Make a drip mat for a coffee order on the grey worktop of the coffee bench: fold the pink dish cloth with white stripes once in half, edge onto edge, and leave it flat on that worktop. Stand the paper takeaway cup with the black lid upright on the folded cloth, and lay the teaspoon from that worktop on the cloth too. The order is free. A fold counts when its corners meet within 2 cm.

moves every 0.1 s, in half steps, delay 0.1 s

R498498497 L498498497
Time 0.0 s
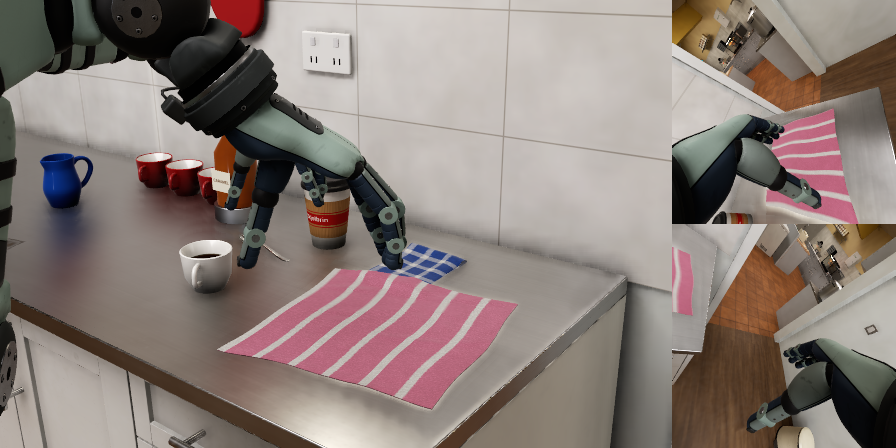C520 R494552382501600500600499510081t513490603i518589604m503590605r489590602e432520326 L479570468500600500400500490081t513510603i518411604m503411605r489410602e424517410

R498494497 L498492497
R498480497e500482503 L498478497e501482502
R498462497e501464502 L499462498e501464502
R498450497e501454502 L499452498e501454502
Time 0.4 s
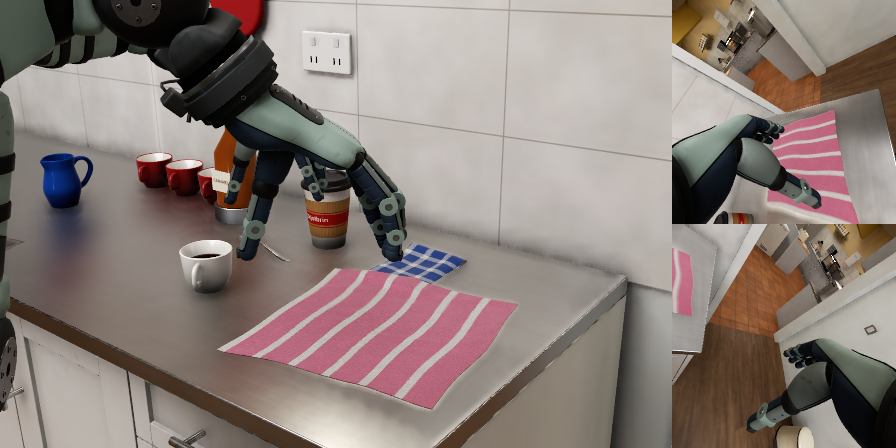C520 R494548382501600500600499510081t513490603i518589604m503590605r489590602e431517327 L479566468500600500400500490081t513510603i518411604m503411605r489410602e423513410

R498452497e501456504 L498450497e500456503
R498460497e503458500 L498458497e503458500
R499472498e505466496 L498472497e506466501
hold
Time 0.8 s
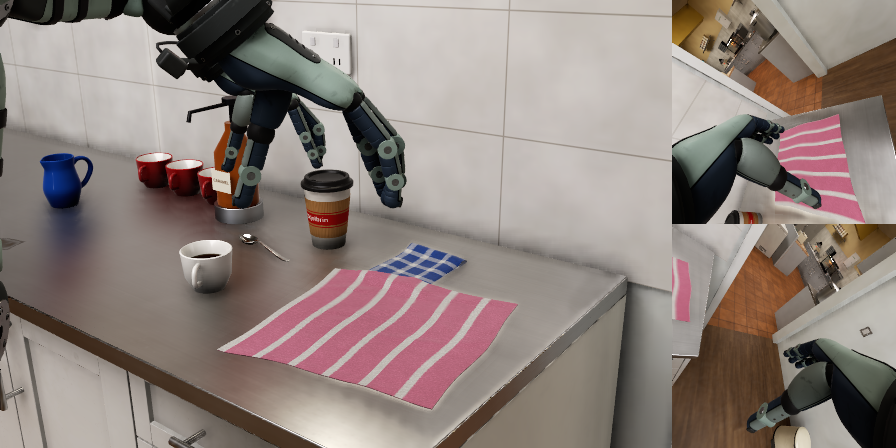C520 R494539382501600500600499510081t513490603i518589604m503590605r489590602e432508327 L479557468500600500400500490081t513510603i518411604m503411605r489410602e424505410

hold
hold
hold
hold
L492518506500498500500t500497501i500503501m500503500r500503500e517504502
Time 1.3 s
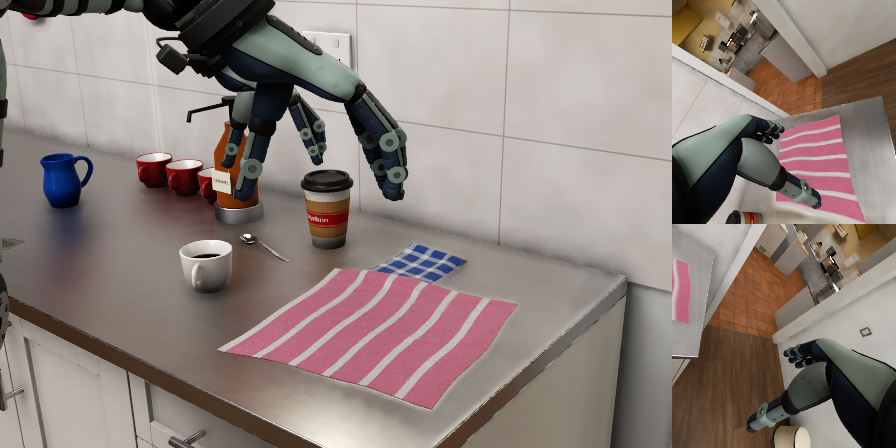C520 R494539382501600500600499510081t513490603i518589604m503590605r489590602e432508327 L479557468500600500400500490081t513510603i518411604m503411605r489410602e424504410

L488540514500496500500t500494501i500506501m500507500r500507500e538510506
L483568524500494500500t500491501i500509501m500510500r500510500e558518512
L478586530500492500500t500489500i500510500m500511500r500510500e559520522
L472600535500490500500t500489500i500510500m500511500r500511500e549520535
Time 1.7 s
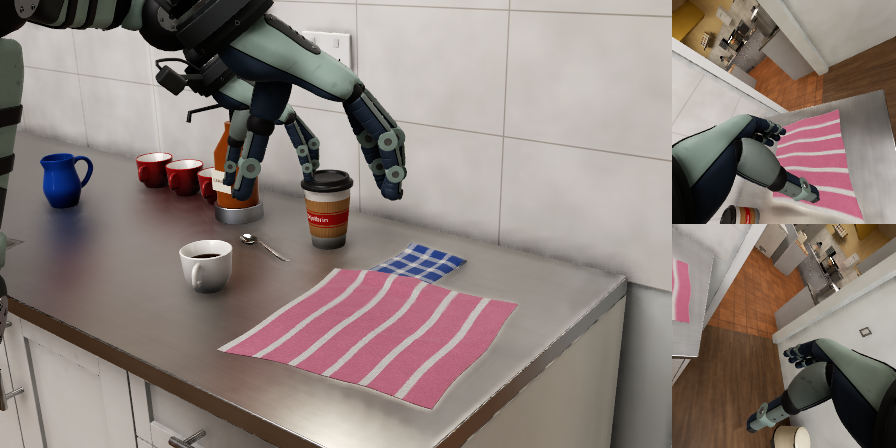C520 R494539382501600500600499510081t513490603i518589604m503590605r489590602e432508327 L477568472500600500401500487071t513503605i518419606m503419605r490418602e433507413

L469602538502490499500t500495500i500502500m500502500r500506500e536520548
L469604538502490499500t501478499i500513500m500507500r500505500
L470602536500490500500t500497500i500502500m500502500r500501500
L475592530500490500500t500492500i500504500m500504500r500502500
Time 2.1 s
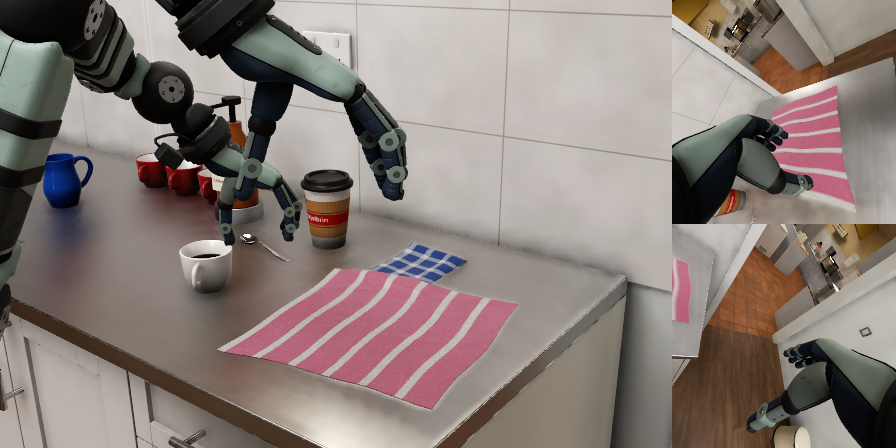C520 R494539382501600500600499510081t513490603i518589604m503590605r489590602e432508327 L471590480501600500402501480046t513487605i518430606m503427605r490427602e440512424

L480578523500490500500t499508500i500497500m500501500r500501500
L487566516
L491560507
L492550503
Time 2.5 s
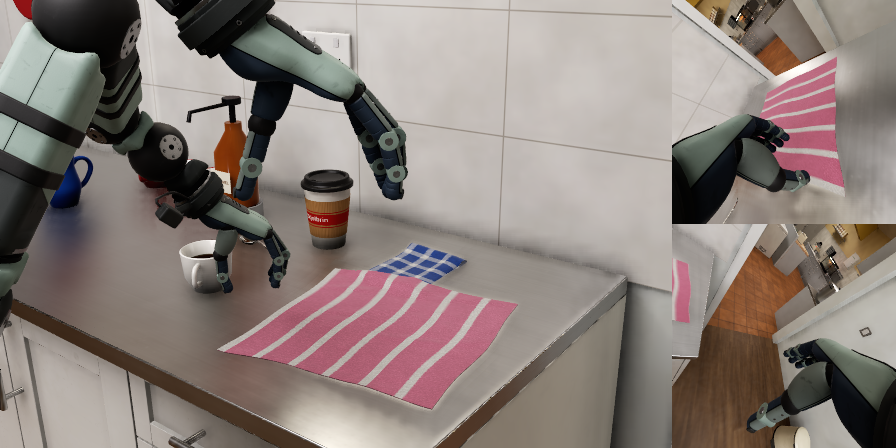C520 R494539382501600500600499510081t513490603i518589604m503590605r489590602e432508327 L468606485501600500403500475050t512492605i518429606m503429605r490428602e443517434

L496538501
L497520500
hold
L499498496
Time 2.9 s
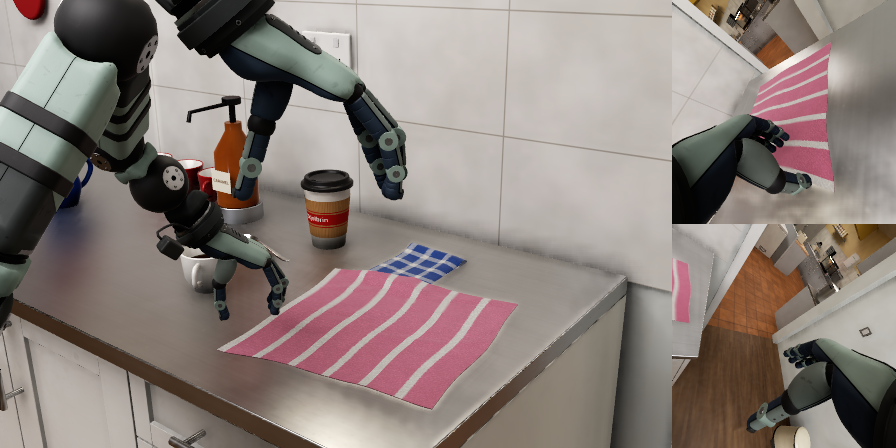C520 R494539382501600500600499510081t513490603i518589604m503590605r489590602e432508327 L467613486500600500403500475052t512493605i518429606m503429605r490428602e444519438

hold
L499500498
R498500497 L499514498
L497530500501500502500
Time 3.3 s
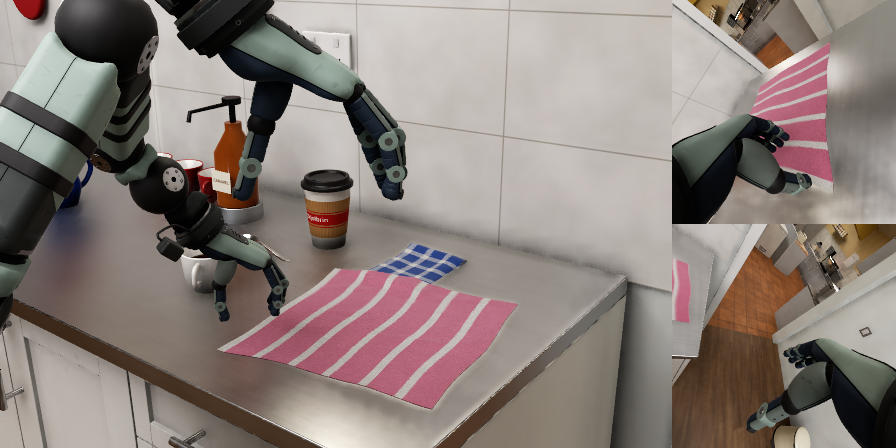C520 R494539382501600500600499510081t513490603i518589604m503590605r489590602e432508326 L467614486501600500403501475052t512493605i518429606m503429605r490428602e445520439

L497538500
L497534500
L496526498
L496522498
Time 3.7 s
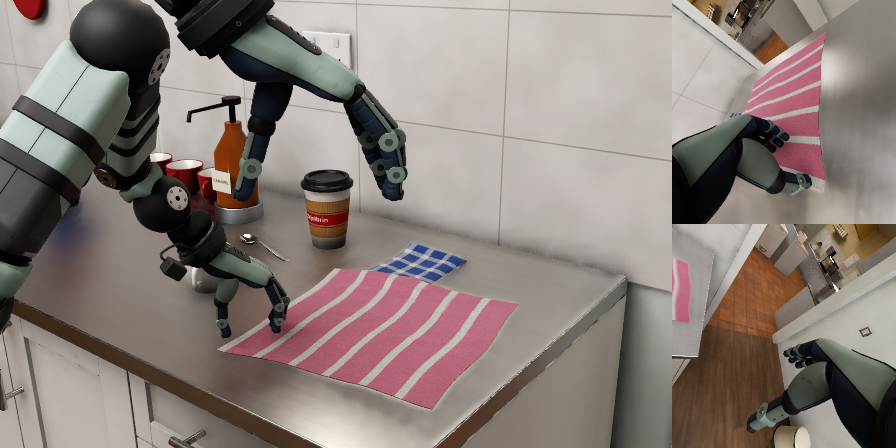C520 R494540382501600500600499510081t513490603i518589604m503590605r489590602e432508326 L467621486500600500403500475052t512493605i518429606m503429605r490428602e446523443

L498514497
L499508498
L498506497m500499500
hold
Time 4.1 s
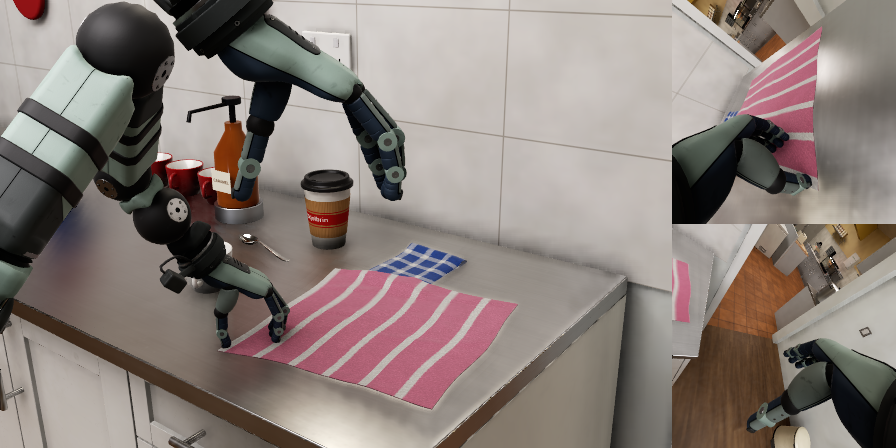C520 R494539382501600500600499510081t513490603i518589604m503590605r489590602e432508326 L467623486500600501403501475052t512493605i517429606m503429605r490428602e447525444

Lt501500500
hold
hold
L499504498t501497500i500502500m500503501r500503500
L502504499t501495500i500504500m500505500r500505500
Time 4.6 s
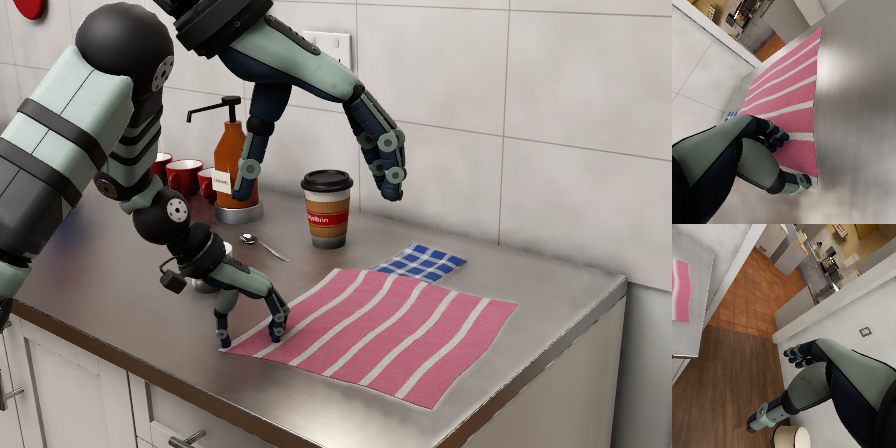C520 R494539382501600500600499510081t513490603i518589604m503590605r489590602e432508327 L467623486500600501403501475052t512493605i517429606m503429605r490428602e447525444

L504504499r500505500
L504504499t500495500i500504500m500505500r500505500
L503504500t500495500i500505500m500505500r500505500
L503502500i500505500m500505500r500505500
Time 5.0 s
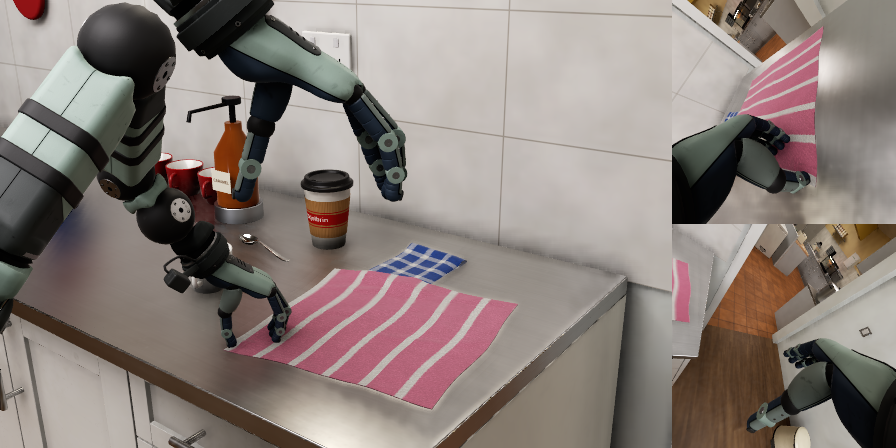C520 R494539382501600500600499510081t513490603i518589604m503590605r489590602e432508327 L468623487500600501403500475042t512489604i517434605m503435605r490435602e447525444

L504504499t500496500i500505500m500505500r500505500
L504504499t500496500i500505500m500505500r500505500
L503504500t500495500i500505500m500505500r500505500
L503504500i501505500m500505500r500505500
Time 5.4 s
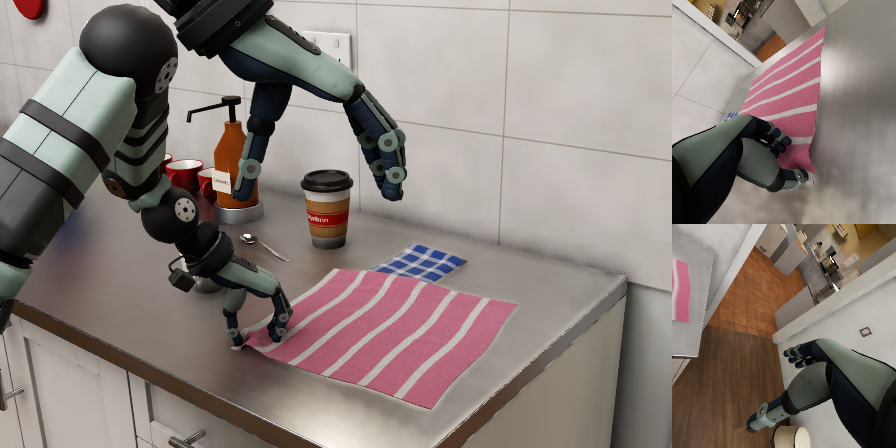C520 R494539382501600500600499510081t513490603i518589604m503590605r489590602e432508327 L470623487500600501403500475033t512486605i517439605m503441605r490441602e448525444

L503504500t500495500i501506500m500505500r500505500
L504504499t500495500i500505500m500505500r500505500
L504504499t500495500i500505500m500505500r500505500
L503504500t501494500i500505500m500505500r500505500
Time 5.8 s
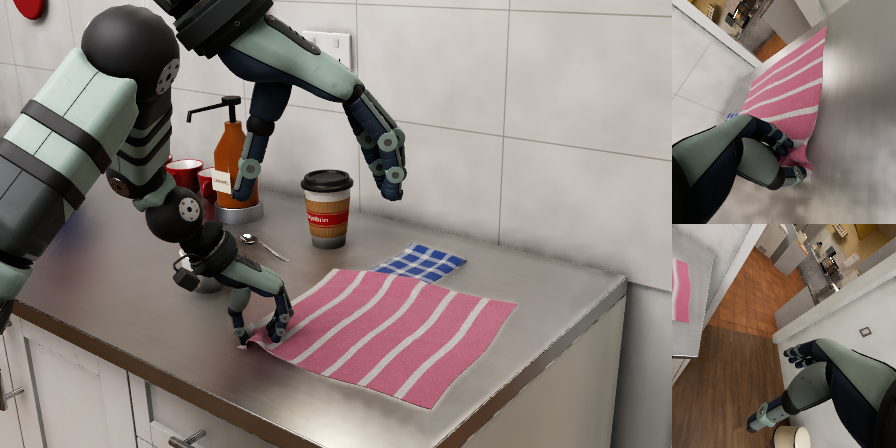C520 R494539382501600500600499510081t513490603i518589604m503590605r489590602e432508327 L471623487500600500403500475024t512482605i518445605m503447605r490447602e448525443

L503504500t501494500i500505500m500505500r500505500
L503504500t501494500i500505500m500505500r500505500
L504504499t500494500i500506500m500505500r500505500
L504504499t500494500i500506500m500505500r500505500
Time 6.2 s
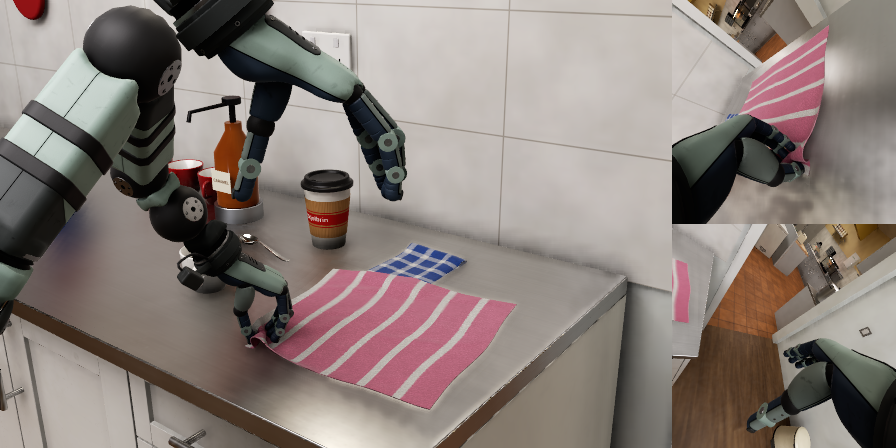C520 R494539382501600500600499510081t513490603i518589604m503590605r489590602e432508327 L472623488500600500403500475013t512477605i518451606m503453605r490453602e449525443

L504504499t500494500i500506500m500505500r500505500
L504504499t500493500i500506500m500505500r500506500
L503504500t501493500i500506499m500505500r500506500
Lt501493499i500506498m500505499
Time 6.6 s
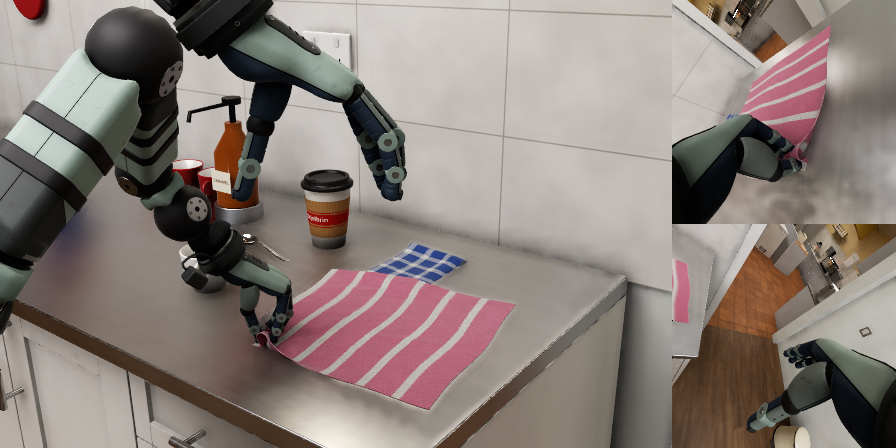C520 R494539382501600500600499510081t513490603i518589604m503590605r489590602e432508327 L473623488500600500403500475001t512471605i518457606m503458606r490460603e449526443

Lt501493498m500502499
L499504498t502484495i499508497m500504498
Lt503477491i498512495m501506497
Lt503475489i498514493m501507496
hold
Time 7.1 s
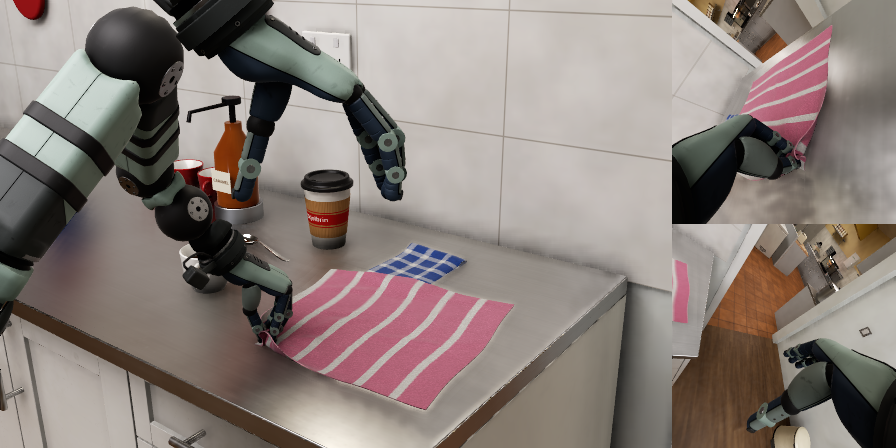C520 R494539382501600500600499510081t513490603i518589604m503590605r489590602e432508327 L473623488500600500403500475000t512470605i519459605m504459606r490462603e449526443

L499498498t503475490
L504488502i498515493
L515470509
L524452511
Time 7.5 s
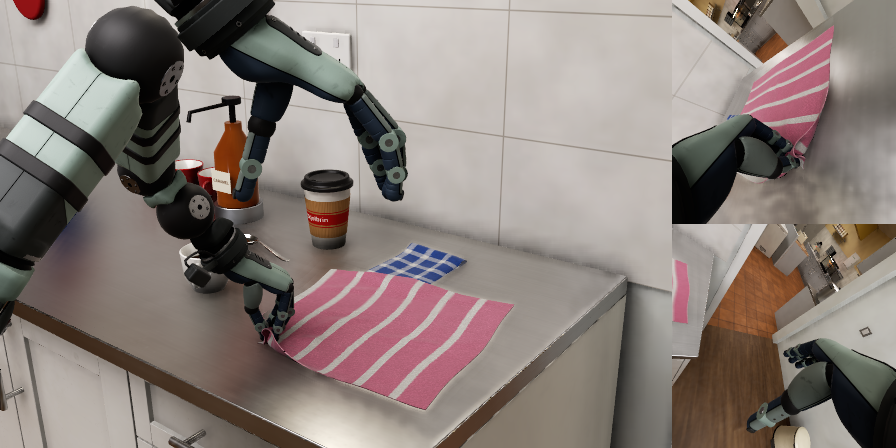C520 R494540382501600500600499510081t513490603i518589604m503590605r489590602e432508326 L475621489500600500403500475000t512469605i518458606m503458606r490462603e449525442

L533442512
L538440513
L544440514
L550442514
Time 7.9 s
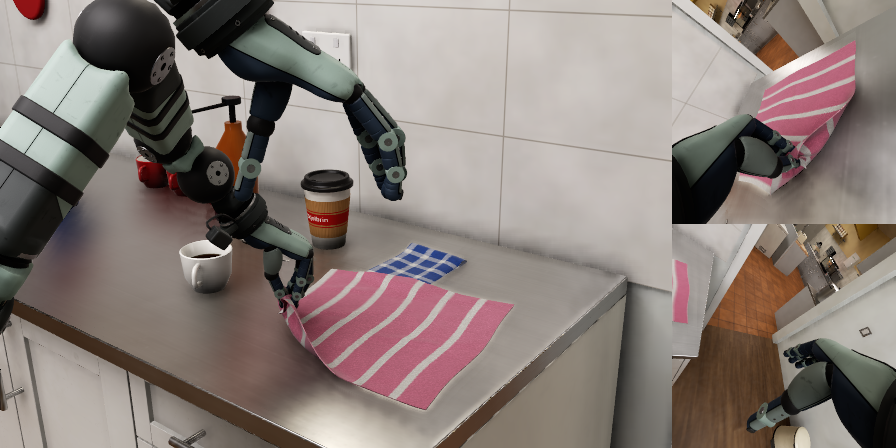C520 R494539382501600500600499510081t513490603i518589604m503590605r489590602e432508326 L483609492500600500403500475000t512469605i518458606m503458606r490462603e448521437

L554444513
L560452511
L565462507
L575474507
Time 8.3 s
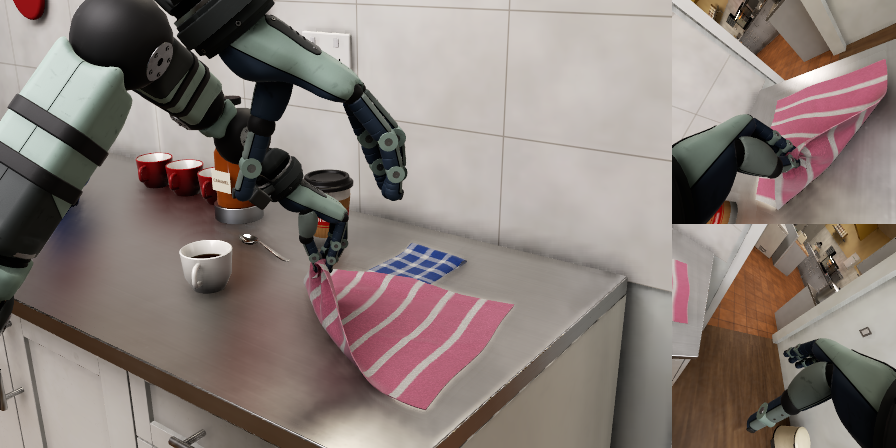C520 R494539382501600500600499510081t513490603i518589604m503590605r489590602e432508326 L496599494500600500403500475000t512469605i518458606m503458606r490462603e449521436

L586482508499502498500
L596490505499506498500
L602492500502510499500
L598488488502514499500
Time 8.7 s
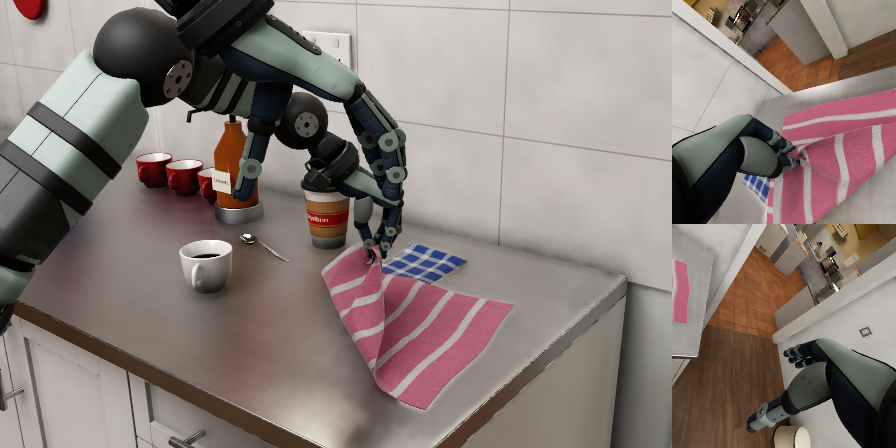C520 R494539382501600500600499510081t513490603i518589604m503590605r489590602e432508326 L516597496500600500402500479000t512469605i518458606m503458606r490462603e454528440

L587480474502518499500
L568464454499534498500
L552446428499556498500
L523450423500572497500
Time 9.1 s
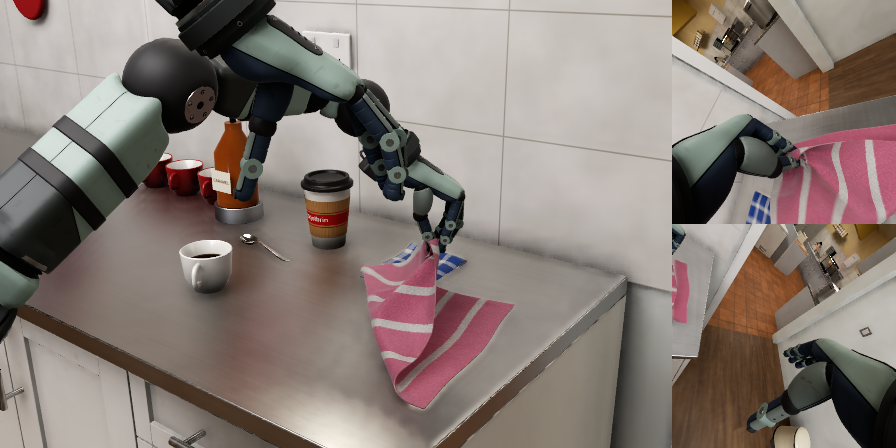C520 R494539382501600500600499510081t513490603i518589604m503590605r489590602e432508326 L531590486500600499400500503000t512469605i518458606m503458606r490462603e456534446

L494474431500578497500
L466516448499576498500
L451552457499572498500e491538540
L446572461498568497500e489528532
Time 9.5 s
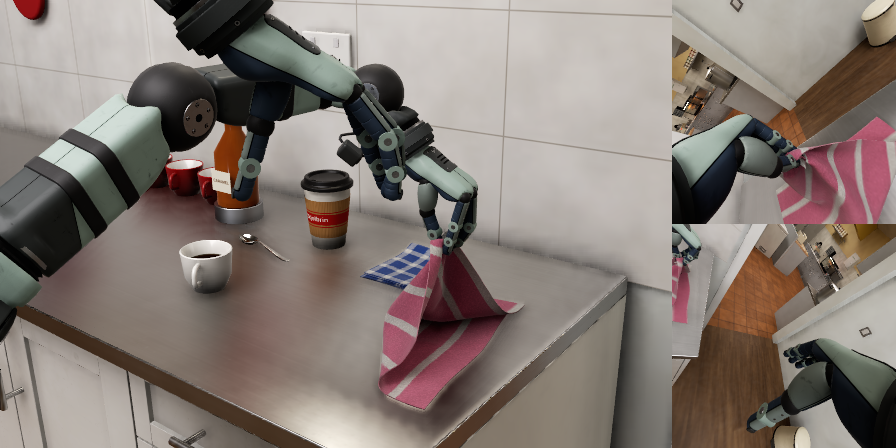C520 R494539382501600500600499510081t513490603i518589604m503590605r489590602e432508326 L528590476500600500413500549000t512468605i518458606m503458606r490462603e454540454

L450572460498564497500e489528532
L457566465498558497500e491536530
L465562469495552497500e492544529
L472562471495546497500e500548528
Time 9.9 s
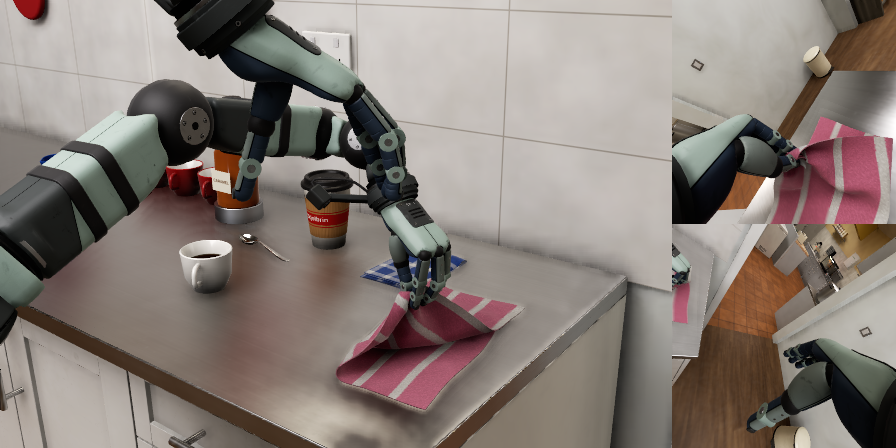C520 R494539382501600500600499510081t513490603i518589604m503590605r489590602e432508326 L518607469502600497446504584000t512468605i518457606m503458606r490462603e452548461

L479556473495540497500e506552523
L484552474496536498500e511556517
L487546477494530499500e507554512
L492532483496520498500e505540509
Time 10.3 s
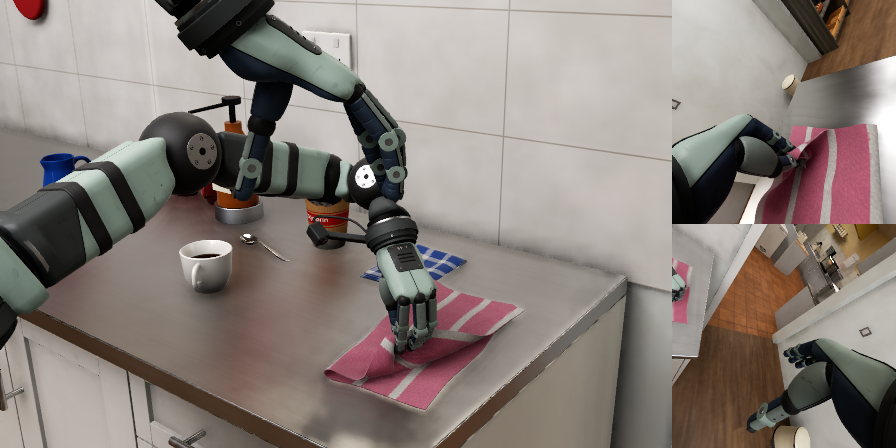C520 R494539382501600500600499510081t513490603i518589604m503590605r489590602e432508326 L515618465502600493469508595000t512468605i518457606m503459606r490462603e453557464

L494512492
hold
L496496495500500500500
hold
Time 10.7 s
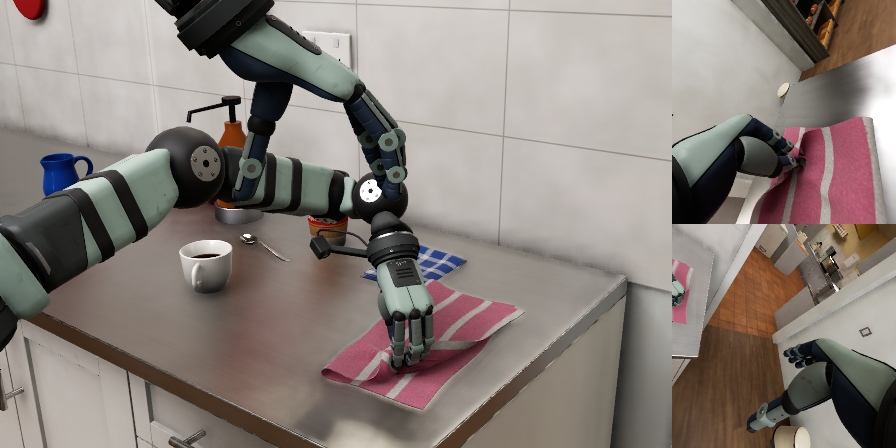C520 R494539382501600500600499510081t513490603i518589604m503590605r489590602e432508326 L515620464503600491473509596000t512468605i518457606m503459606r490462603e453559465

hold
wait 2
L496498495
L494498492
hold
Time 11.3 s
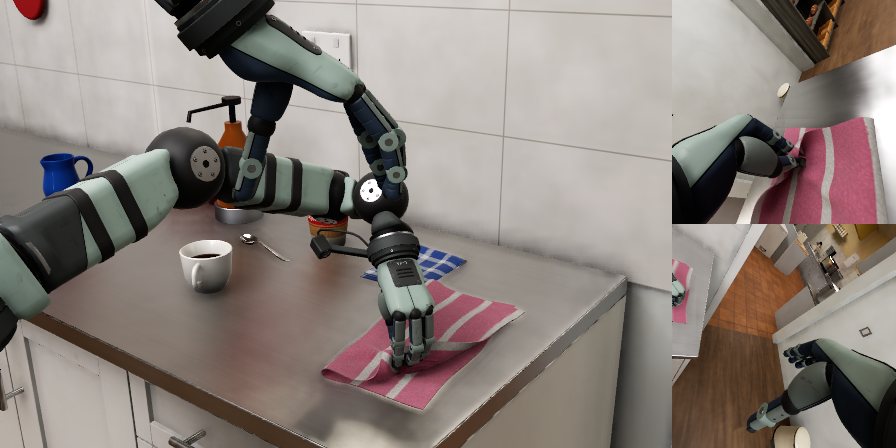C520 R494539382501600500600499510081t513490603i518589604m503590605r489590602e432508326 L515620464503600491473509596000t512468605i518457606m503459606r490462602e454559464

hold
L496498495
hold
hold
L494496502
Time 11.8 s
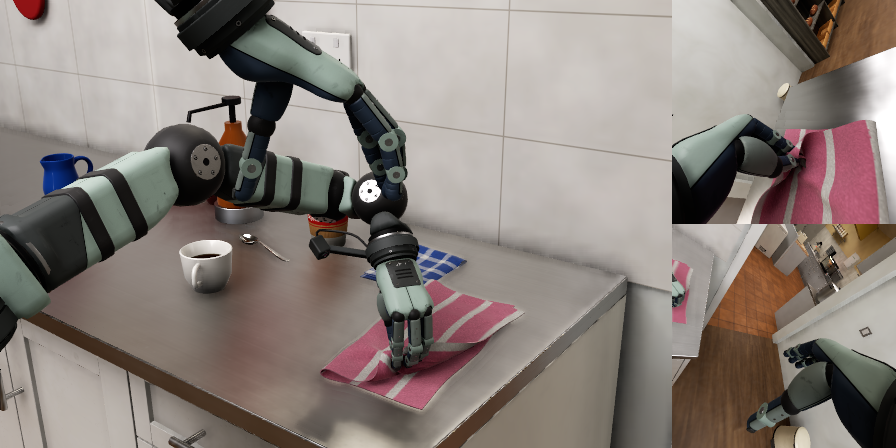C520 R494539382501600500600499510081t513490603i518589604m503590605r489590602e432508326 L514620463503600491473509596000t512468605i518457606m503459606r490462603e454558464

L492496506
L490496510
L491498507
L492498503
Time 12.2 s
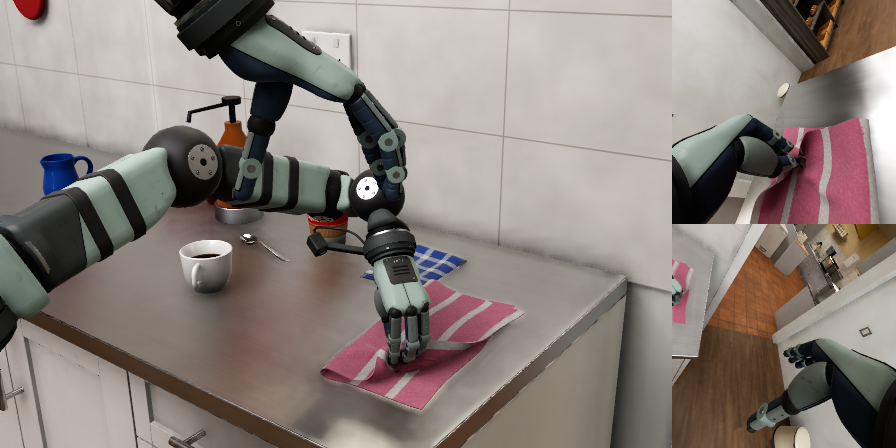C520 R494539382501600500600499510081t513490603i518589604m503590605r489590602e432508326 L513619466503600491473509596000t512468605i518457606m503459606r490462603e452559466

hold
hold
hold
L497482500501500502500
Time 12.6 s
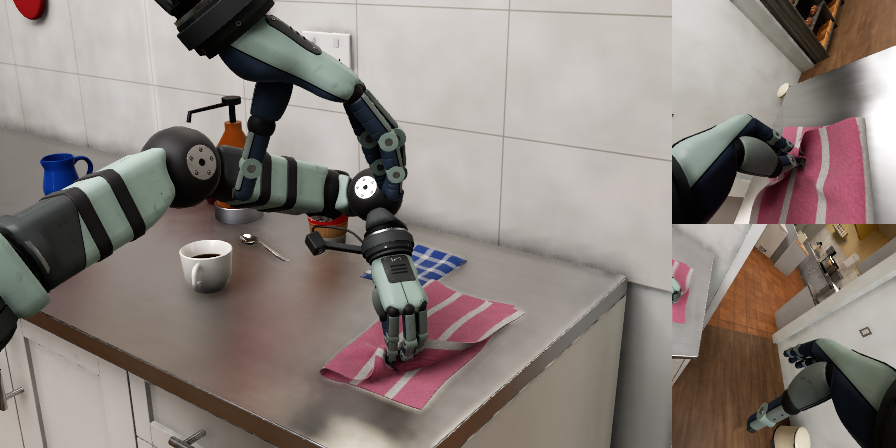C520 R494539382501600500600499510081t513490603i518589604m503590605r489590602e432508326 L513619466503600491473509596000t512468605i518457606m503459606r490462602e452559466

L497466502501498502500
L496454508503494500500
L494454512503490500500
L491462520503486500500
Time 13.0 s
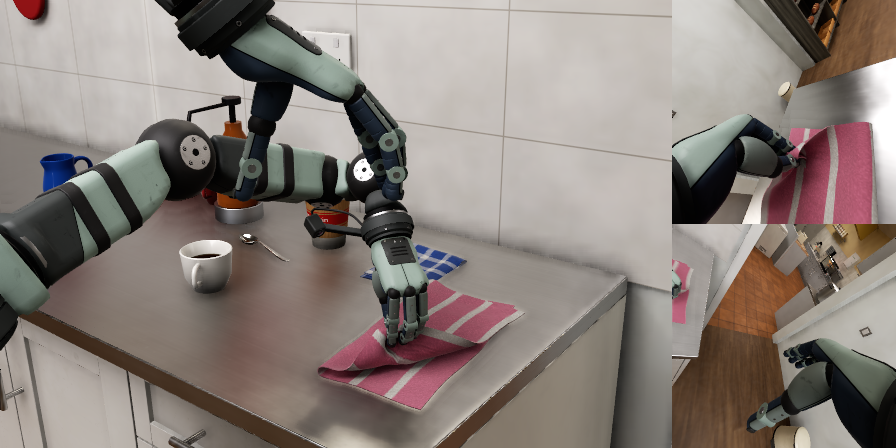C520 R494539382501600500600499510081t513490603i518589604m503590605r489590602e432508326 L513612468502600493469507595000t512468605i518457606m503459606r490462603e450556466

L486474527503486500500
L481486528503486500500
L477496523
L477512510500502500500
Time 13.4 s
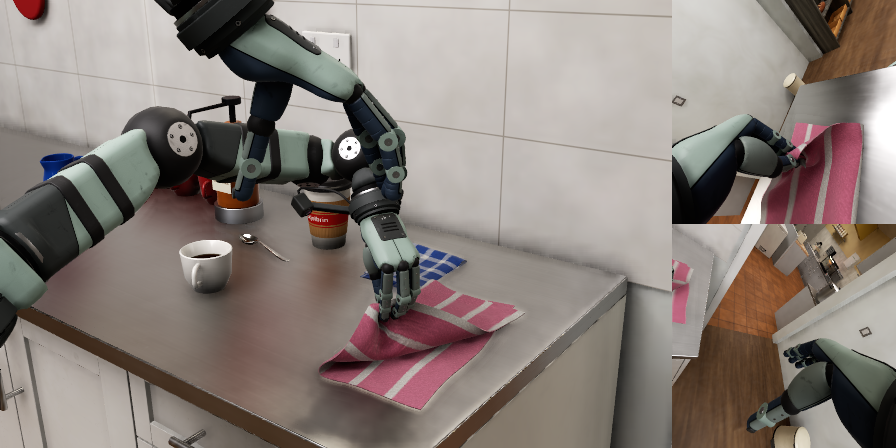C520 R494539382501600500600499510081t513490603i518589604m503590605r489590602e432508326 L510608474502600494461506592000t512468605i518457606m503458606r490462603e447554468

L483524498500510500500
L491520495500508500500
L496508495500504500500
hold
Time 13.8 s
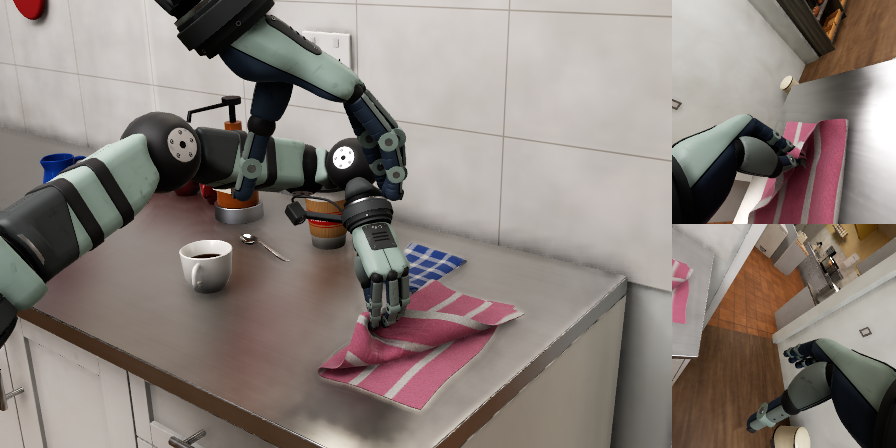C520 R494539382501600500600499510081t513490603i518589604m503590605r489590602e432508326 L508612475502600494465506594000t512468605i518457606m503459606r490462602e446556469

hold
L498498494
L502506486499504498500
L507514474496510498500
L512520467496512498500
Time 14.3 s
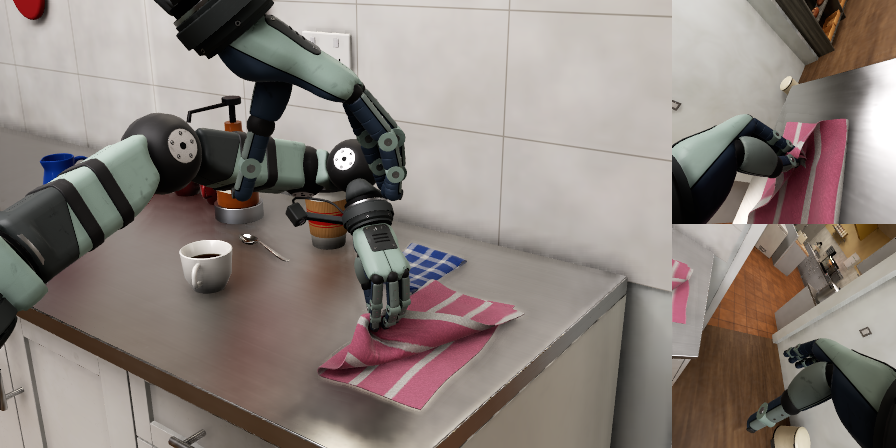C520 R494539382501600500600499510081t513490603i518589604m503590605r489590602e432508326 L509613473502600493467507594000t512468605i518457606m503459606r490462602e448557468

L514524466499510498500
L512524467
L509520470500502500500
L504510479
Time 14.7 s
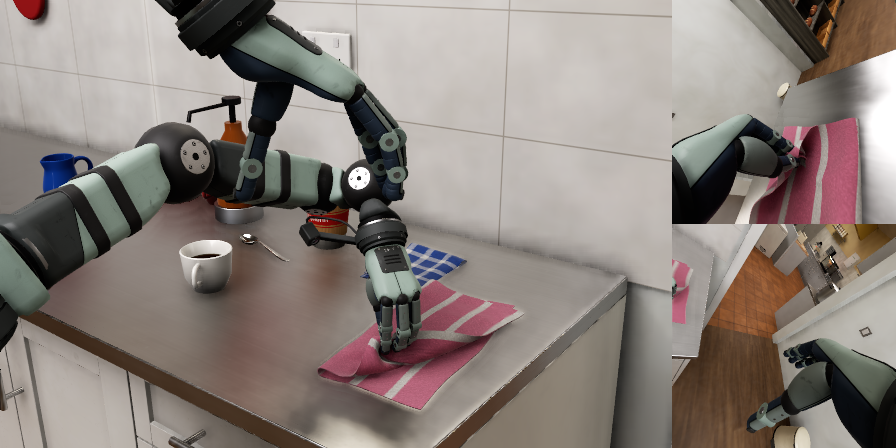C520 R494539382501600500600499510081t513490603i518589604m503590605r489590602e432508326 L512618467503600492473508596000t512468605i518457606m503459606r490462602e452558466

hold
hold
hold
hold
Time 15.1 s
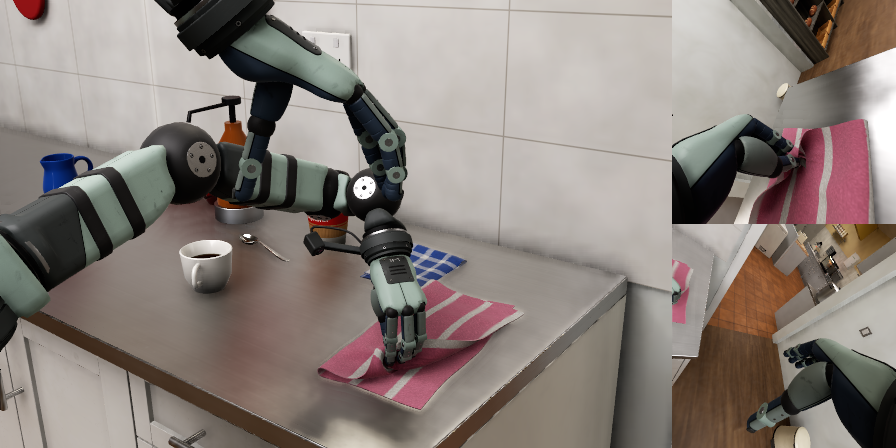C520 R494539382501600500600499510081t513490603i518589604m503590605r489590602e432508326 L512619465502600492473509596000t512468605i518457606m503459606r490462602e452558465

hold
Lt503477490i498514494
Lt502487495i499502499m501510492r500501498
Lt500509502i499480503m502513479r503509488
Lt501531501i498462501m502510465r503511471
Lt500540499i497462499m502503463r502504460
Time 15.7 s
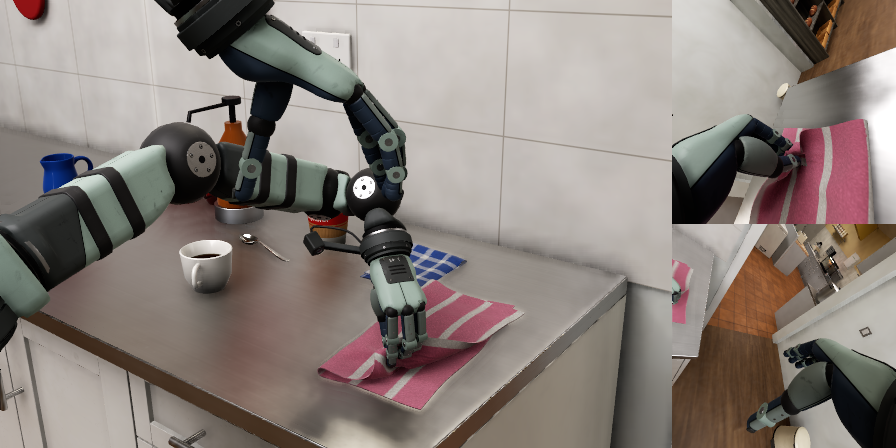C520 R494539382501600500600499510081t513490603i518589604m503590605r489590602e432508326 L512619465502600492473509596011t513478607i517440609m505469587r493471589e452558465

Li496471495m500496478r500496469
Lt500518496r499494484
Lm500498497
Lm500498497r499498498
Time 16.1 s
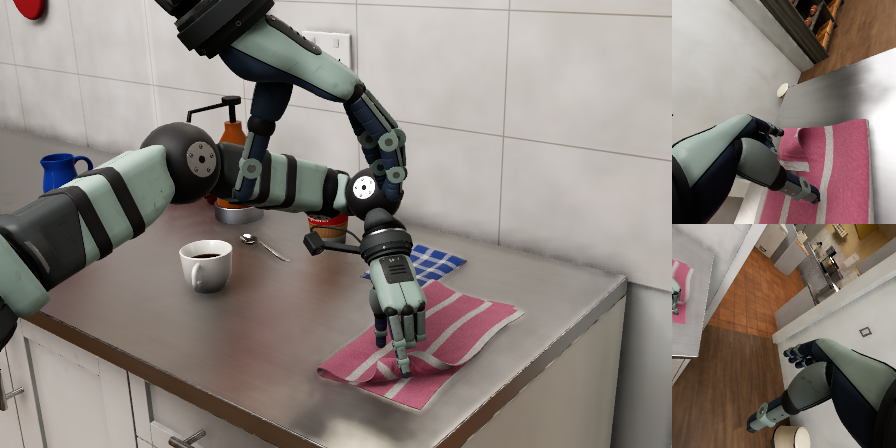C520 R494539382501600500600499510081t513490603i518589604m503590605r489590602e432508326 L512619465502600492473509596057t513509604i513414605m505465565r492468558e452558465

Li499497499r499498498
L498500497
L498502497r500500499
L496504498
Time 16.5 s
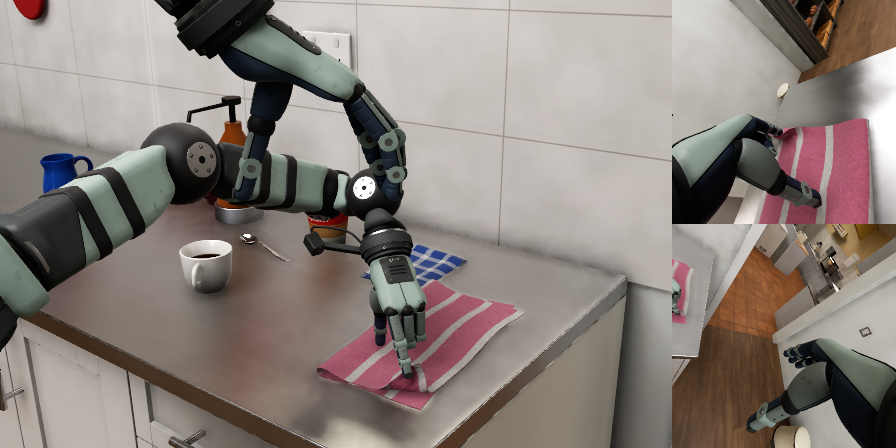C520 R494539382501600500600499510081t513490603i518589604m503590605r489590602e432508326 L513620465502600492473509596061t513510603i513411604m505463562r491466556e452559465

L498504497
L498506497
L496506495
L496506495
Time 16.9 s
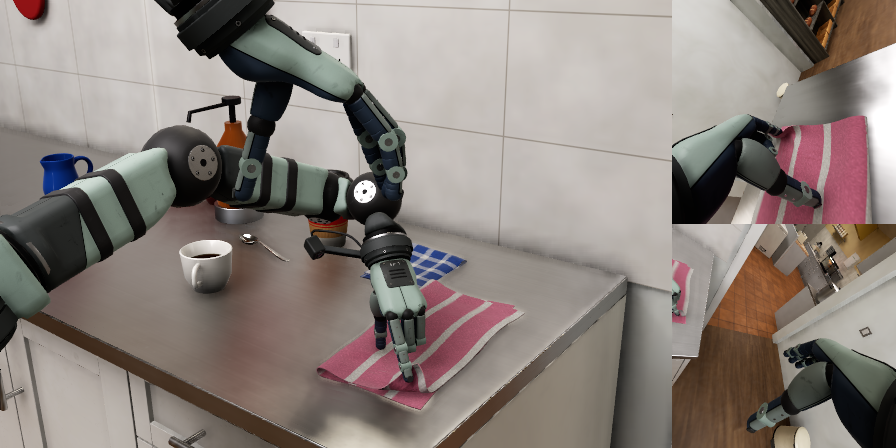C520 R494539382501600500600499510081t513490603i518589604m503590605r489590602e432508326 L513621465502600492473509596061t513510603i513411604m505463562r492466555e453559465

L496504495
L498504497
L498506497
L496506498
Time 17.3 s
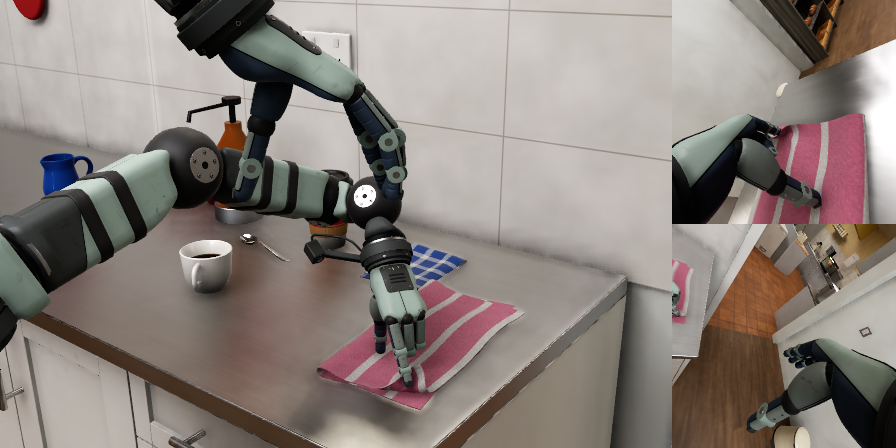C520 R494539382501600500600499510081t513490603i518589604m503590605r489590602e432508326 L513623465502600492473509596061t513510603i513411604m505463562r492466555e453560465

L496506498
L498498497
hold
L498498497
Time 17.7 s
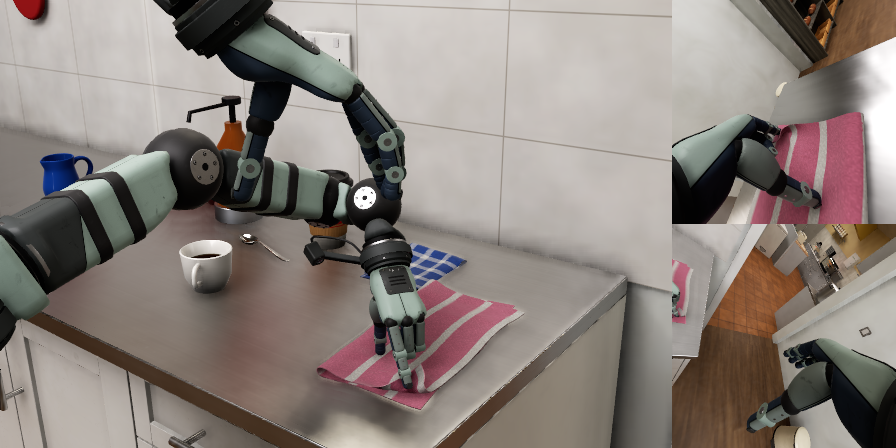C520 R494539382501600500600499510081t513490603i518589604m503590605r489590602e432508326 L513623465502600492473508596061t513511603i513411604m505463562r492466555e453560465

hold
hold
hold
L497494492
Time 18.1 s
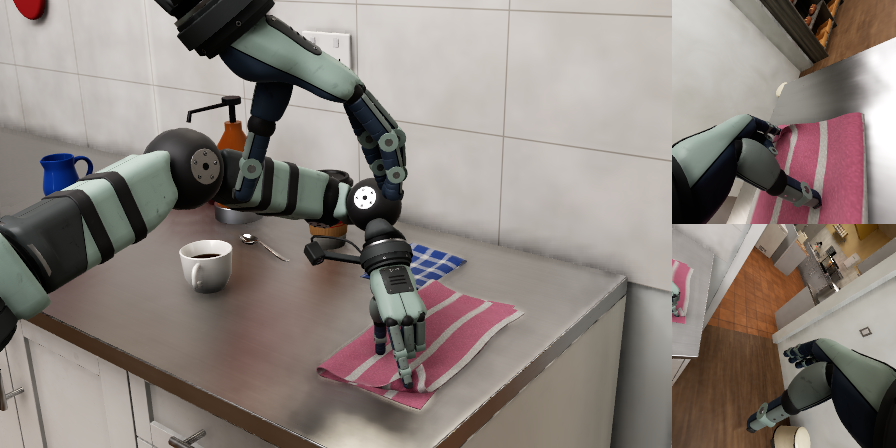C520 R494539382501600500600499510081t513490603i518589604m503590605r489590602e432508326 L512623465502600492473508596061t513511603i513411604m505463562r492466555e453560465

L499490486
L507490467e509474485
L510494446e517460473
L513496433
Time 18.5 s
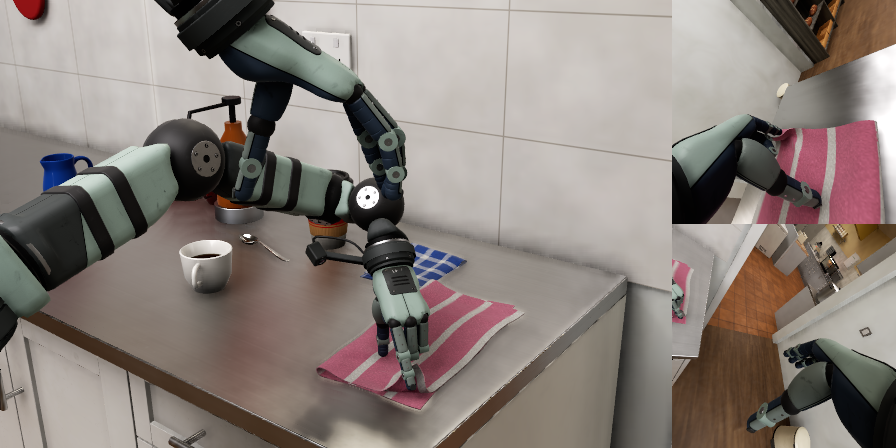C520 R494539382501600500600499510081t513490603i518589604m503590605r489590602e432508326 L514622460502600491473509596061t513511603i513411604m505463562r492466555e455554462

L515498429
L515498429
L514498430
L515498432
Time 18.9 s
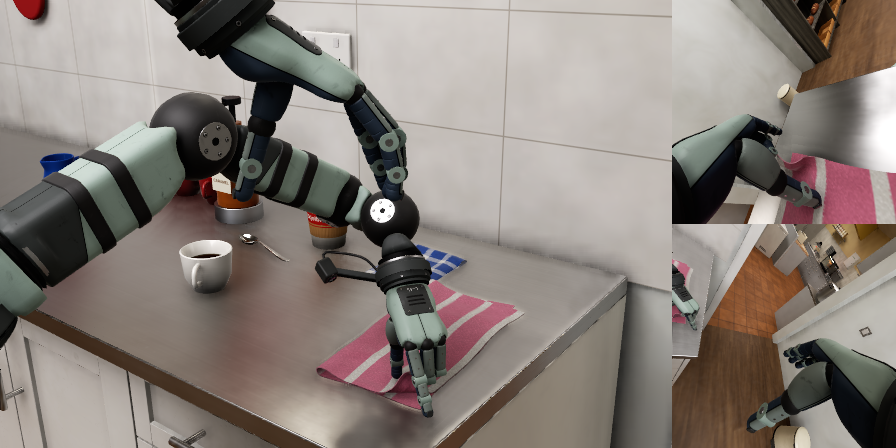C520 R494539382501600500600499510081t513490603i518589604m503590605r489590602e432508326 L518621445502600492473509596061t513511603i513411604m505463562r492466555e460546452

L514498438
L510486451
L505470471
L500442484
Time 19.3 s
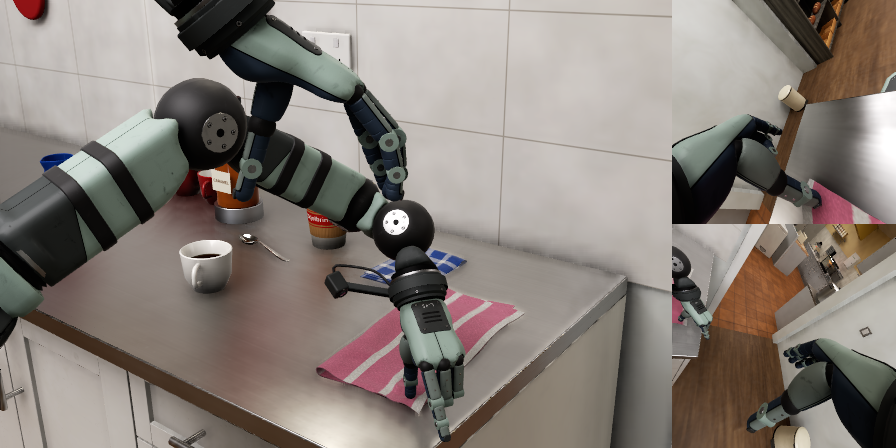C520 R494539382501600500600499510081t513490603i518589604m503590605r489590602e432508326 L520619436503600492473509596061t513511603i513411604m505463562r492466555e462542445

L498424491
L498442494
hold
hold
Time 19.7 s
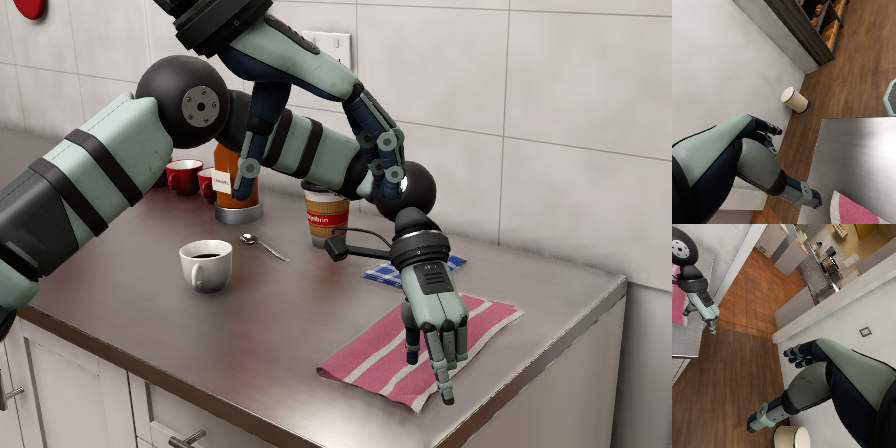C520 R494539382501600500600499510081t513490603i518589604m503590605r489590602e432508327 L520608435503600491473509596061t513511603i513411604m505463562r492466555e459537445

L499500498
hold
hold
L496496498
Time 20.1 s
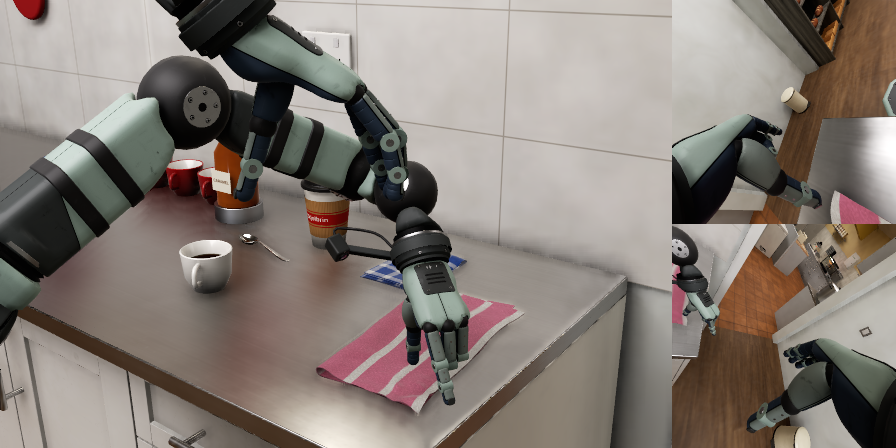C520 R494539382501600500600499510081t513490603i518589604m503590605r489590602e432508326 L520609435503600491473509596061t513511603i513411604m505463562r492466555e459537445

hold
hold
hold
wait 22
L508500519503492498500t500492502i500502501
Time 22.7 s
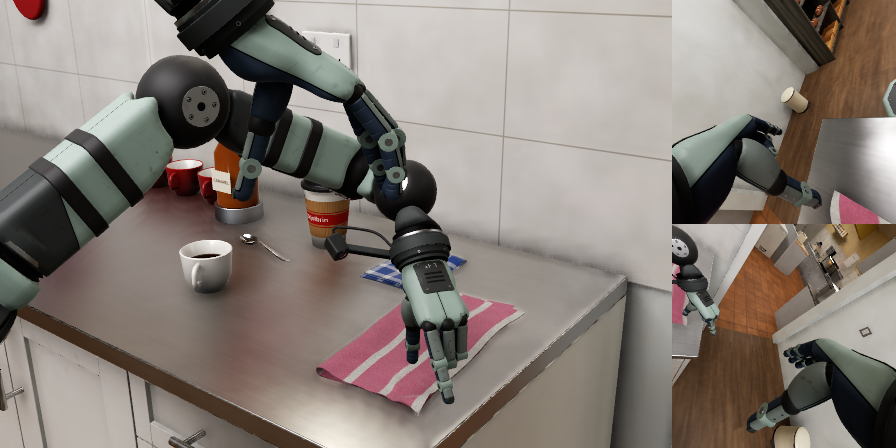C520 R494539382501600500600499510081t513490603i518589604m503590605r489590602e432508326 L520608435503600491473509596061t513511603i513411604m505463562r492466555e459537445

L518502545508482494500i500505502
L527504573514470489500
L535504592517464486500i500505501
L542506607519458485500t500497500
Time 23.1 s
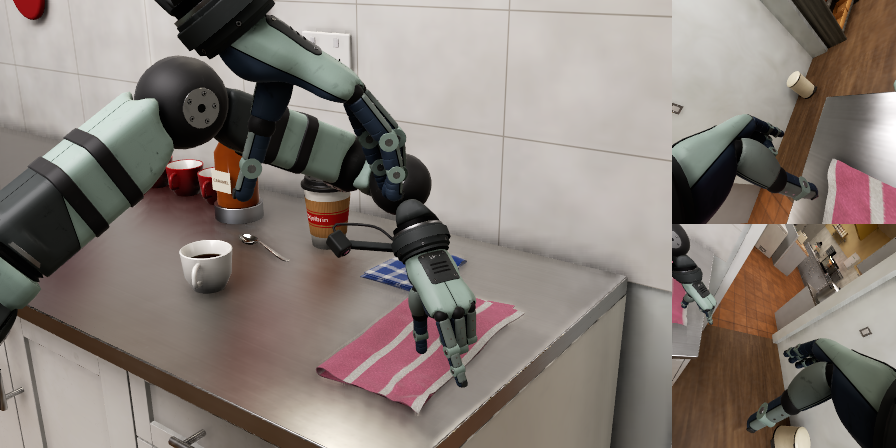C520 R494539382501600500600499510081t513490603i518589604m503590605r489590602e432508326 L526609449510600501456504590050t513503605i513417606m505463562r492466555e458538447

L544508613522456485500t500491501i500507501m500500499r500500499
L546508612522456485500t500501500i500498499m500500501r500500501
L546506612522454483500t500497501i500498500m500501500r500499500
L546508612522454483500t500490500i500505500m500500498r500499498
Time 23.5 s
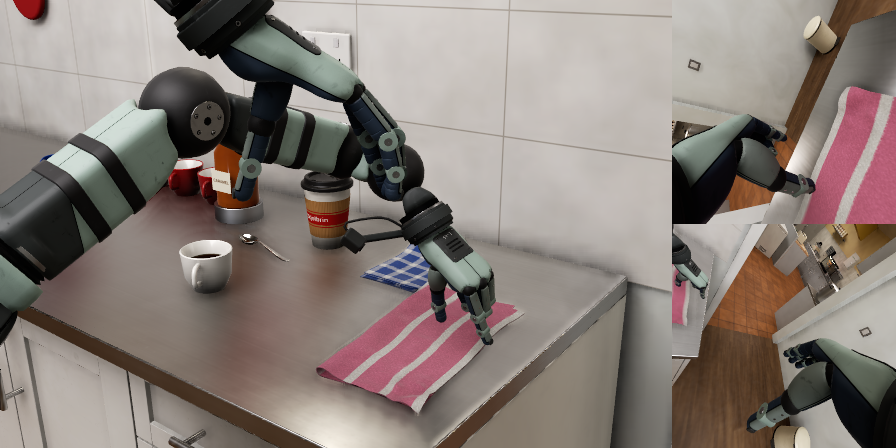C520 R494539382501600500600499510081t513490603i518589604m503590605r489590602e432508326 L537611473517597519430499572045t513500605i513423607m505463562r492466556e458542450

L546506609523456484500t500503499i500495498m500499500r499500500
L541506600522456485500t500500499i500498500m500499500r500501500
L536508584519460485500t500509499i500493498m500500501r500501501
L531512565513474490500
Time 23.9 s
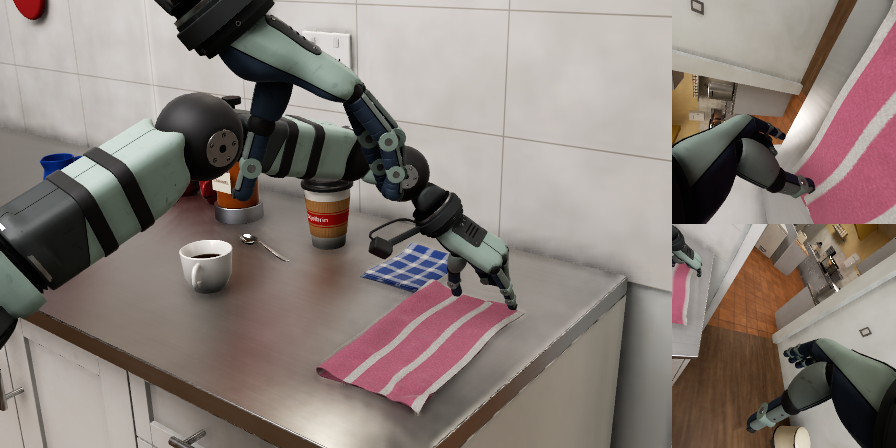C520 R494539382501600500600499510081t513490603i518589604m503590605r489590602e432508326 L546613495519591538412499547045t513499605i513420606m505463562r491467555e462549452

L528516552506488495500
L522520541
L518520532e504612525
L507512518e500584516
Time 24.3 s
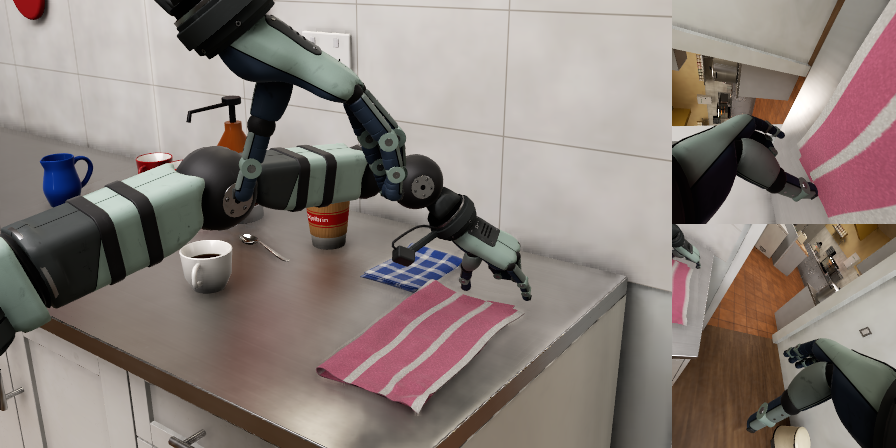C520 R494539382501600500600499510081t513490603i518589604m503590605r489590602e432508326 L552617505518589541409499542050t513503605i513419605m505463562r491467555e463569458

L497500505e499540506
Le502508499
hold
hold
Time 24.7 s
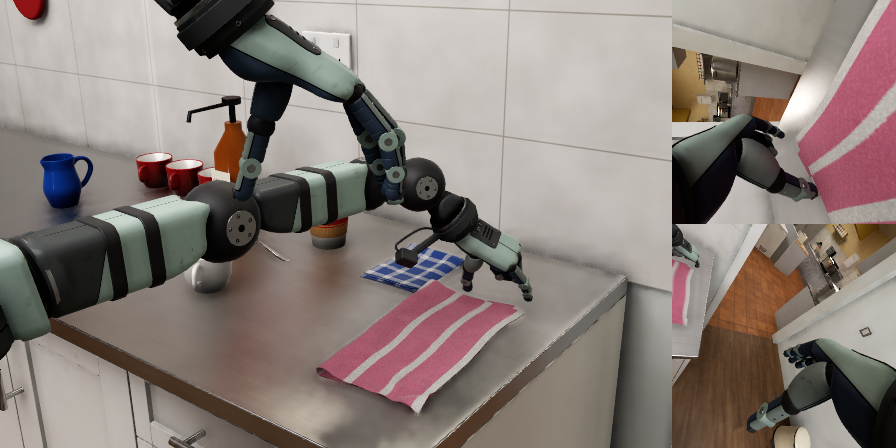C520 R494539382501600500600499510081t513490603i518589604m503590605r489590602e432508326 L552617506518589541409499542050t513503605i513419605m505463562r491467555e463573458

L496498495
hold
L493504498
L490518503501504502500
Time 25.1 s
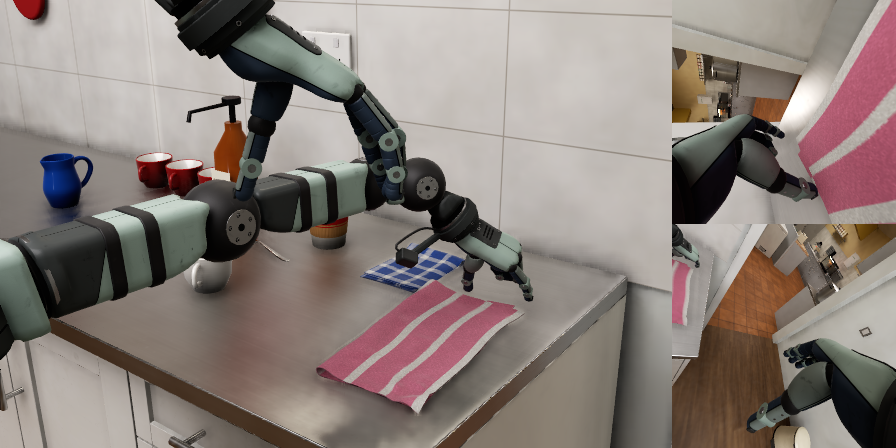C520 R494539382501600500600499510081t513490603i518589604m503590605r489590602e432508326 L552617506519589541409499542050t513503605i513419605m505463562r491467555e463573458

L487530506501508502500
L488530504
L493522501
L496512495
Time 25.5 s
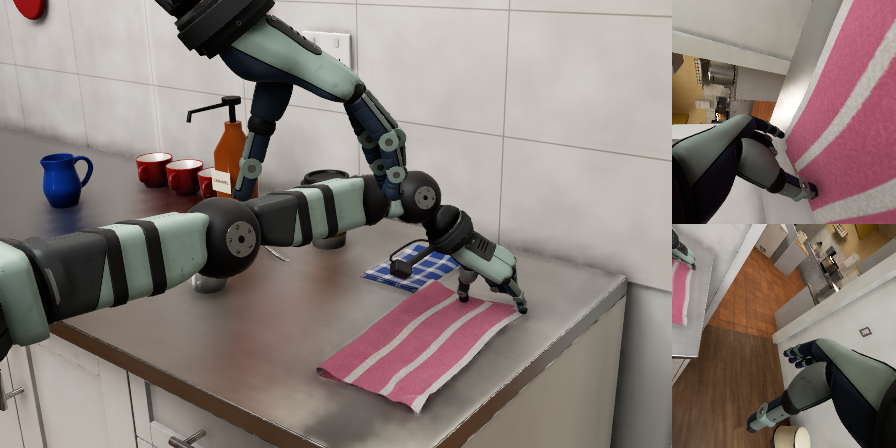C520 R494539382501600500600499510081t513490603i518589604m503590605r489590602e432508326 L551623508520589541411499545050t513503605i512418605m505463562r491467555e463579459

L494510492
L495508494
Lt502499500
L496506495
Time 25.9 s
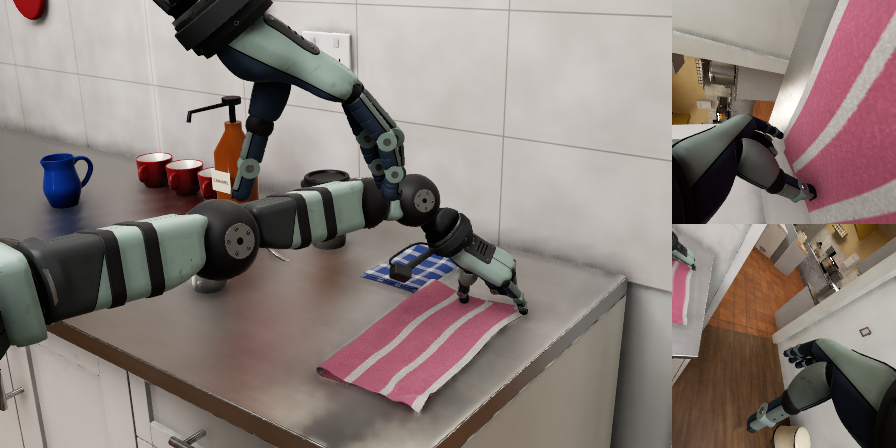C520 R494539382501600500600499510081t513490603i518589604m503590605r489590602e432508326 L550623508520589541411499545050t511503604i511418605m505463562r491467555e463579459

Li502500501
Lt503499500
Li503501501
L496506495t502498498i502503497
L493506498t501494495i501507493
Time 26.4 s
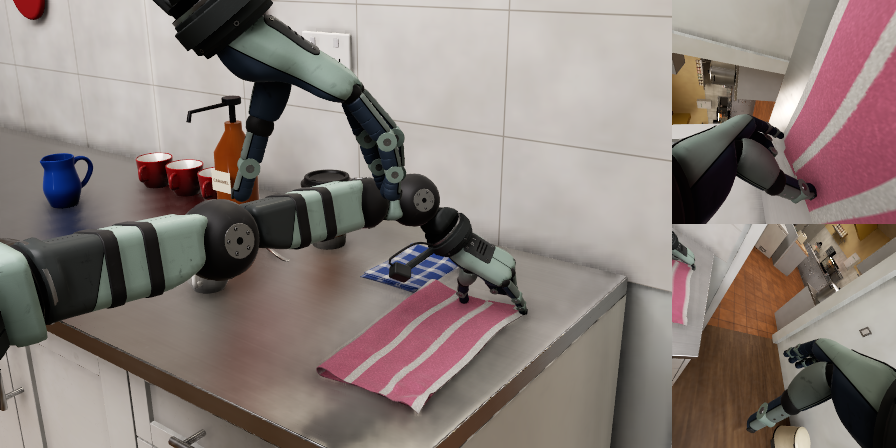C520 R494539382501600500600499510081t513490603i518589604m503590605r489590602e432508327 L550623508520589541411499545050t512503604i512418605m505463562r491467555e463579459

L489506499t501494494i501506494
L487504500t501495494i501506494
L489500499t501495495
L489498499t501493499i501507499
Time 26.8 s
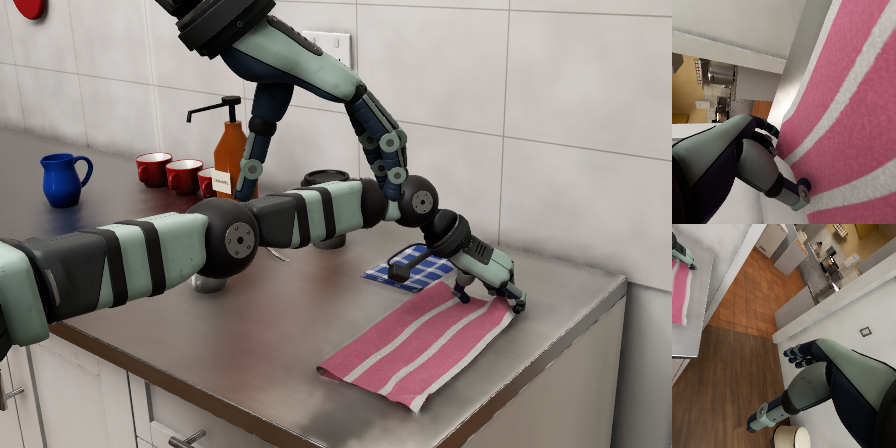C520 R494539382501600500600499510081t513490603i518589604m503590605r489590602e432508326 L550624509519589541411499545040t512497597i513425598m505463562r491467555e462578459

L489498499t501487499i501513498m500500497r500500498
L493500498t501484498i501517497
L495502497i501512497r500500497
Lm500500497
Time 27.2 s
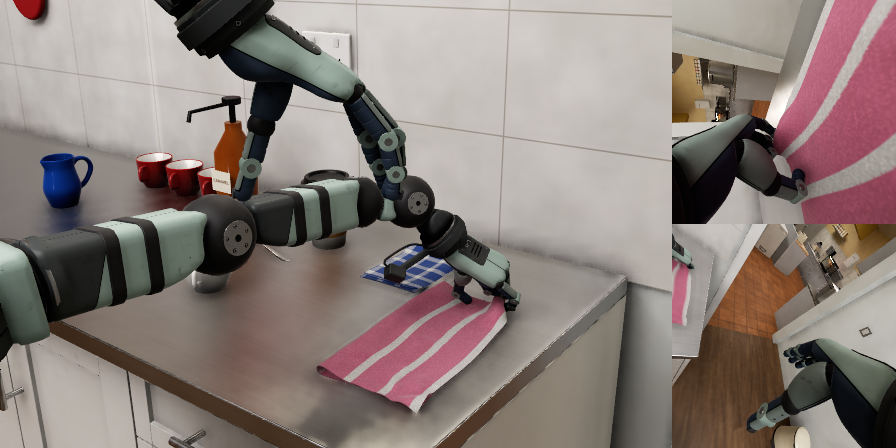C520 R494539382501600500600499510081t513490603i518589604m503590605r489590602e432508326 L549625509519589541411499545019t513483595i514440595m505463559r491467553e462578460

Lt501493493i501505494r500500498
Lt501497495i501502496m500500497r500500498
Lt501497496i501503497m500500497r500500498
Lt500507500i499493501m500500505r500500504
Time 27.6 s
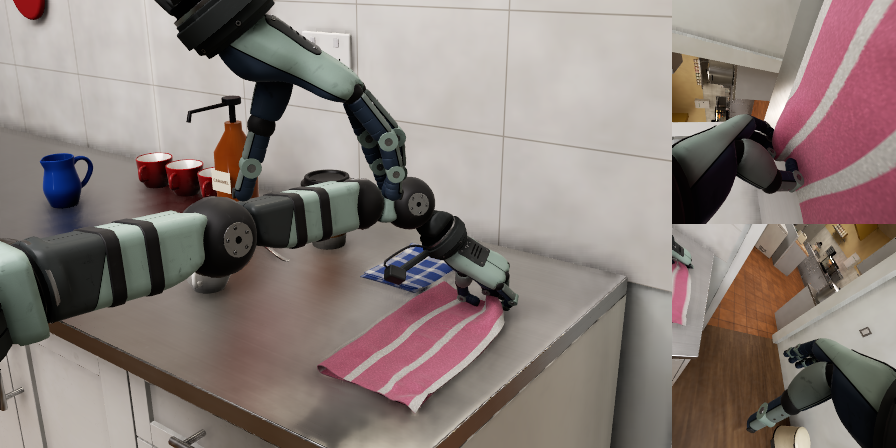C520 R494539382501600500600499510081t513490603i518589604m503590605r489590602e432508326 L549625509519589541411498545009t514476590i515445590m505463556r491467551e462578460

Lt499509501i498490502m500501506
Lt498513502i498487501m500500506
Lt499510502i499488503
Lt499509503i499491503
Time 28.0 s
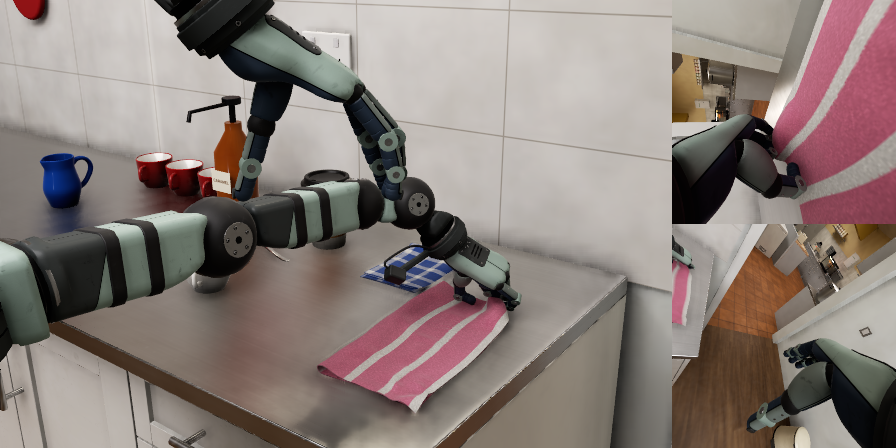C520 R494539382501600500600499510081t513490603i518589604m503590605r489590602e432508326 L549625509519589541411498545025t513486591i513434592m505464562r491467555e462578460

Lt500506503
Lt500504502
L496494495t500504503i500498503
L499490493t500507506i500495506
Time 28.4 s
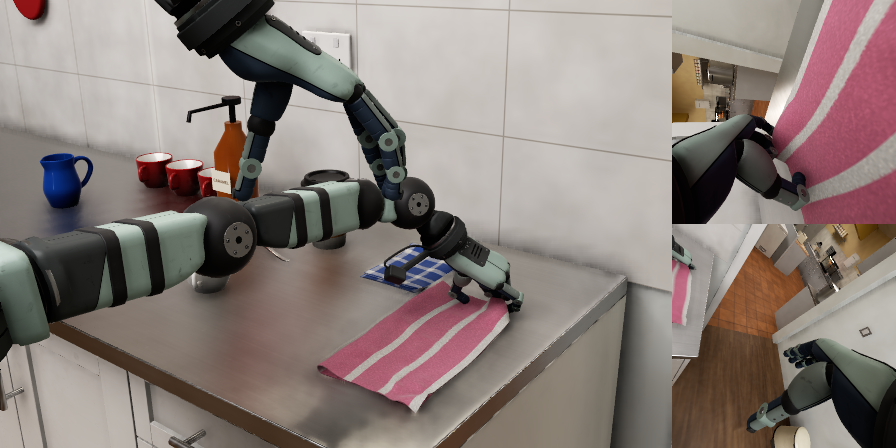C520 R494539382501600500600499510081t513490603i518589604m503590605r489590602e432508326 L549625509519589541411498545036t513493594i512427595m505463562r491467555e462578460

L501486492t500509509i500492510
L503484490t501506508i500496508
L503484490t501503505i501496505
L505486491t500500502
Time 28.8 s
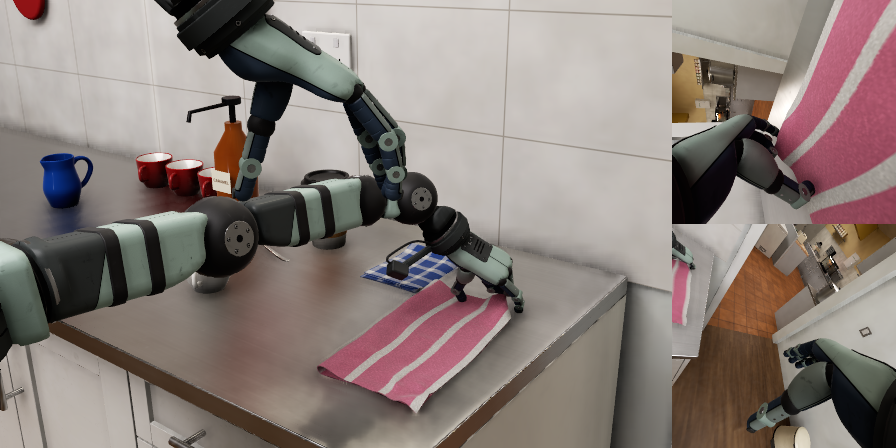C520 R494539382501600500600499510081t513490603i518589604m503590605r489590602e432508326 L550623509519589541411499545049t513503603i512419605m505463562r491467555e463578459

L505488491t499500500i501500500
L504490489i500501500
L503490490t500501500
Re501502507 L501490492e510490490
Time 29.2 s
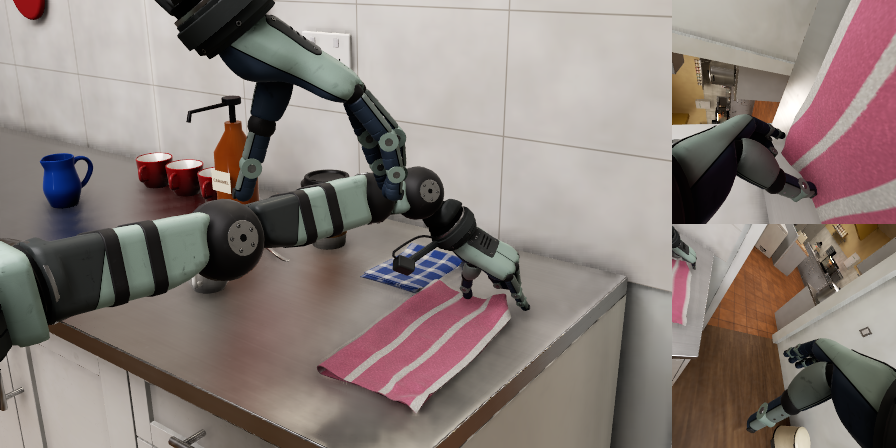C520 R494539382501600500600499510081t513490603i518589604m503590605r489590602e432508326 L552621508519589541411498545048t512502604i513421607m505463562r491467555e464578457

Re501502507 L500494490e508484491
Le505488493
L495496494
hold
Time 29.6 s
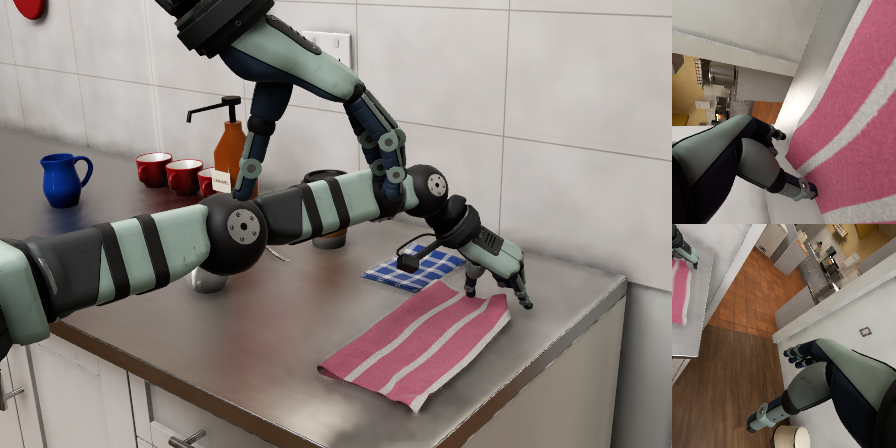C520 R494539382501600500600499510081t513490603i518589604m503590605r489590602e431508326 L553620507519589541411498545048t513503605i513422607m505463562r491467555e465576456

hold
hold
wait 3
L495496494
Le508514491
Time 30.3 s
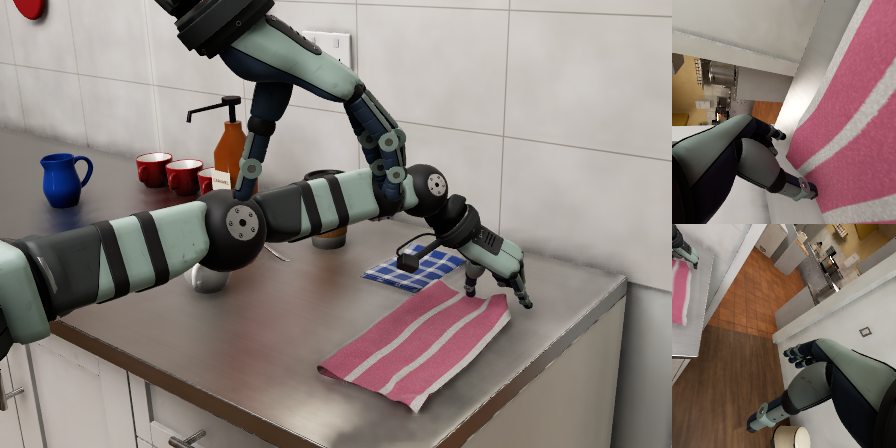C520 R494539382501600500600499510081t513490603i518589604m503590605r489590602e431508326 L553620507519589541411499545048t513503605i513422607m505463562r491467555e465575457

Le508518491
L496496495e510522490
Le508522491
hold
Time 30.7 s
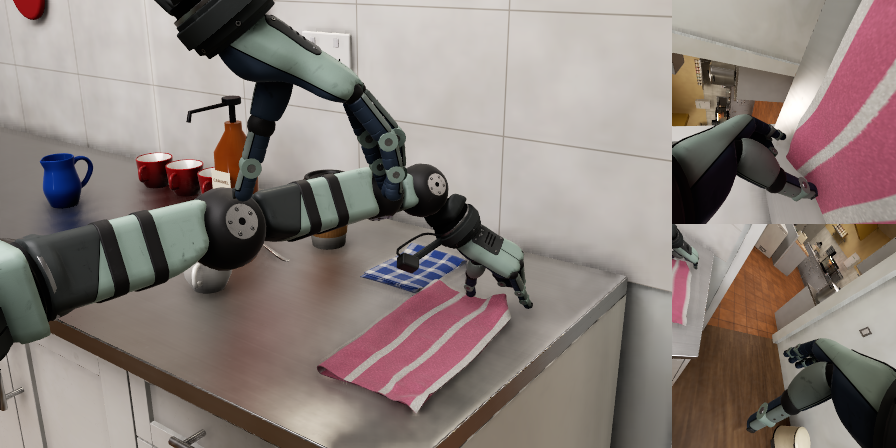C520 R494539382501600500600499510081t513490603i518589604m503590605r489590602e431508326 L553620507519589541411499545048t513503605i513422607m505463562r491467555e466577456

hold
L493494498515500503500
L488494502527502509500
L479490506526500513500
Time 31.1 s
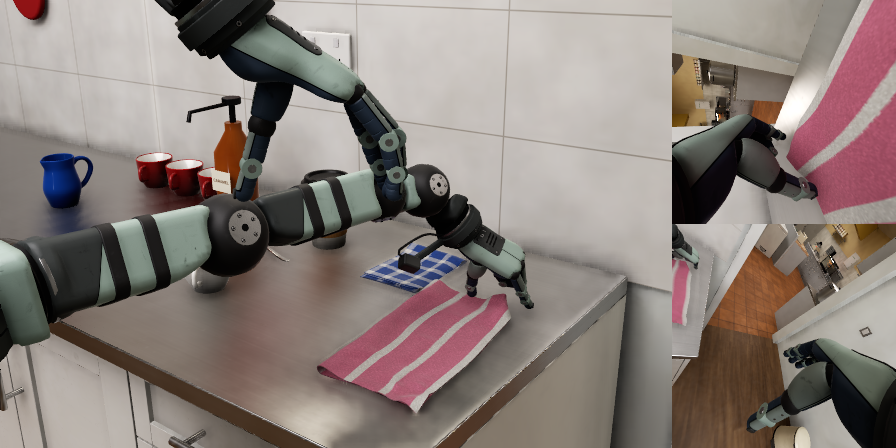C520 R494539382501600500600499510081t513490603i518589604m503590605r489590602e431508326 L553620507518587547411494545048t513503605i513422607m505463562r491467555e464568457

L476494509515500516500
L473496511507500512500
L469498512
L465498510
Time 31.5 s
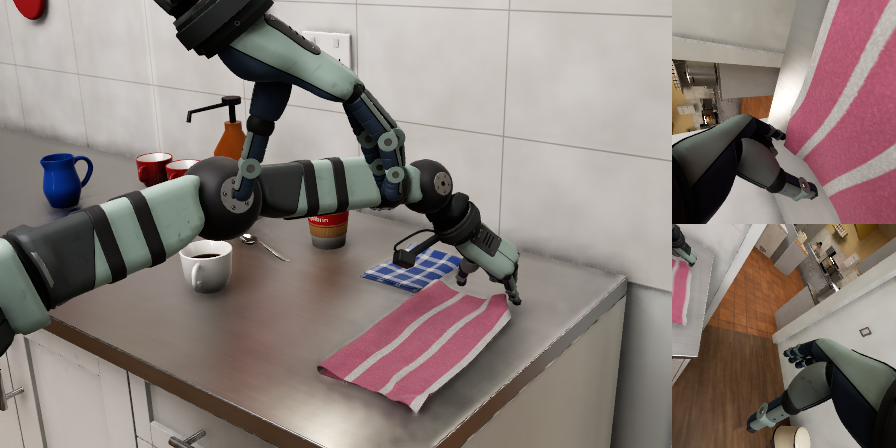C520 R494539382501600500600499510081t513490603i518589604m503590605r489590602e431508326 L548619510510583555412482544048t513503605i513422607m505463562r491467555e463563457

L463496509
L465496507
L468498508
L472500507
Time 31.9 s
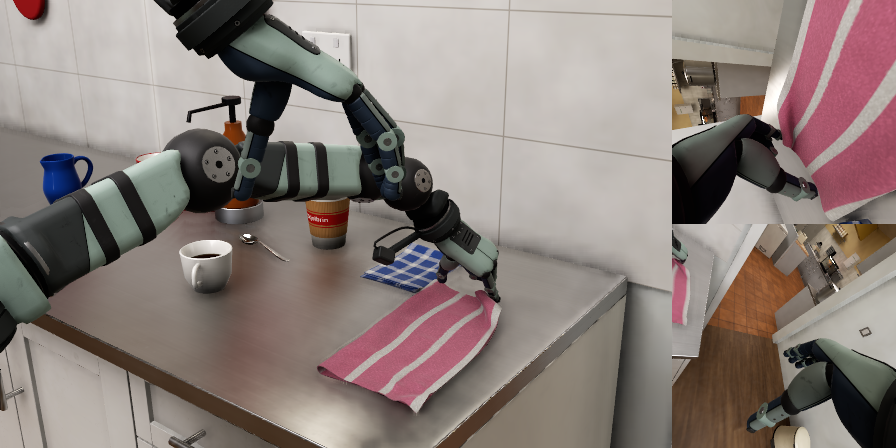C520 R494539382501600500600499510081t513490603i518589604m503590605r489590602e431508326 L542619513511583555412482544048t513503605i513422607m505463562r491467555e457557460

L478500505e483498514
L486498501
hold
hold
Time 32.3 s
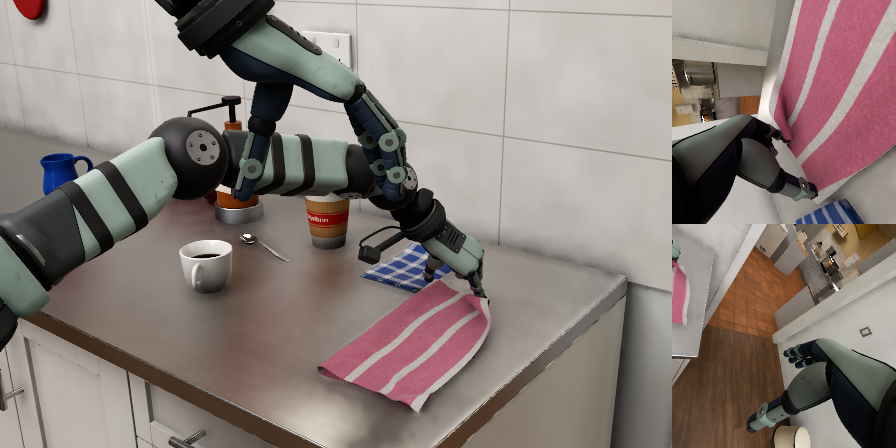C520 R494539382501600500600499510081t513490603i518589604m503590605r489590602e431508326 L538619515510583555412482544048t513503605i513422607m505463562r491467555e454556462

hold
hold
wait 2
L499496498
hold
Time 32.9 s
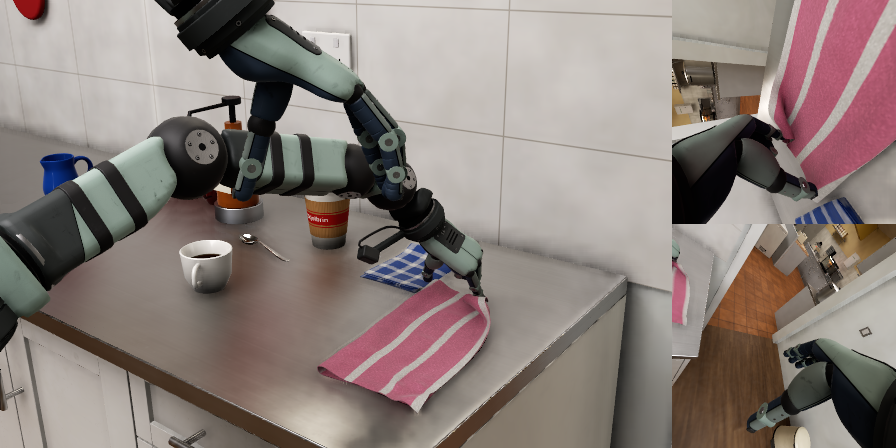C520 R494539382501600500600499510081t513490603i518589604m503590605r489590602e431508326 L538619515510583555412482544048t513503605i513422607m505463562r491467555e455556462

hold
hold
L502488499
L506478501
L508470501
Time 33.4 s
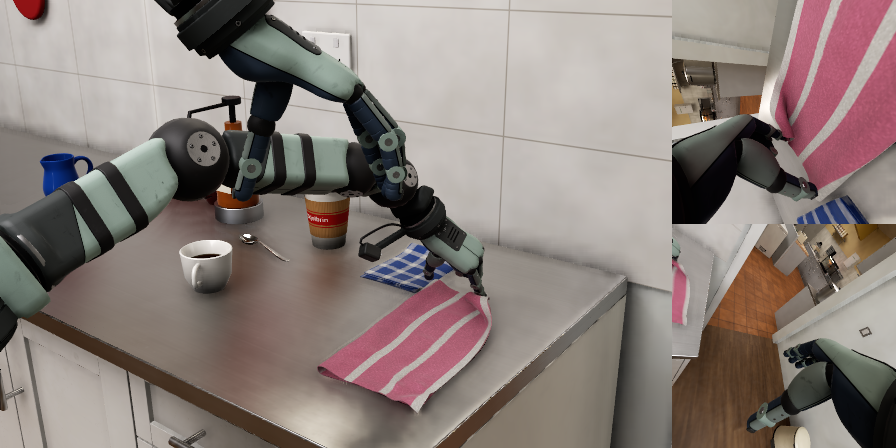C520 R494539382501600500600499510081t513490603i518589604m503590605r489590602e431508326 L539617515510583555412482544048t513503605i513422607m505463562r491467555e456556462

L510468500
L507466499
L503472498
L500480497
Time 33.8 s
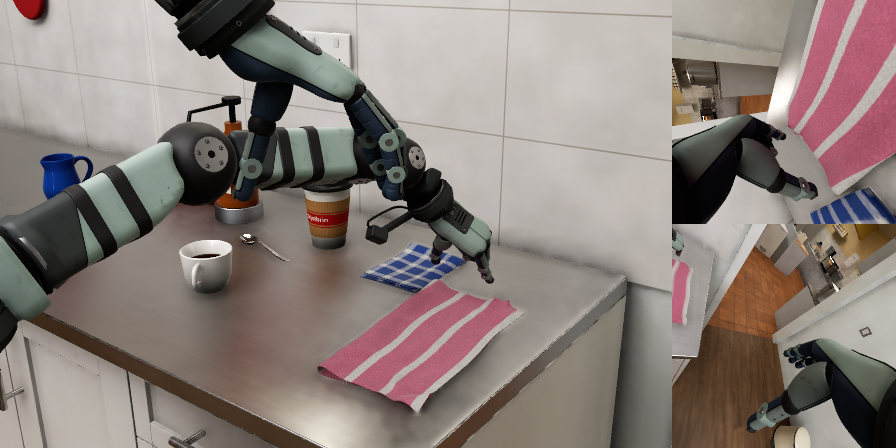C520 R494539382501600500600499510081t513490603i518589604m503590605r489590602e431508326 L541611516510583555412482544048t513503605i513422607m505463562r491467555e458557460

hold
hold
hold
L501500492496490498500
L506500482490478497500
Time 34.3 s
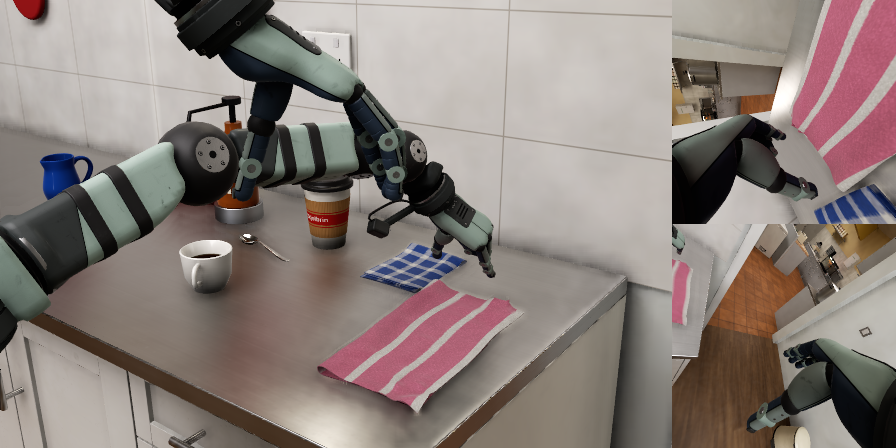C520 R494539382501600500600499510081t513490603i518589604m503590605r489590602e431508326 L541611516510583555412482543048t513503605i513422607m505463562r491467555e458557460

L513500474485466494500
L518500468481454495500
L520502464478448495500
L523504461477442493500
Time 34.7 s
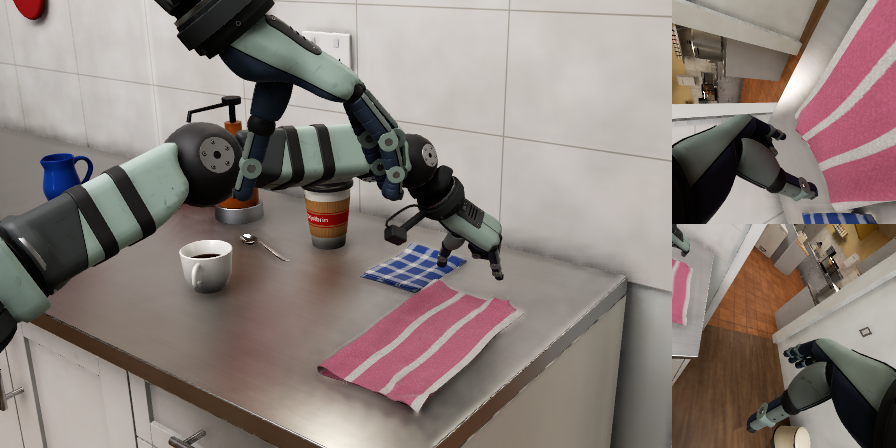C520 R494539382501600500600499510081t513490603i518589604m503590605r489590602e431508326 L544611510499589546403489520048t513503605i513422607m505463562r491467555e463558455

L521504465475440492500
L519504467474442493500
L514504473477448493500
L509506480483460495500e525552477
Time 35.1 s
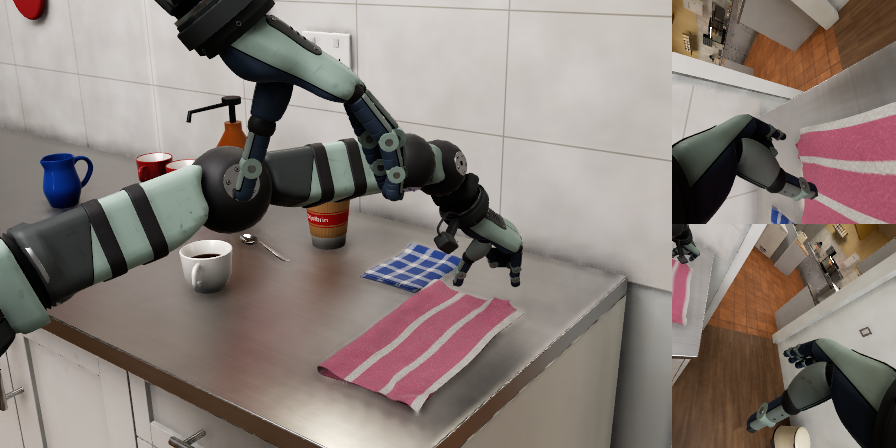C520 R494539382501600500600499510081t513490603i518589604m503590605r489590602e431508326 L549613503489596526402494480048t513503605i513422607m505463562r491467555e471567447

L505512483490476497500e508522491
L500518484496490498500e503504498
L498514488e500498500
Le500502500
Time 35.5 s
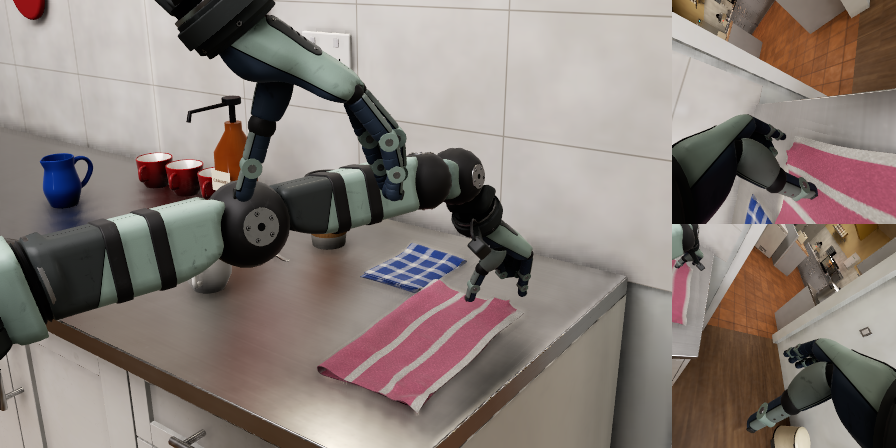C520 R494539382501600500600499510081t513490603i518589604m503590605r489590602e431508326 L551616500487598517406494466048t513503605i513422607m505463562r491467555e472569446

L495498497500500500500
hold
hold
hold
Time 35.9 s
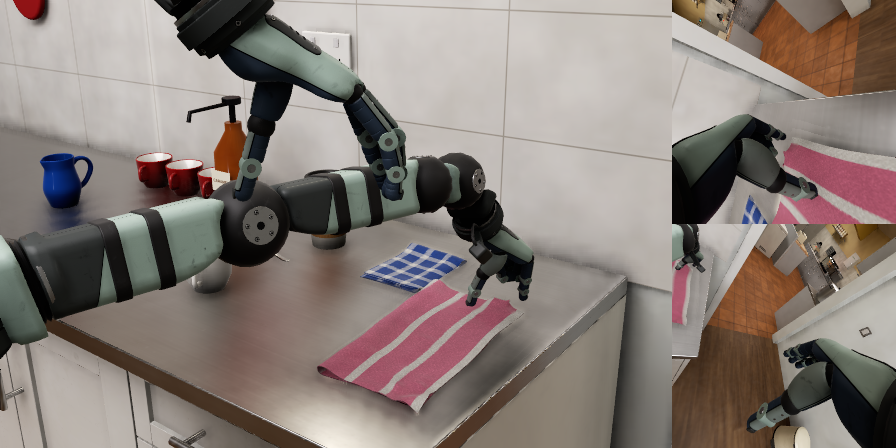C520 R494539382501600500600499510081t513490603i518589604m503590605r489590602e431508326 L551617500487598517406494466048t513503605i513422607m505463562r491467555e472569446

hold
L493496495
L492496493
hold
L493498495
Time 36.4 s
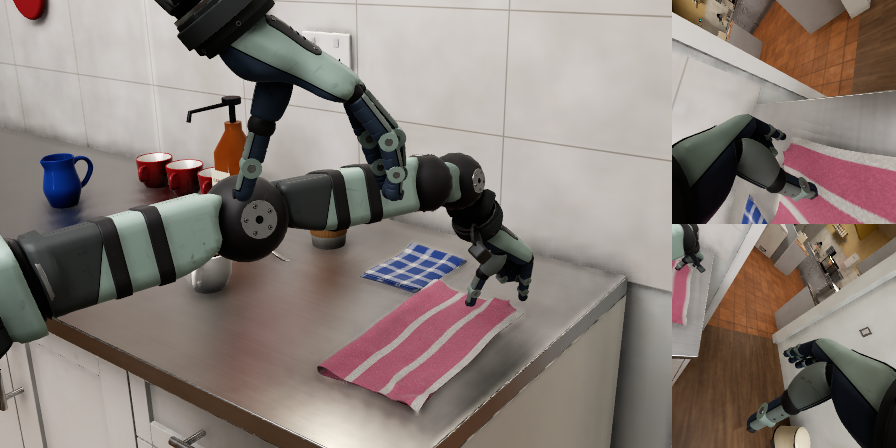C520 R494539382501600500600499510081t513490603i518589604m503590605r489590602e431508326 L551616500487598517406494466048t513503605i513422607m505463562r491467555e472567446

hold
hold
L493504498
L490518500
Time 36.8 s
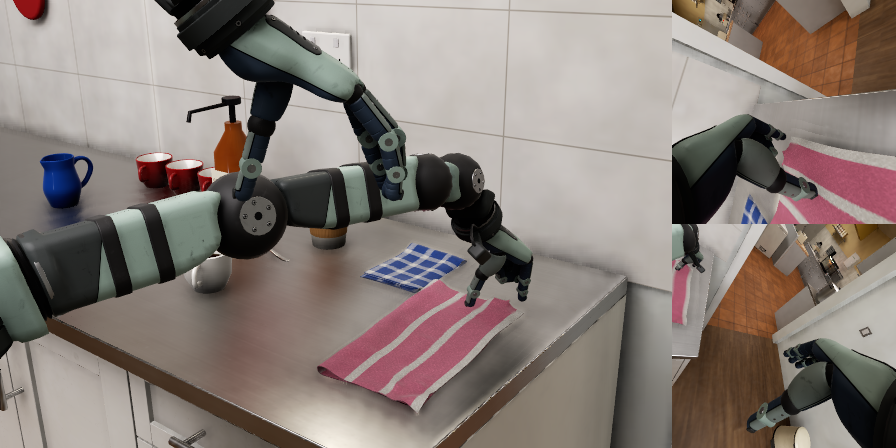C520 R494539382501600500600499510081t513490603i518589604m503590605r489590602e431508326 L551617500487598517406494466048t513503605i513422607m505463562r491467555e471567446

L491528502
L493526501
L495518497
L496508495
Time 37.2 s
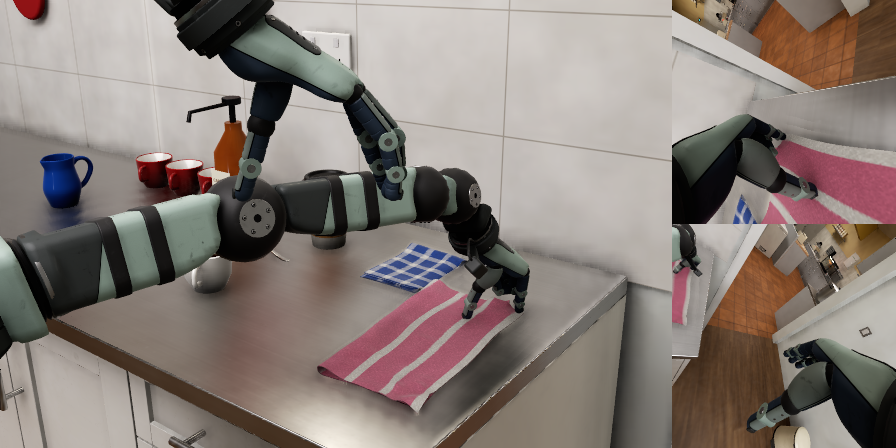C520 R494539382501600500600499510081t513490603i518589604m503590605r489590602e431508326 L550622501488598517406494466048t513503605i513422607m505463562r491467555e471568447

L493506495i500496498
Li500496498
Li501495497
Li501495496
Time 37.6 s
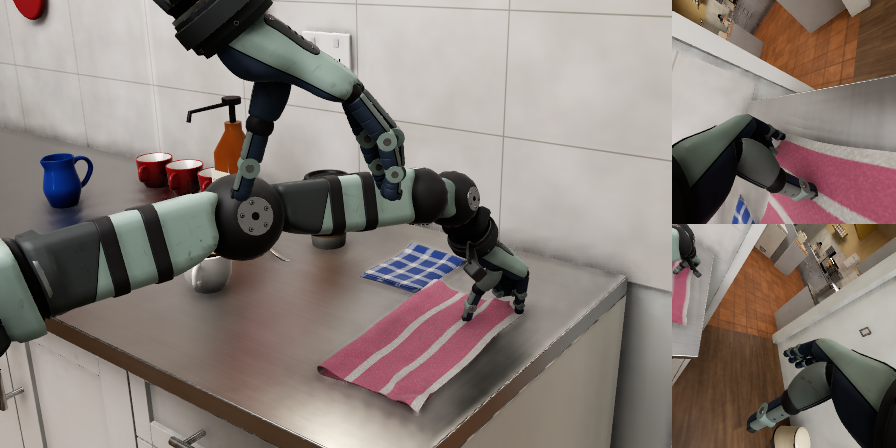C520 R494539382501600500600499510081t513490603i518589604m503590605r489590602e431508326 L550622501488598518406495466049t513503605i512420606m505463562r491467555e471568447

L495504497500498503500i501495496
Li501495497
hold
Li501498500
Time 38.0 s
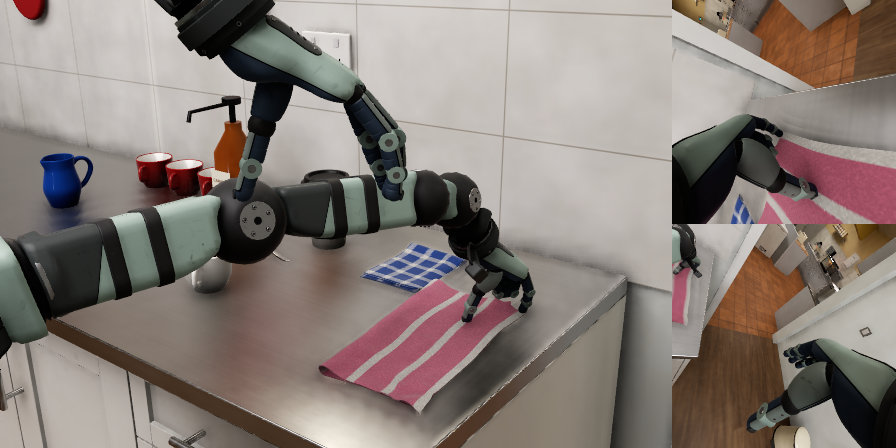C520 R494540382501600500600499510081t513490603i518589604m503590605r489590602e431508326 L550623501487598518407494465052t513503605i513415602m505463562r491467555e471569447

Li501500501
L496500495i500502502
L496502495i500503502
Li500503502
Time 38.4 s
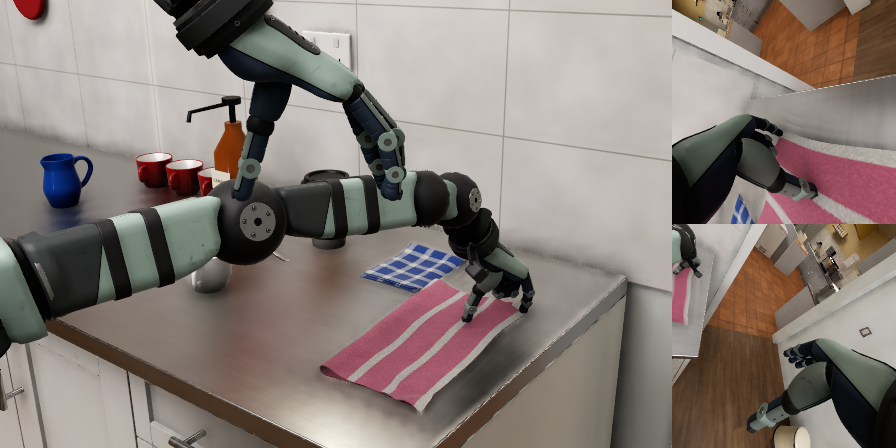C520 R494539382501600500600499510081t513490603i518589604m503590605r489590602e431508326 L550623500487598518406494465051t513503605i512415603m505463562r491467555e471569447

Li501503502
Li501503502
Li502504502
hold
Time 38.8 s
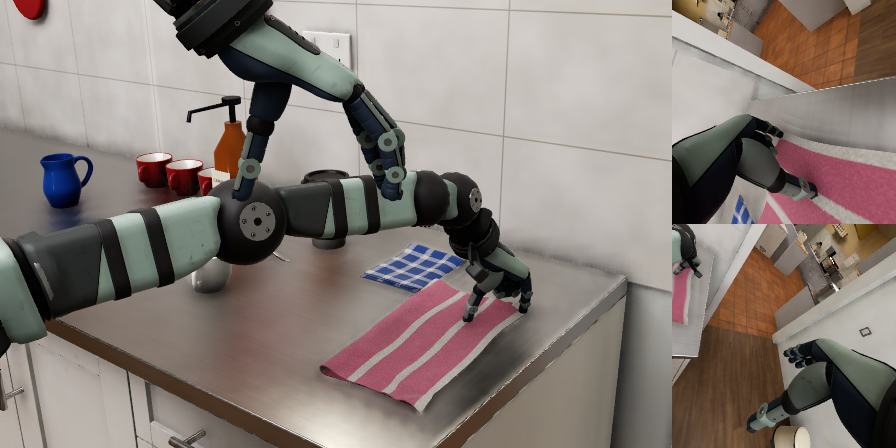C520 R494539382501600500600499510081t513490603i518589604m503590605r489590602e431508326 L550622500488598518406495465051t513503605i512417605m505463562r491467555e471569447

Li502504501
L492506499
L488504502i502504501
L485504504
L484504505i501505501
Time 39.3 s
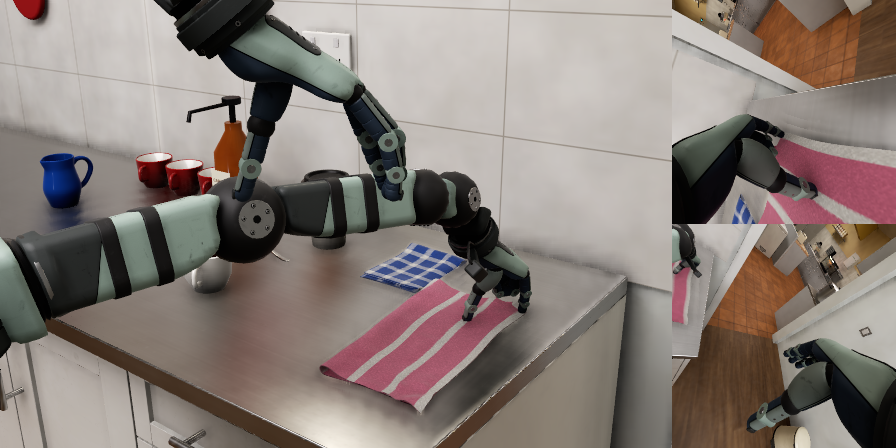C520 R494539382501600500600499510081t513490603i518589604m503590605r489590602e431508326 L550622501488598518406495465050t513503605i513417606m505463562r491467555e471568447

L484504505
L484504505i500505500
L485504504
L488504502
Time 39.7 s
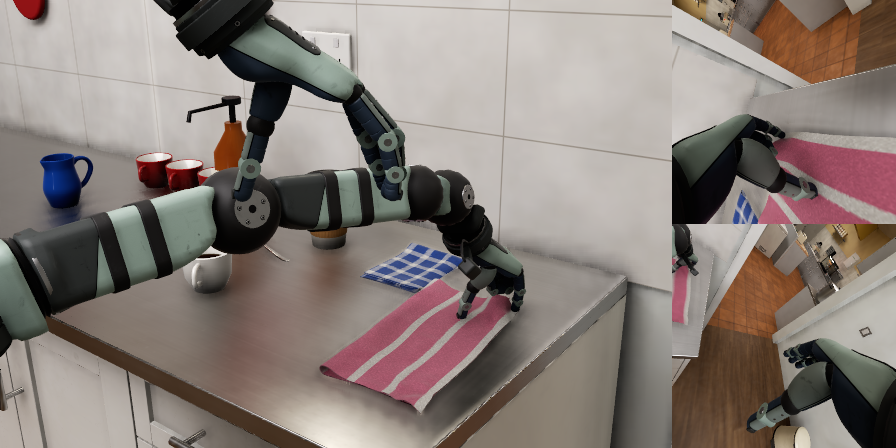C520 R494539382501600500600499510081t513490603i518589604m503590605r489590602e431508326 L548622503488598518406495465049t513503605i513420605m505463562r491467555e470566449

Li500502500
hold
Li500501501
L496496498500500500500
L495492497
L493484495498500501500i499500500
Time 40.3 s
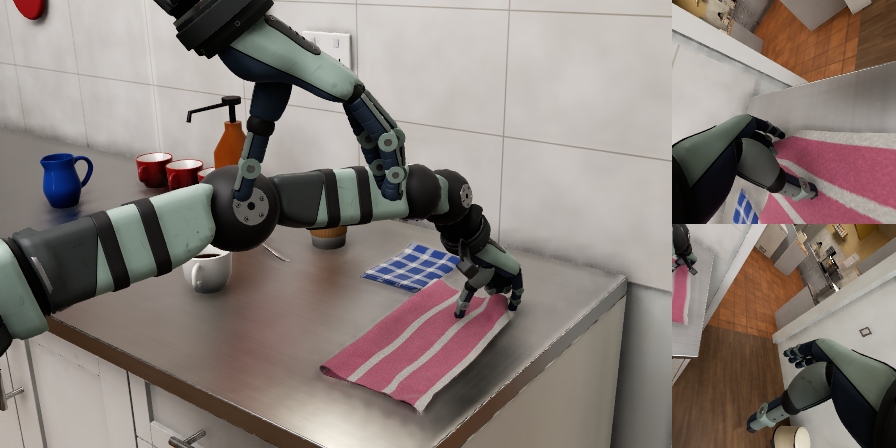C520 R494539382501600500600499510081t513490603i518589604m503590605r489590602e431508326 L548622503488598518406495465049t513503605i513420606m505463562r491467555e469566449

L491470492
L490460487i500498500
L489456483
L489462483i500499500
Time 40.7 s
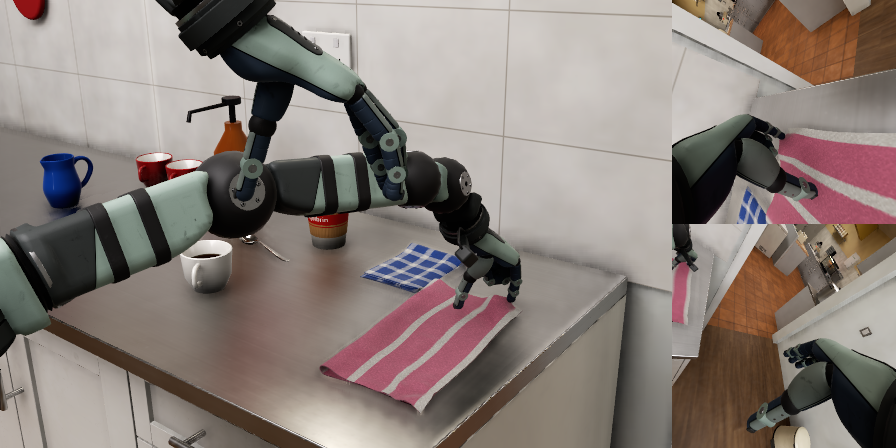C520 R494539382501600500600499510081t513490603i518589604m503590605r489590602e431508326 L547617502487598517406494465050t513503605i513419606m505463562r491467555e468559449

L491478489
hold
L496500498501500502500
L498498497
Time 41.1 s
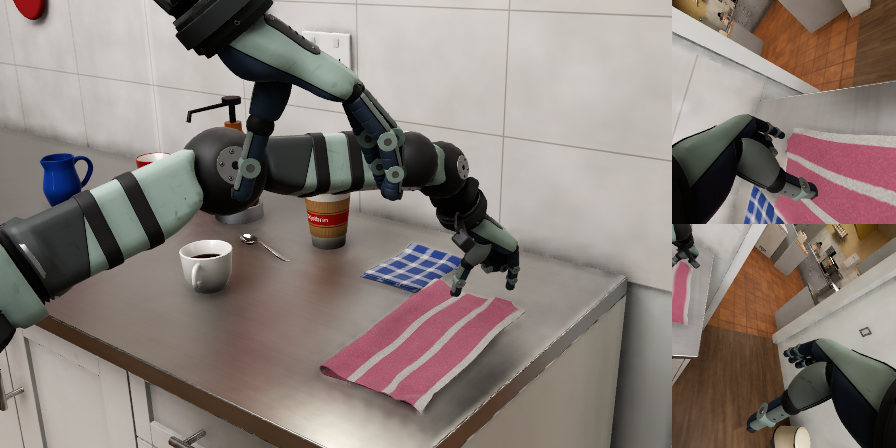C520 R494539382501600500600499510081t513490603i518589604m503590605r489590602e431508326 L546613501487598517406494465050t513503605i512419606m505463562r491467555e467556449

hold
hold
Lt500501500i500498500
Lt500504500i500495499
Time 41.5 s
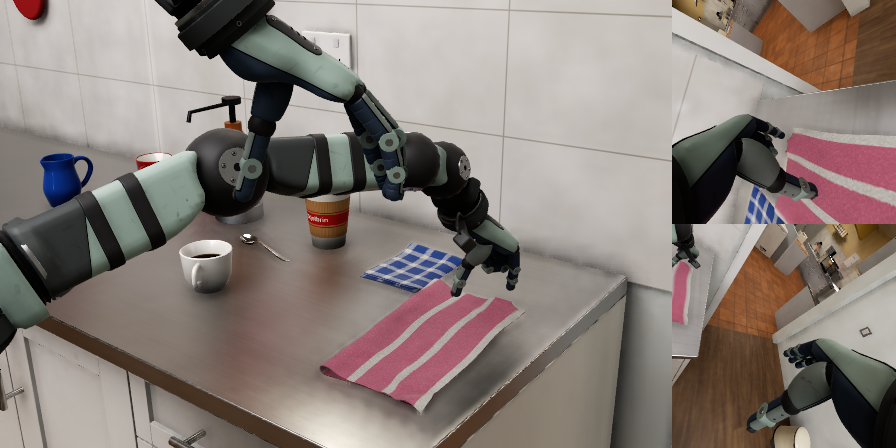C520 R494539382501600500600499510081t513490603i518589604m503590605r489590602e431508326 L546613500487598517406493465050t513503605i512418606m505463562r491467555e467556449

Lt500506499i500494498
Lt500506498i500495498
hold
Lt500502499
hold
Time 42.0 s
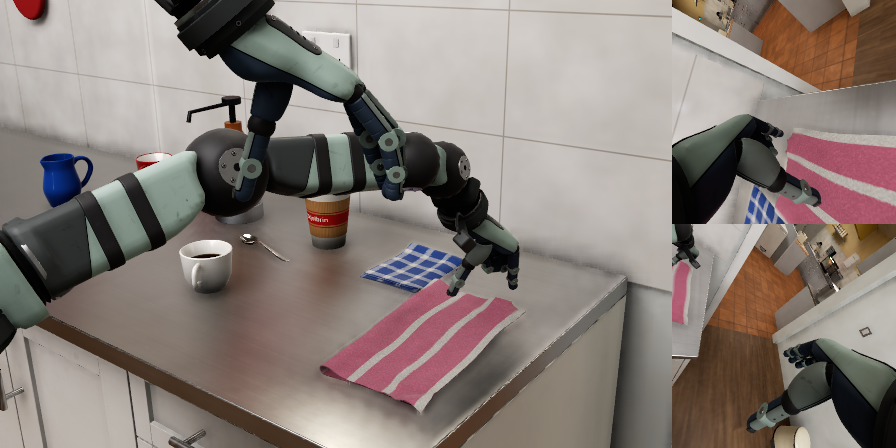C520 R494539382501600500600499510081t513490603i518589604m503590605r489590602e431508326 L546613500487598517407493465059t513510603i512415605m505463562r491467555e467556449

hold
L497498502506512498500t500493501i500501500
L497500510512524496500t500490501i500505500
L498500517517538496500t500490501i500508500
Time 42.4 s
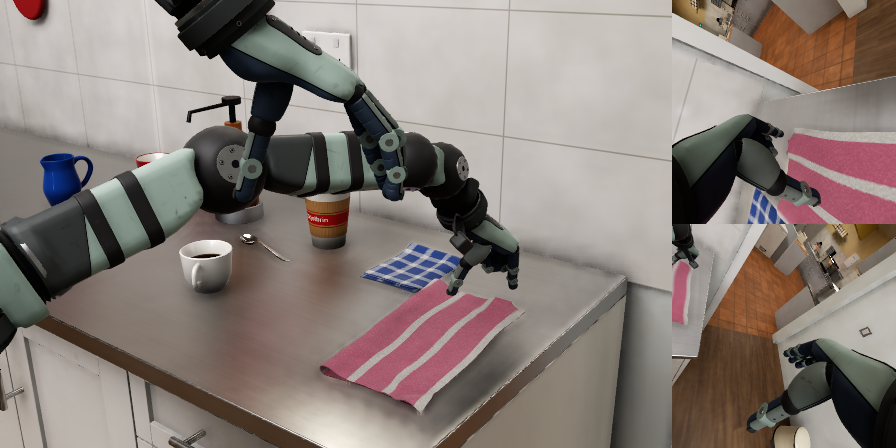C520 R494539382501600500600499510081t513490603i518589604m503590605r489590602e431508326 L546613502489597522404496473051t513505604i512419606m505463562r491467555e465555451

L499502524523550494500t500492500i500507499
L501502527528558493500t500495501i500498500
L500504528528560493500t500487500i500504500m500500499r500499499
L500502528529560495500t499498500i500501499m500500501r500500501
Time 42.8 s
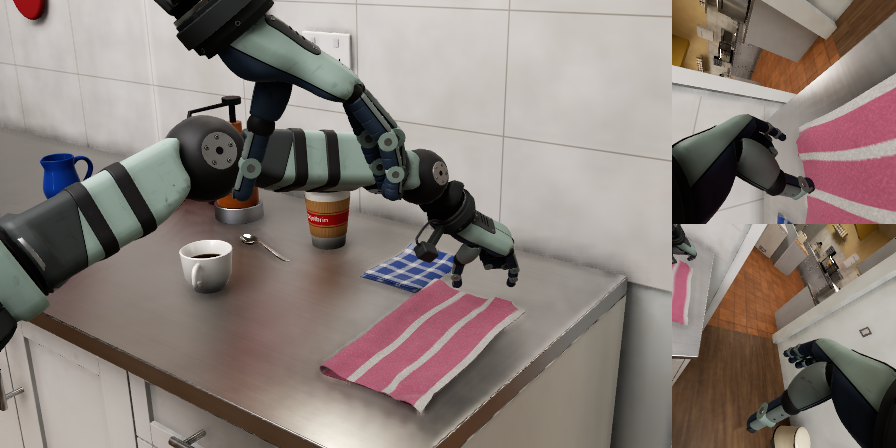C520 R494539382501600500600499510081t513490603i518589604m503590605r489590602e431508326 L547614508505591541401501511040t513495605i512422607m505463562r491466555e460555457

L498504527528558493500t500501500i501499499m500500501r500500501
L498504520525552493500t500504500i500498499
L496506514521542494500i500501500
L497516510512524496500m500500499
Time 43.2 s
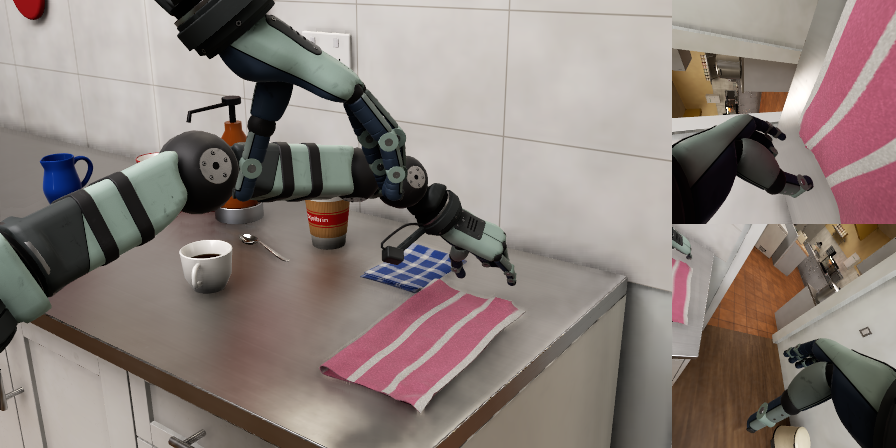C520 R494539382501600500600499510081t513490603i518589604m503590605r489590602e431508326 L548615514526582551411500546040t513496605i513424606m505463563r491466556e457561462

L498524507
L500518503
hold
hold
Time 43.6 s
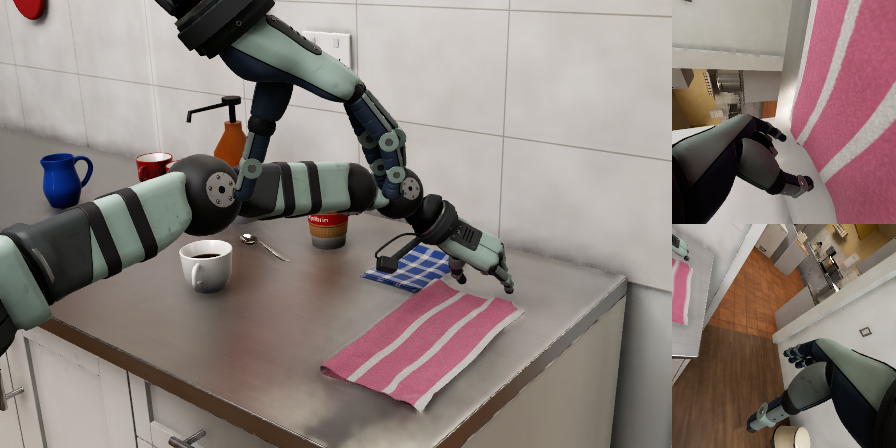C520 R494539382501600500600499510081t513490603i518589604m503590605r489590602e431508326 L549619515529581552413499549039t513496604i513426606m505463562r491466556e458567463

L493496495500500500500
L495496497
hold
hold
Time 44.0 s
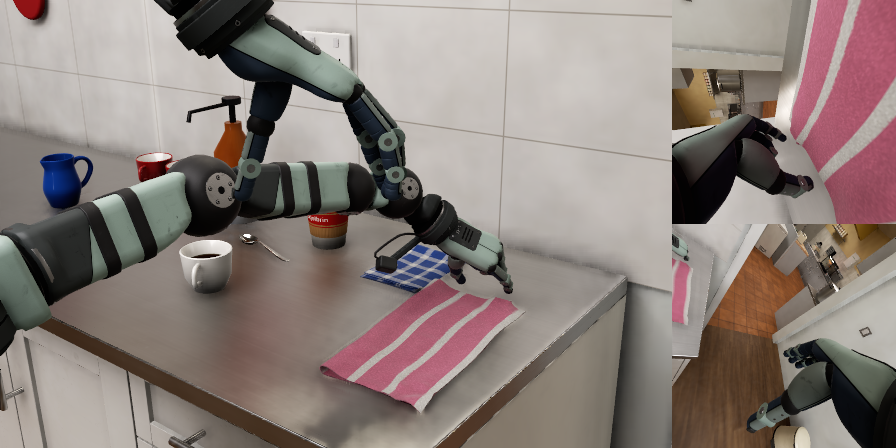C520 R494539382501600500600499510081t513490603i518589604m503590605r489590602e431508326 L548619516529581551413499550039t513496604i513426606m505463562r491466556e458567463

hold
hold
L498496494
hold
hold
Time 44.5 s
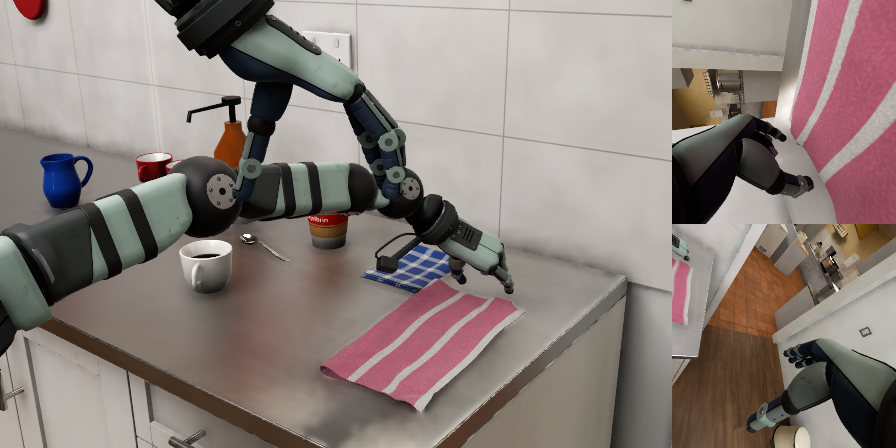C520 R494539382501600500600499510081t513490603i518589604m503590605r489590602e431508326 L549619515529581551413499549039t513496604i513426606m505463562r491466556e458567462

hold
L496504495501502502500
L492516493501506502500
L489522493501508502500
L492520496
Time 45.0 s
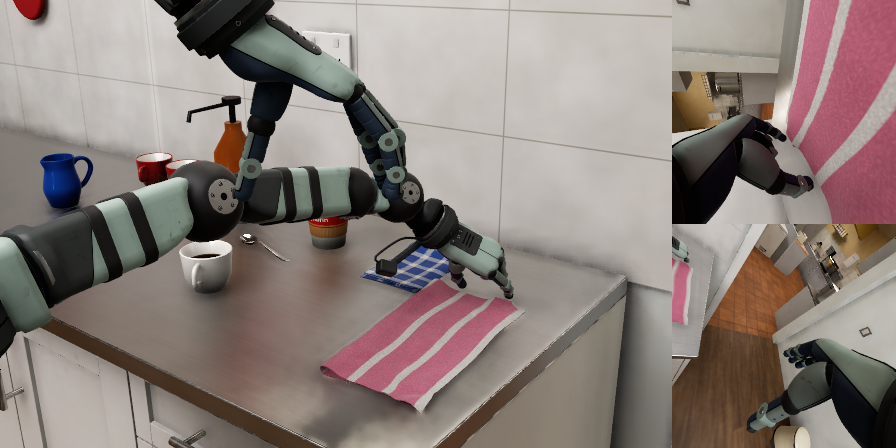C520 R494539382501600500600499510081t513490603i518589604m503590605r489590602e431508326 L548622515529581551415498552039t513496604i513426606m505463562r491466556e458569463

L495514497
L496510495
Lt500493500i501505500r500500499
Lt501485500i502513500m500500497r500500498
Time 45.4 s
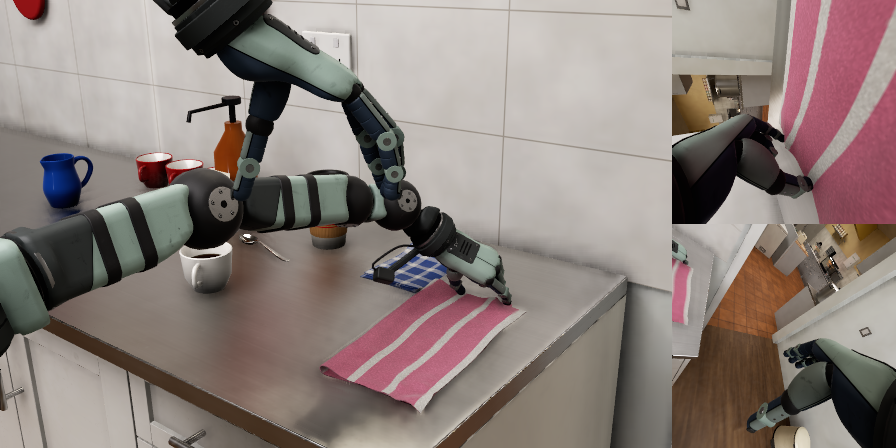C520 R494539382501600500600499510081t513490603i518589604m503590605r489590602e432508326 L548623515530580551415499553038t512495604i511426605m505463562r491466556e458571463

L496506495500500503500t502478498i503520498r500500497
L495506497t502486499i502515499
Lt502491498i502511498m500500497r500500498
Lt501497499i501506499r500500498
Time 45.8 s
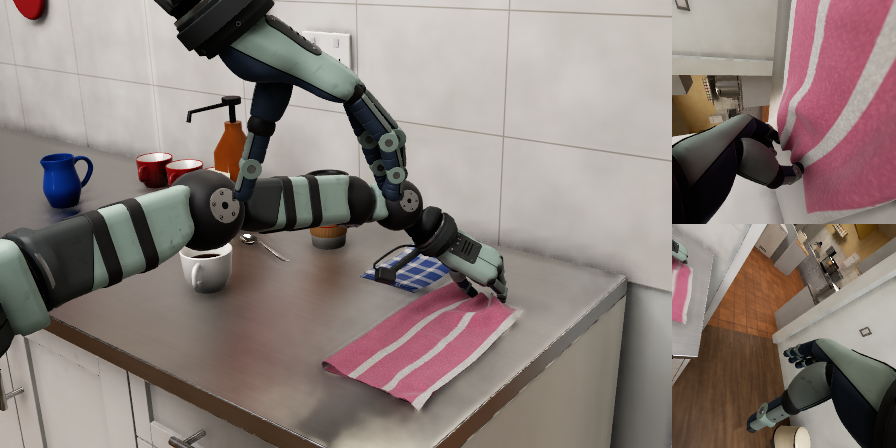C520 R494539382501600500600499510081t513490603i518589604m503590605r489590602e432508326 L549623514530581551415498553013t513477603i513440605m505463559r491466553e459571463

Lt500499500i500504500m500500497r500500498
Lt500501501i500502500m500500497r500500498
Lt500504502i500499501m500500499
Lt500516503i500487502m500500502r500500501
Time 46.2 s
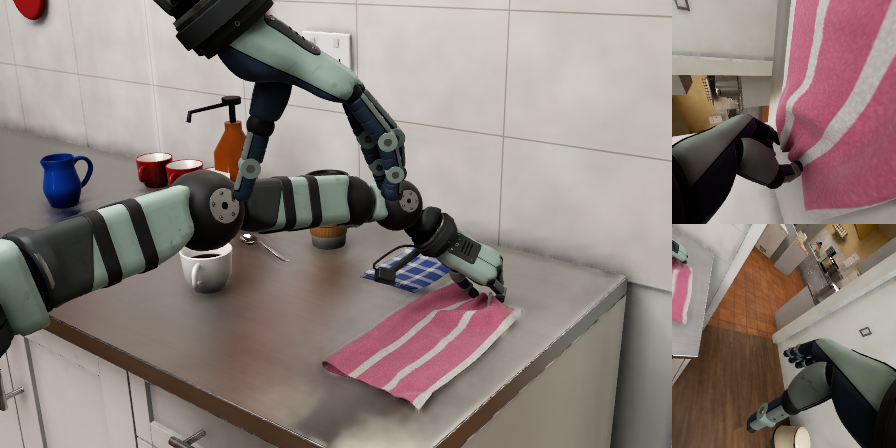C520 R494539382501600500600499510081t513490603i518589604m503590605r489590602e432508326 L548623514530581551415498553012t512477604i512442605m505463555r491466550e459571463

L496506498t500529501i500476501m500500505r500500504
L496506495t501530499i500472499m500500506r500500505
L499506493t502525496i502475496m500500505
Lt503517495i503482495
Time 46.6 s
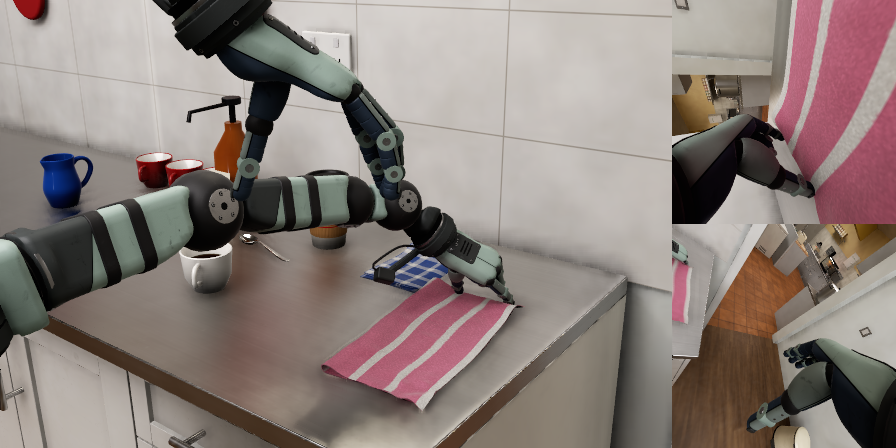C520 R494539382501600500600499510081t513490603i518589604m503590605r489590602e432508326 L548623515530581551415498553055t511507604i511415605m505463561r491466555e459571463

L499504493t503512496i503487495
Li503493497
L497500492t502503499
L497502492t501500500i502499499
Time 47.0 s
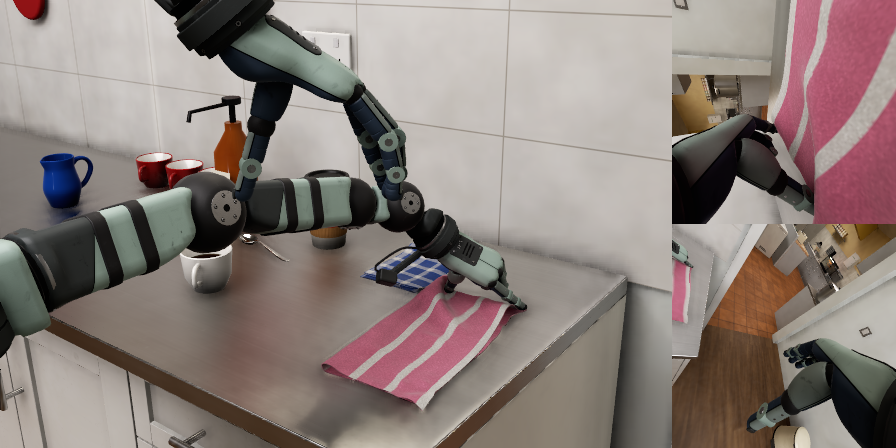C520 R494539382501600500600499510081t513490603i518589604m503590605r489590602e432508326 L549624514530581551415498553071t513518600i513405601m505463563r491466555e459572462

L499502493t500496501i502500500
L499504493t500494502i502501500
Lt500493503i502501500
L498504494t500493503
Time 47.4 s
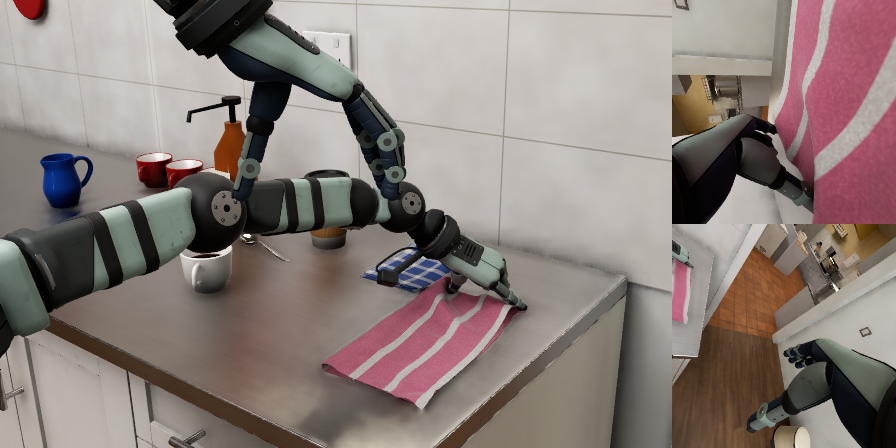C520 R494539382501600500600499510081t513490603i518589604m503590605r489590602e432508326 L549624514530581551415498553066t513514602i513408603m505463563r491466555e459572462

L499504493t500494502i502501500
Lt501495502
L498506494i502500500
L498506494i502500500
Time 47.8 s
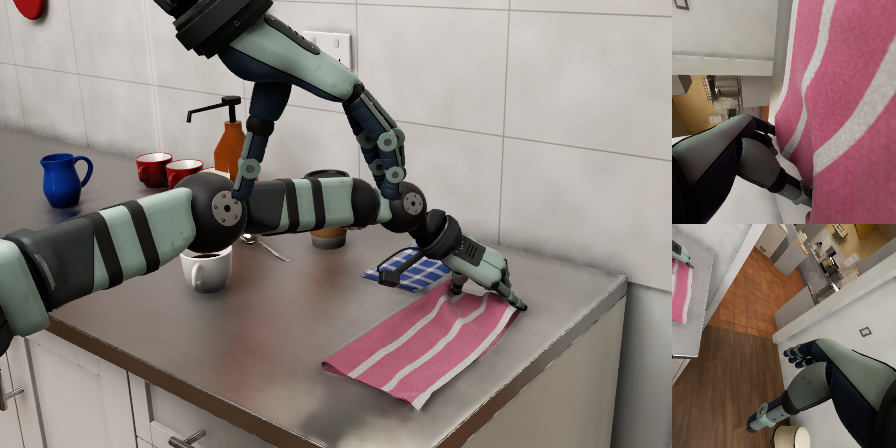C520 R494539382501600500600499510081t513490603i518589604m503590605r489590602e432508326 L550624513530581551415498553061t511510603i513410603m505463563r491466555e459572462

hold
L498504494
Lt503498501
hold
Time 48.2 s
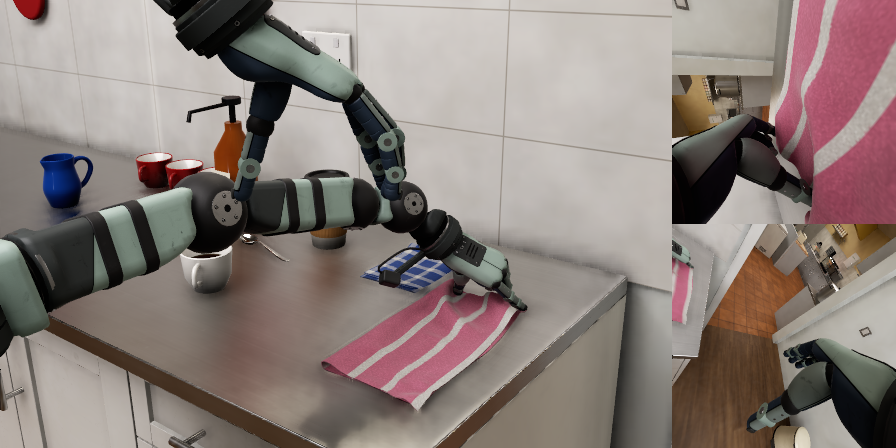C520 R494539382501600500600499510081t513490603i518589604m503590605r489590602e432508326 L550624513530581551415498553059t512509604i513412604m505463563r491466555e460572462

Lt503499501
hold
Lt503500500
L498496497500500500500
L498494497i503498499
L496486498500500503500
L495472497i501497499
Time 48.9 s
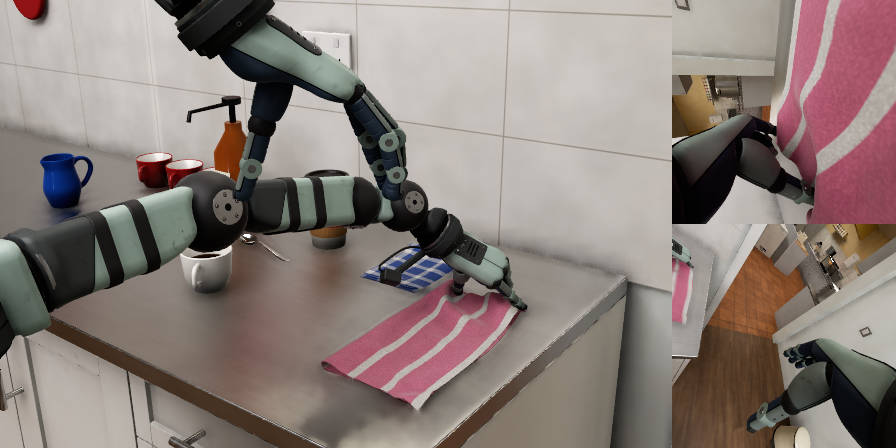C520 R494540382501600500600499510081t513490603i518589604m503590605r489590602e432508326 L550623513530581551415498553059t514510604i515413604m505463563r491466555e460571462

L495458491t499501500
L490448485502500499500i498498499
L487444480
L485448478t499500500
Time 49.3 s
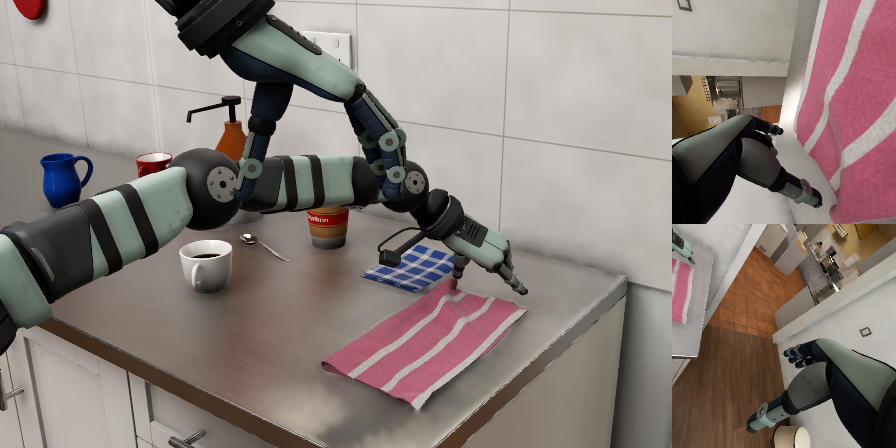C520 R494539382501600500600499510081t513490603i518589604m503590605r489590602e431508326 L549615512530581551415498553060t513510603i514412604m505463563r491466555e459565462

L488464482
L491482489
L496494495
hold
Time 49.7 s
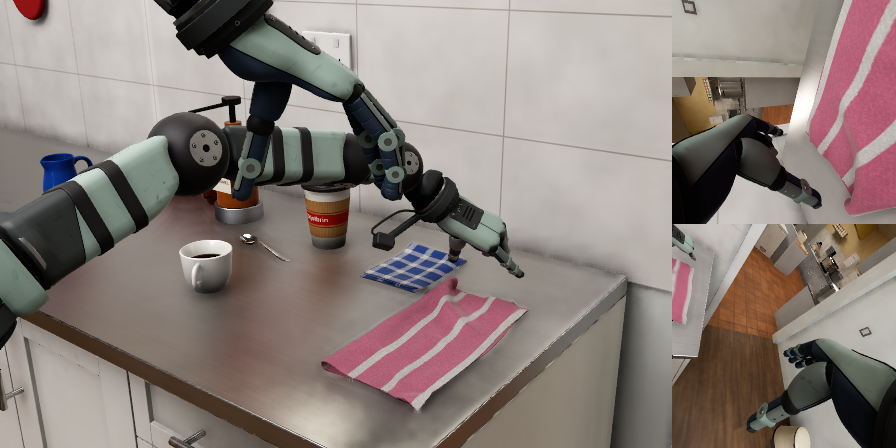C520 R494539382501600500600499510081t513490603i518589604m503590605r489590602e431508326 L548609509530581551415498553060t513510603i513413605m505463563r491466555e455555461

hold
hold
L492498496493486501500
L487498500484472502500
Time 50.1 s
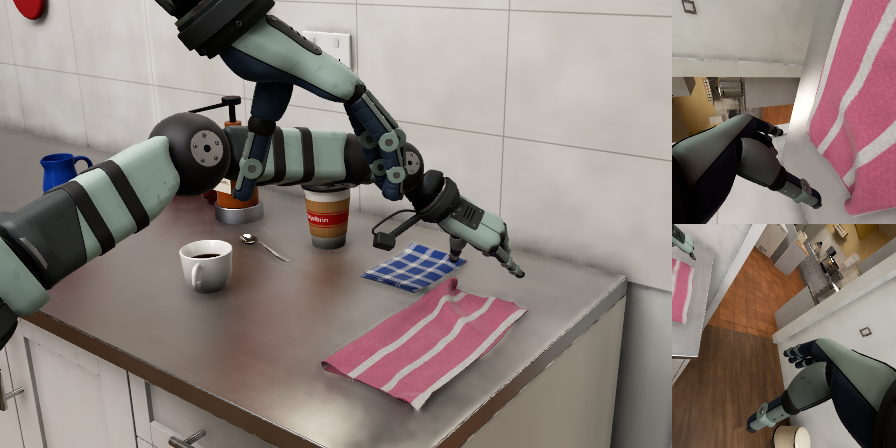C520 R494539382501600500600499510081t513490603i518589604m503590605r489590602e431508326 L547609509528582550413499550060t513510603i513413605m505463563r491466555e455554461

L483500501475456504500
L478502502470444504500
L477502503465436505500
L474502506464432506500
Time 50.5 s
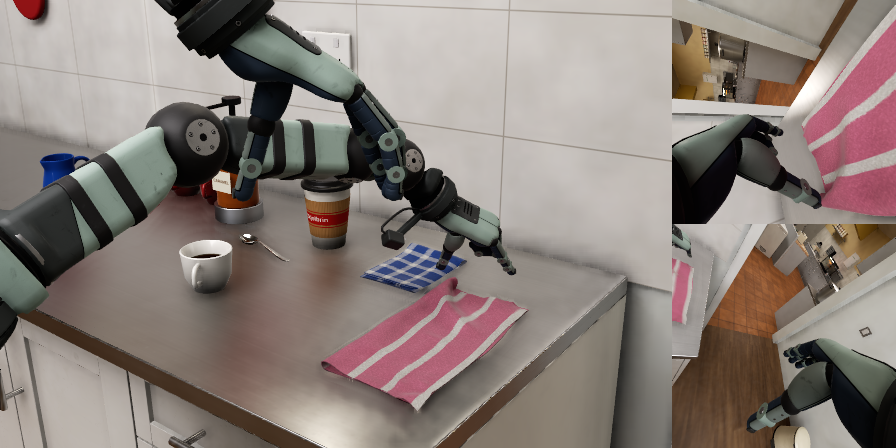C520 R494539382501600500600499510081t513490603i518589604m503590605r489590602e431508326 L543610510508592538401503514060t513510603i513413605m505463563r491466555e456551459

L474502506464432506500
L474504506464432506500
L473506508464434506500
L473506508465436505500
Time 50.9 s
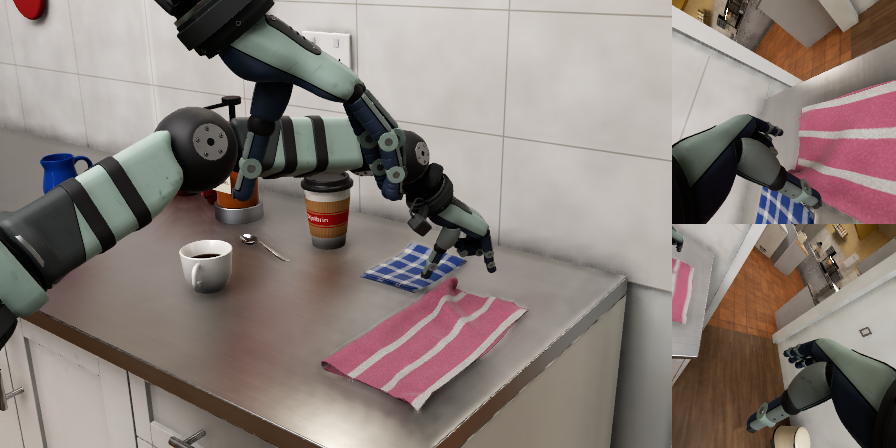C520 R494539382501600500600499510081t513490603i518589604m503590605r489590602e431508326 L538612511491599512406496467060t513510603i513413605m505463563r491466555e460554457

L473508508470446504500
L472512510478460505500
L467522516490478503500
L464528519
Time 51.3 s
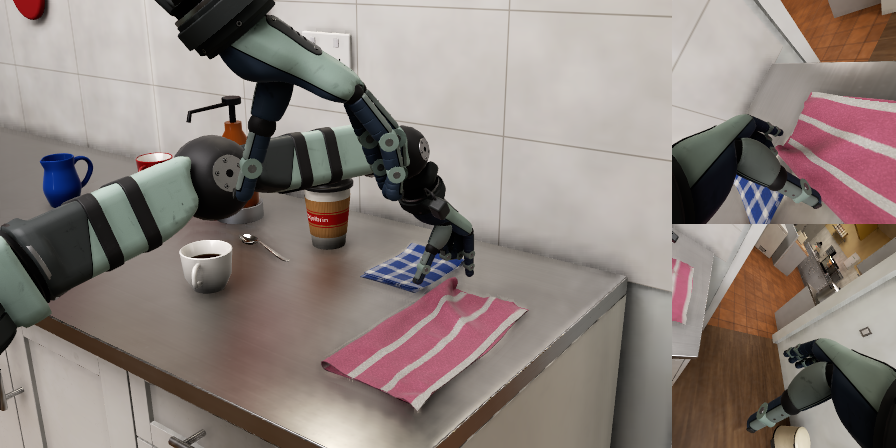C520 R494539382501600500600499510081t513490603i518589604m503590605r489590602e431508326 L533615514488599492420486442060t513510603i513413605m505463563r491466555e462560457

L464524519
L467516516
L481508508
hold
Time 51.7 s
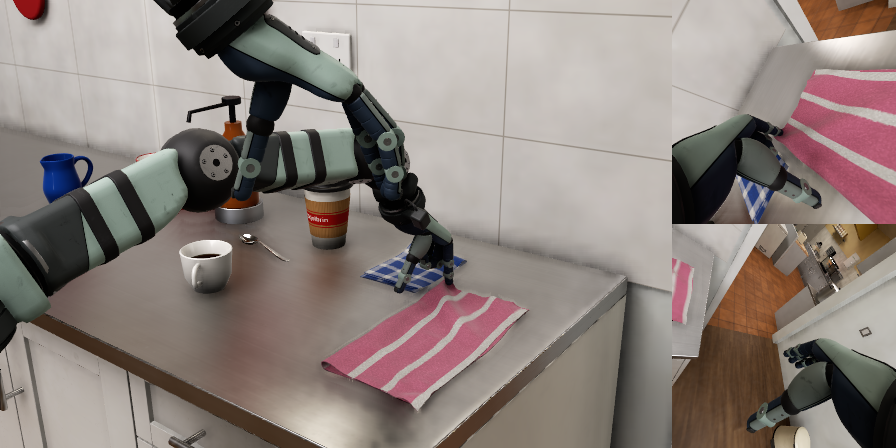C520 R494539382501600500600499510081t513490603i518589604m503590605r489590602e431508326 L527619518488599492420486441060t513510603i513413605m505463563r491466555e458559461

hold
hold
hold
L490500500499500498500
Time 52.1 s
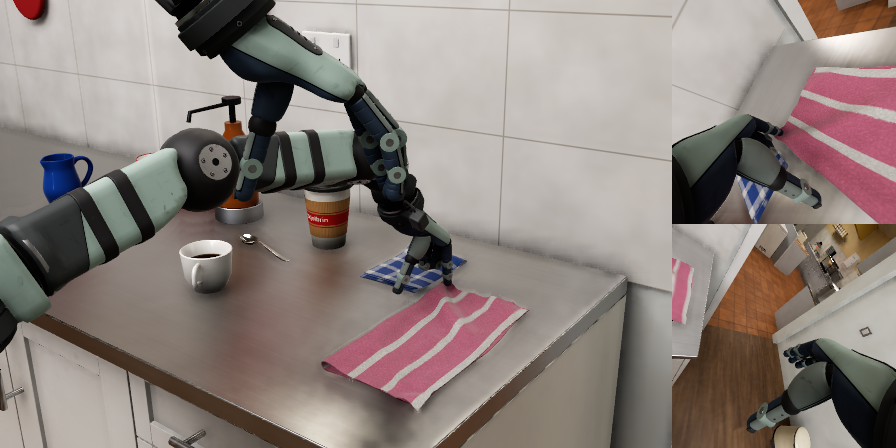C520 R494539382501600500600499510081t513490603i518589604m503590605r489590602e431508326 L527619518488599492420486441060t513510603i513413605m505463563r491466555e458559460

L485506504
L487508503
L493508501
L498506497
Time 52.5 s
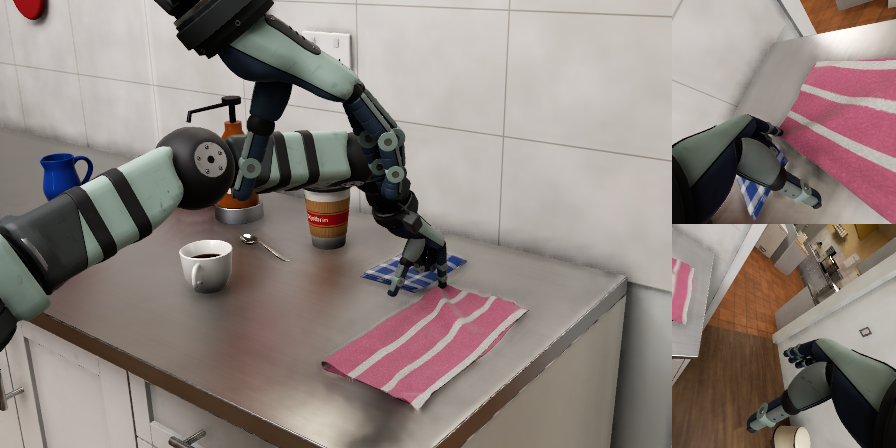C520 R494539382501600500600499510081t513490603i518589604m503590605r489590602e431508326 L525621519489599492420486442060t513510603i513413605m505463563r491466555e457559462

hold
L496504495
Li500497499
hold
Li500497499
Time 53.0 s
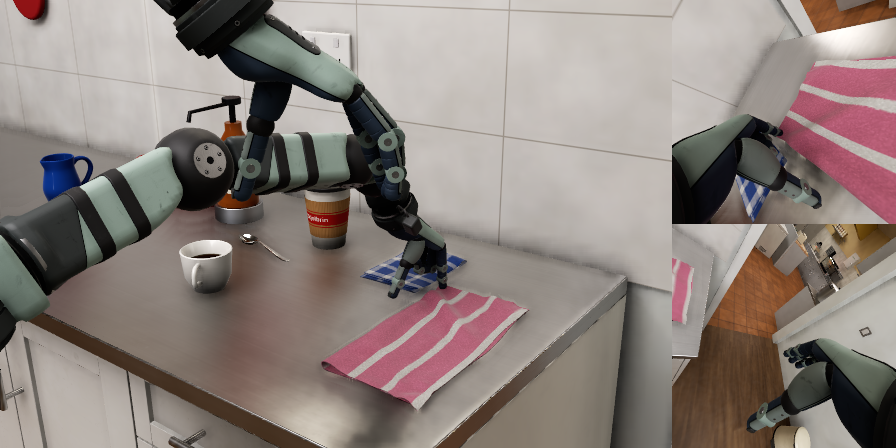C520 R494539382501600500600499510081t513490603i518589604m503590605r489590602e432508326 L525622519489599492420487441060t513510603i513412604m505463563r491466555e456559462

Li500498499
hold
L498498497500500500500
L498494497
L495488497
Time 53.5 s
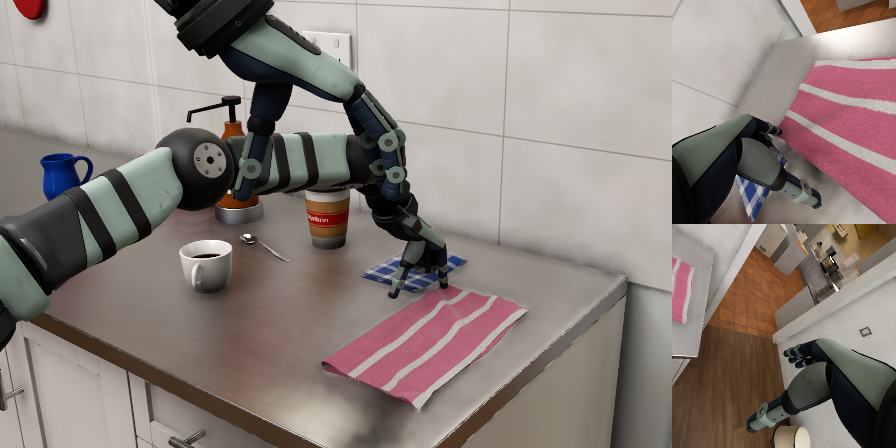C520 R494539382501600500600499510081t513490603i518589604m503590605r489590602e432508326 L526622519489599492420487441060t513510603i512411604m505463563r491466555e456559462

L495472497
L493456498i500498499
L487446500
L483444504i500498500
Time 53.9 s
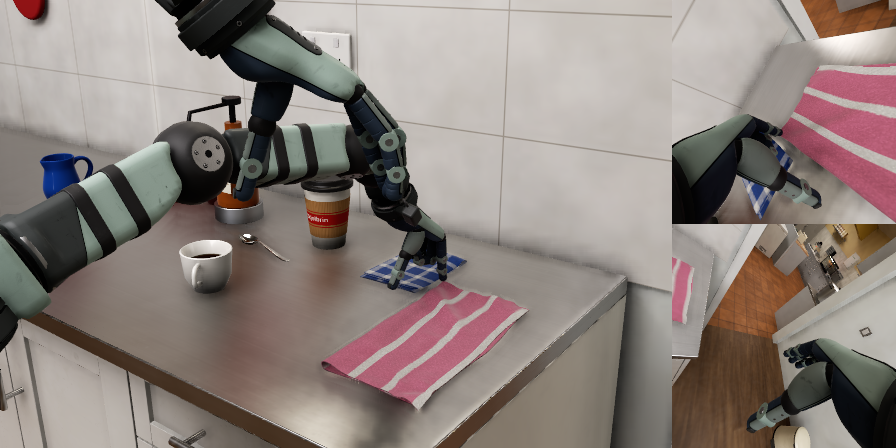C520 R494539382501600500600499510081t513490603i518589604m503590605r489590602e431508326 L525616519489599492420486442060t513510603i513413604m505463563r491466555e455555461

L487458503
hold
hold
hold
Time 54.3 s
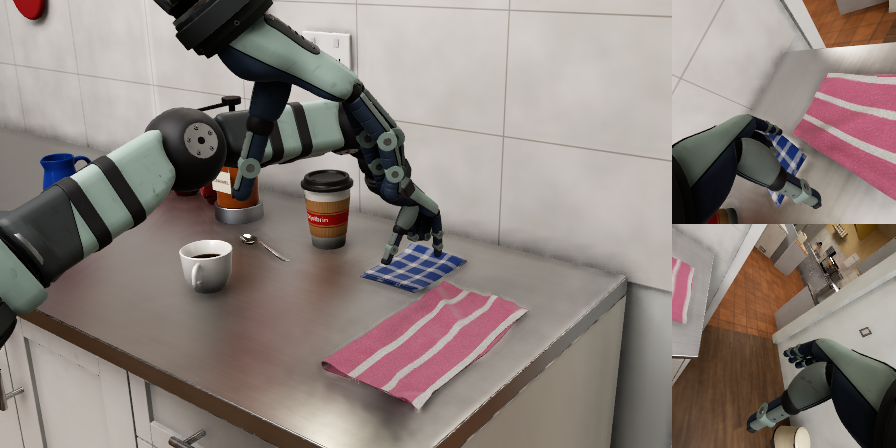C520 R494539382501600500600499510081t513490603i518589604m503590605r489590602e431508326 L523609520489599492420486442060t513510603i513411604m505463563r491466555e455553461

hold
hold
hold
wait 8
L480480491t500498501i500508501
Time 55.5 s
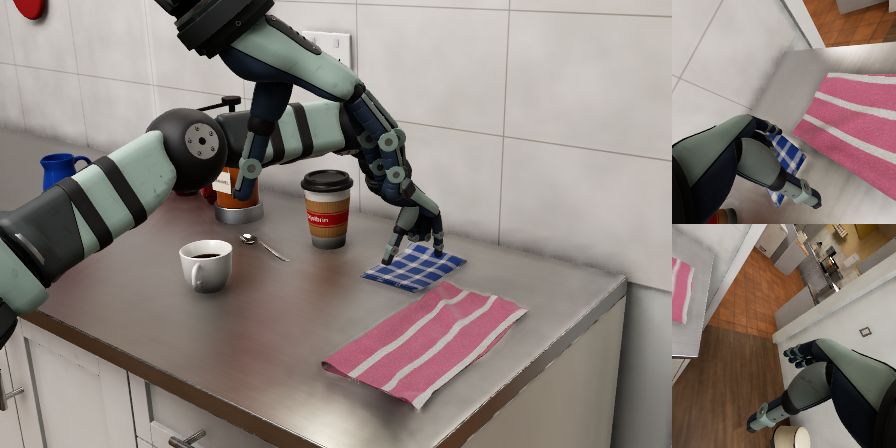C520 R494539382501600500600499510081t513490603i518589604m503590605r489590602e431508326 L523609520489599492420486442061t513510603i513411604m505463563r491466555e455553461

L459458484503498498500t500494501i500512497
L431434478506496495500t500492500i500513492
L410422477506494495500t500490496i500511488
L394424492508492494500t500491493i500509490
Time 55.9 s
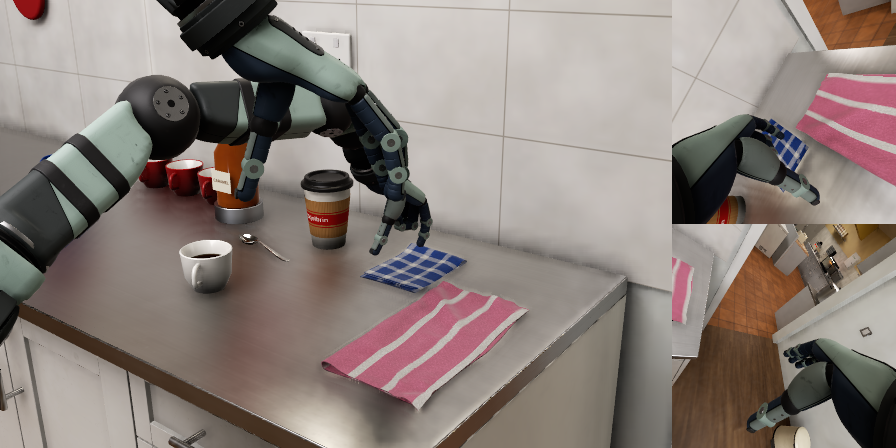C520 R494539382501600500600499510081t513490603i518589604m503590605r489590602e431508326 L514601518492599494421490440048t513505604i513426599m505463563r491466555e439537464

L392434512508490491500i501509494
L413460526507492492500t501500495i501510498
L438482531506494495500t500503492
L455494533506494495500t499500488e479472481
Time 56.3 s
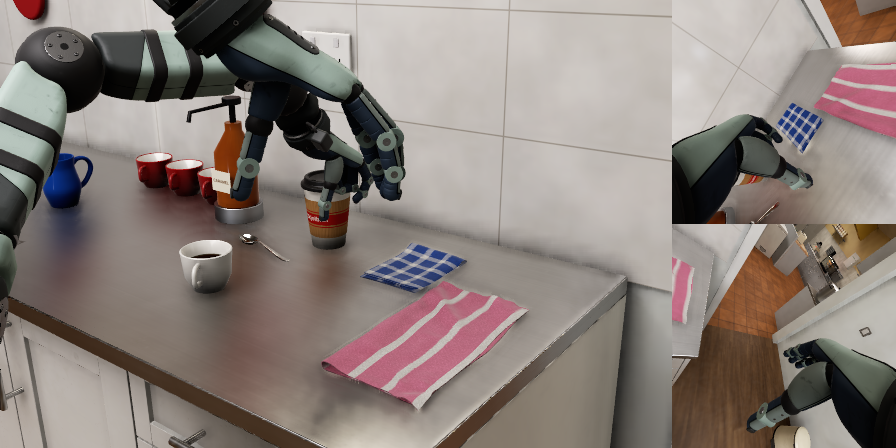C520 R493539382501600500600499510081t513490603i518589604m503590605r489590602e432508326 L495590521498600499424497435031t514494602i514438591m505463563r491466555e419532466

L455494533506492495500t499495491i500504500e499452457
L440490537508492494500t500491493e505456458
L419494559508490491500t501490497e498478478
L407502582510488487500t501490499i500501500e491502505
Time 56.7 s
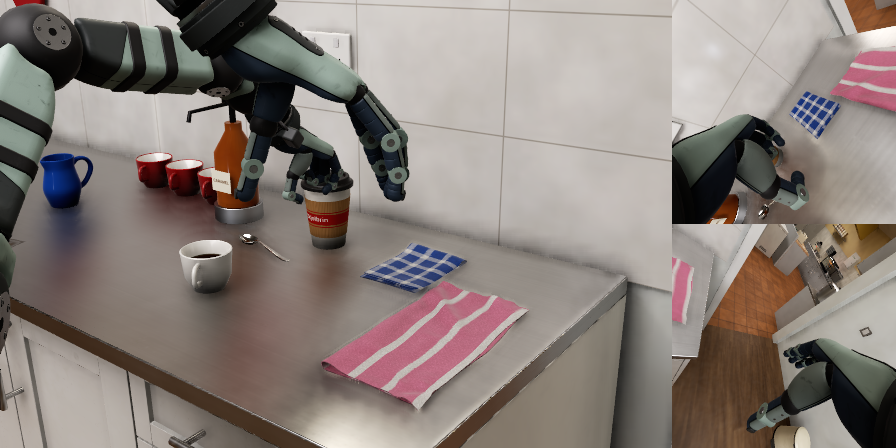C520 R494540382501600500600499510081t513490603i518589604m503590605r489590602e432508326 L485589530501600504428504431023t513488591i514442591m505463563r491466555e418523459

L409516598512486486500t501496500e490524526
L425530605511488488500e502548544
L448544608508490491500t500498500e520576561
L468554607508494494500t500499499i500502499e525602570
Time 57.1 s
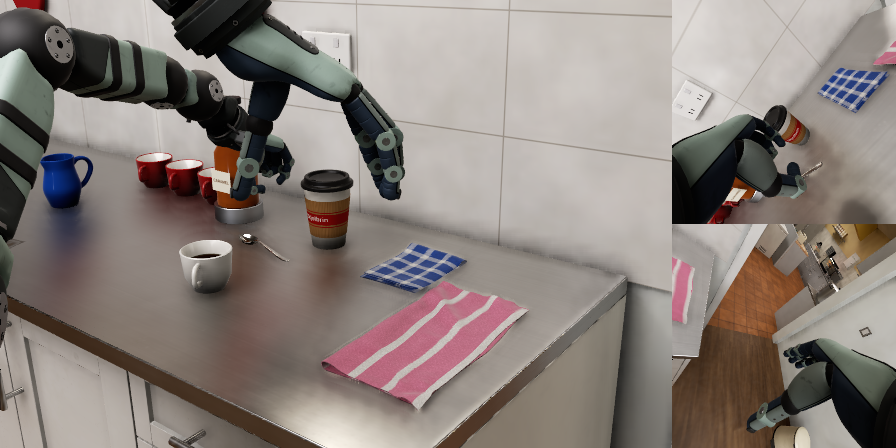C520 R494539382501600500600499510081t513490603i518589604m503590605r489590602e432508326 L468593551509599511435515425017t514482591i514443591m505463563r491466555e419532467

L483562601506496495500t501491497i502509497m500500498r500500499
L488562584506496495500t500498500i500500501m500500499r500500501
L489560560t500495499i500503499r500500499
L490554536503496498500t500502501i499495501m500500501r500500501
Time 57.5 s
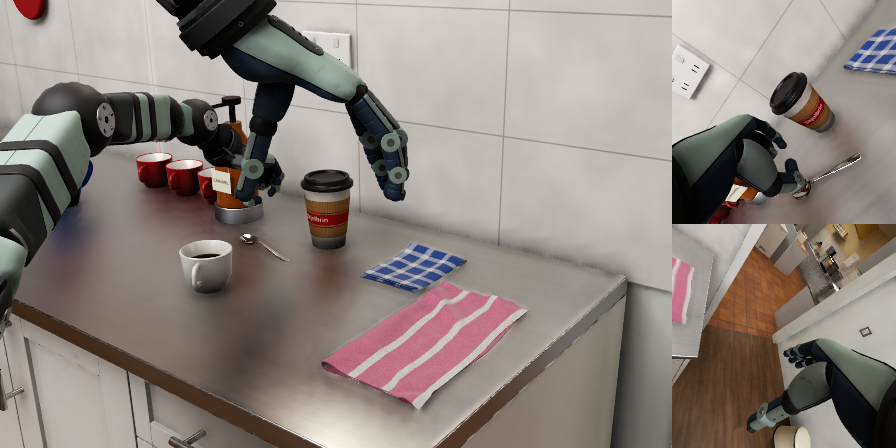C520 R494540382501600500600499510081t513490603i518589604m503590605r489590602e432508326 L465606571512598515438519424009t514477590i515447591m505463561r491466555e421557479

L491546515i499497501
L496532501
L499516496
hold
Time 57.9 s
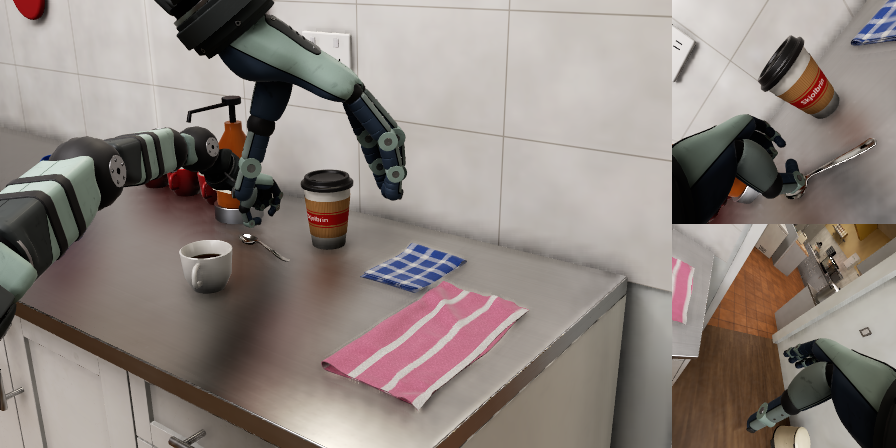C520 R494539382501600500600499510081t513490603i518589604m503590605r489590602e432508326 L464616575512598516439520423012t514478590i514443592m505463562r491466556e421566481

hold
L498496494
L497504492
L491524489
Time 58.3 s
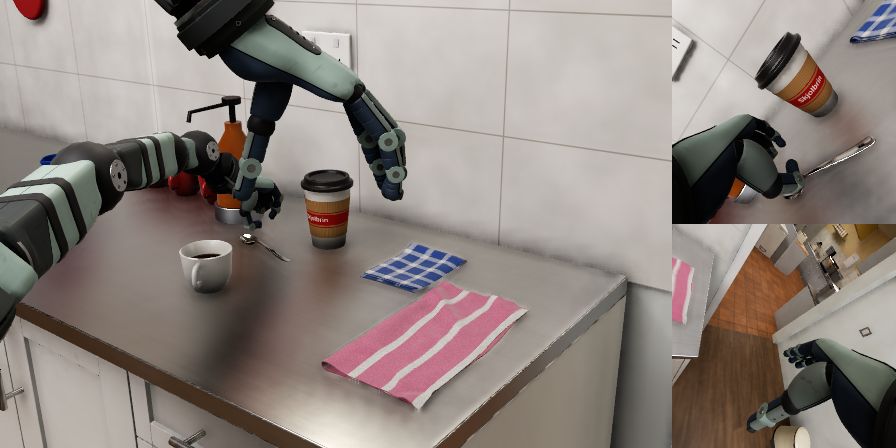C520 R494539382501600500600499510081t513490603i518589604m503590605r489590602e432508326 L464616575512598516439520423013t514478590i514443592m505463562r491466556e421567481

L489538486502500499500
L489540486
L491532489
L493526491
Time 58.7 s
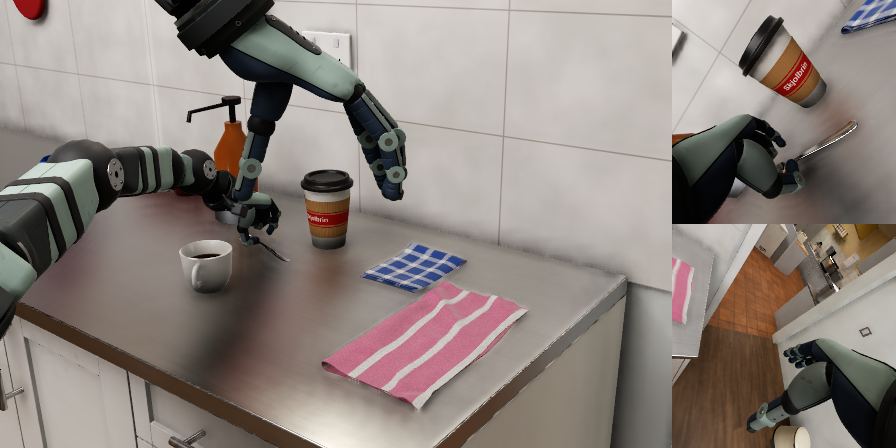C520 R494539382501600500600499510081t513490603i518589604m503590605r489590602e432508326 L463625574513598516439521424013t514478590i514443592m505463562r491466556e420567481

L497518492
L498510494
L496506495499500498500
L498504497
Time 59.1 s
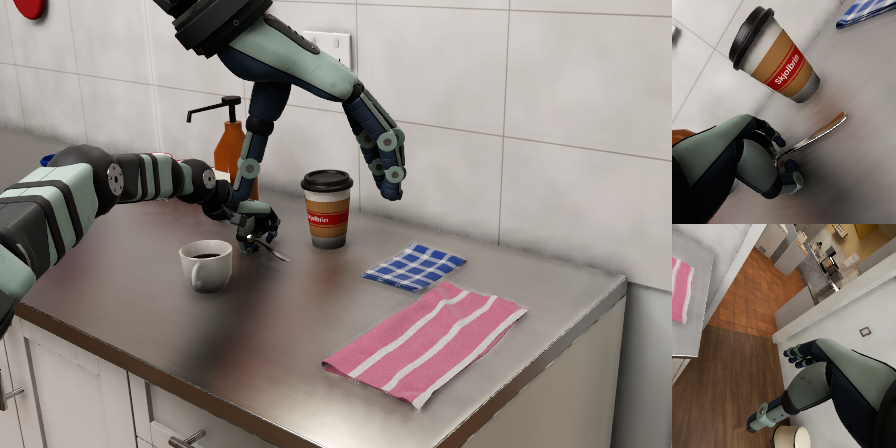C520 R494539381501600500600499510081t513490603i518589604m503590605r489590602e432508326 L463626573513598517439521424012t513478589i514443592m505463562r491466556e420568481

Lt501501502
Lt501501502
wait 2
L498496497t501498501i500503500
L495492497t501496501i501505500
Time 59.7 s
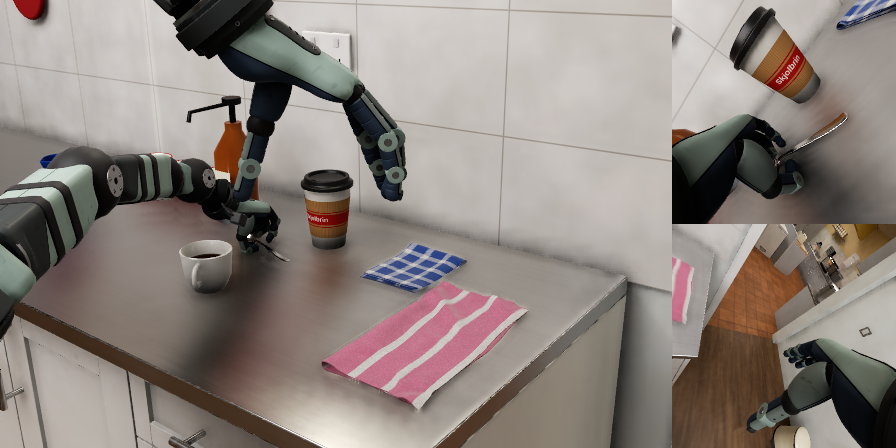C520 R494539382501600500600499510081t513490603i518589604m503590605r489590602e432508326 L463626573514598516439521424012t514478590i514443592m505463562r491466556e420568481

Lt501496500i501505500
Li501505500
L498494494t500498500i500505500
Lt500498500i500505500
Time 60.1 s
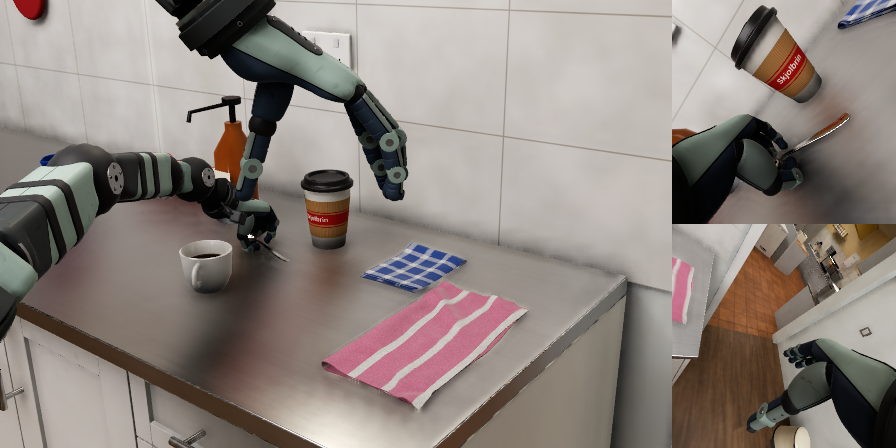C520 R494539382501600500600499510081t513490603i518589604m503590605r489590602e432508326 L463626574514598516439521423005t515474591i515449592m505463562r491466556e420567481

Lt500498500i501505500
Lt500498500i501505500
Lt500497500i501505499
Lt500496500
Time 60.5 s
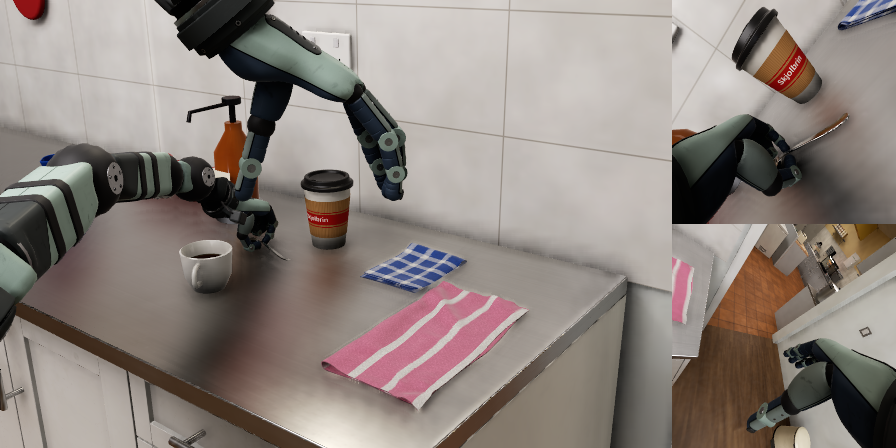C520 R494539382501600500600499510081t513490603i518589604m503590605r489590602e432508326 L463626574514598516439521423000t515472591i516455592m505463562r491466556e420567481

Lt500499499i500501499
Lt500497498i500503498m500500499r500500498
Li500504498m500500497
Lt501496498r500500497
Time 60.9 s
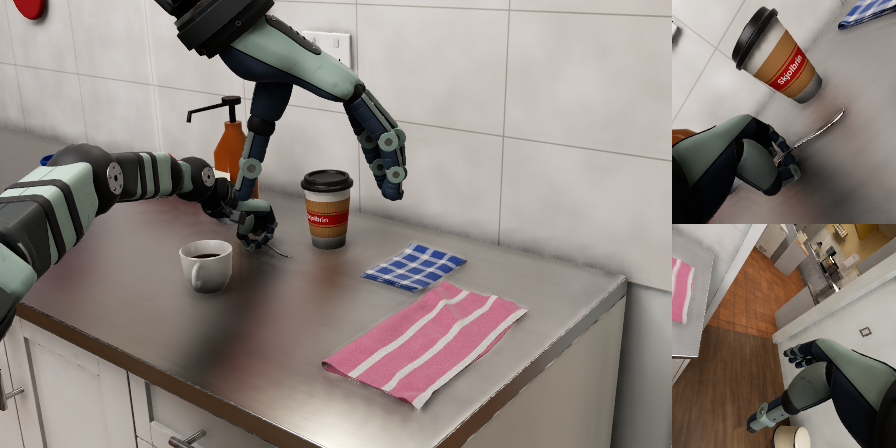C520 R494539382501600500600499510081t513490603i518589604m503590605r489590602e432508326 L463626574514598516439521423000t515470590i516457591m505463562r491466555e420567481

Li501504499m500500497
Lt500497499m500500497r500500498
Lt500497499r500500498
Lt500496499i500502498m500500497r500500498
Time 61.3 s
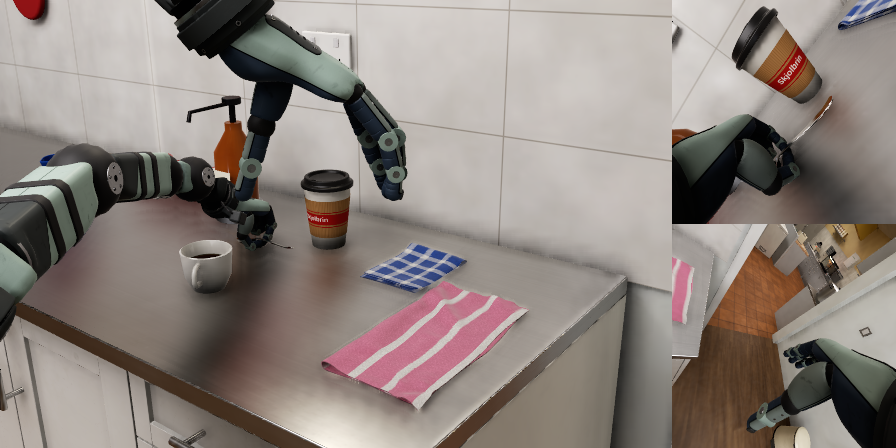C520 R494539382501600500600499510081t513490603i518589604m503590605r489590602e432508326 L463626574514598516439521423000t515468590i517459591m505463558r491466552e420567481

Lr500500498
L499496493m500500498r500500498
Lm500499498r500499498
hold
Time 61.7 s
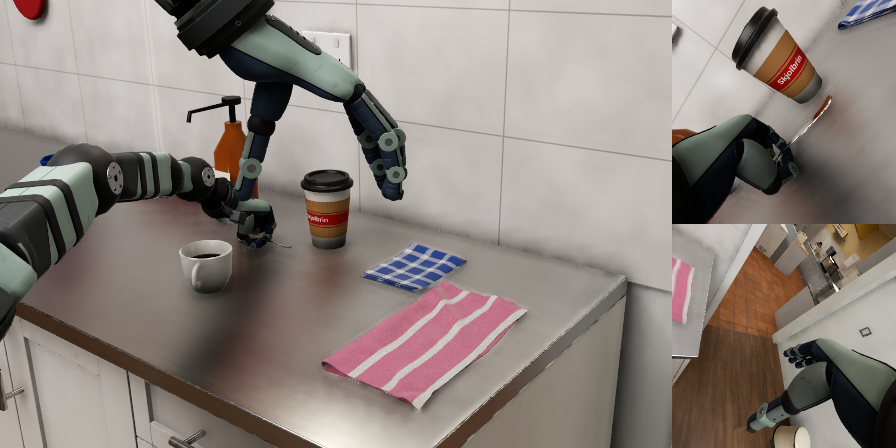C520 R494539382501600500600499510081t513490603i518589604m503590605r489590602e432508326 L463626573514598516439521423000t514468590i516459591m506463555r491466550e420567481

Lr500499499
Lr500499499
Lt500498499i500501499m500500501r500499500
Lt500504500i499494500m500500503r500500503
Lt500510502i498486501m500501506r500502506
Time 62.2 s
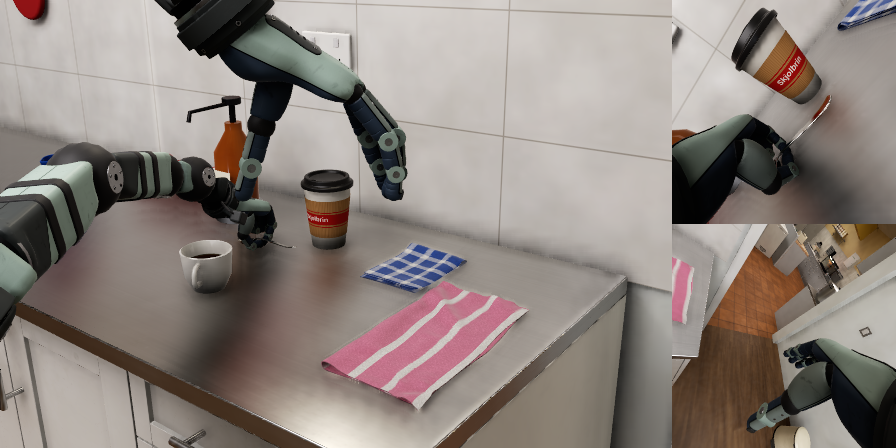C520 R494539382501600500600499510081t513490603i518589604m503590605r489590602e432508326 L463626573514598516439521423000t514468590i516457591m506462555r491465549e420567481

Lt500512501i498484501m500501507r500502506
Lr500501504
hold
hold
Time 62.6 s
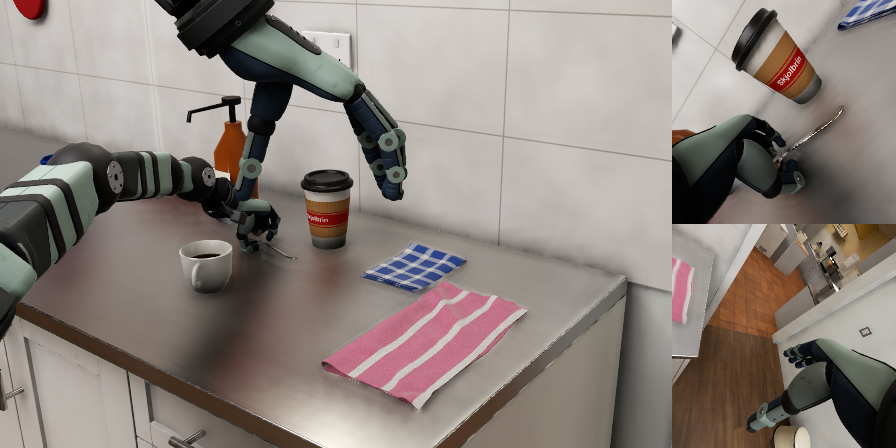C520 R494539382501600500600499510081t513490603i518589604m503590605r489590602e432508326 L463626573514598516439521423015t514480591i514442592m506463562r491466555e420567481

hold
Lm500500501
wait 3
L498496494
L498492494
L498484494
L498476494
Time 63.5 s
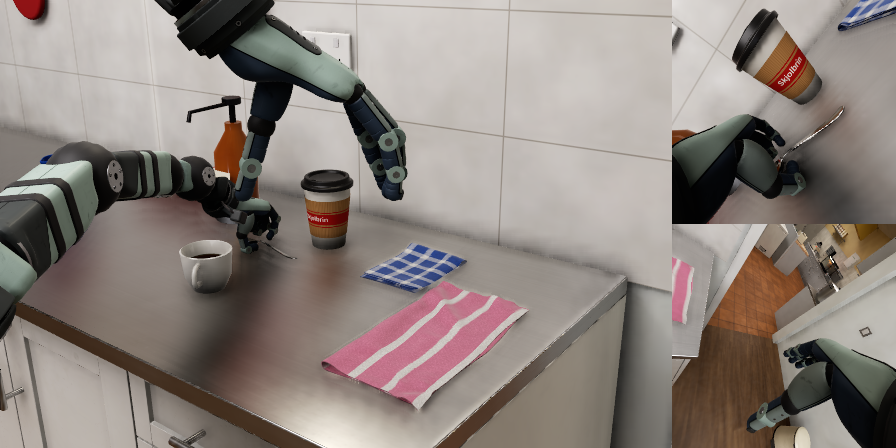C520 R494539382501600500600499510081t513490603i518589604m503590605r489590602e432508326 L463625573514598516439521423015t514480591i514441592m506463563r491466555e420566481

L498470494
L498470494
L496476495
L496486495
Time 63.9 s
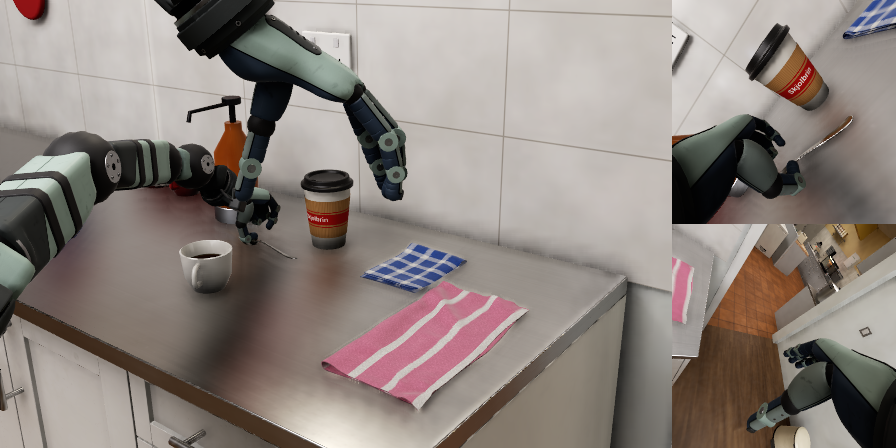C520 R494539382501600500600499510081t513490603i518589604m503590605r489590602e432508326 L463619573514598516439521423015t514480591i514441592m506463563r491466555e420563481

hold
hold
L496510498501500502500
L493520501
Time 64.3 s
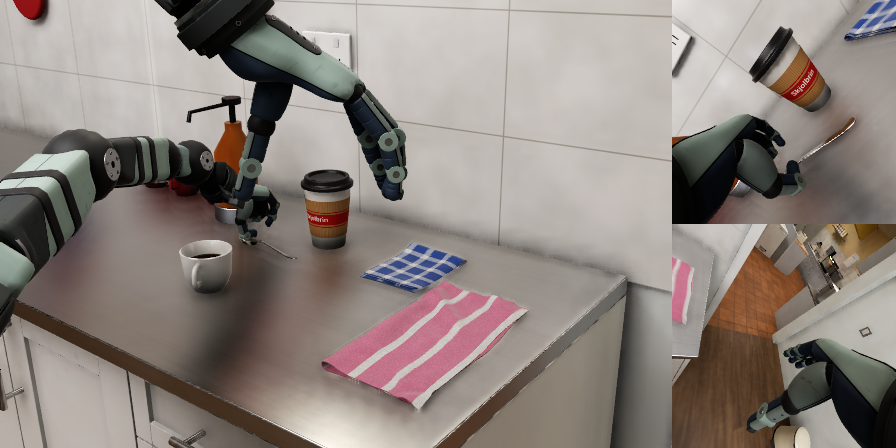C520 R494539382501600500600499510081t513490603i518589604m503590605r489590602e432508326 L463620574513598516439521424015t514480591i514441592m506463563r491466555e420563481

L493526501
L493520498
L496512495
L496504495
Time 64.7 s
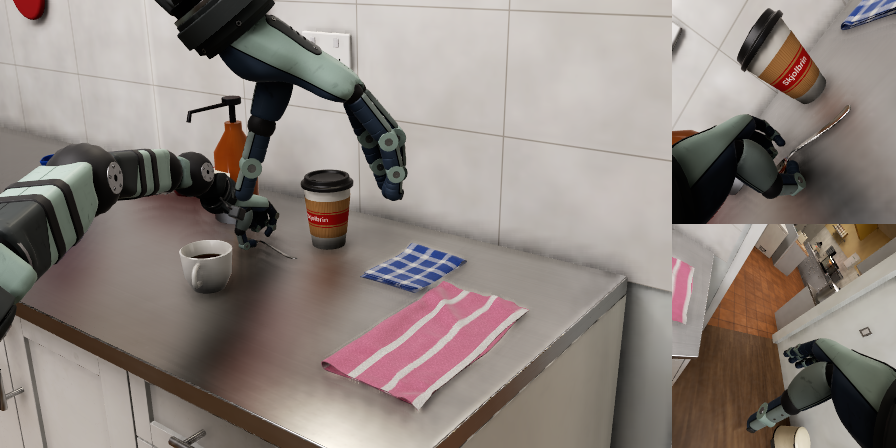C520 R494539382501600500600499510081t513490603i518589604m503590605r489590602e432508326 L462625574513598516439521424015t514480591i514441592m506463563r491466555e419568481

L498500494
hold
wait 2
L496496495t500496500i500504500
L495496494500498500500t500495500i500505500
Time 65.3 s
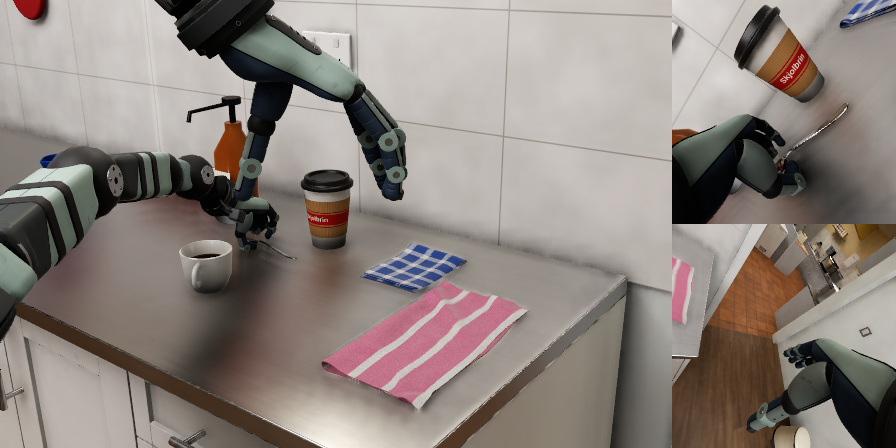C520 R494539382501600500600499510081t513490603i518589604m503590605r489590602e432508326 L462625574513598517439521424015t514480591i514442592m506463563r491466555e419568482

L495496494i500505500
Li500505500
Lt500498500i500505500
Li501505500
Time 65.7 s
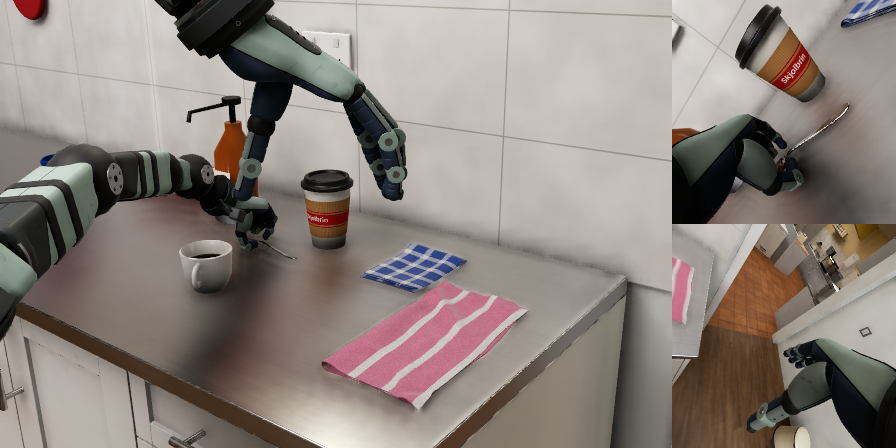C520 R494539382501600500600499510081t513490603i518589604m503590605r489590602e432508326 L462625574513598517440521423007t514475591i515448592m506463563r491466555e420568481

Lt500498500i501505500
Lt500497500i501505500
Lt500497500i500505500
Lt500496499i500505499
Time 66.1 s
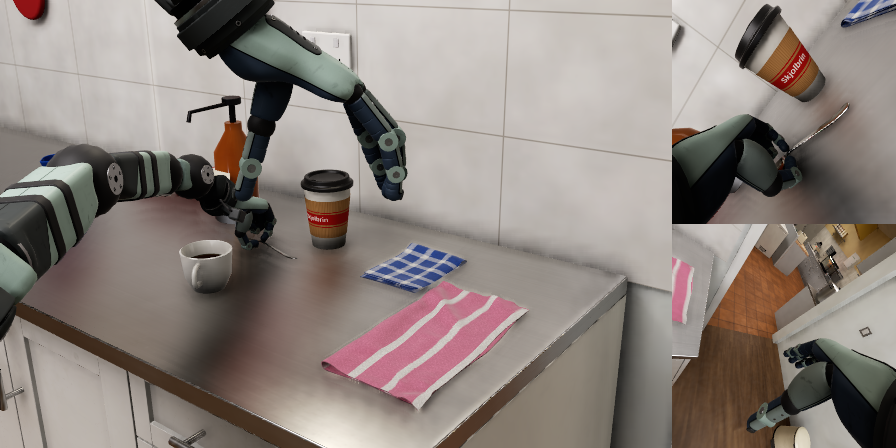C520 R494539382501600500600499510081t513490603i518589604m503590605r489590602e432508326 L462625574513598517440521423001t514472591i516454592m506463563r491466555e420568481

Lt500496499
Lt500499499i500502499
Lt501497498i501503498m500500498r500500498
Li501504498m500500497
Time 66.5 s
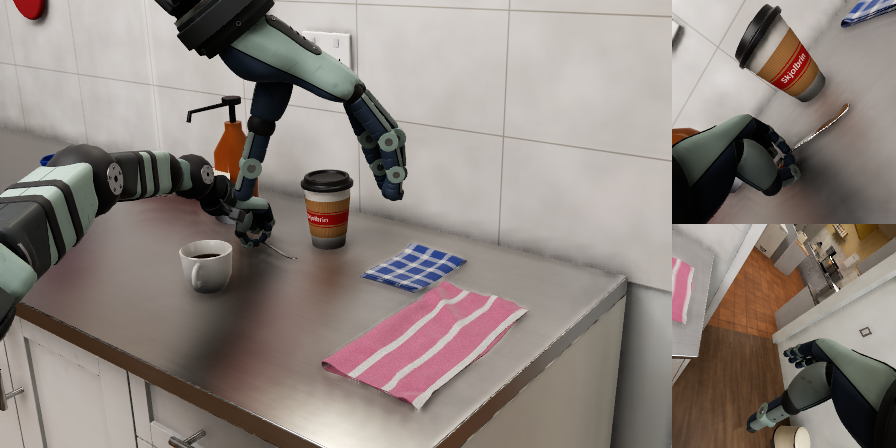C520 R494539382501600500600499510081t513490603i518589604m503590605r489590602e432508326 L462625574513598517440521423000t514471591i516456592m506463563r491466555e420568481

Lt501496498r500500497
Li500504498m500500497
Lt500496499m500500497r500500498
L498490494r500500498
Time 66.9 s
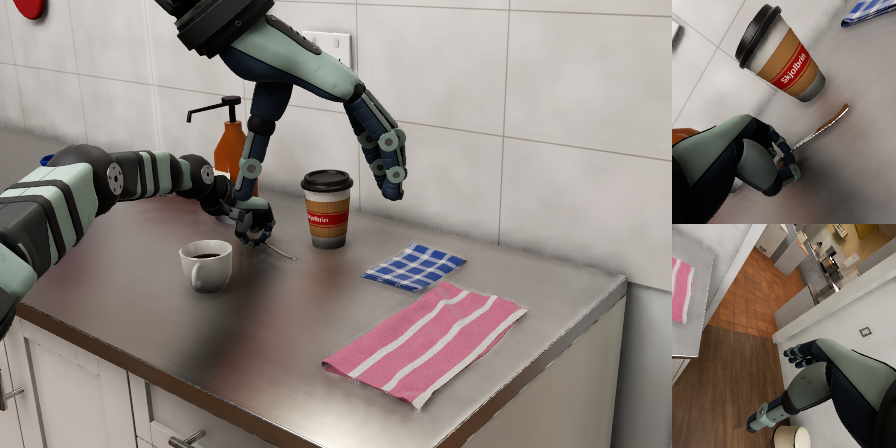C520 R494539382501600500600499510081t513490603i518589604m503590605r489590602e432508326 L462625574513598517440521423000t515470590i516457591m506463559r491466552e420568481

L496482495m500500497r500500498
L496470495
L498460494t501496499i501504498m500500498r500499498
L498450494
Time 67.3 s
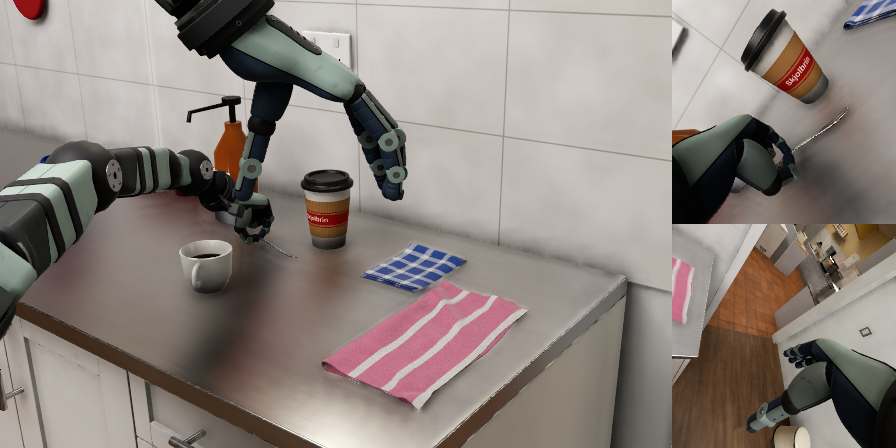C520 R494539382501600500600499510081t513490603i518589604m503590605r489590602e432508326 L461621575513598516440521423000t514469590i516457592m506463556r491466550e419565481

L498450494
L498466494t500499500r500499500
Li500503498m500500501
Lr500500501
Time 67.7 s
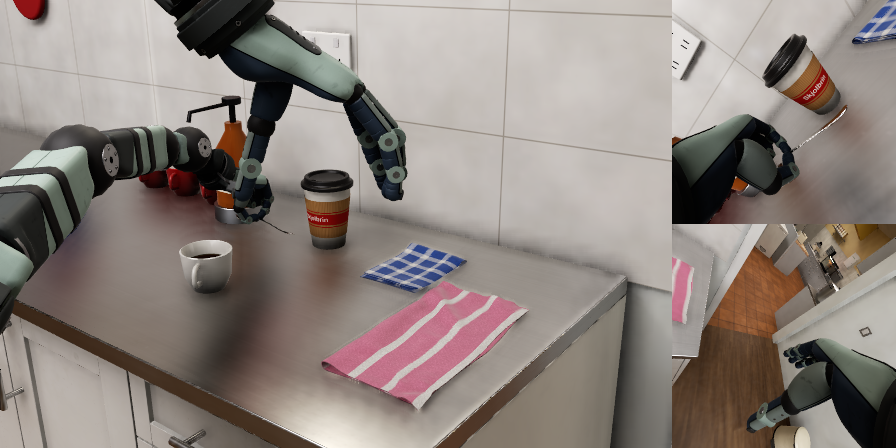C520 R494539382501600500600499510081t513490603i518589604m503590605r489590602e432508326 L462613574513598517440521423000t515468590i516457592m506463555r491465549e419561480

hold
Lm500500501r500500501
hold
L504486489500504500500
L515470480500508500500
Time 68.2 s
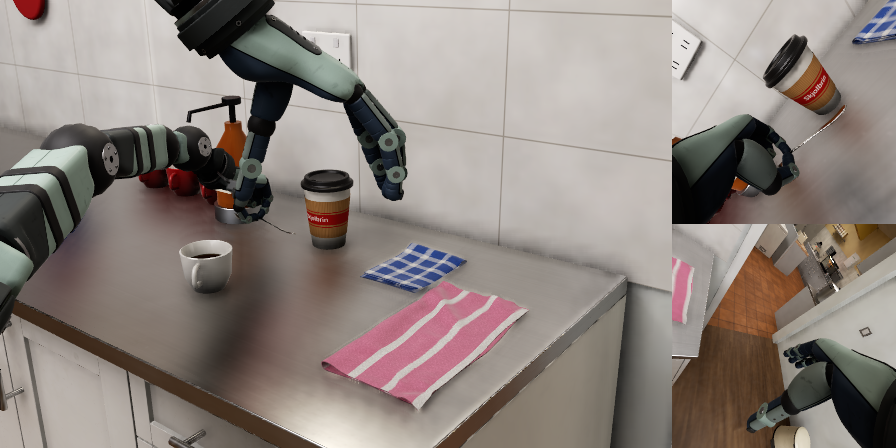C520 R494539382501600500600499510081t513490603i518589604m503590605r489590602e432508326 L462614574513598516440521423000t514468590i516457592m506463556r491465550e419561480

L529446466500514500500
L544422452500520500500
L557414440500524500500
L568418431500524500500
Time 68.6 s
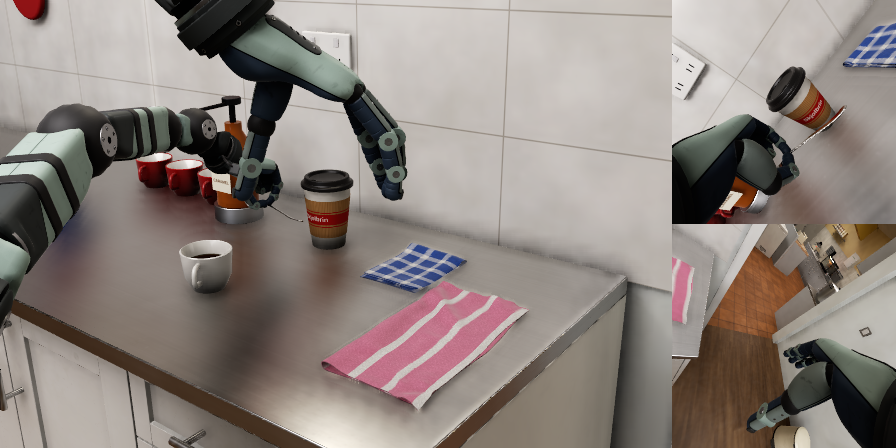C520 R494539382501600500600499510081t513490603i518589604m503590605r489590602e432508326 L469602568514598515431521430000t514468590i516457592m506463556r491465550e421549476

L577432423500530500500
L586450419500542500500
L591472415499548498500
L591488415499546498500
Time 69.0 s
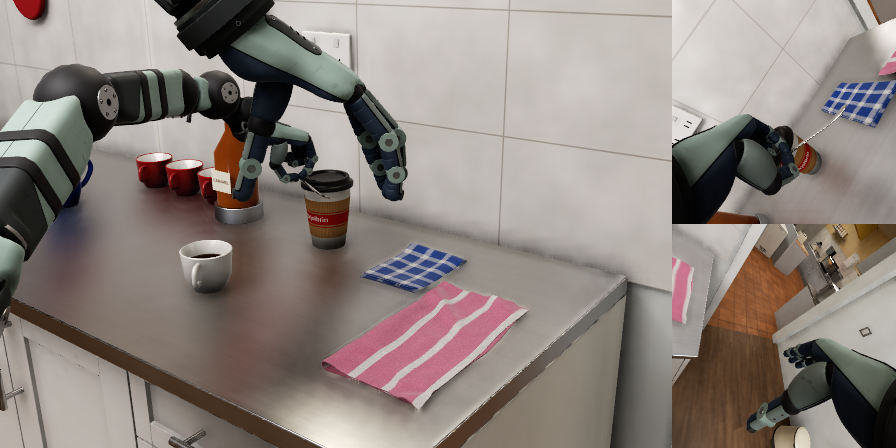C520 R494539382501600500600499510081t513490603i518589604m503590605r489590602e432508326 L484590554517598512418521446000t514468590i516457592m506463556r491465550e424542472

L594496412500544500500
L594498410500542500500
L594498410499544498500
L594502410499546498500
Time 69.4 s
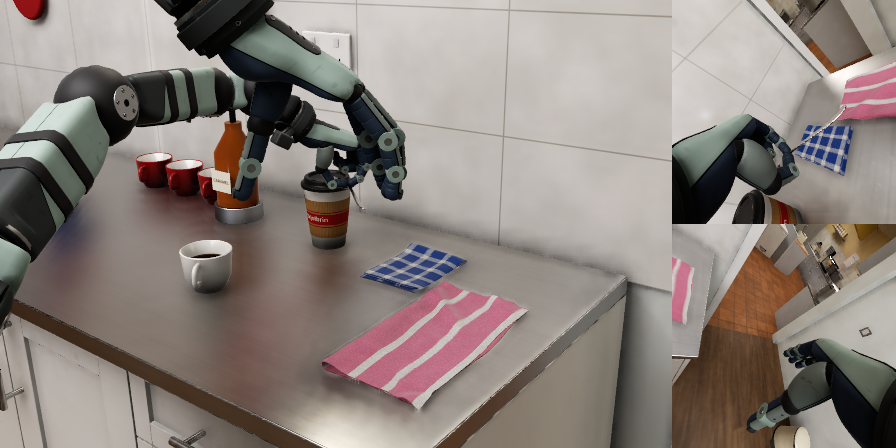C520 R494539382501600500600499510081t513490603i518589604m503590605r489590602e432508326 L506589534520598505405520478000t514468590i516457592m506463556r491465550e433545471

L589516416499544498500
L588534417499540498500
L579554422499534498500
L572572427500530500500
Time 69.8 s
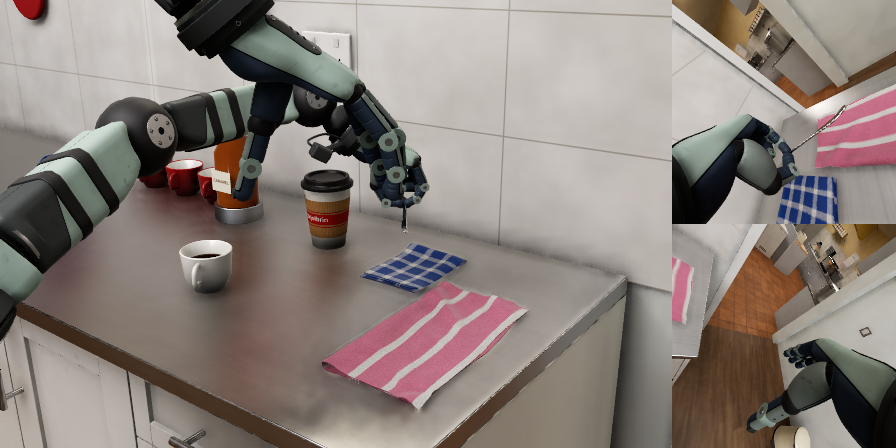C520 R494539382501600500600499510081t513490603i518589604m503590605r489590602e432508326 L525594517520598498402520508000t514468590i516457592m506463556r491465550e444557470

L561578436502528499500
L549574449500524497500
L531566465499516498500
L514562479
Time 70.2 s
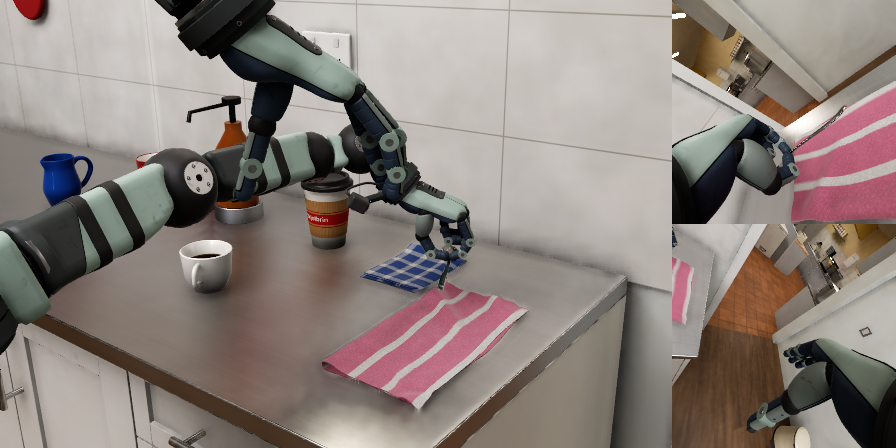C520 R494539382501600500600499510081t513490603i518589604m503590605r489590602e432508326 L537610505520598495405520525000t514468590i516457592m506463556r491465550e453572468

L503554488
L497538492
L495528494
L497520492
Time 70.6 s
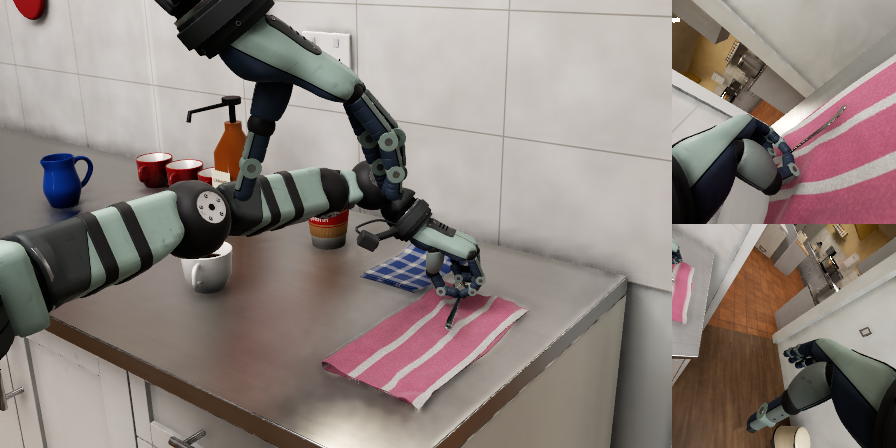C520 R494539382501600500600499510081t513490603i518589604m503590605r489590602e431508326 L539621504520598494406521527000t514468590i516457592m506463556r491465550e454576467

L498514494
hold
L496500495
hold
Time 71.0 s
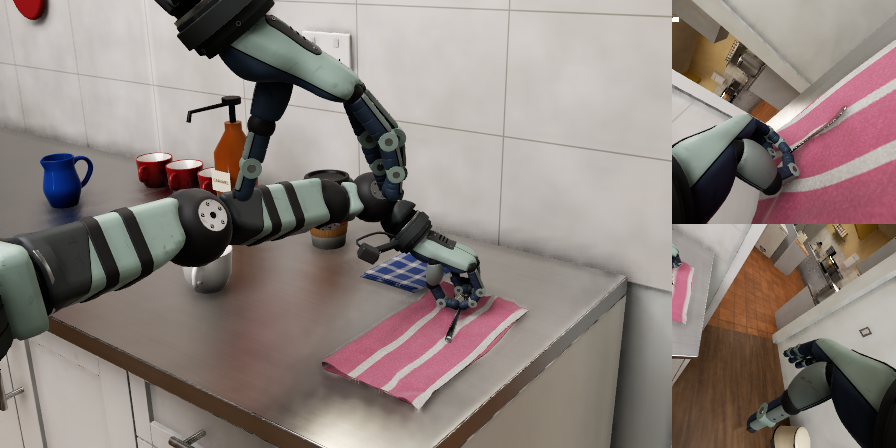C520 R494539382501600500600499510081t513490603i518589604m503590605r489590602e432508326 L539624504520598494406521527000t514468590i516457592m506463556r491465550e454578467

hold
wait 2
L495498497
hold
L493498495
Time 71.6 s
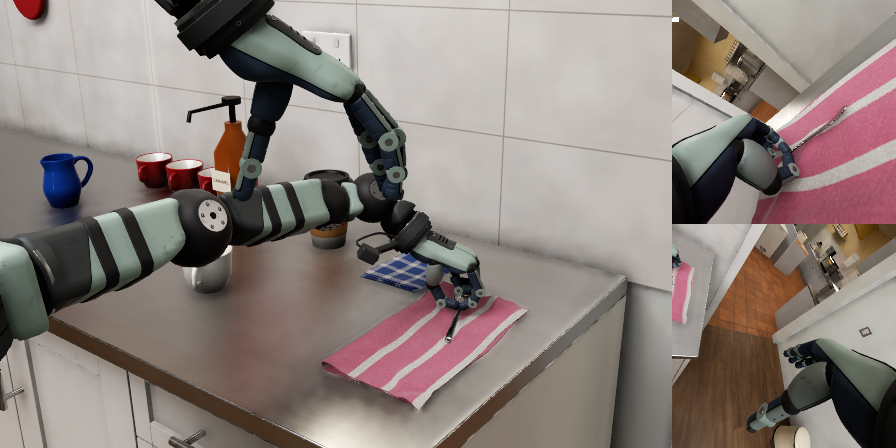C520 R494539382501600500600499510081t513490603i518589604m503590605r489590602e432508326 L539624504520598494406521527000t514468590i516457592m506463556r491465550e454578467

hold
hold
Lt501500500
Lt501500500i500501499
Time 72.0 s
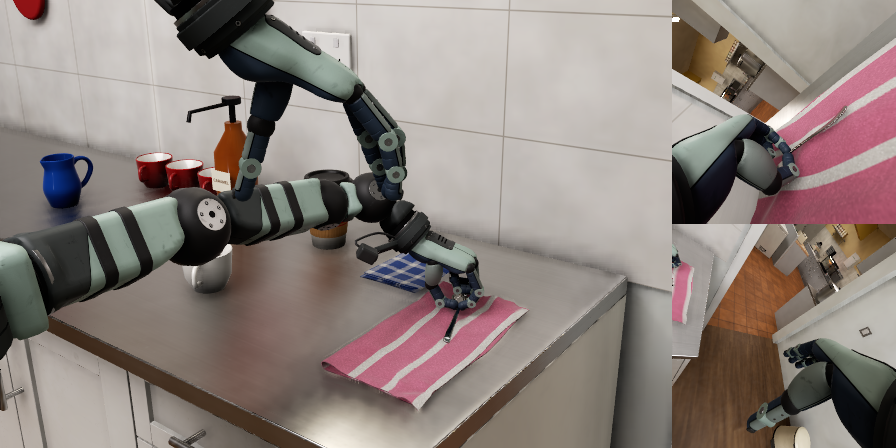C520 R494539382501600500600499510081t513490603i518589604m503590605r489590602e432508326 L538624504520598494406521527000t514468590i516457592m506463556r491465550e454578467

Lt500501500i500499500
hold
Lt500501500i500499500
Lt500502500i500498500
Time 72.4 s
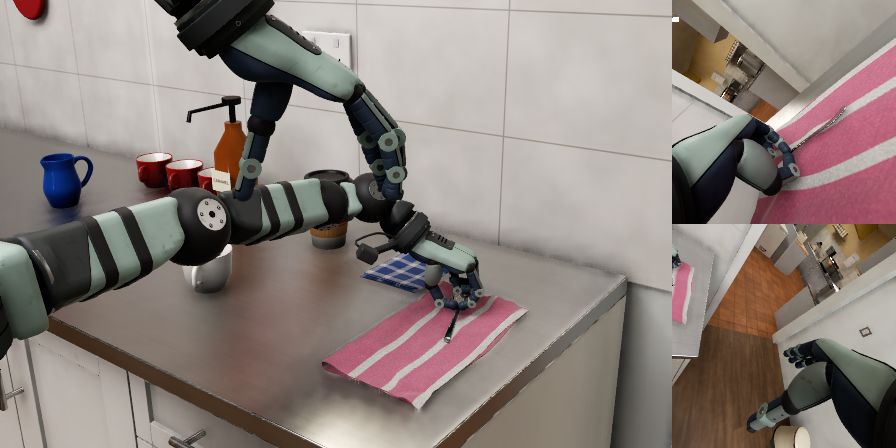C520 R494539382501600500600499510081t513490603i518589604m503590605r489590602e432508326 L538624504520598494406521527000t515469590i516456592m506463557r491465550e454578467

Lt500504500i500496500
Lt500507500i499491500m500500502r500501502
Lt499510501i498489500m500500504r500501503
Lt499511501i498488500m500500504r500501504
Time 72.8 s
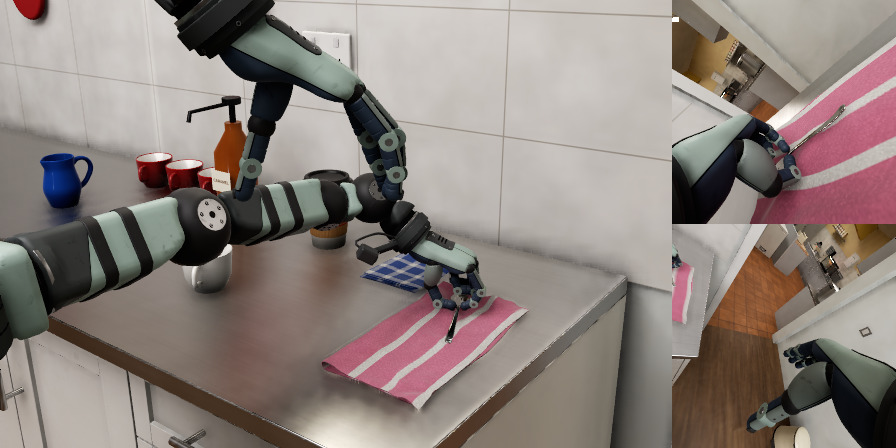C520 R494539382501600500600499510081t513490603i518589604m503590605r489590602e432508326 L538624504520598494406521527005t515475590i515450592m506463558r491465551e454578467

Lt499510501i499490499m499500503
Lt499505500i499494500m499500502r500500502
Lt500501500
Lt500498499i500499500m500500501r500500501
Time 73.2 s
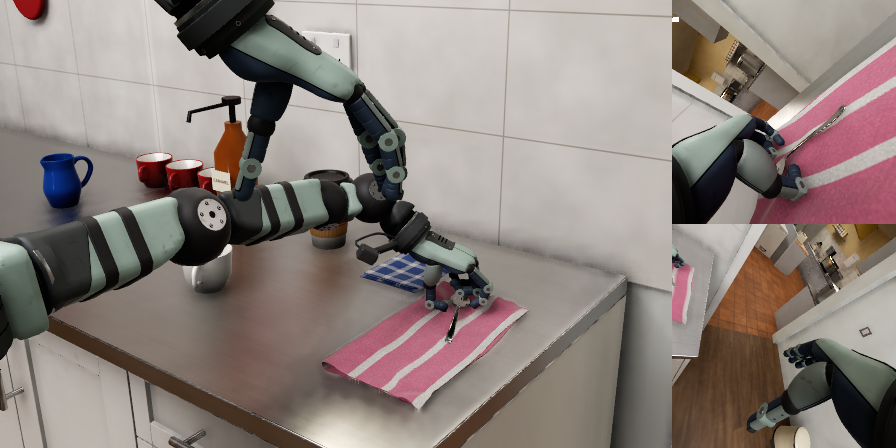C520 R494539382501600500600499510081t513490603i518589604m503590605r489590602e432508326 L538624504520598494406521527021t513484591i514439592m505464562r491466555e454578467

L496494495
L496486495t500499500
L496474495
L496464495
L495454494
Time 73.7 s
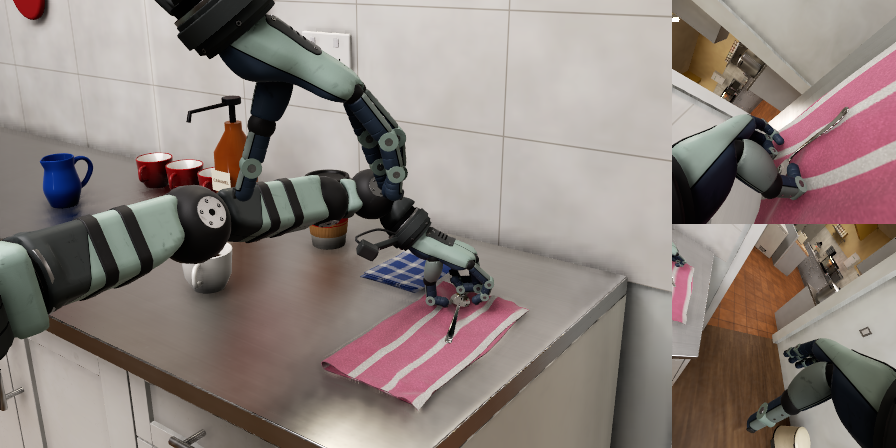C520 R494539382501600500600499510081t513490603i518589604m503590605r489590602e432508326 L539621504520598494406521527019t513483591i514438591m505464562r491466555e453576467

L495440494
L495428494
L496432495
L496450495
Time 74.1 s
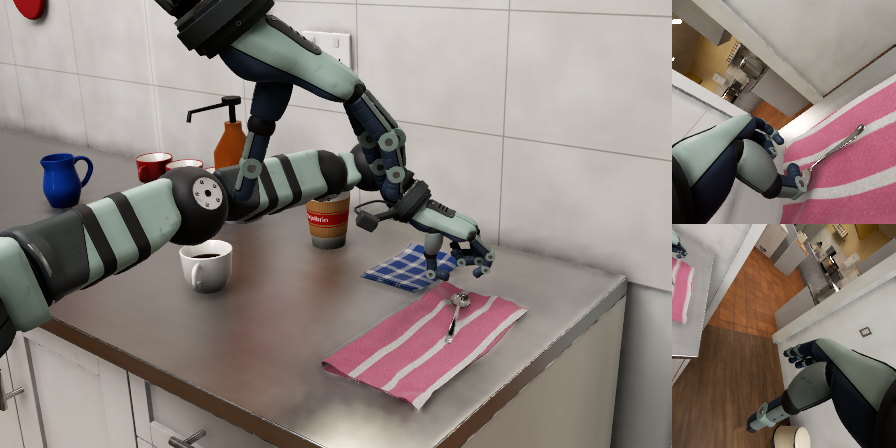C520 R494539382501600500600499510081t513490603i518589604m503590605r489590602e432508326 L538609504520598494406521527019t513483591i514438591m505464562r491466555e453569467

L496472495
hold
hold
hold
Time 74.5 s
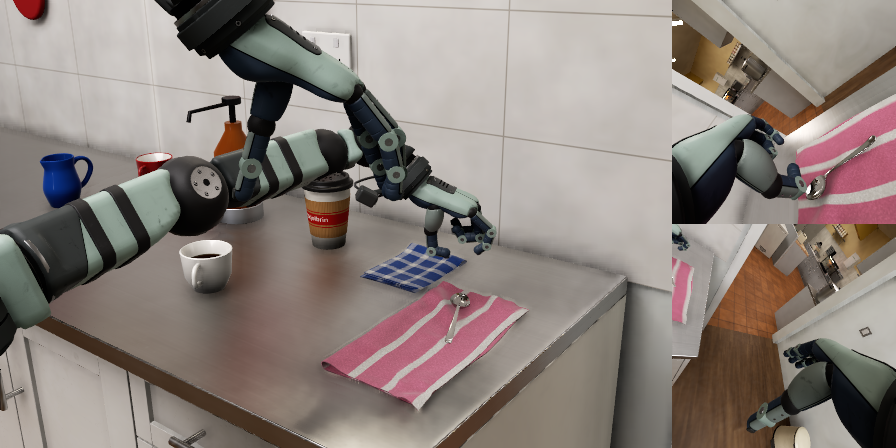C520 R494539382501600500600499510081t513490603i518589604m503590605r489590602e432508326 L538604504520598494406521527019t513483591i514438591m505464562r491466555e454568467

hold
Lt500504504i499493503m500499504r500500501
Lt500516511i500478506m499490521r500499513
Lt500531509i502462502m498461534r498479536
Lt500540497i504463496m498434525r497447539
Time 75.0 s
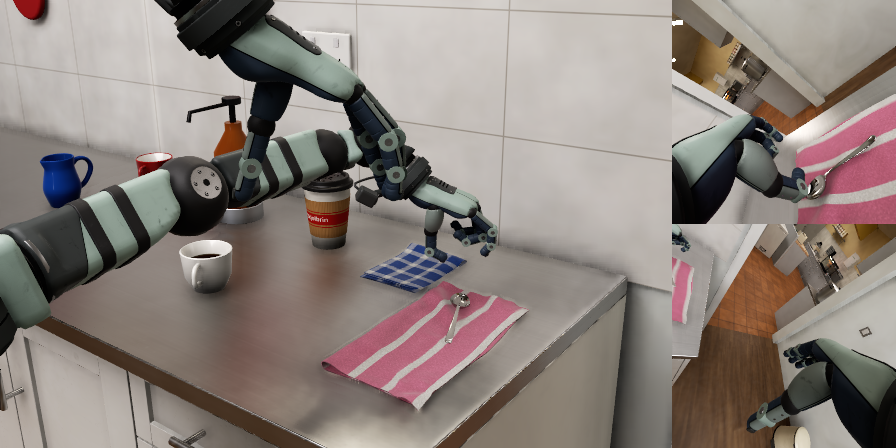C520 R494539382501600500600499510081t513490603i518589604m503590605r489590602e432508326 L538604504520598494406521527050t514498601i513417598m504454584r491465571e454568467

Lt498533489i504476493m499436507r496425517
Li503487494r500442498
Lt500507494
Lt501502497r502491494
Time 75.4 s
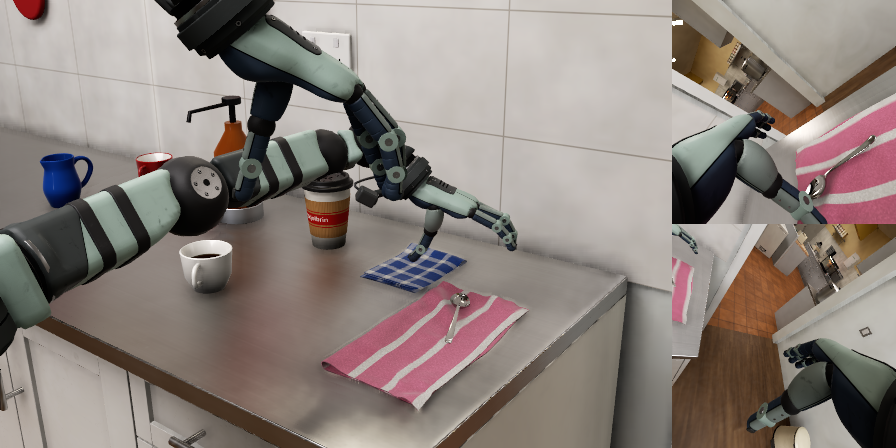C520 R494539382501600500600499510081t513490603i518589604m503590605r489590602e432508326 L538604504520598494406521527081t512530591i518391590m503391592r489392590e454568467

L495496497500498497500
L483494508497488492500r500498499
L468492518490478485500e459470522
L451490529484470480500e443448525
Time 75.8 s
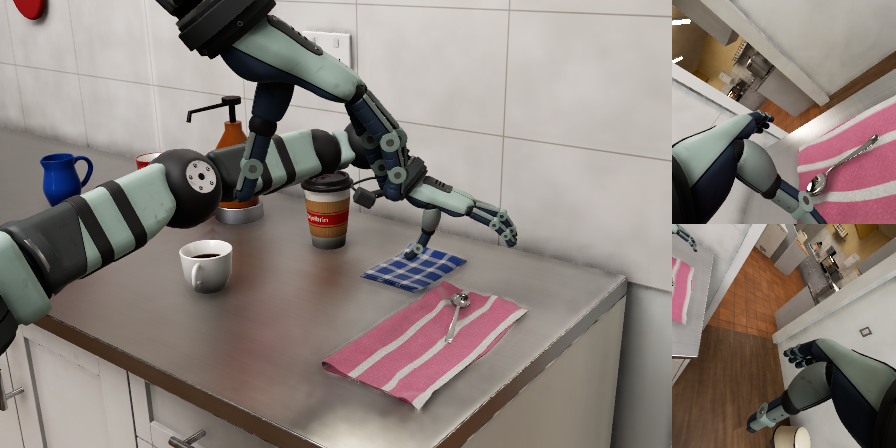C520 R494539382501600500600499510081t513490603i518589604m503590605r489590602e432508326 L536603506525597493405526519081t513531589i518390590m503390591r490389588e449564469

L440490537480464475500e437438520
L434492545478456472500
L427494550475450469500
L427496550473444466500
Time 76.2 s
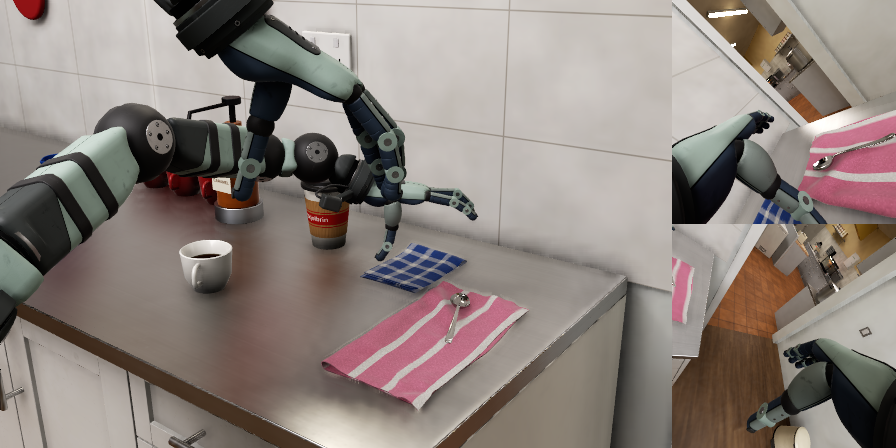C520 R494539382501600500600499510081t513490603i518589604m503590605r489590602e432508326 L525602516547588489412545485081t513531589i518390590m503390591r489389588e435551473

L434500545471442464500
L440500540471442464500
L438500541471442464500e461490506
L434502545470442462500e486488498
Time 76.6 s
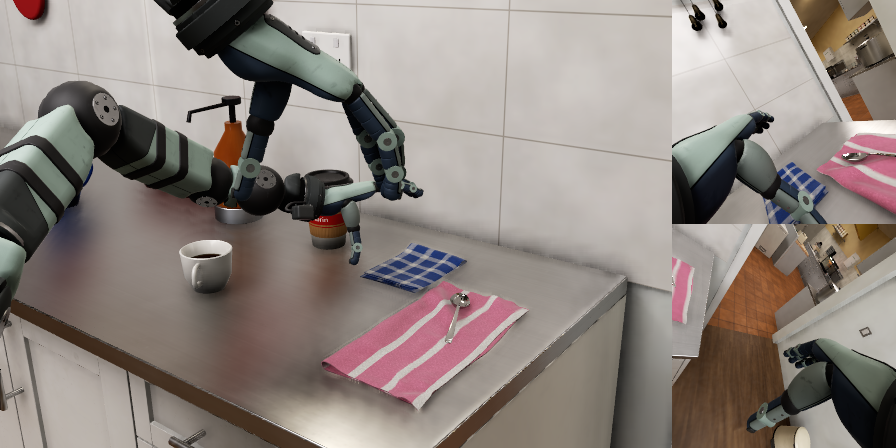C520 R494539382501600500600499510081t513490603i518589604m503590605r489590602e432508326 L512602526571570496441556442081t513531589i518390590m503390591r489389588e421547475

L432500549473442463500e503488495
L433500551473442463500e508490494
L433500551473442463500e511488491
L433500548470440462500e509488493
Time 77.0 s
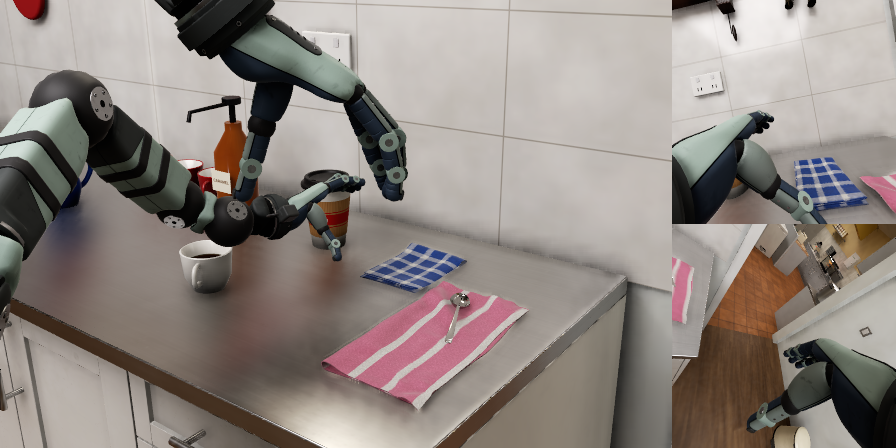C520 R494539382501600500600499510081t513490603i518589604m503590605r489590602e432508326 L501602536584553513480552417081t513531589i518390590m503390591r489389588e422544474

L440500543471442464500e502488493
L441496542473442463500e489494499
L436496548473442463500e477504506
L436498551470442462500e470518514
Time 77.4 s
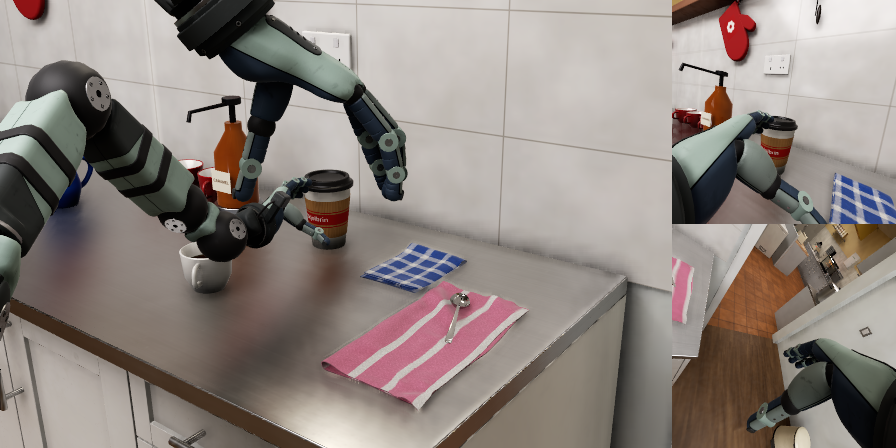C520 R494539382501600500600499510081t513490603i518589604m503590605r489590602e432508326 L486602548584534543534529410081t513531589i518390590m503390591r489389588e420542473

L445498549471442464500e475532520
L459502548474448467500e493542521
L479514547481462477500e516548520
L498528542490478487500e532548515
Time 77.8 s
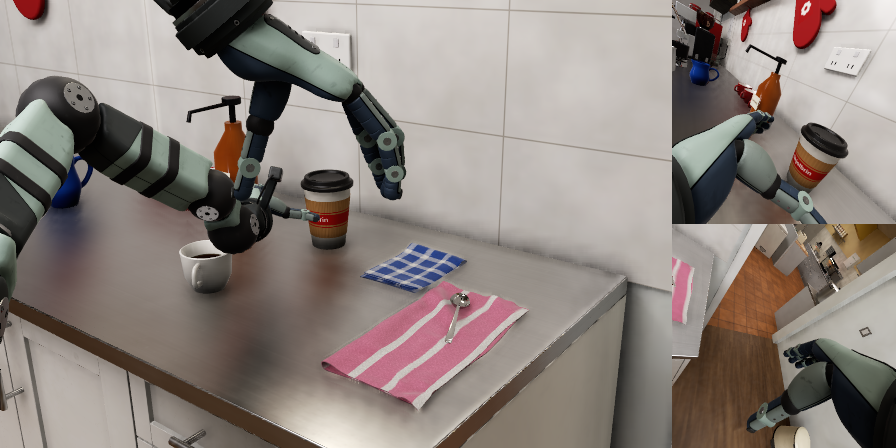C520 R494539382501600500600499510081t513490603i518589604m503590605r489590602e432508326 L478603560572526565566503425081t513531589i518390590m503390591r489389588e418549477

L513532536e539546510
L516526523
L509512511
L500500500
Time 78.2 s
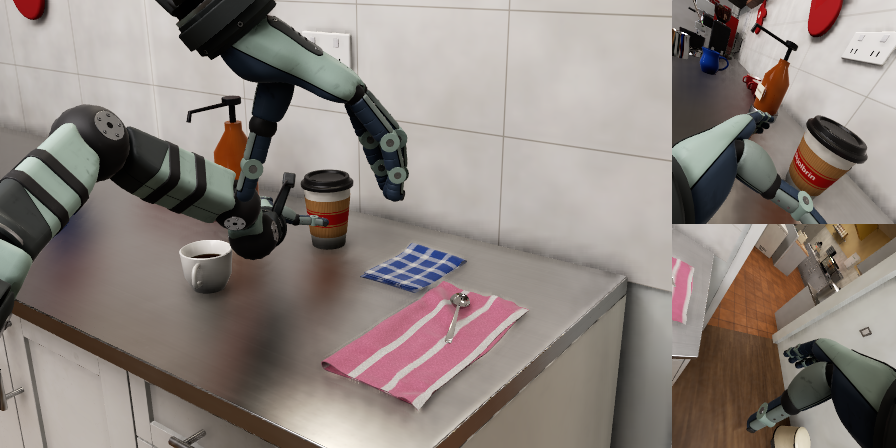C520 R494540382501600500600499510081t513490603i518589604m503590605r489590602e432508326 L480609566570526567569500428081t513531589i518390590m503390591r489389588e424556478

hold
hold
hold
hold
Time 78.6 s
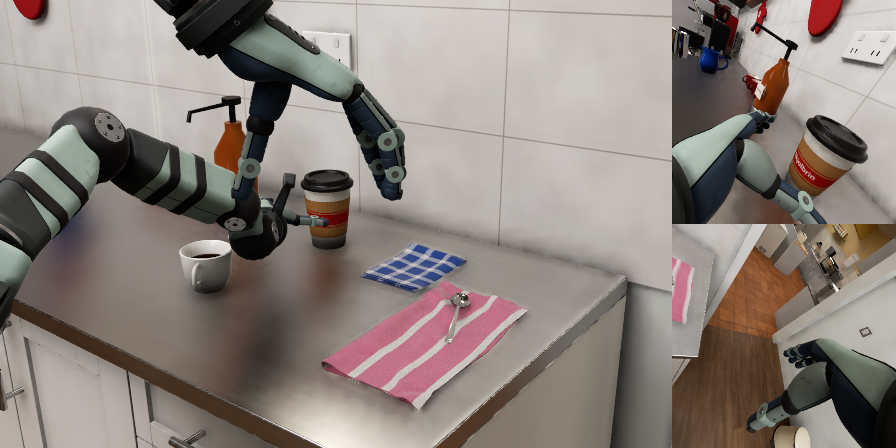C520 R494539382501600500600499510081t513490603i518589604m503590605r489590602e432508326 L480608566570526567569500428081t513531589i518390590m503390591r489389588e424556478

L500498500
hold
L499496498
hold
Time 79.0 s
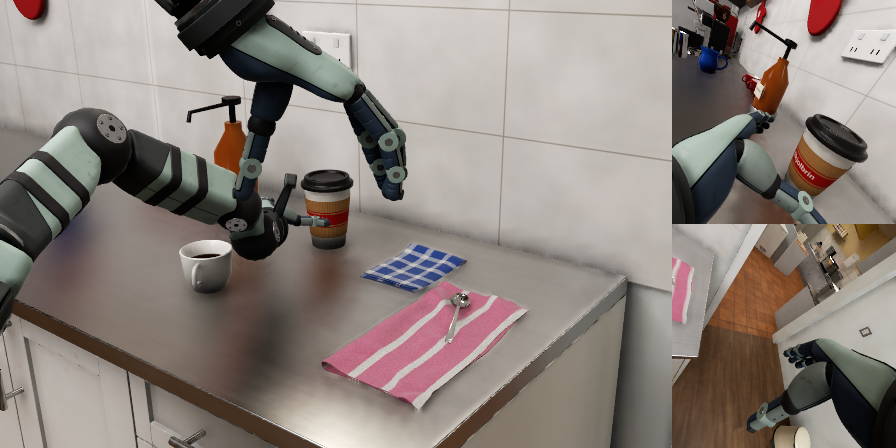C520 R494539382501600500600499510081t513490603i518589604m503590605r489590602e432508326 L481608566570526567569500428081t513531589i518390590m503390591r489389588e424556478

hold
L508500514t499499501i500501501m500501501r500502501
L516504530499500498500t499496505i500505504m500504504r500505504
L521508539m500505504r500505504
L524504540t500496503i500505504m500505504r500505504
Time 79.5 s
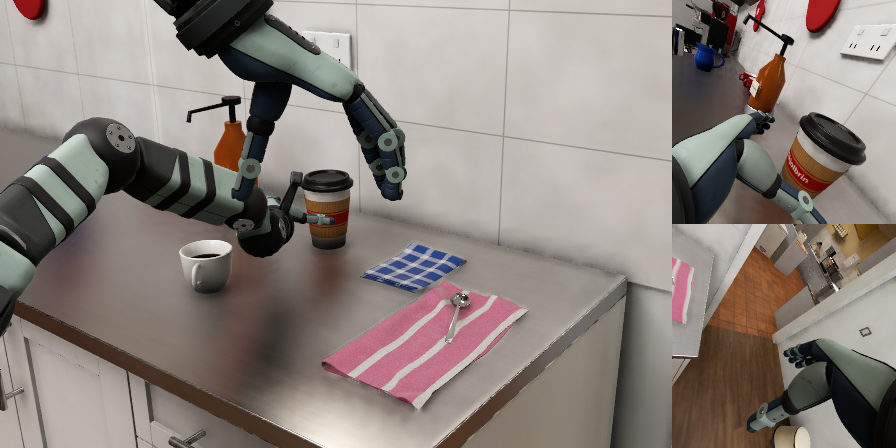C520 R494539382501600500600499510081t513490603i518589604m503590605r489590602e432508326 L484609572570526567569499428081t512528593i518394593m503393594r490393591e429561478

L526502536t500498501i500505504m500505504r500505504
L525498528i500505504m500505504r500505504
L523498523t500498502i500505504m500505504r500505504
L519498518t500497502i500506504m500506504r500505504
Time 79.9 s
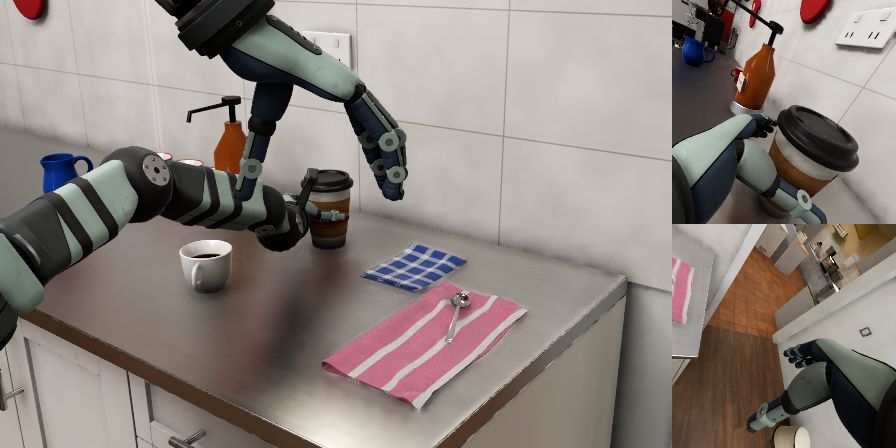C520 R494539382501600500600499510081t513490603i518589604m503590605r489590602e432508326 L490610579570526567569500428081t512525595i518399597m503399599r490399596e438570476

L510498510t500497503i500506504m500506504r500506504
Lt500496502i500507503m500506503r500506504
Lt500496502i500506503m500506503r500507503
Lt500496502i500505503m500506503r500507503
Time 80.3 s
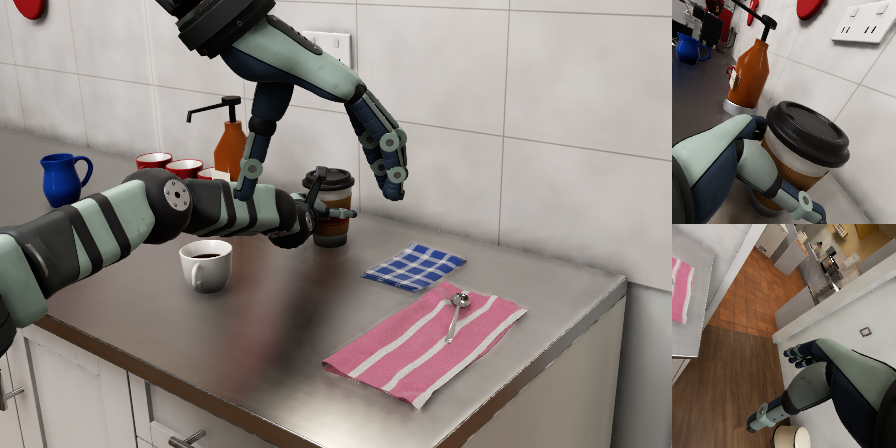C520 R494539382501600500600499510081t513490603i518589604m503590605r489590602e432508326 L492610581570525567569500428081t512520598i518407602m503406603r490406600e441574475

Lt500496502m500505502r500506502
Lt500496502i500505502m500505501r500505501
Lt500496502i500506502m500505500r500505500
Lt500496502m500505500r500505500
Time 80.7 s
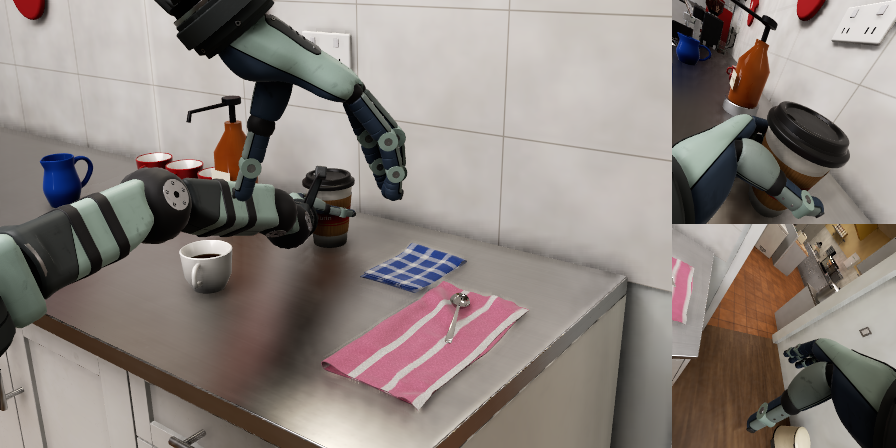C520 R494539382501600500600499510081t513490603i518589604m503590605r489590602e432508326 L491610580570525567569500428081t512515600i518413605m503413605r490413602e441574475

Lt500496503i500503501m500506501r500505500
Lt500496502i500505500m500506500r500505500
Lt500496502i500505500m500505500r500505500
Lt500495502i500504500m500505500r500505500
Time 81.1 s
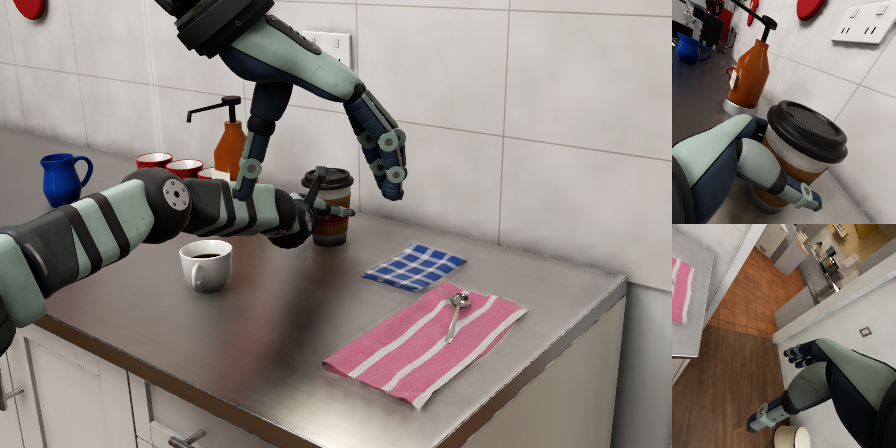C520 R494539382501600500600499510081t513490603i518589604m503590605r489590602e432508326 L491610580570525567569500428079t512511603i518419605m503420605r490420602e441574475

Lt500494502i500504500m500505500r500505500
Lt500501500i501500500m500505500r500505500
Lt500499500i500501500m500501500
Lt500494502i500503501m500501500r500502500
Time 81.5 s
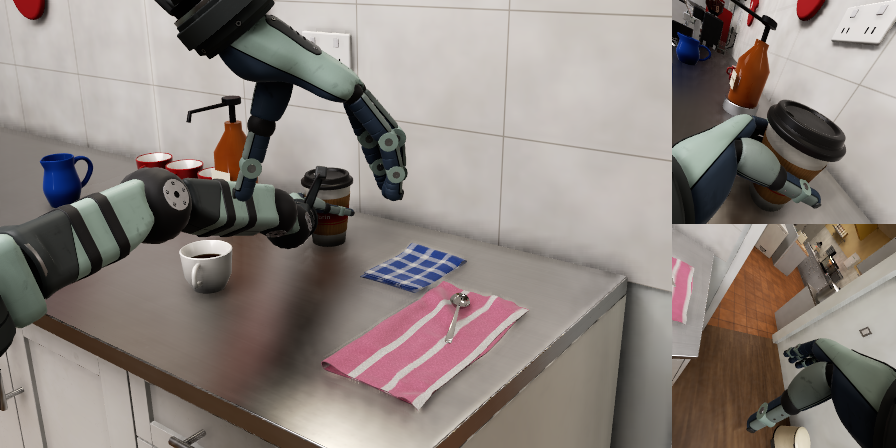C520 R494539382501600500600499510081t513490603i518589604m503590605r489590602e432508326 L491610580570525567569500428077t512511603i518420605m503423605r490425602e441574475

Lt500488503i500506501m500501500
Lt500488503m500502500
Lt500487503i500508500m500505500
Lt500489502r500502500
Lm500506500
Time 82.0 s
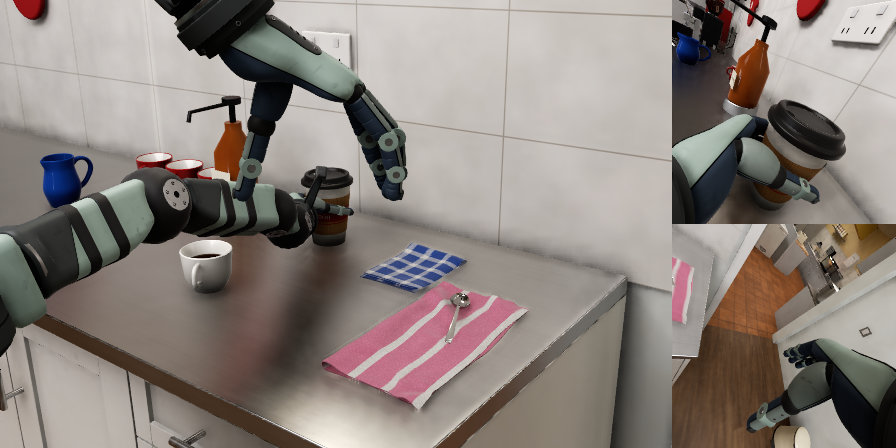C520 R494539382501600500600499510081t513490603i518589604m503590605r489590602e432508326 L491610580570525567569500428071t513506605i518422605m503423605r490424602e441574475

L495496494t499491502r500503500
hold
hold
hold
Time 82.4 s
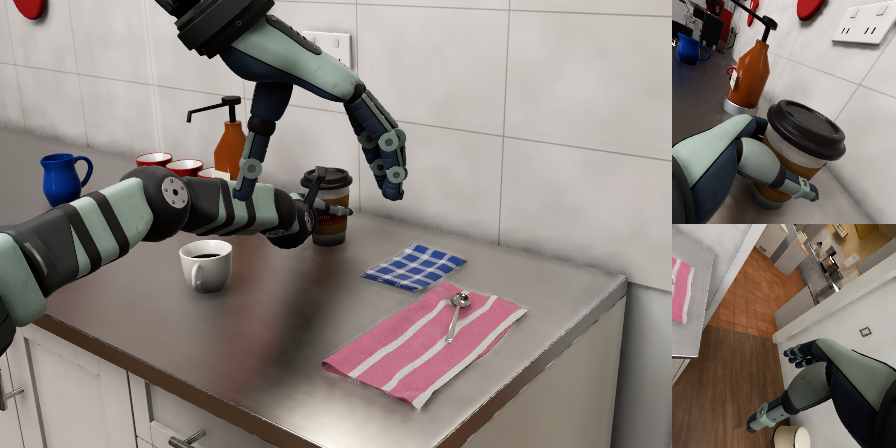C520 R494539382501600500600499510081t513490603i518589604m503590605r489590602e432508326 L491610580570525567569500428070t512506605i518423605m503424605r490425602e441573475

L495482494
L494468489
L488450476
L486444460
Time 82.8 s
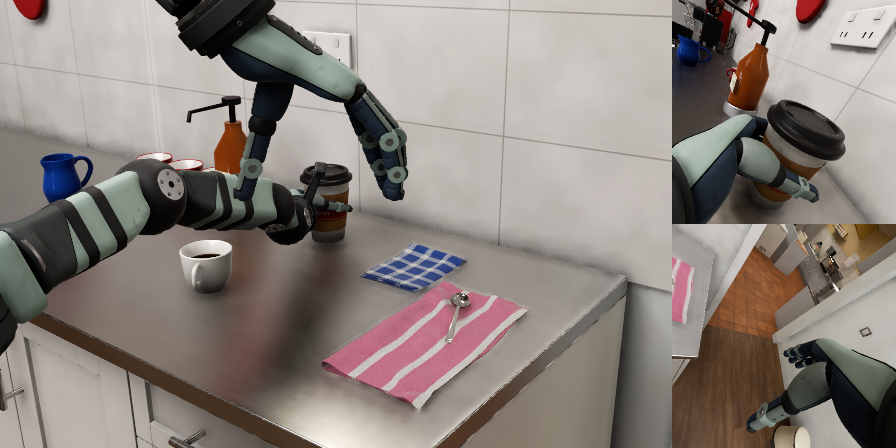C520 R494539382501600500600499510081t513490603i518589604m503590605r489590602e432508326 L491606579570526567569500428069t512505605i518423605m503424606r490426602e437567476

L491450438500508500500
L503466421500518500500
L518482404500526500500e447440494
L528492394500530500500e468440485
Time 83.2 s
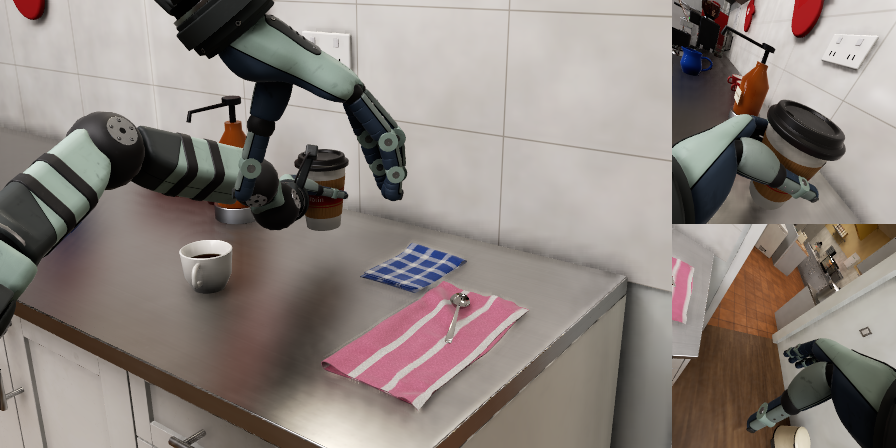C520 R494539382501600500600499510081t513490603i518589604m503590605r489590602e432508326 L491599566575526561563500422069t512505605i518423605m503424606r490426602e424552477

L530496389502532499500e493432472
L527498386500532500500e520426458
L527498386500532500500e540426448
L528498388500532500500e548438444
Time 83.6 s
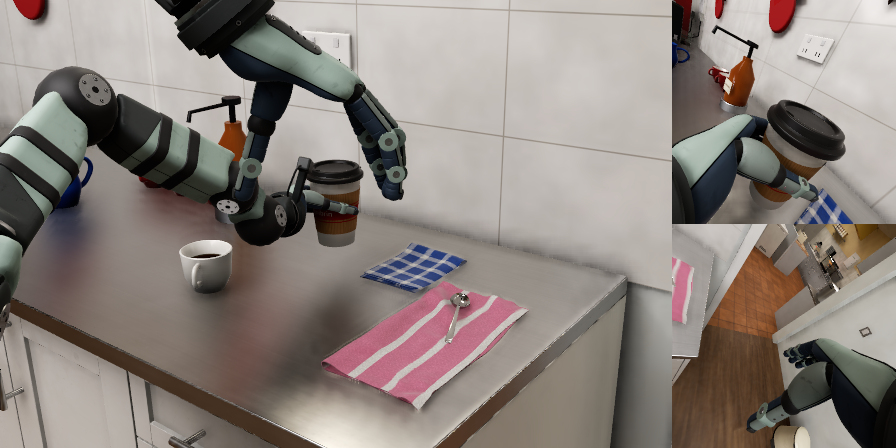C520 R494539382501600500600499510081t513490603i518589604m503590605r489590602e432508326 L496598546585526545547500412069t512505605i518423605m503424606r490426602e424541472

L530500389499532498500e544450447
L529500392497532500500e532464457
L531498391498532501500
L530496389500532500500
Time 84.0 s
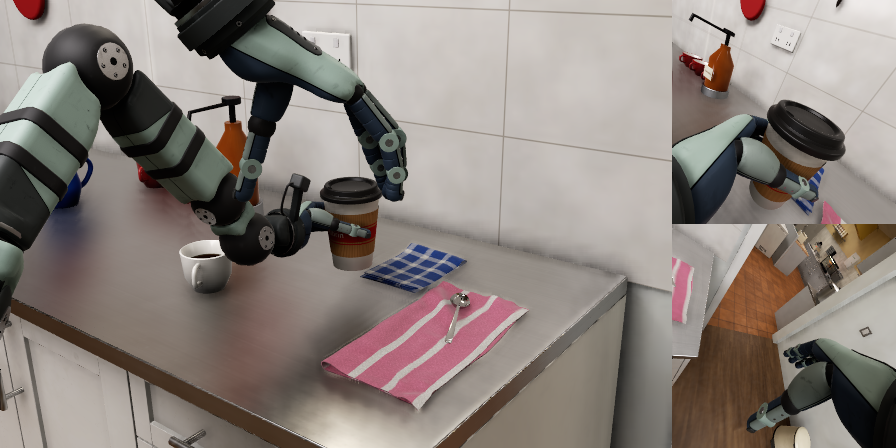C520 R494539382501600500600499510081t513490603i518589604m503590605r489590602e432508326 L504598520594526522523499403069t512505605i518423605m503424606r490426602e433528459

L530496389502534499500
L531498391500534500500
L532498390500534500500t499493501r500503500
L532498393500532500500
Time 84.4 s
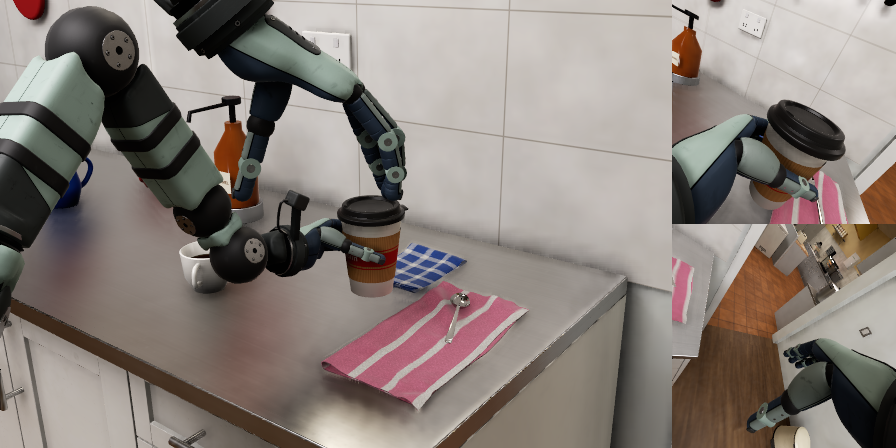C520 R494539382501600500600499510081t513490603i518589604m503590605r489590602e432508326 L510598496597526500500500400068t512505605i518423605m503424606r490426602e437525453

L528498401500532500500
L525502413499530498500t500492501i500507500m500506499
L517520441499518498500e529524508
L508536465500508500500
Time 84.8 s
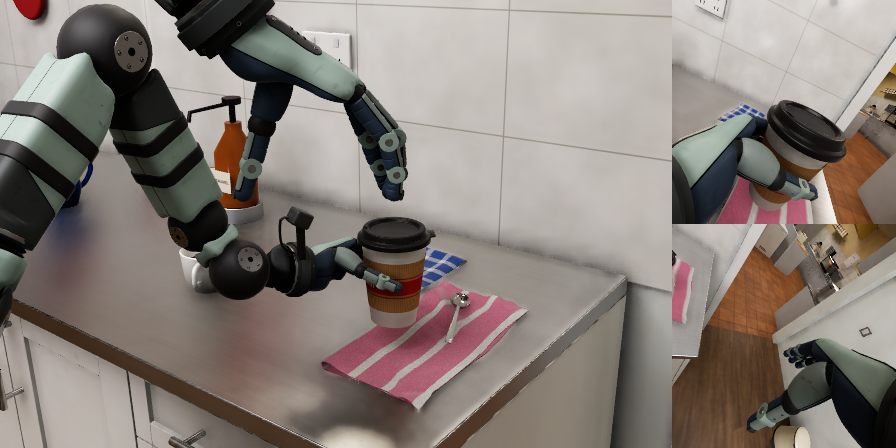C520 R494539382501600500600499510081t513490603i518589604m503590605r489590602e432508326 L515599478595526481481500402066t512504605i518425605m503426605r490427602e440526452

L503538485e521538524
L501530494e505536529
L499522498
L496516498
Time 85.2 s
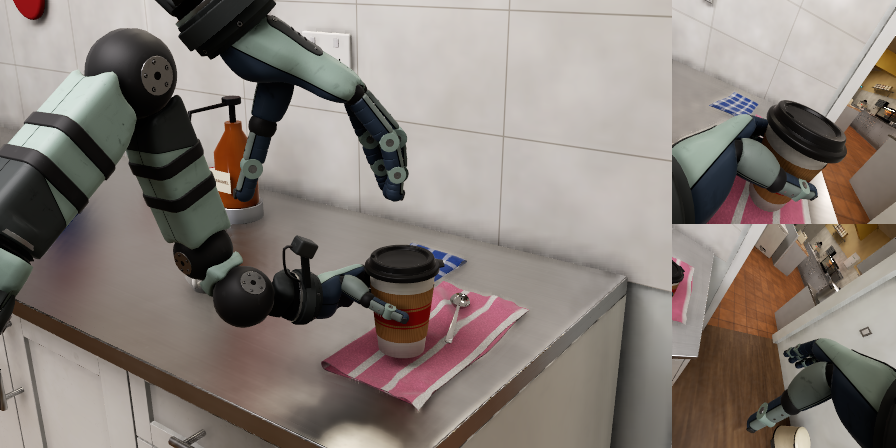C520 R494540382501600500600499510081t513490603i518589604m503590605r489590602e432508326 L517607474594526478477500403065t512504605i518426605m503426605r490427602e444533457

L496508498
L498502497
hold
hold
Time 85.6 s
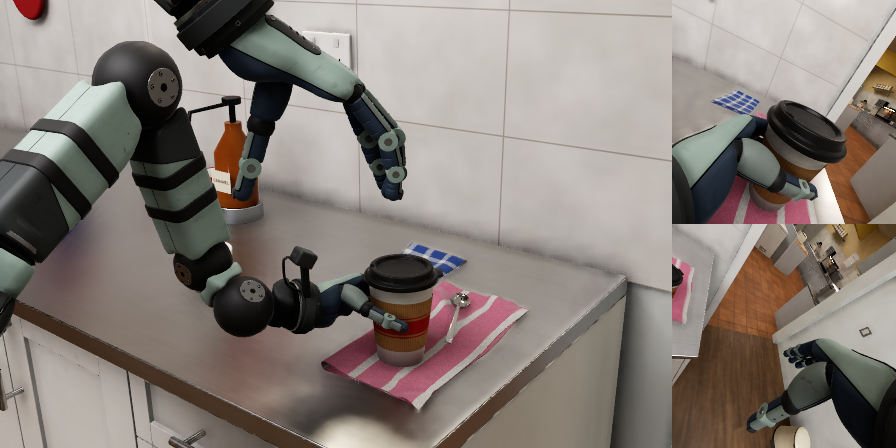C520 R494539382501600500600499510081t513490603i518589604m503590605r489590602e432508326 L517609474594526478477500403065t512504605i518426605m503426605r490427602e445535457

hold
hold
L499498498
L500498500
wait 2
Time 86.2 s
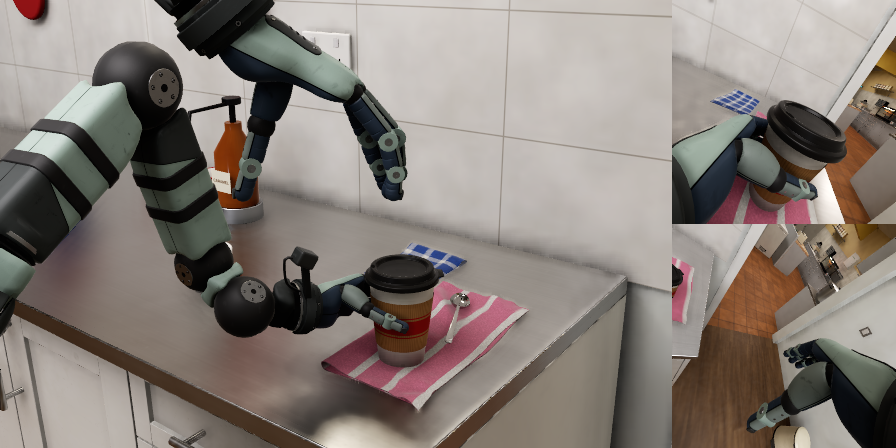C520 R494539382501600500600499510081t513490603i518589604m503590605r489590602e432508326 L517609474594526478477500403065t512504605i518426605m503426605r490427602e445535457

Lt500491502r500502500
hold
L498498497t500495501i500503500m500502500r500501500
Lt500499500i500501500m500501500r500499500
Lt500499500i500499500m500499500
Lt500501500r500499500
Li500499500m500499500r500499500
Li500499500m500499500r500498500
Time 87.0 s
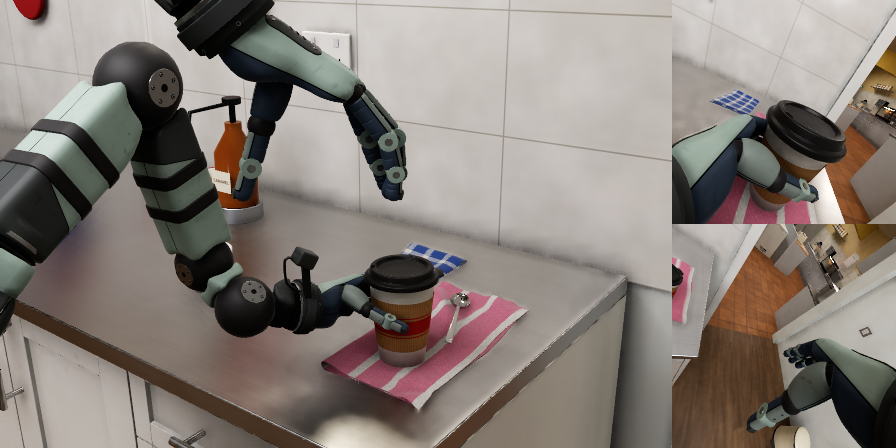C520 R494539382501600500600499510081t513490603i518589604m503590605r489590602e432508326 L517609474594526478477500403070t512507604i518424605m503425605r490426602e445535457

Lt500503499i500495500m500495500r500495500
Lt500507497i500487499m500486500r500488500
Lt501512494i500484496m500483498r500486499
Lt500511494i500487495m500485496r500485497
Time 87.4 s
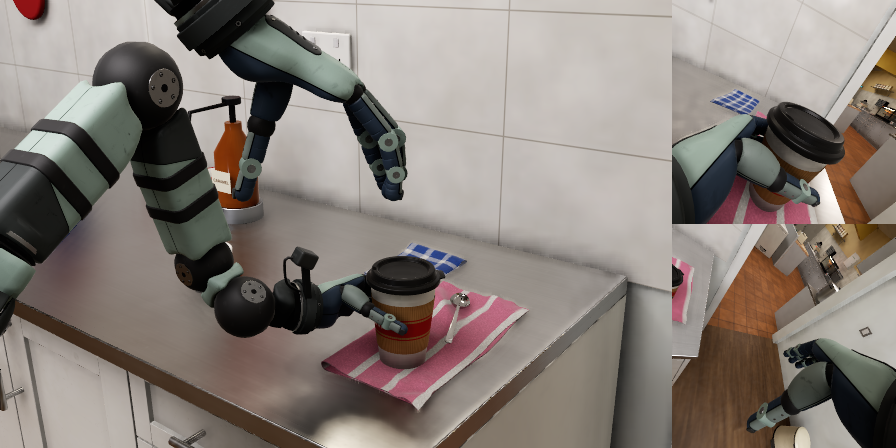C520 R494539382501600500600499510081t513490603i518589604m503590605r489590602e432508326 L517609474594526478477500403081t512511603i518413605m503415606r490417602e445535457

Lt498510494i500491495m500489495r500486495
Lt500510493i500488492m500490494r500488494
Lt501509494i500489492m501491494r500490494
Lt501506495r500493495
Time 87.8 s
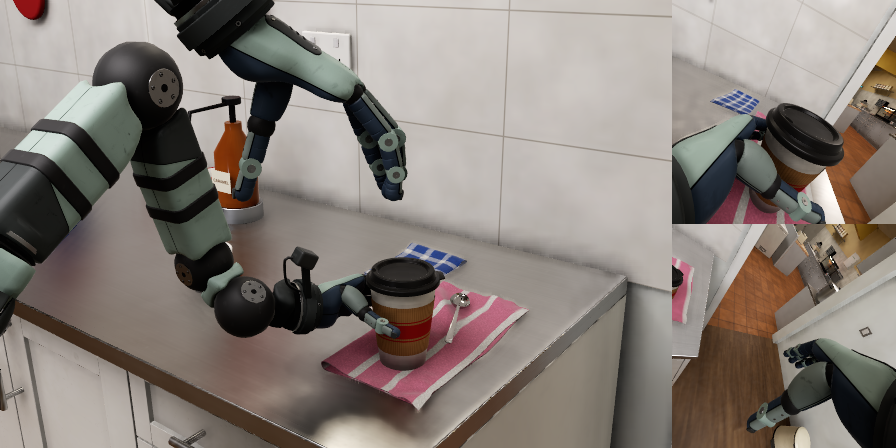C520 R494539382501600500600499510081t513490603i518589604m503590605r489590602e432508326 L517609474594526478477500403081t512525595i518402600m503400599r489401597e445535457

Lt501501498
Lt500499501m500499499
L489498499t500498502i500499499
L473494504t500497503
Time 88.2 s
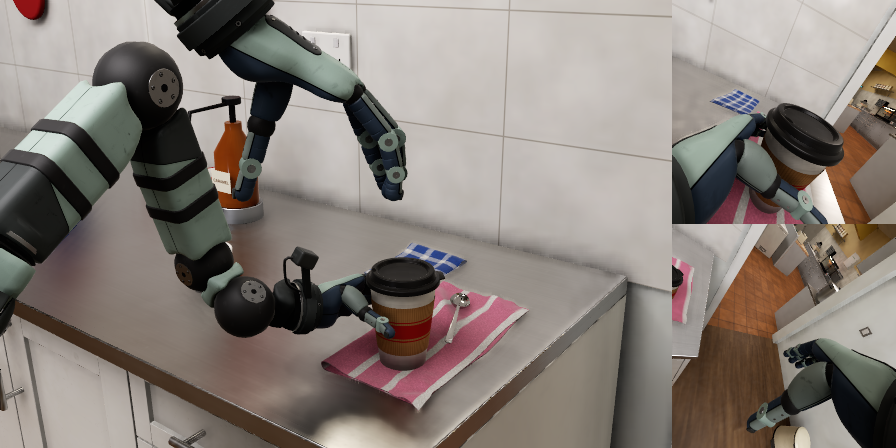C520 R494539382501600500600499510081t513490603i518589604m503590605r489590602e432508326 L517609474594526478477500403081t513528592i518396595m504396596r489395593e445535458

L455492508t500498501
L441488509500500497500
L433480512e452506533
L429474513e431496532
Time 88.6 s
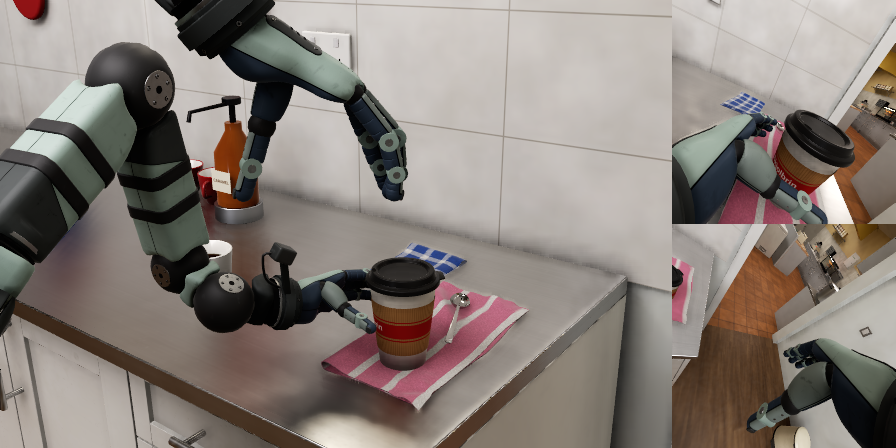C520 R494539382501600500600499510081t513490603i518589604m503590605r489590602e432508326 L509608476594526478477500403081t513526594i518396595m504395596r489395593e441536461

L430464512e434482517
L432456511e451468496
L441452509e465460479
L451454506e476460470
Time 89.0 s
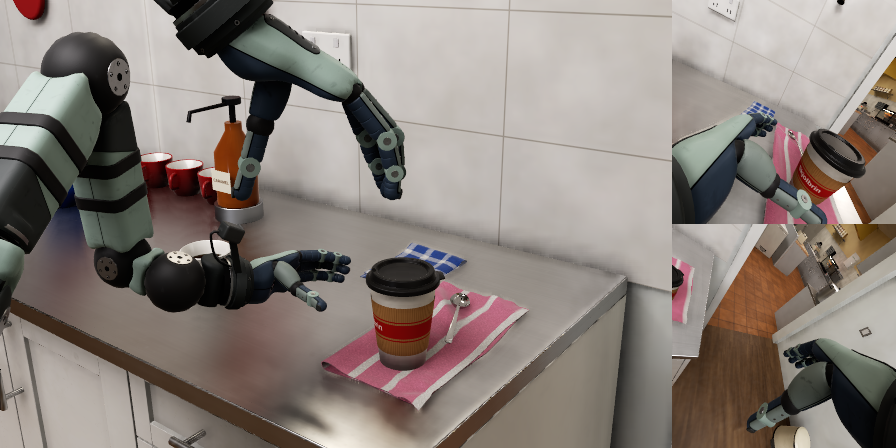C520 R494539382501600500600499510081t513490603i518589604m503590605r489590602e432508326 L493600480594526478477500403081t513525594i518396594m504395596r489395593e427530463

L464458506
L474466503
L483478501
hold
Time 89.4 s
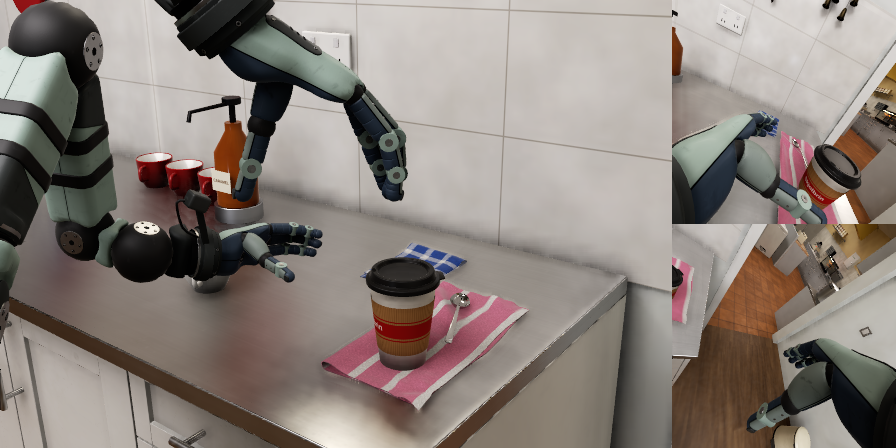C520 R494539382501600500600499510081t513490603i518589604m503590605r489590602e432508326 L486592481594526478477500403081t513525594i518396594m504395596r489395593e425523457

hold
hold
hold
hold
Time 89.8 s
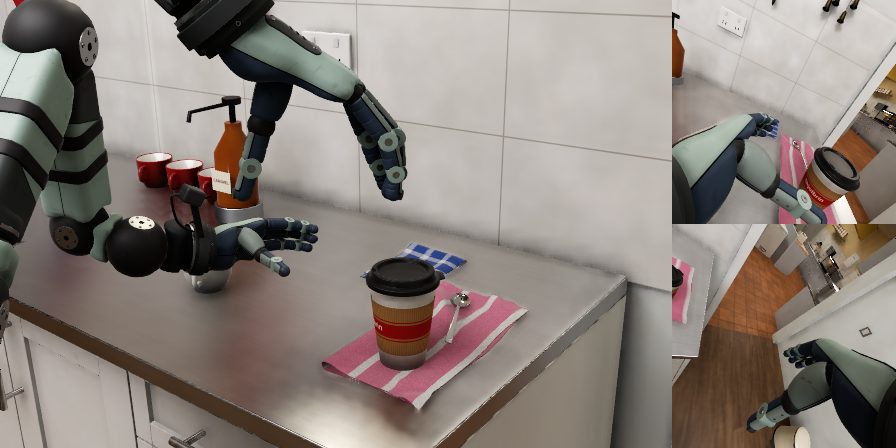C520 R494539382501600500600499510081t513490603i518589604m503590605r489590602e432508326 L486592481594526478477500403081t513525594i518396594m504395596r489395593e424523457

hold
hold
hold
hold
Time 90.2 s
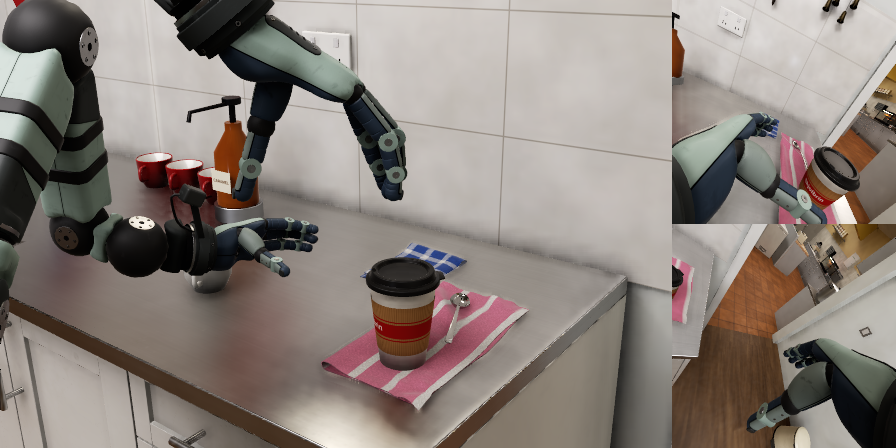C520 R494539382501600500600499510081t513490603i518589604m503590605r489590602e432508326 L486592481594526478477500403081t513525594i518396594m504395596r489395593e424523457

hold
hold
hold
hold
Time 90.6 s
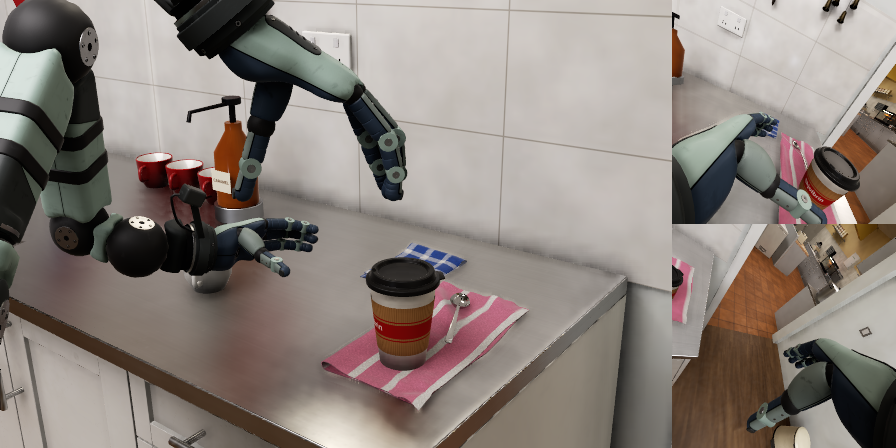C520 R494539382501600500600499510081t513490603i518589604m503590605r489590602e432508326 L486592481594526478477500403081t513525594i518396594m504395596r489395593e424523457

done
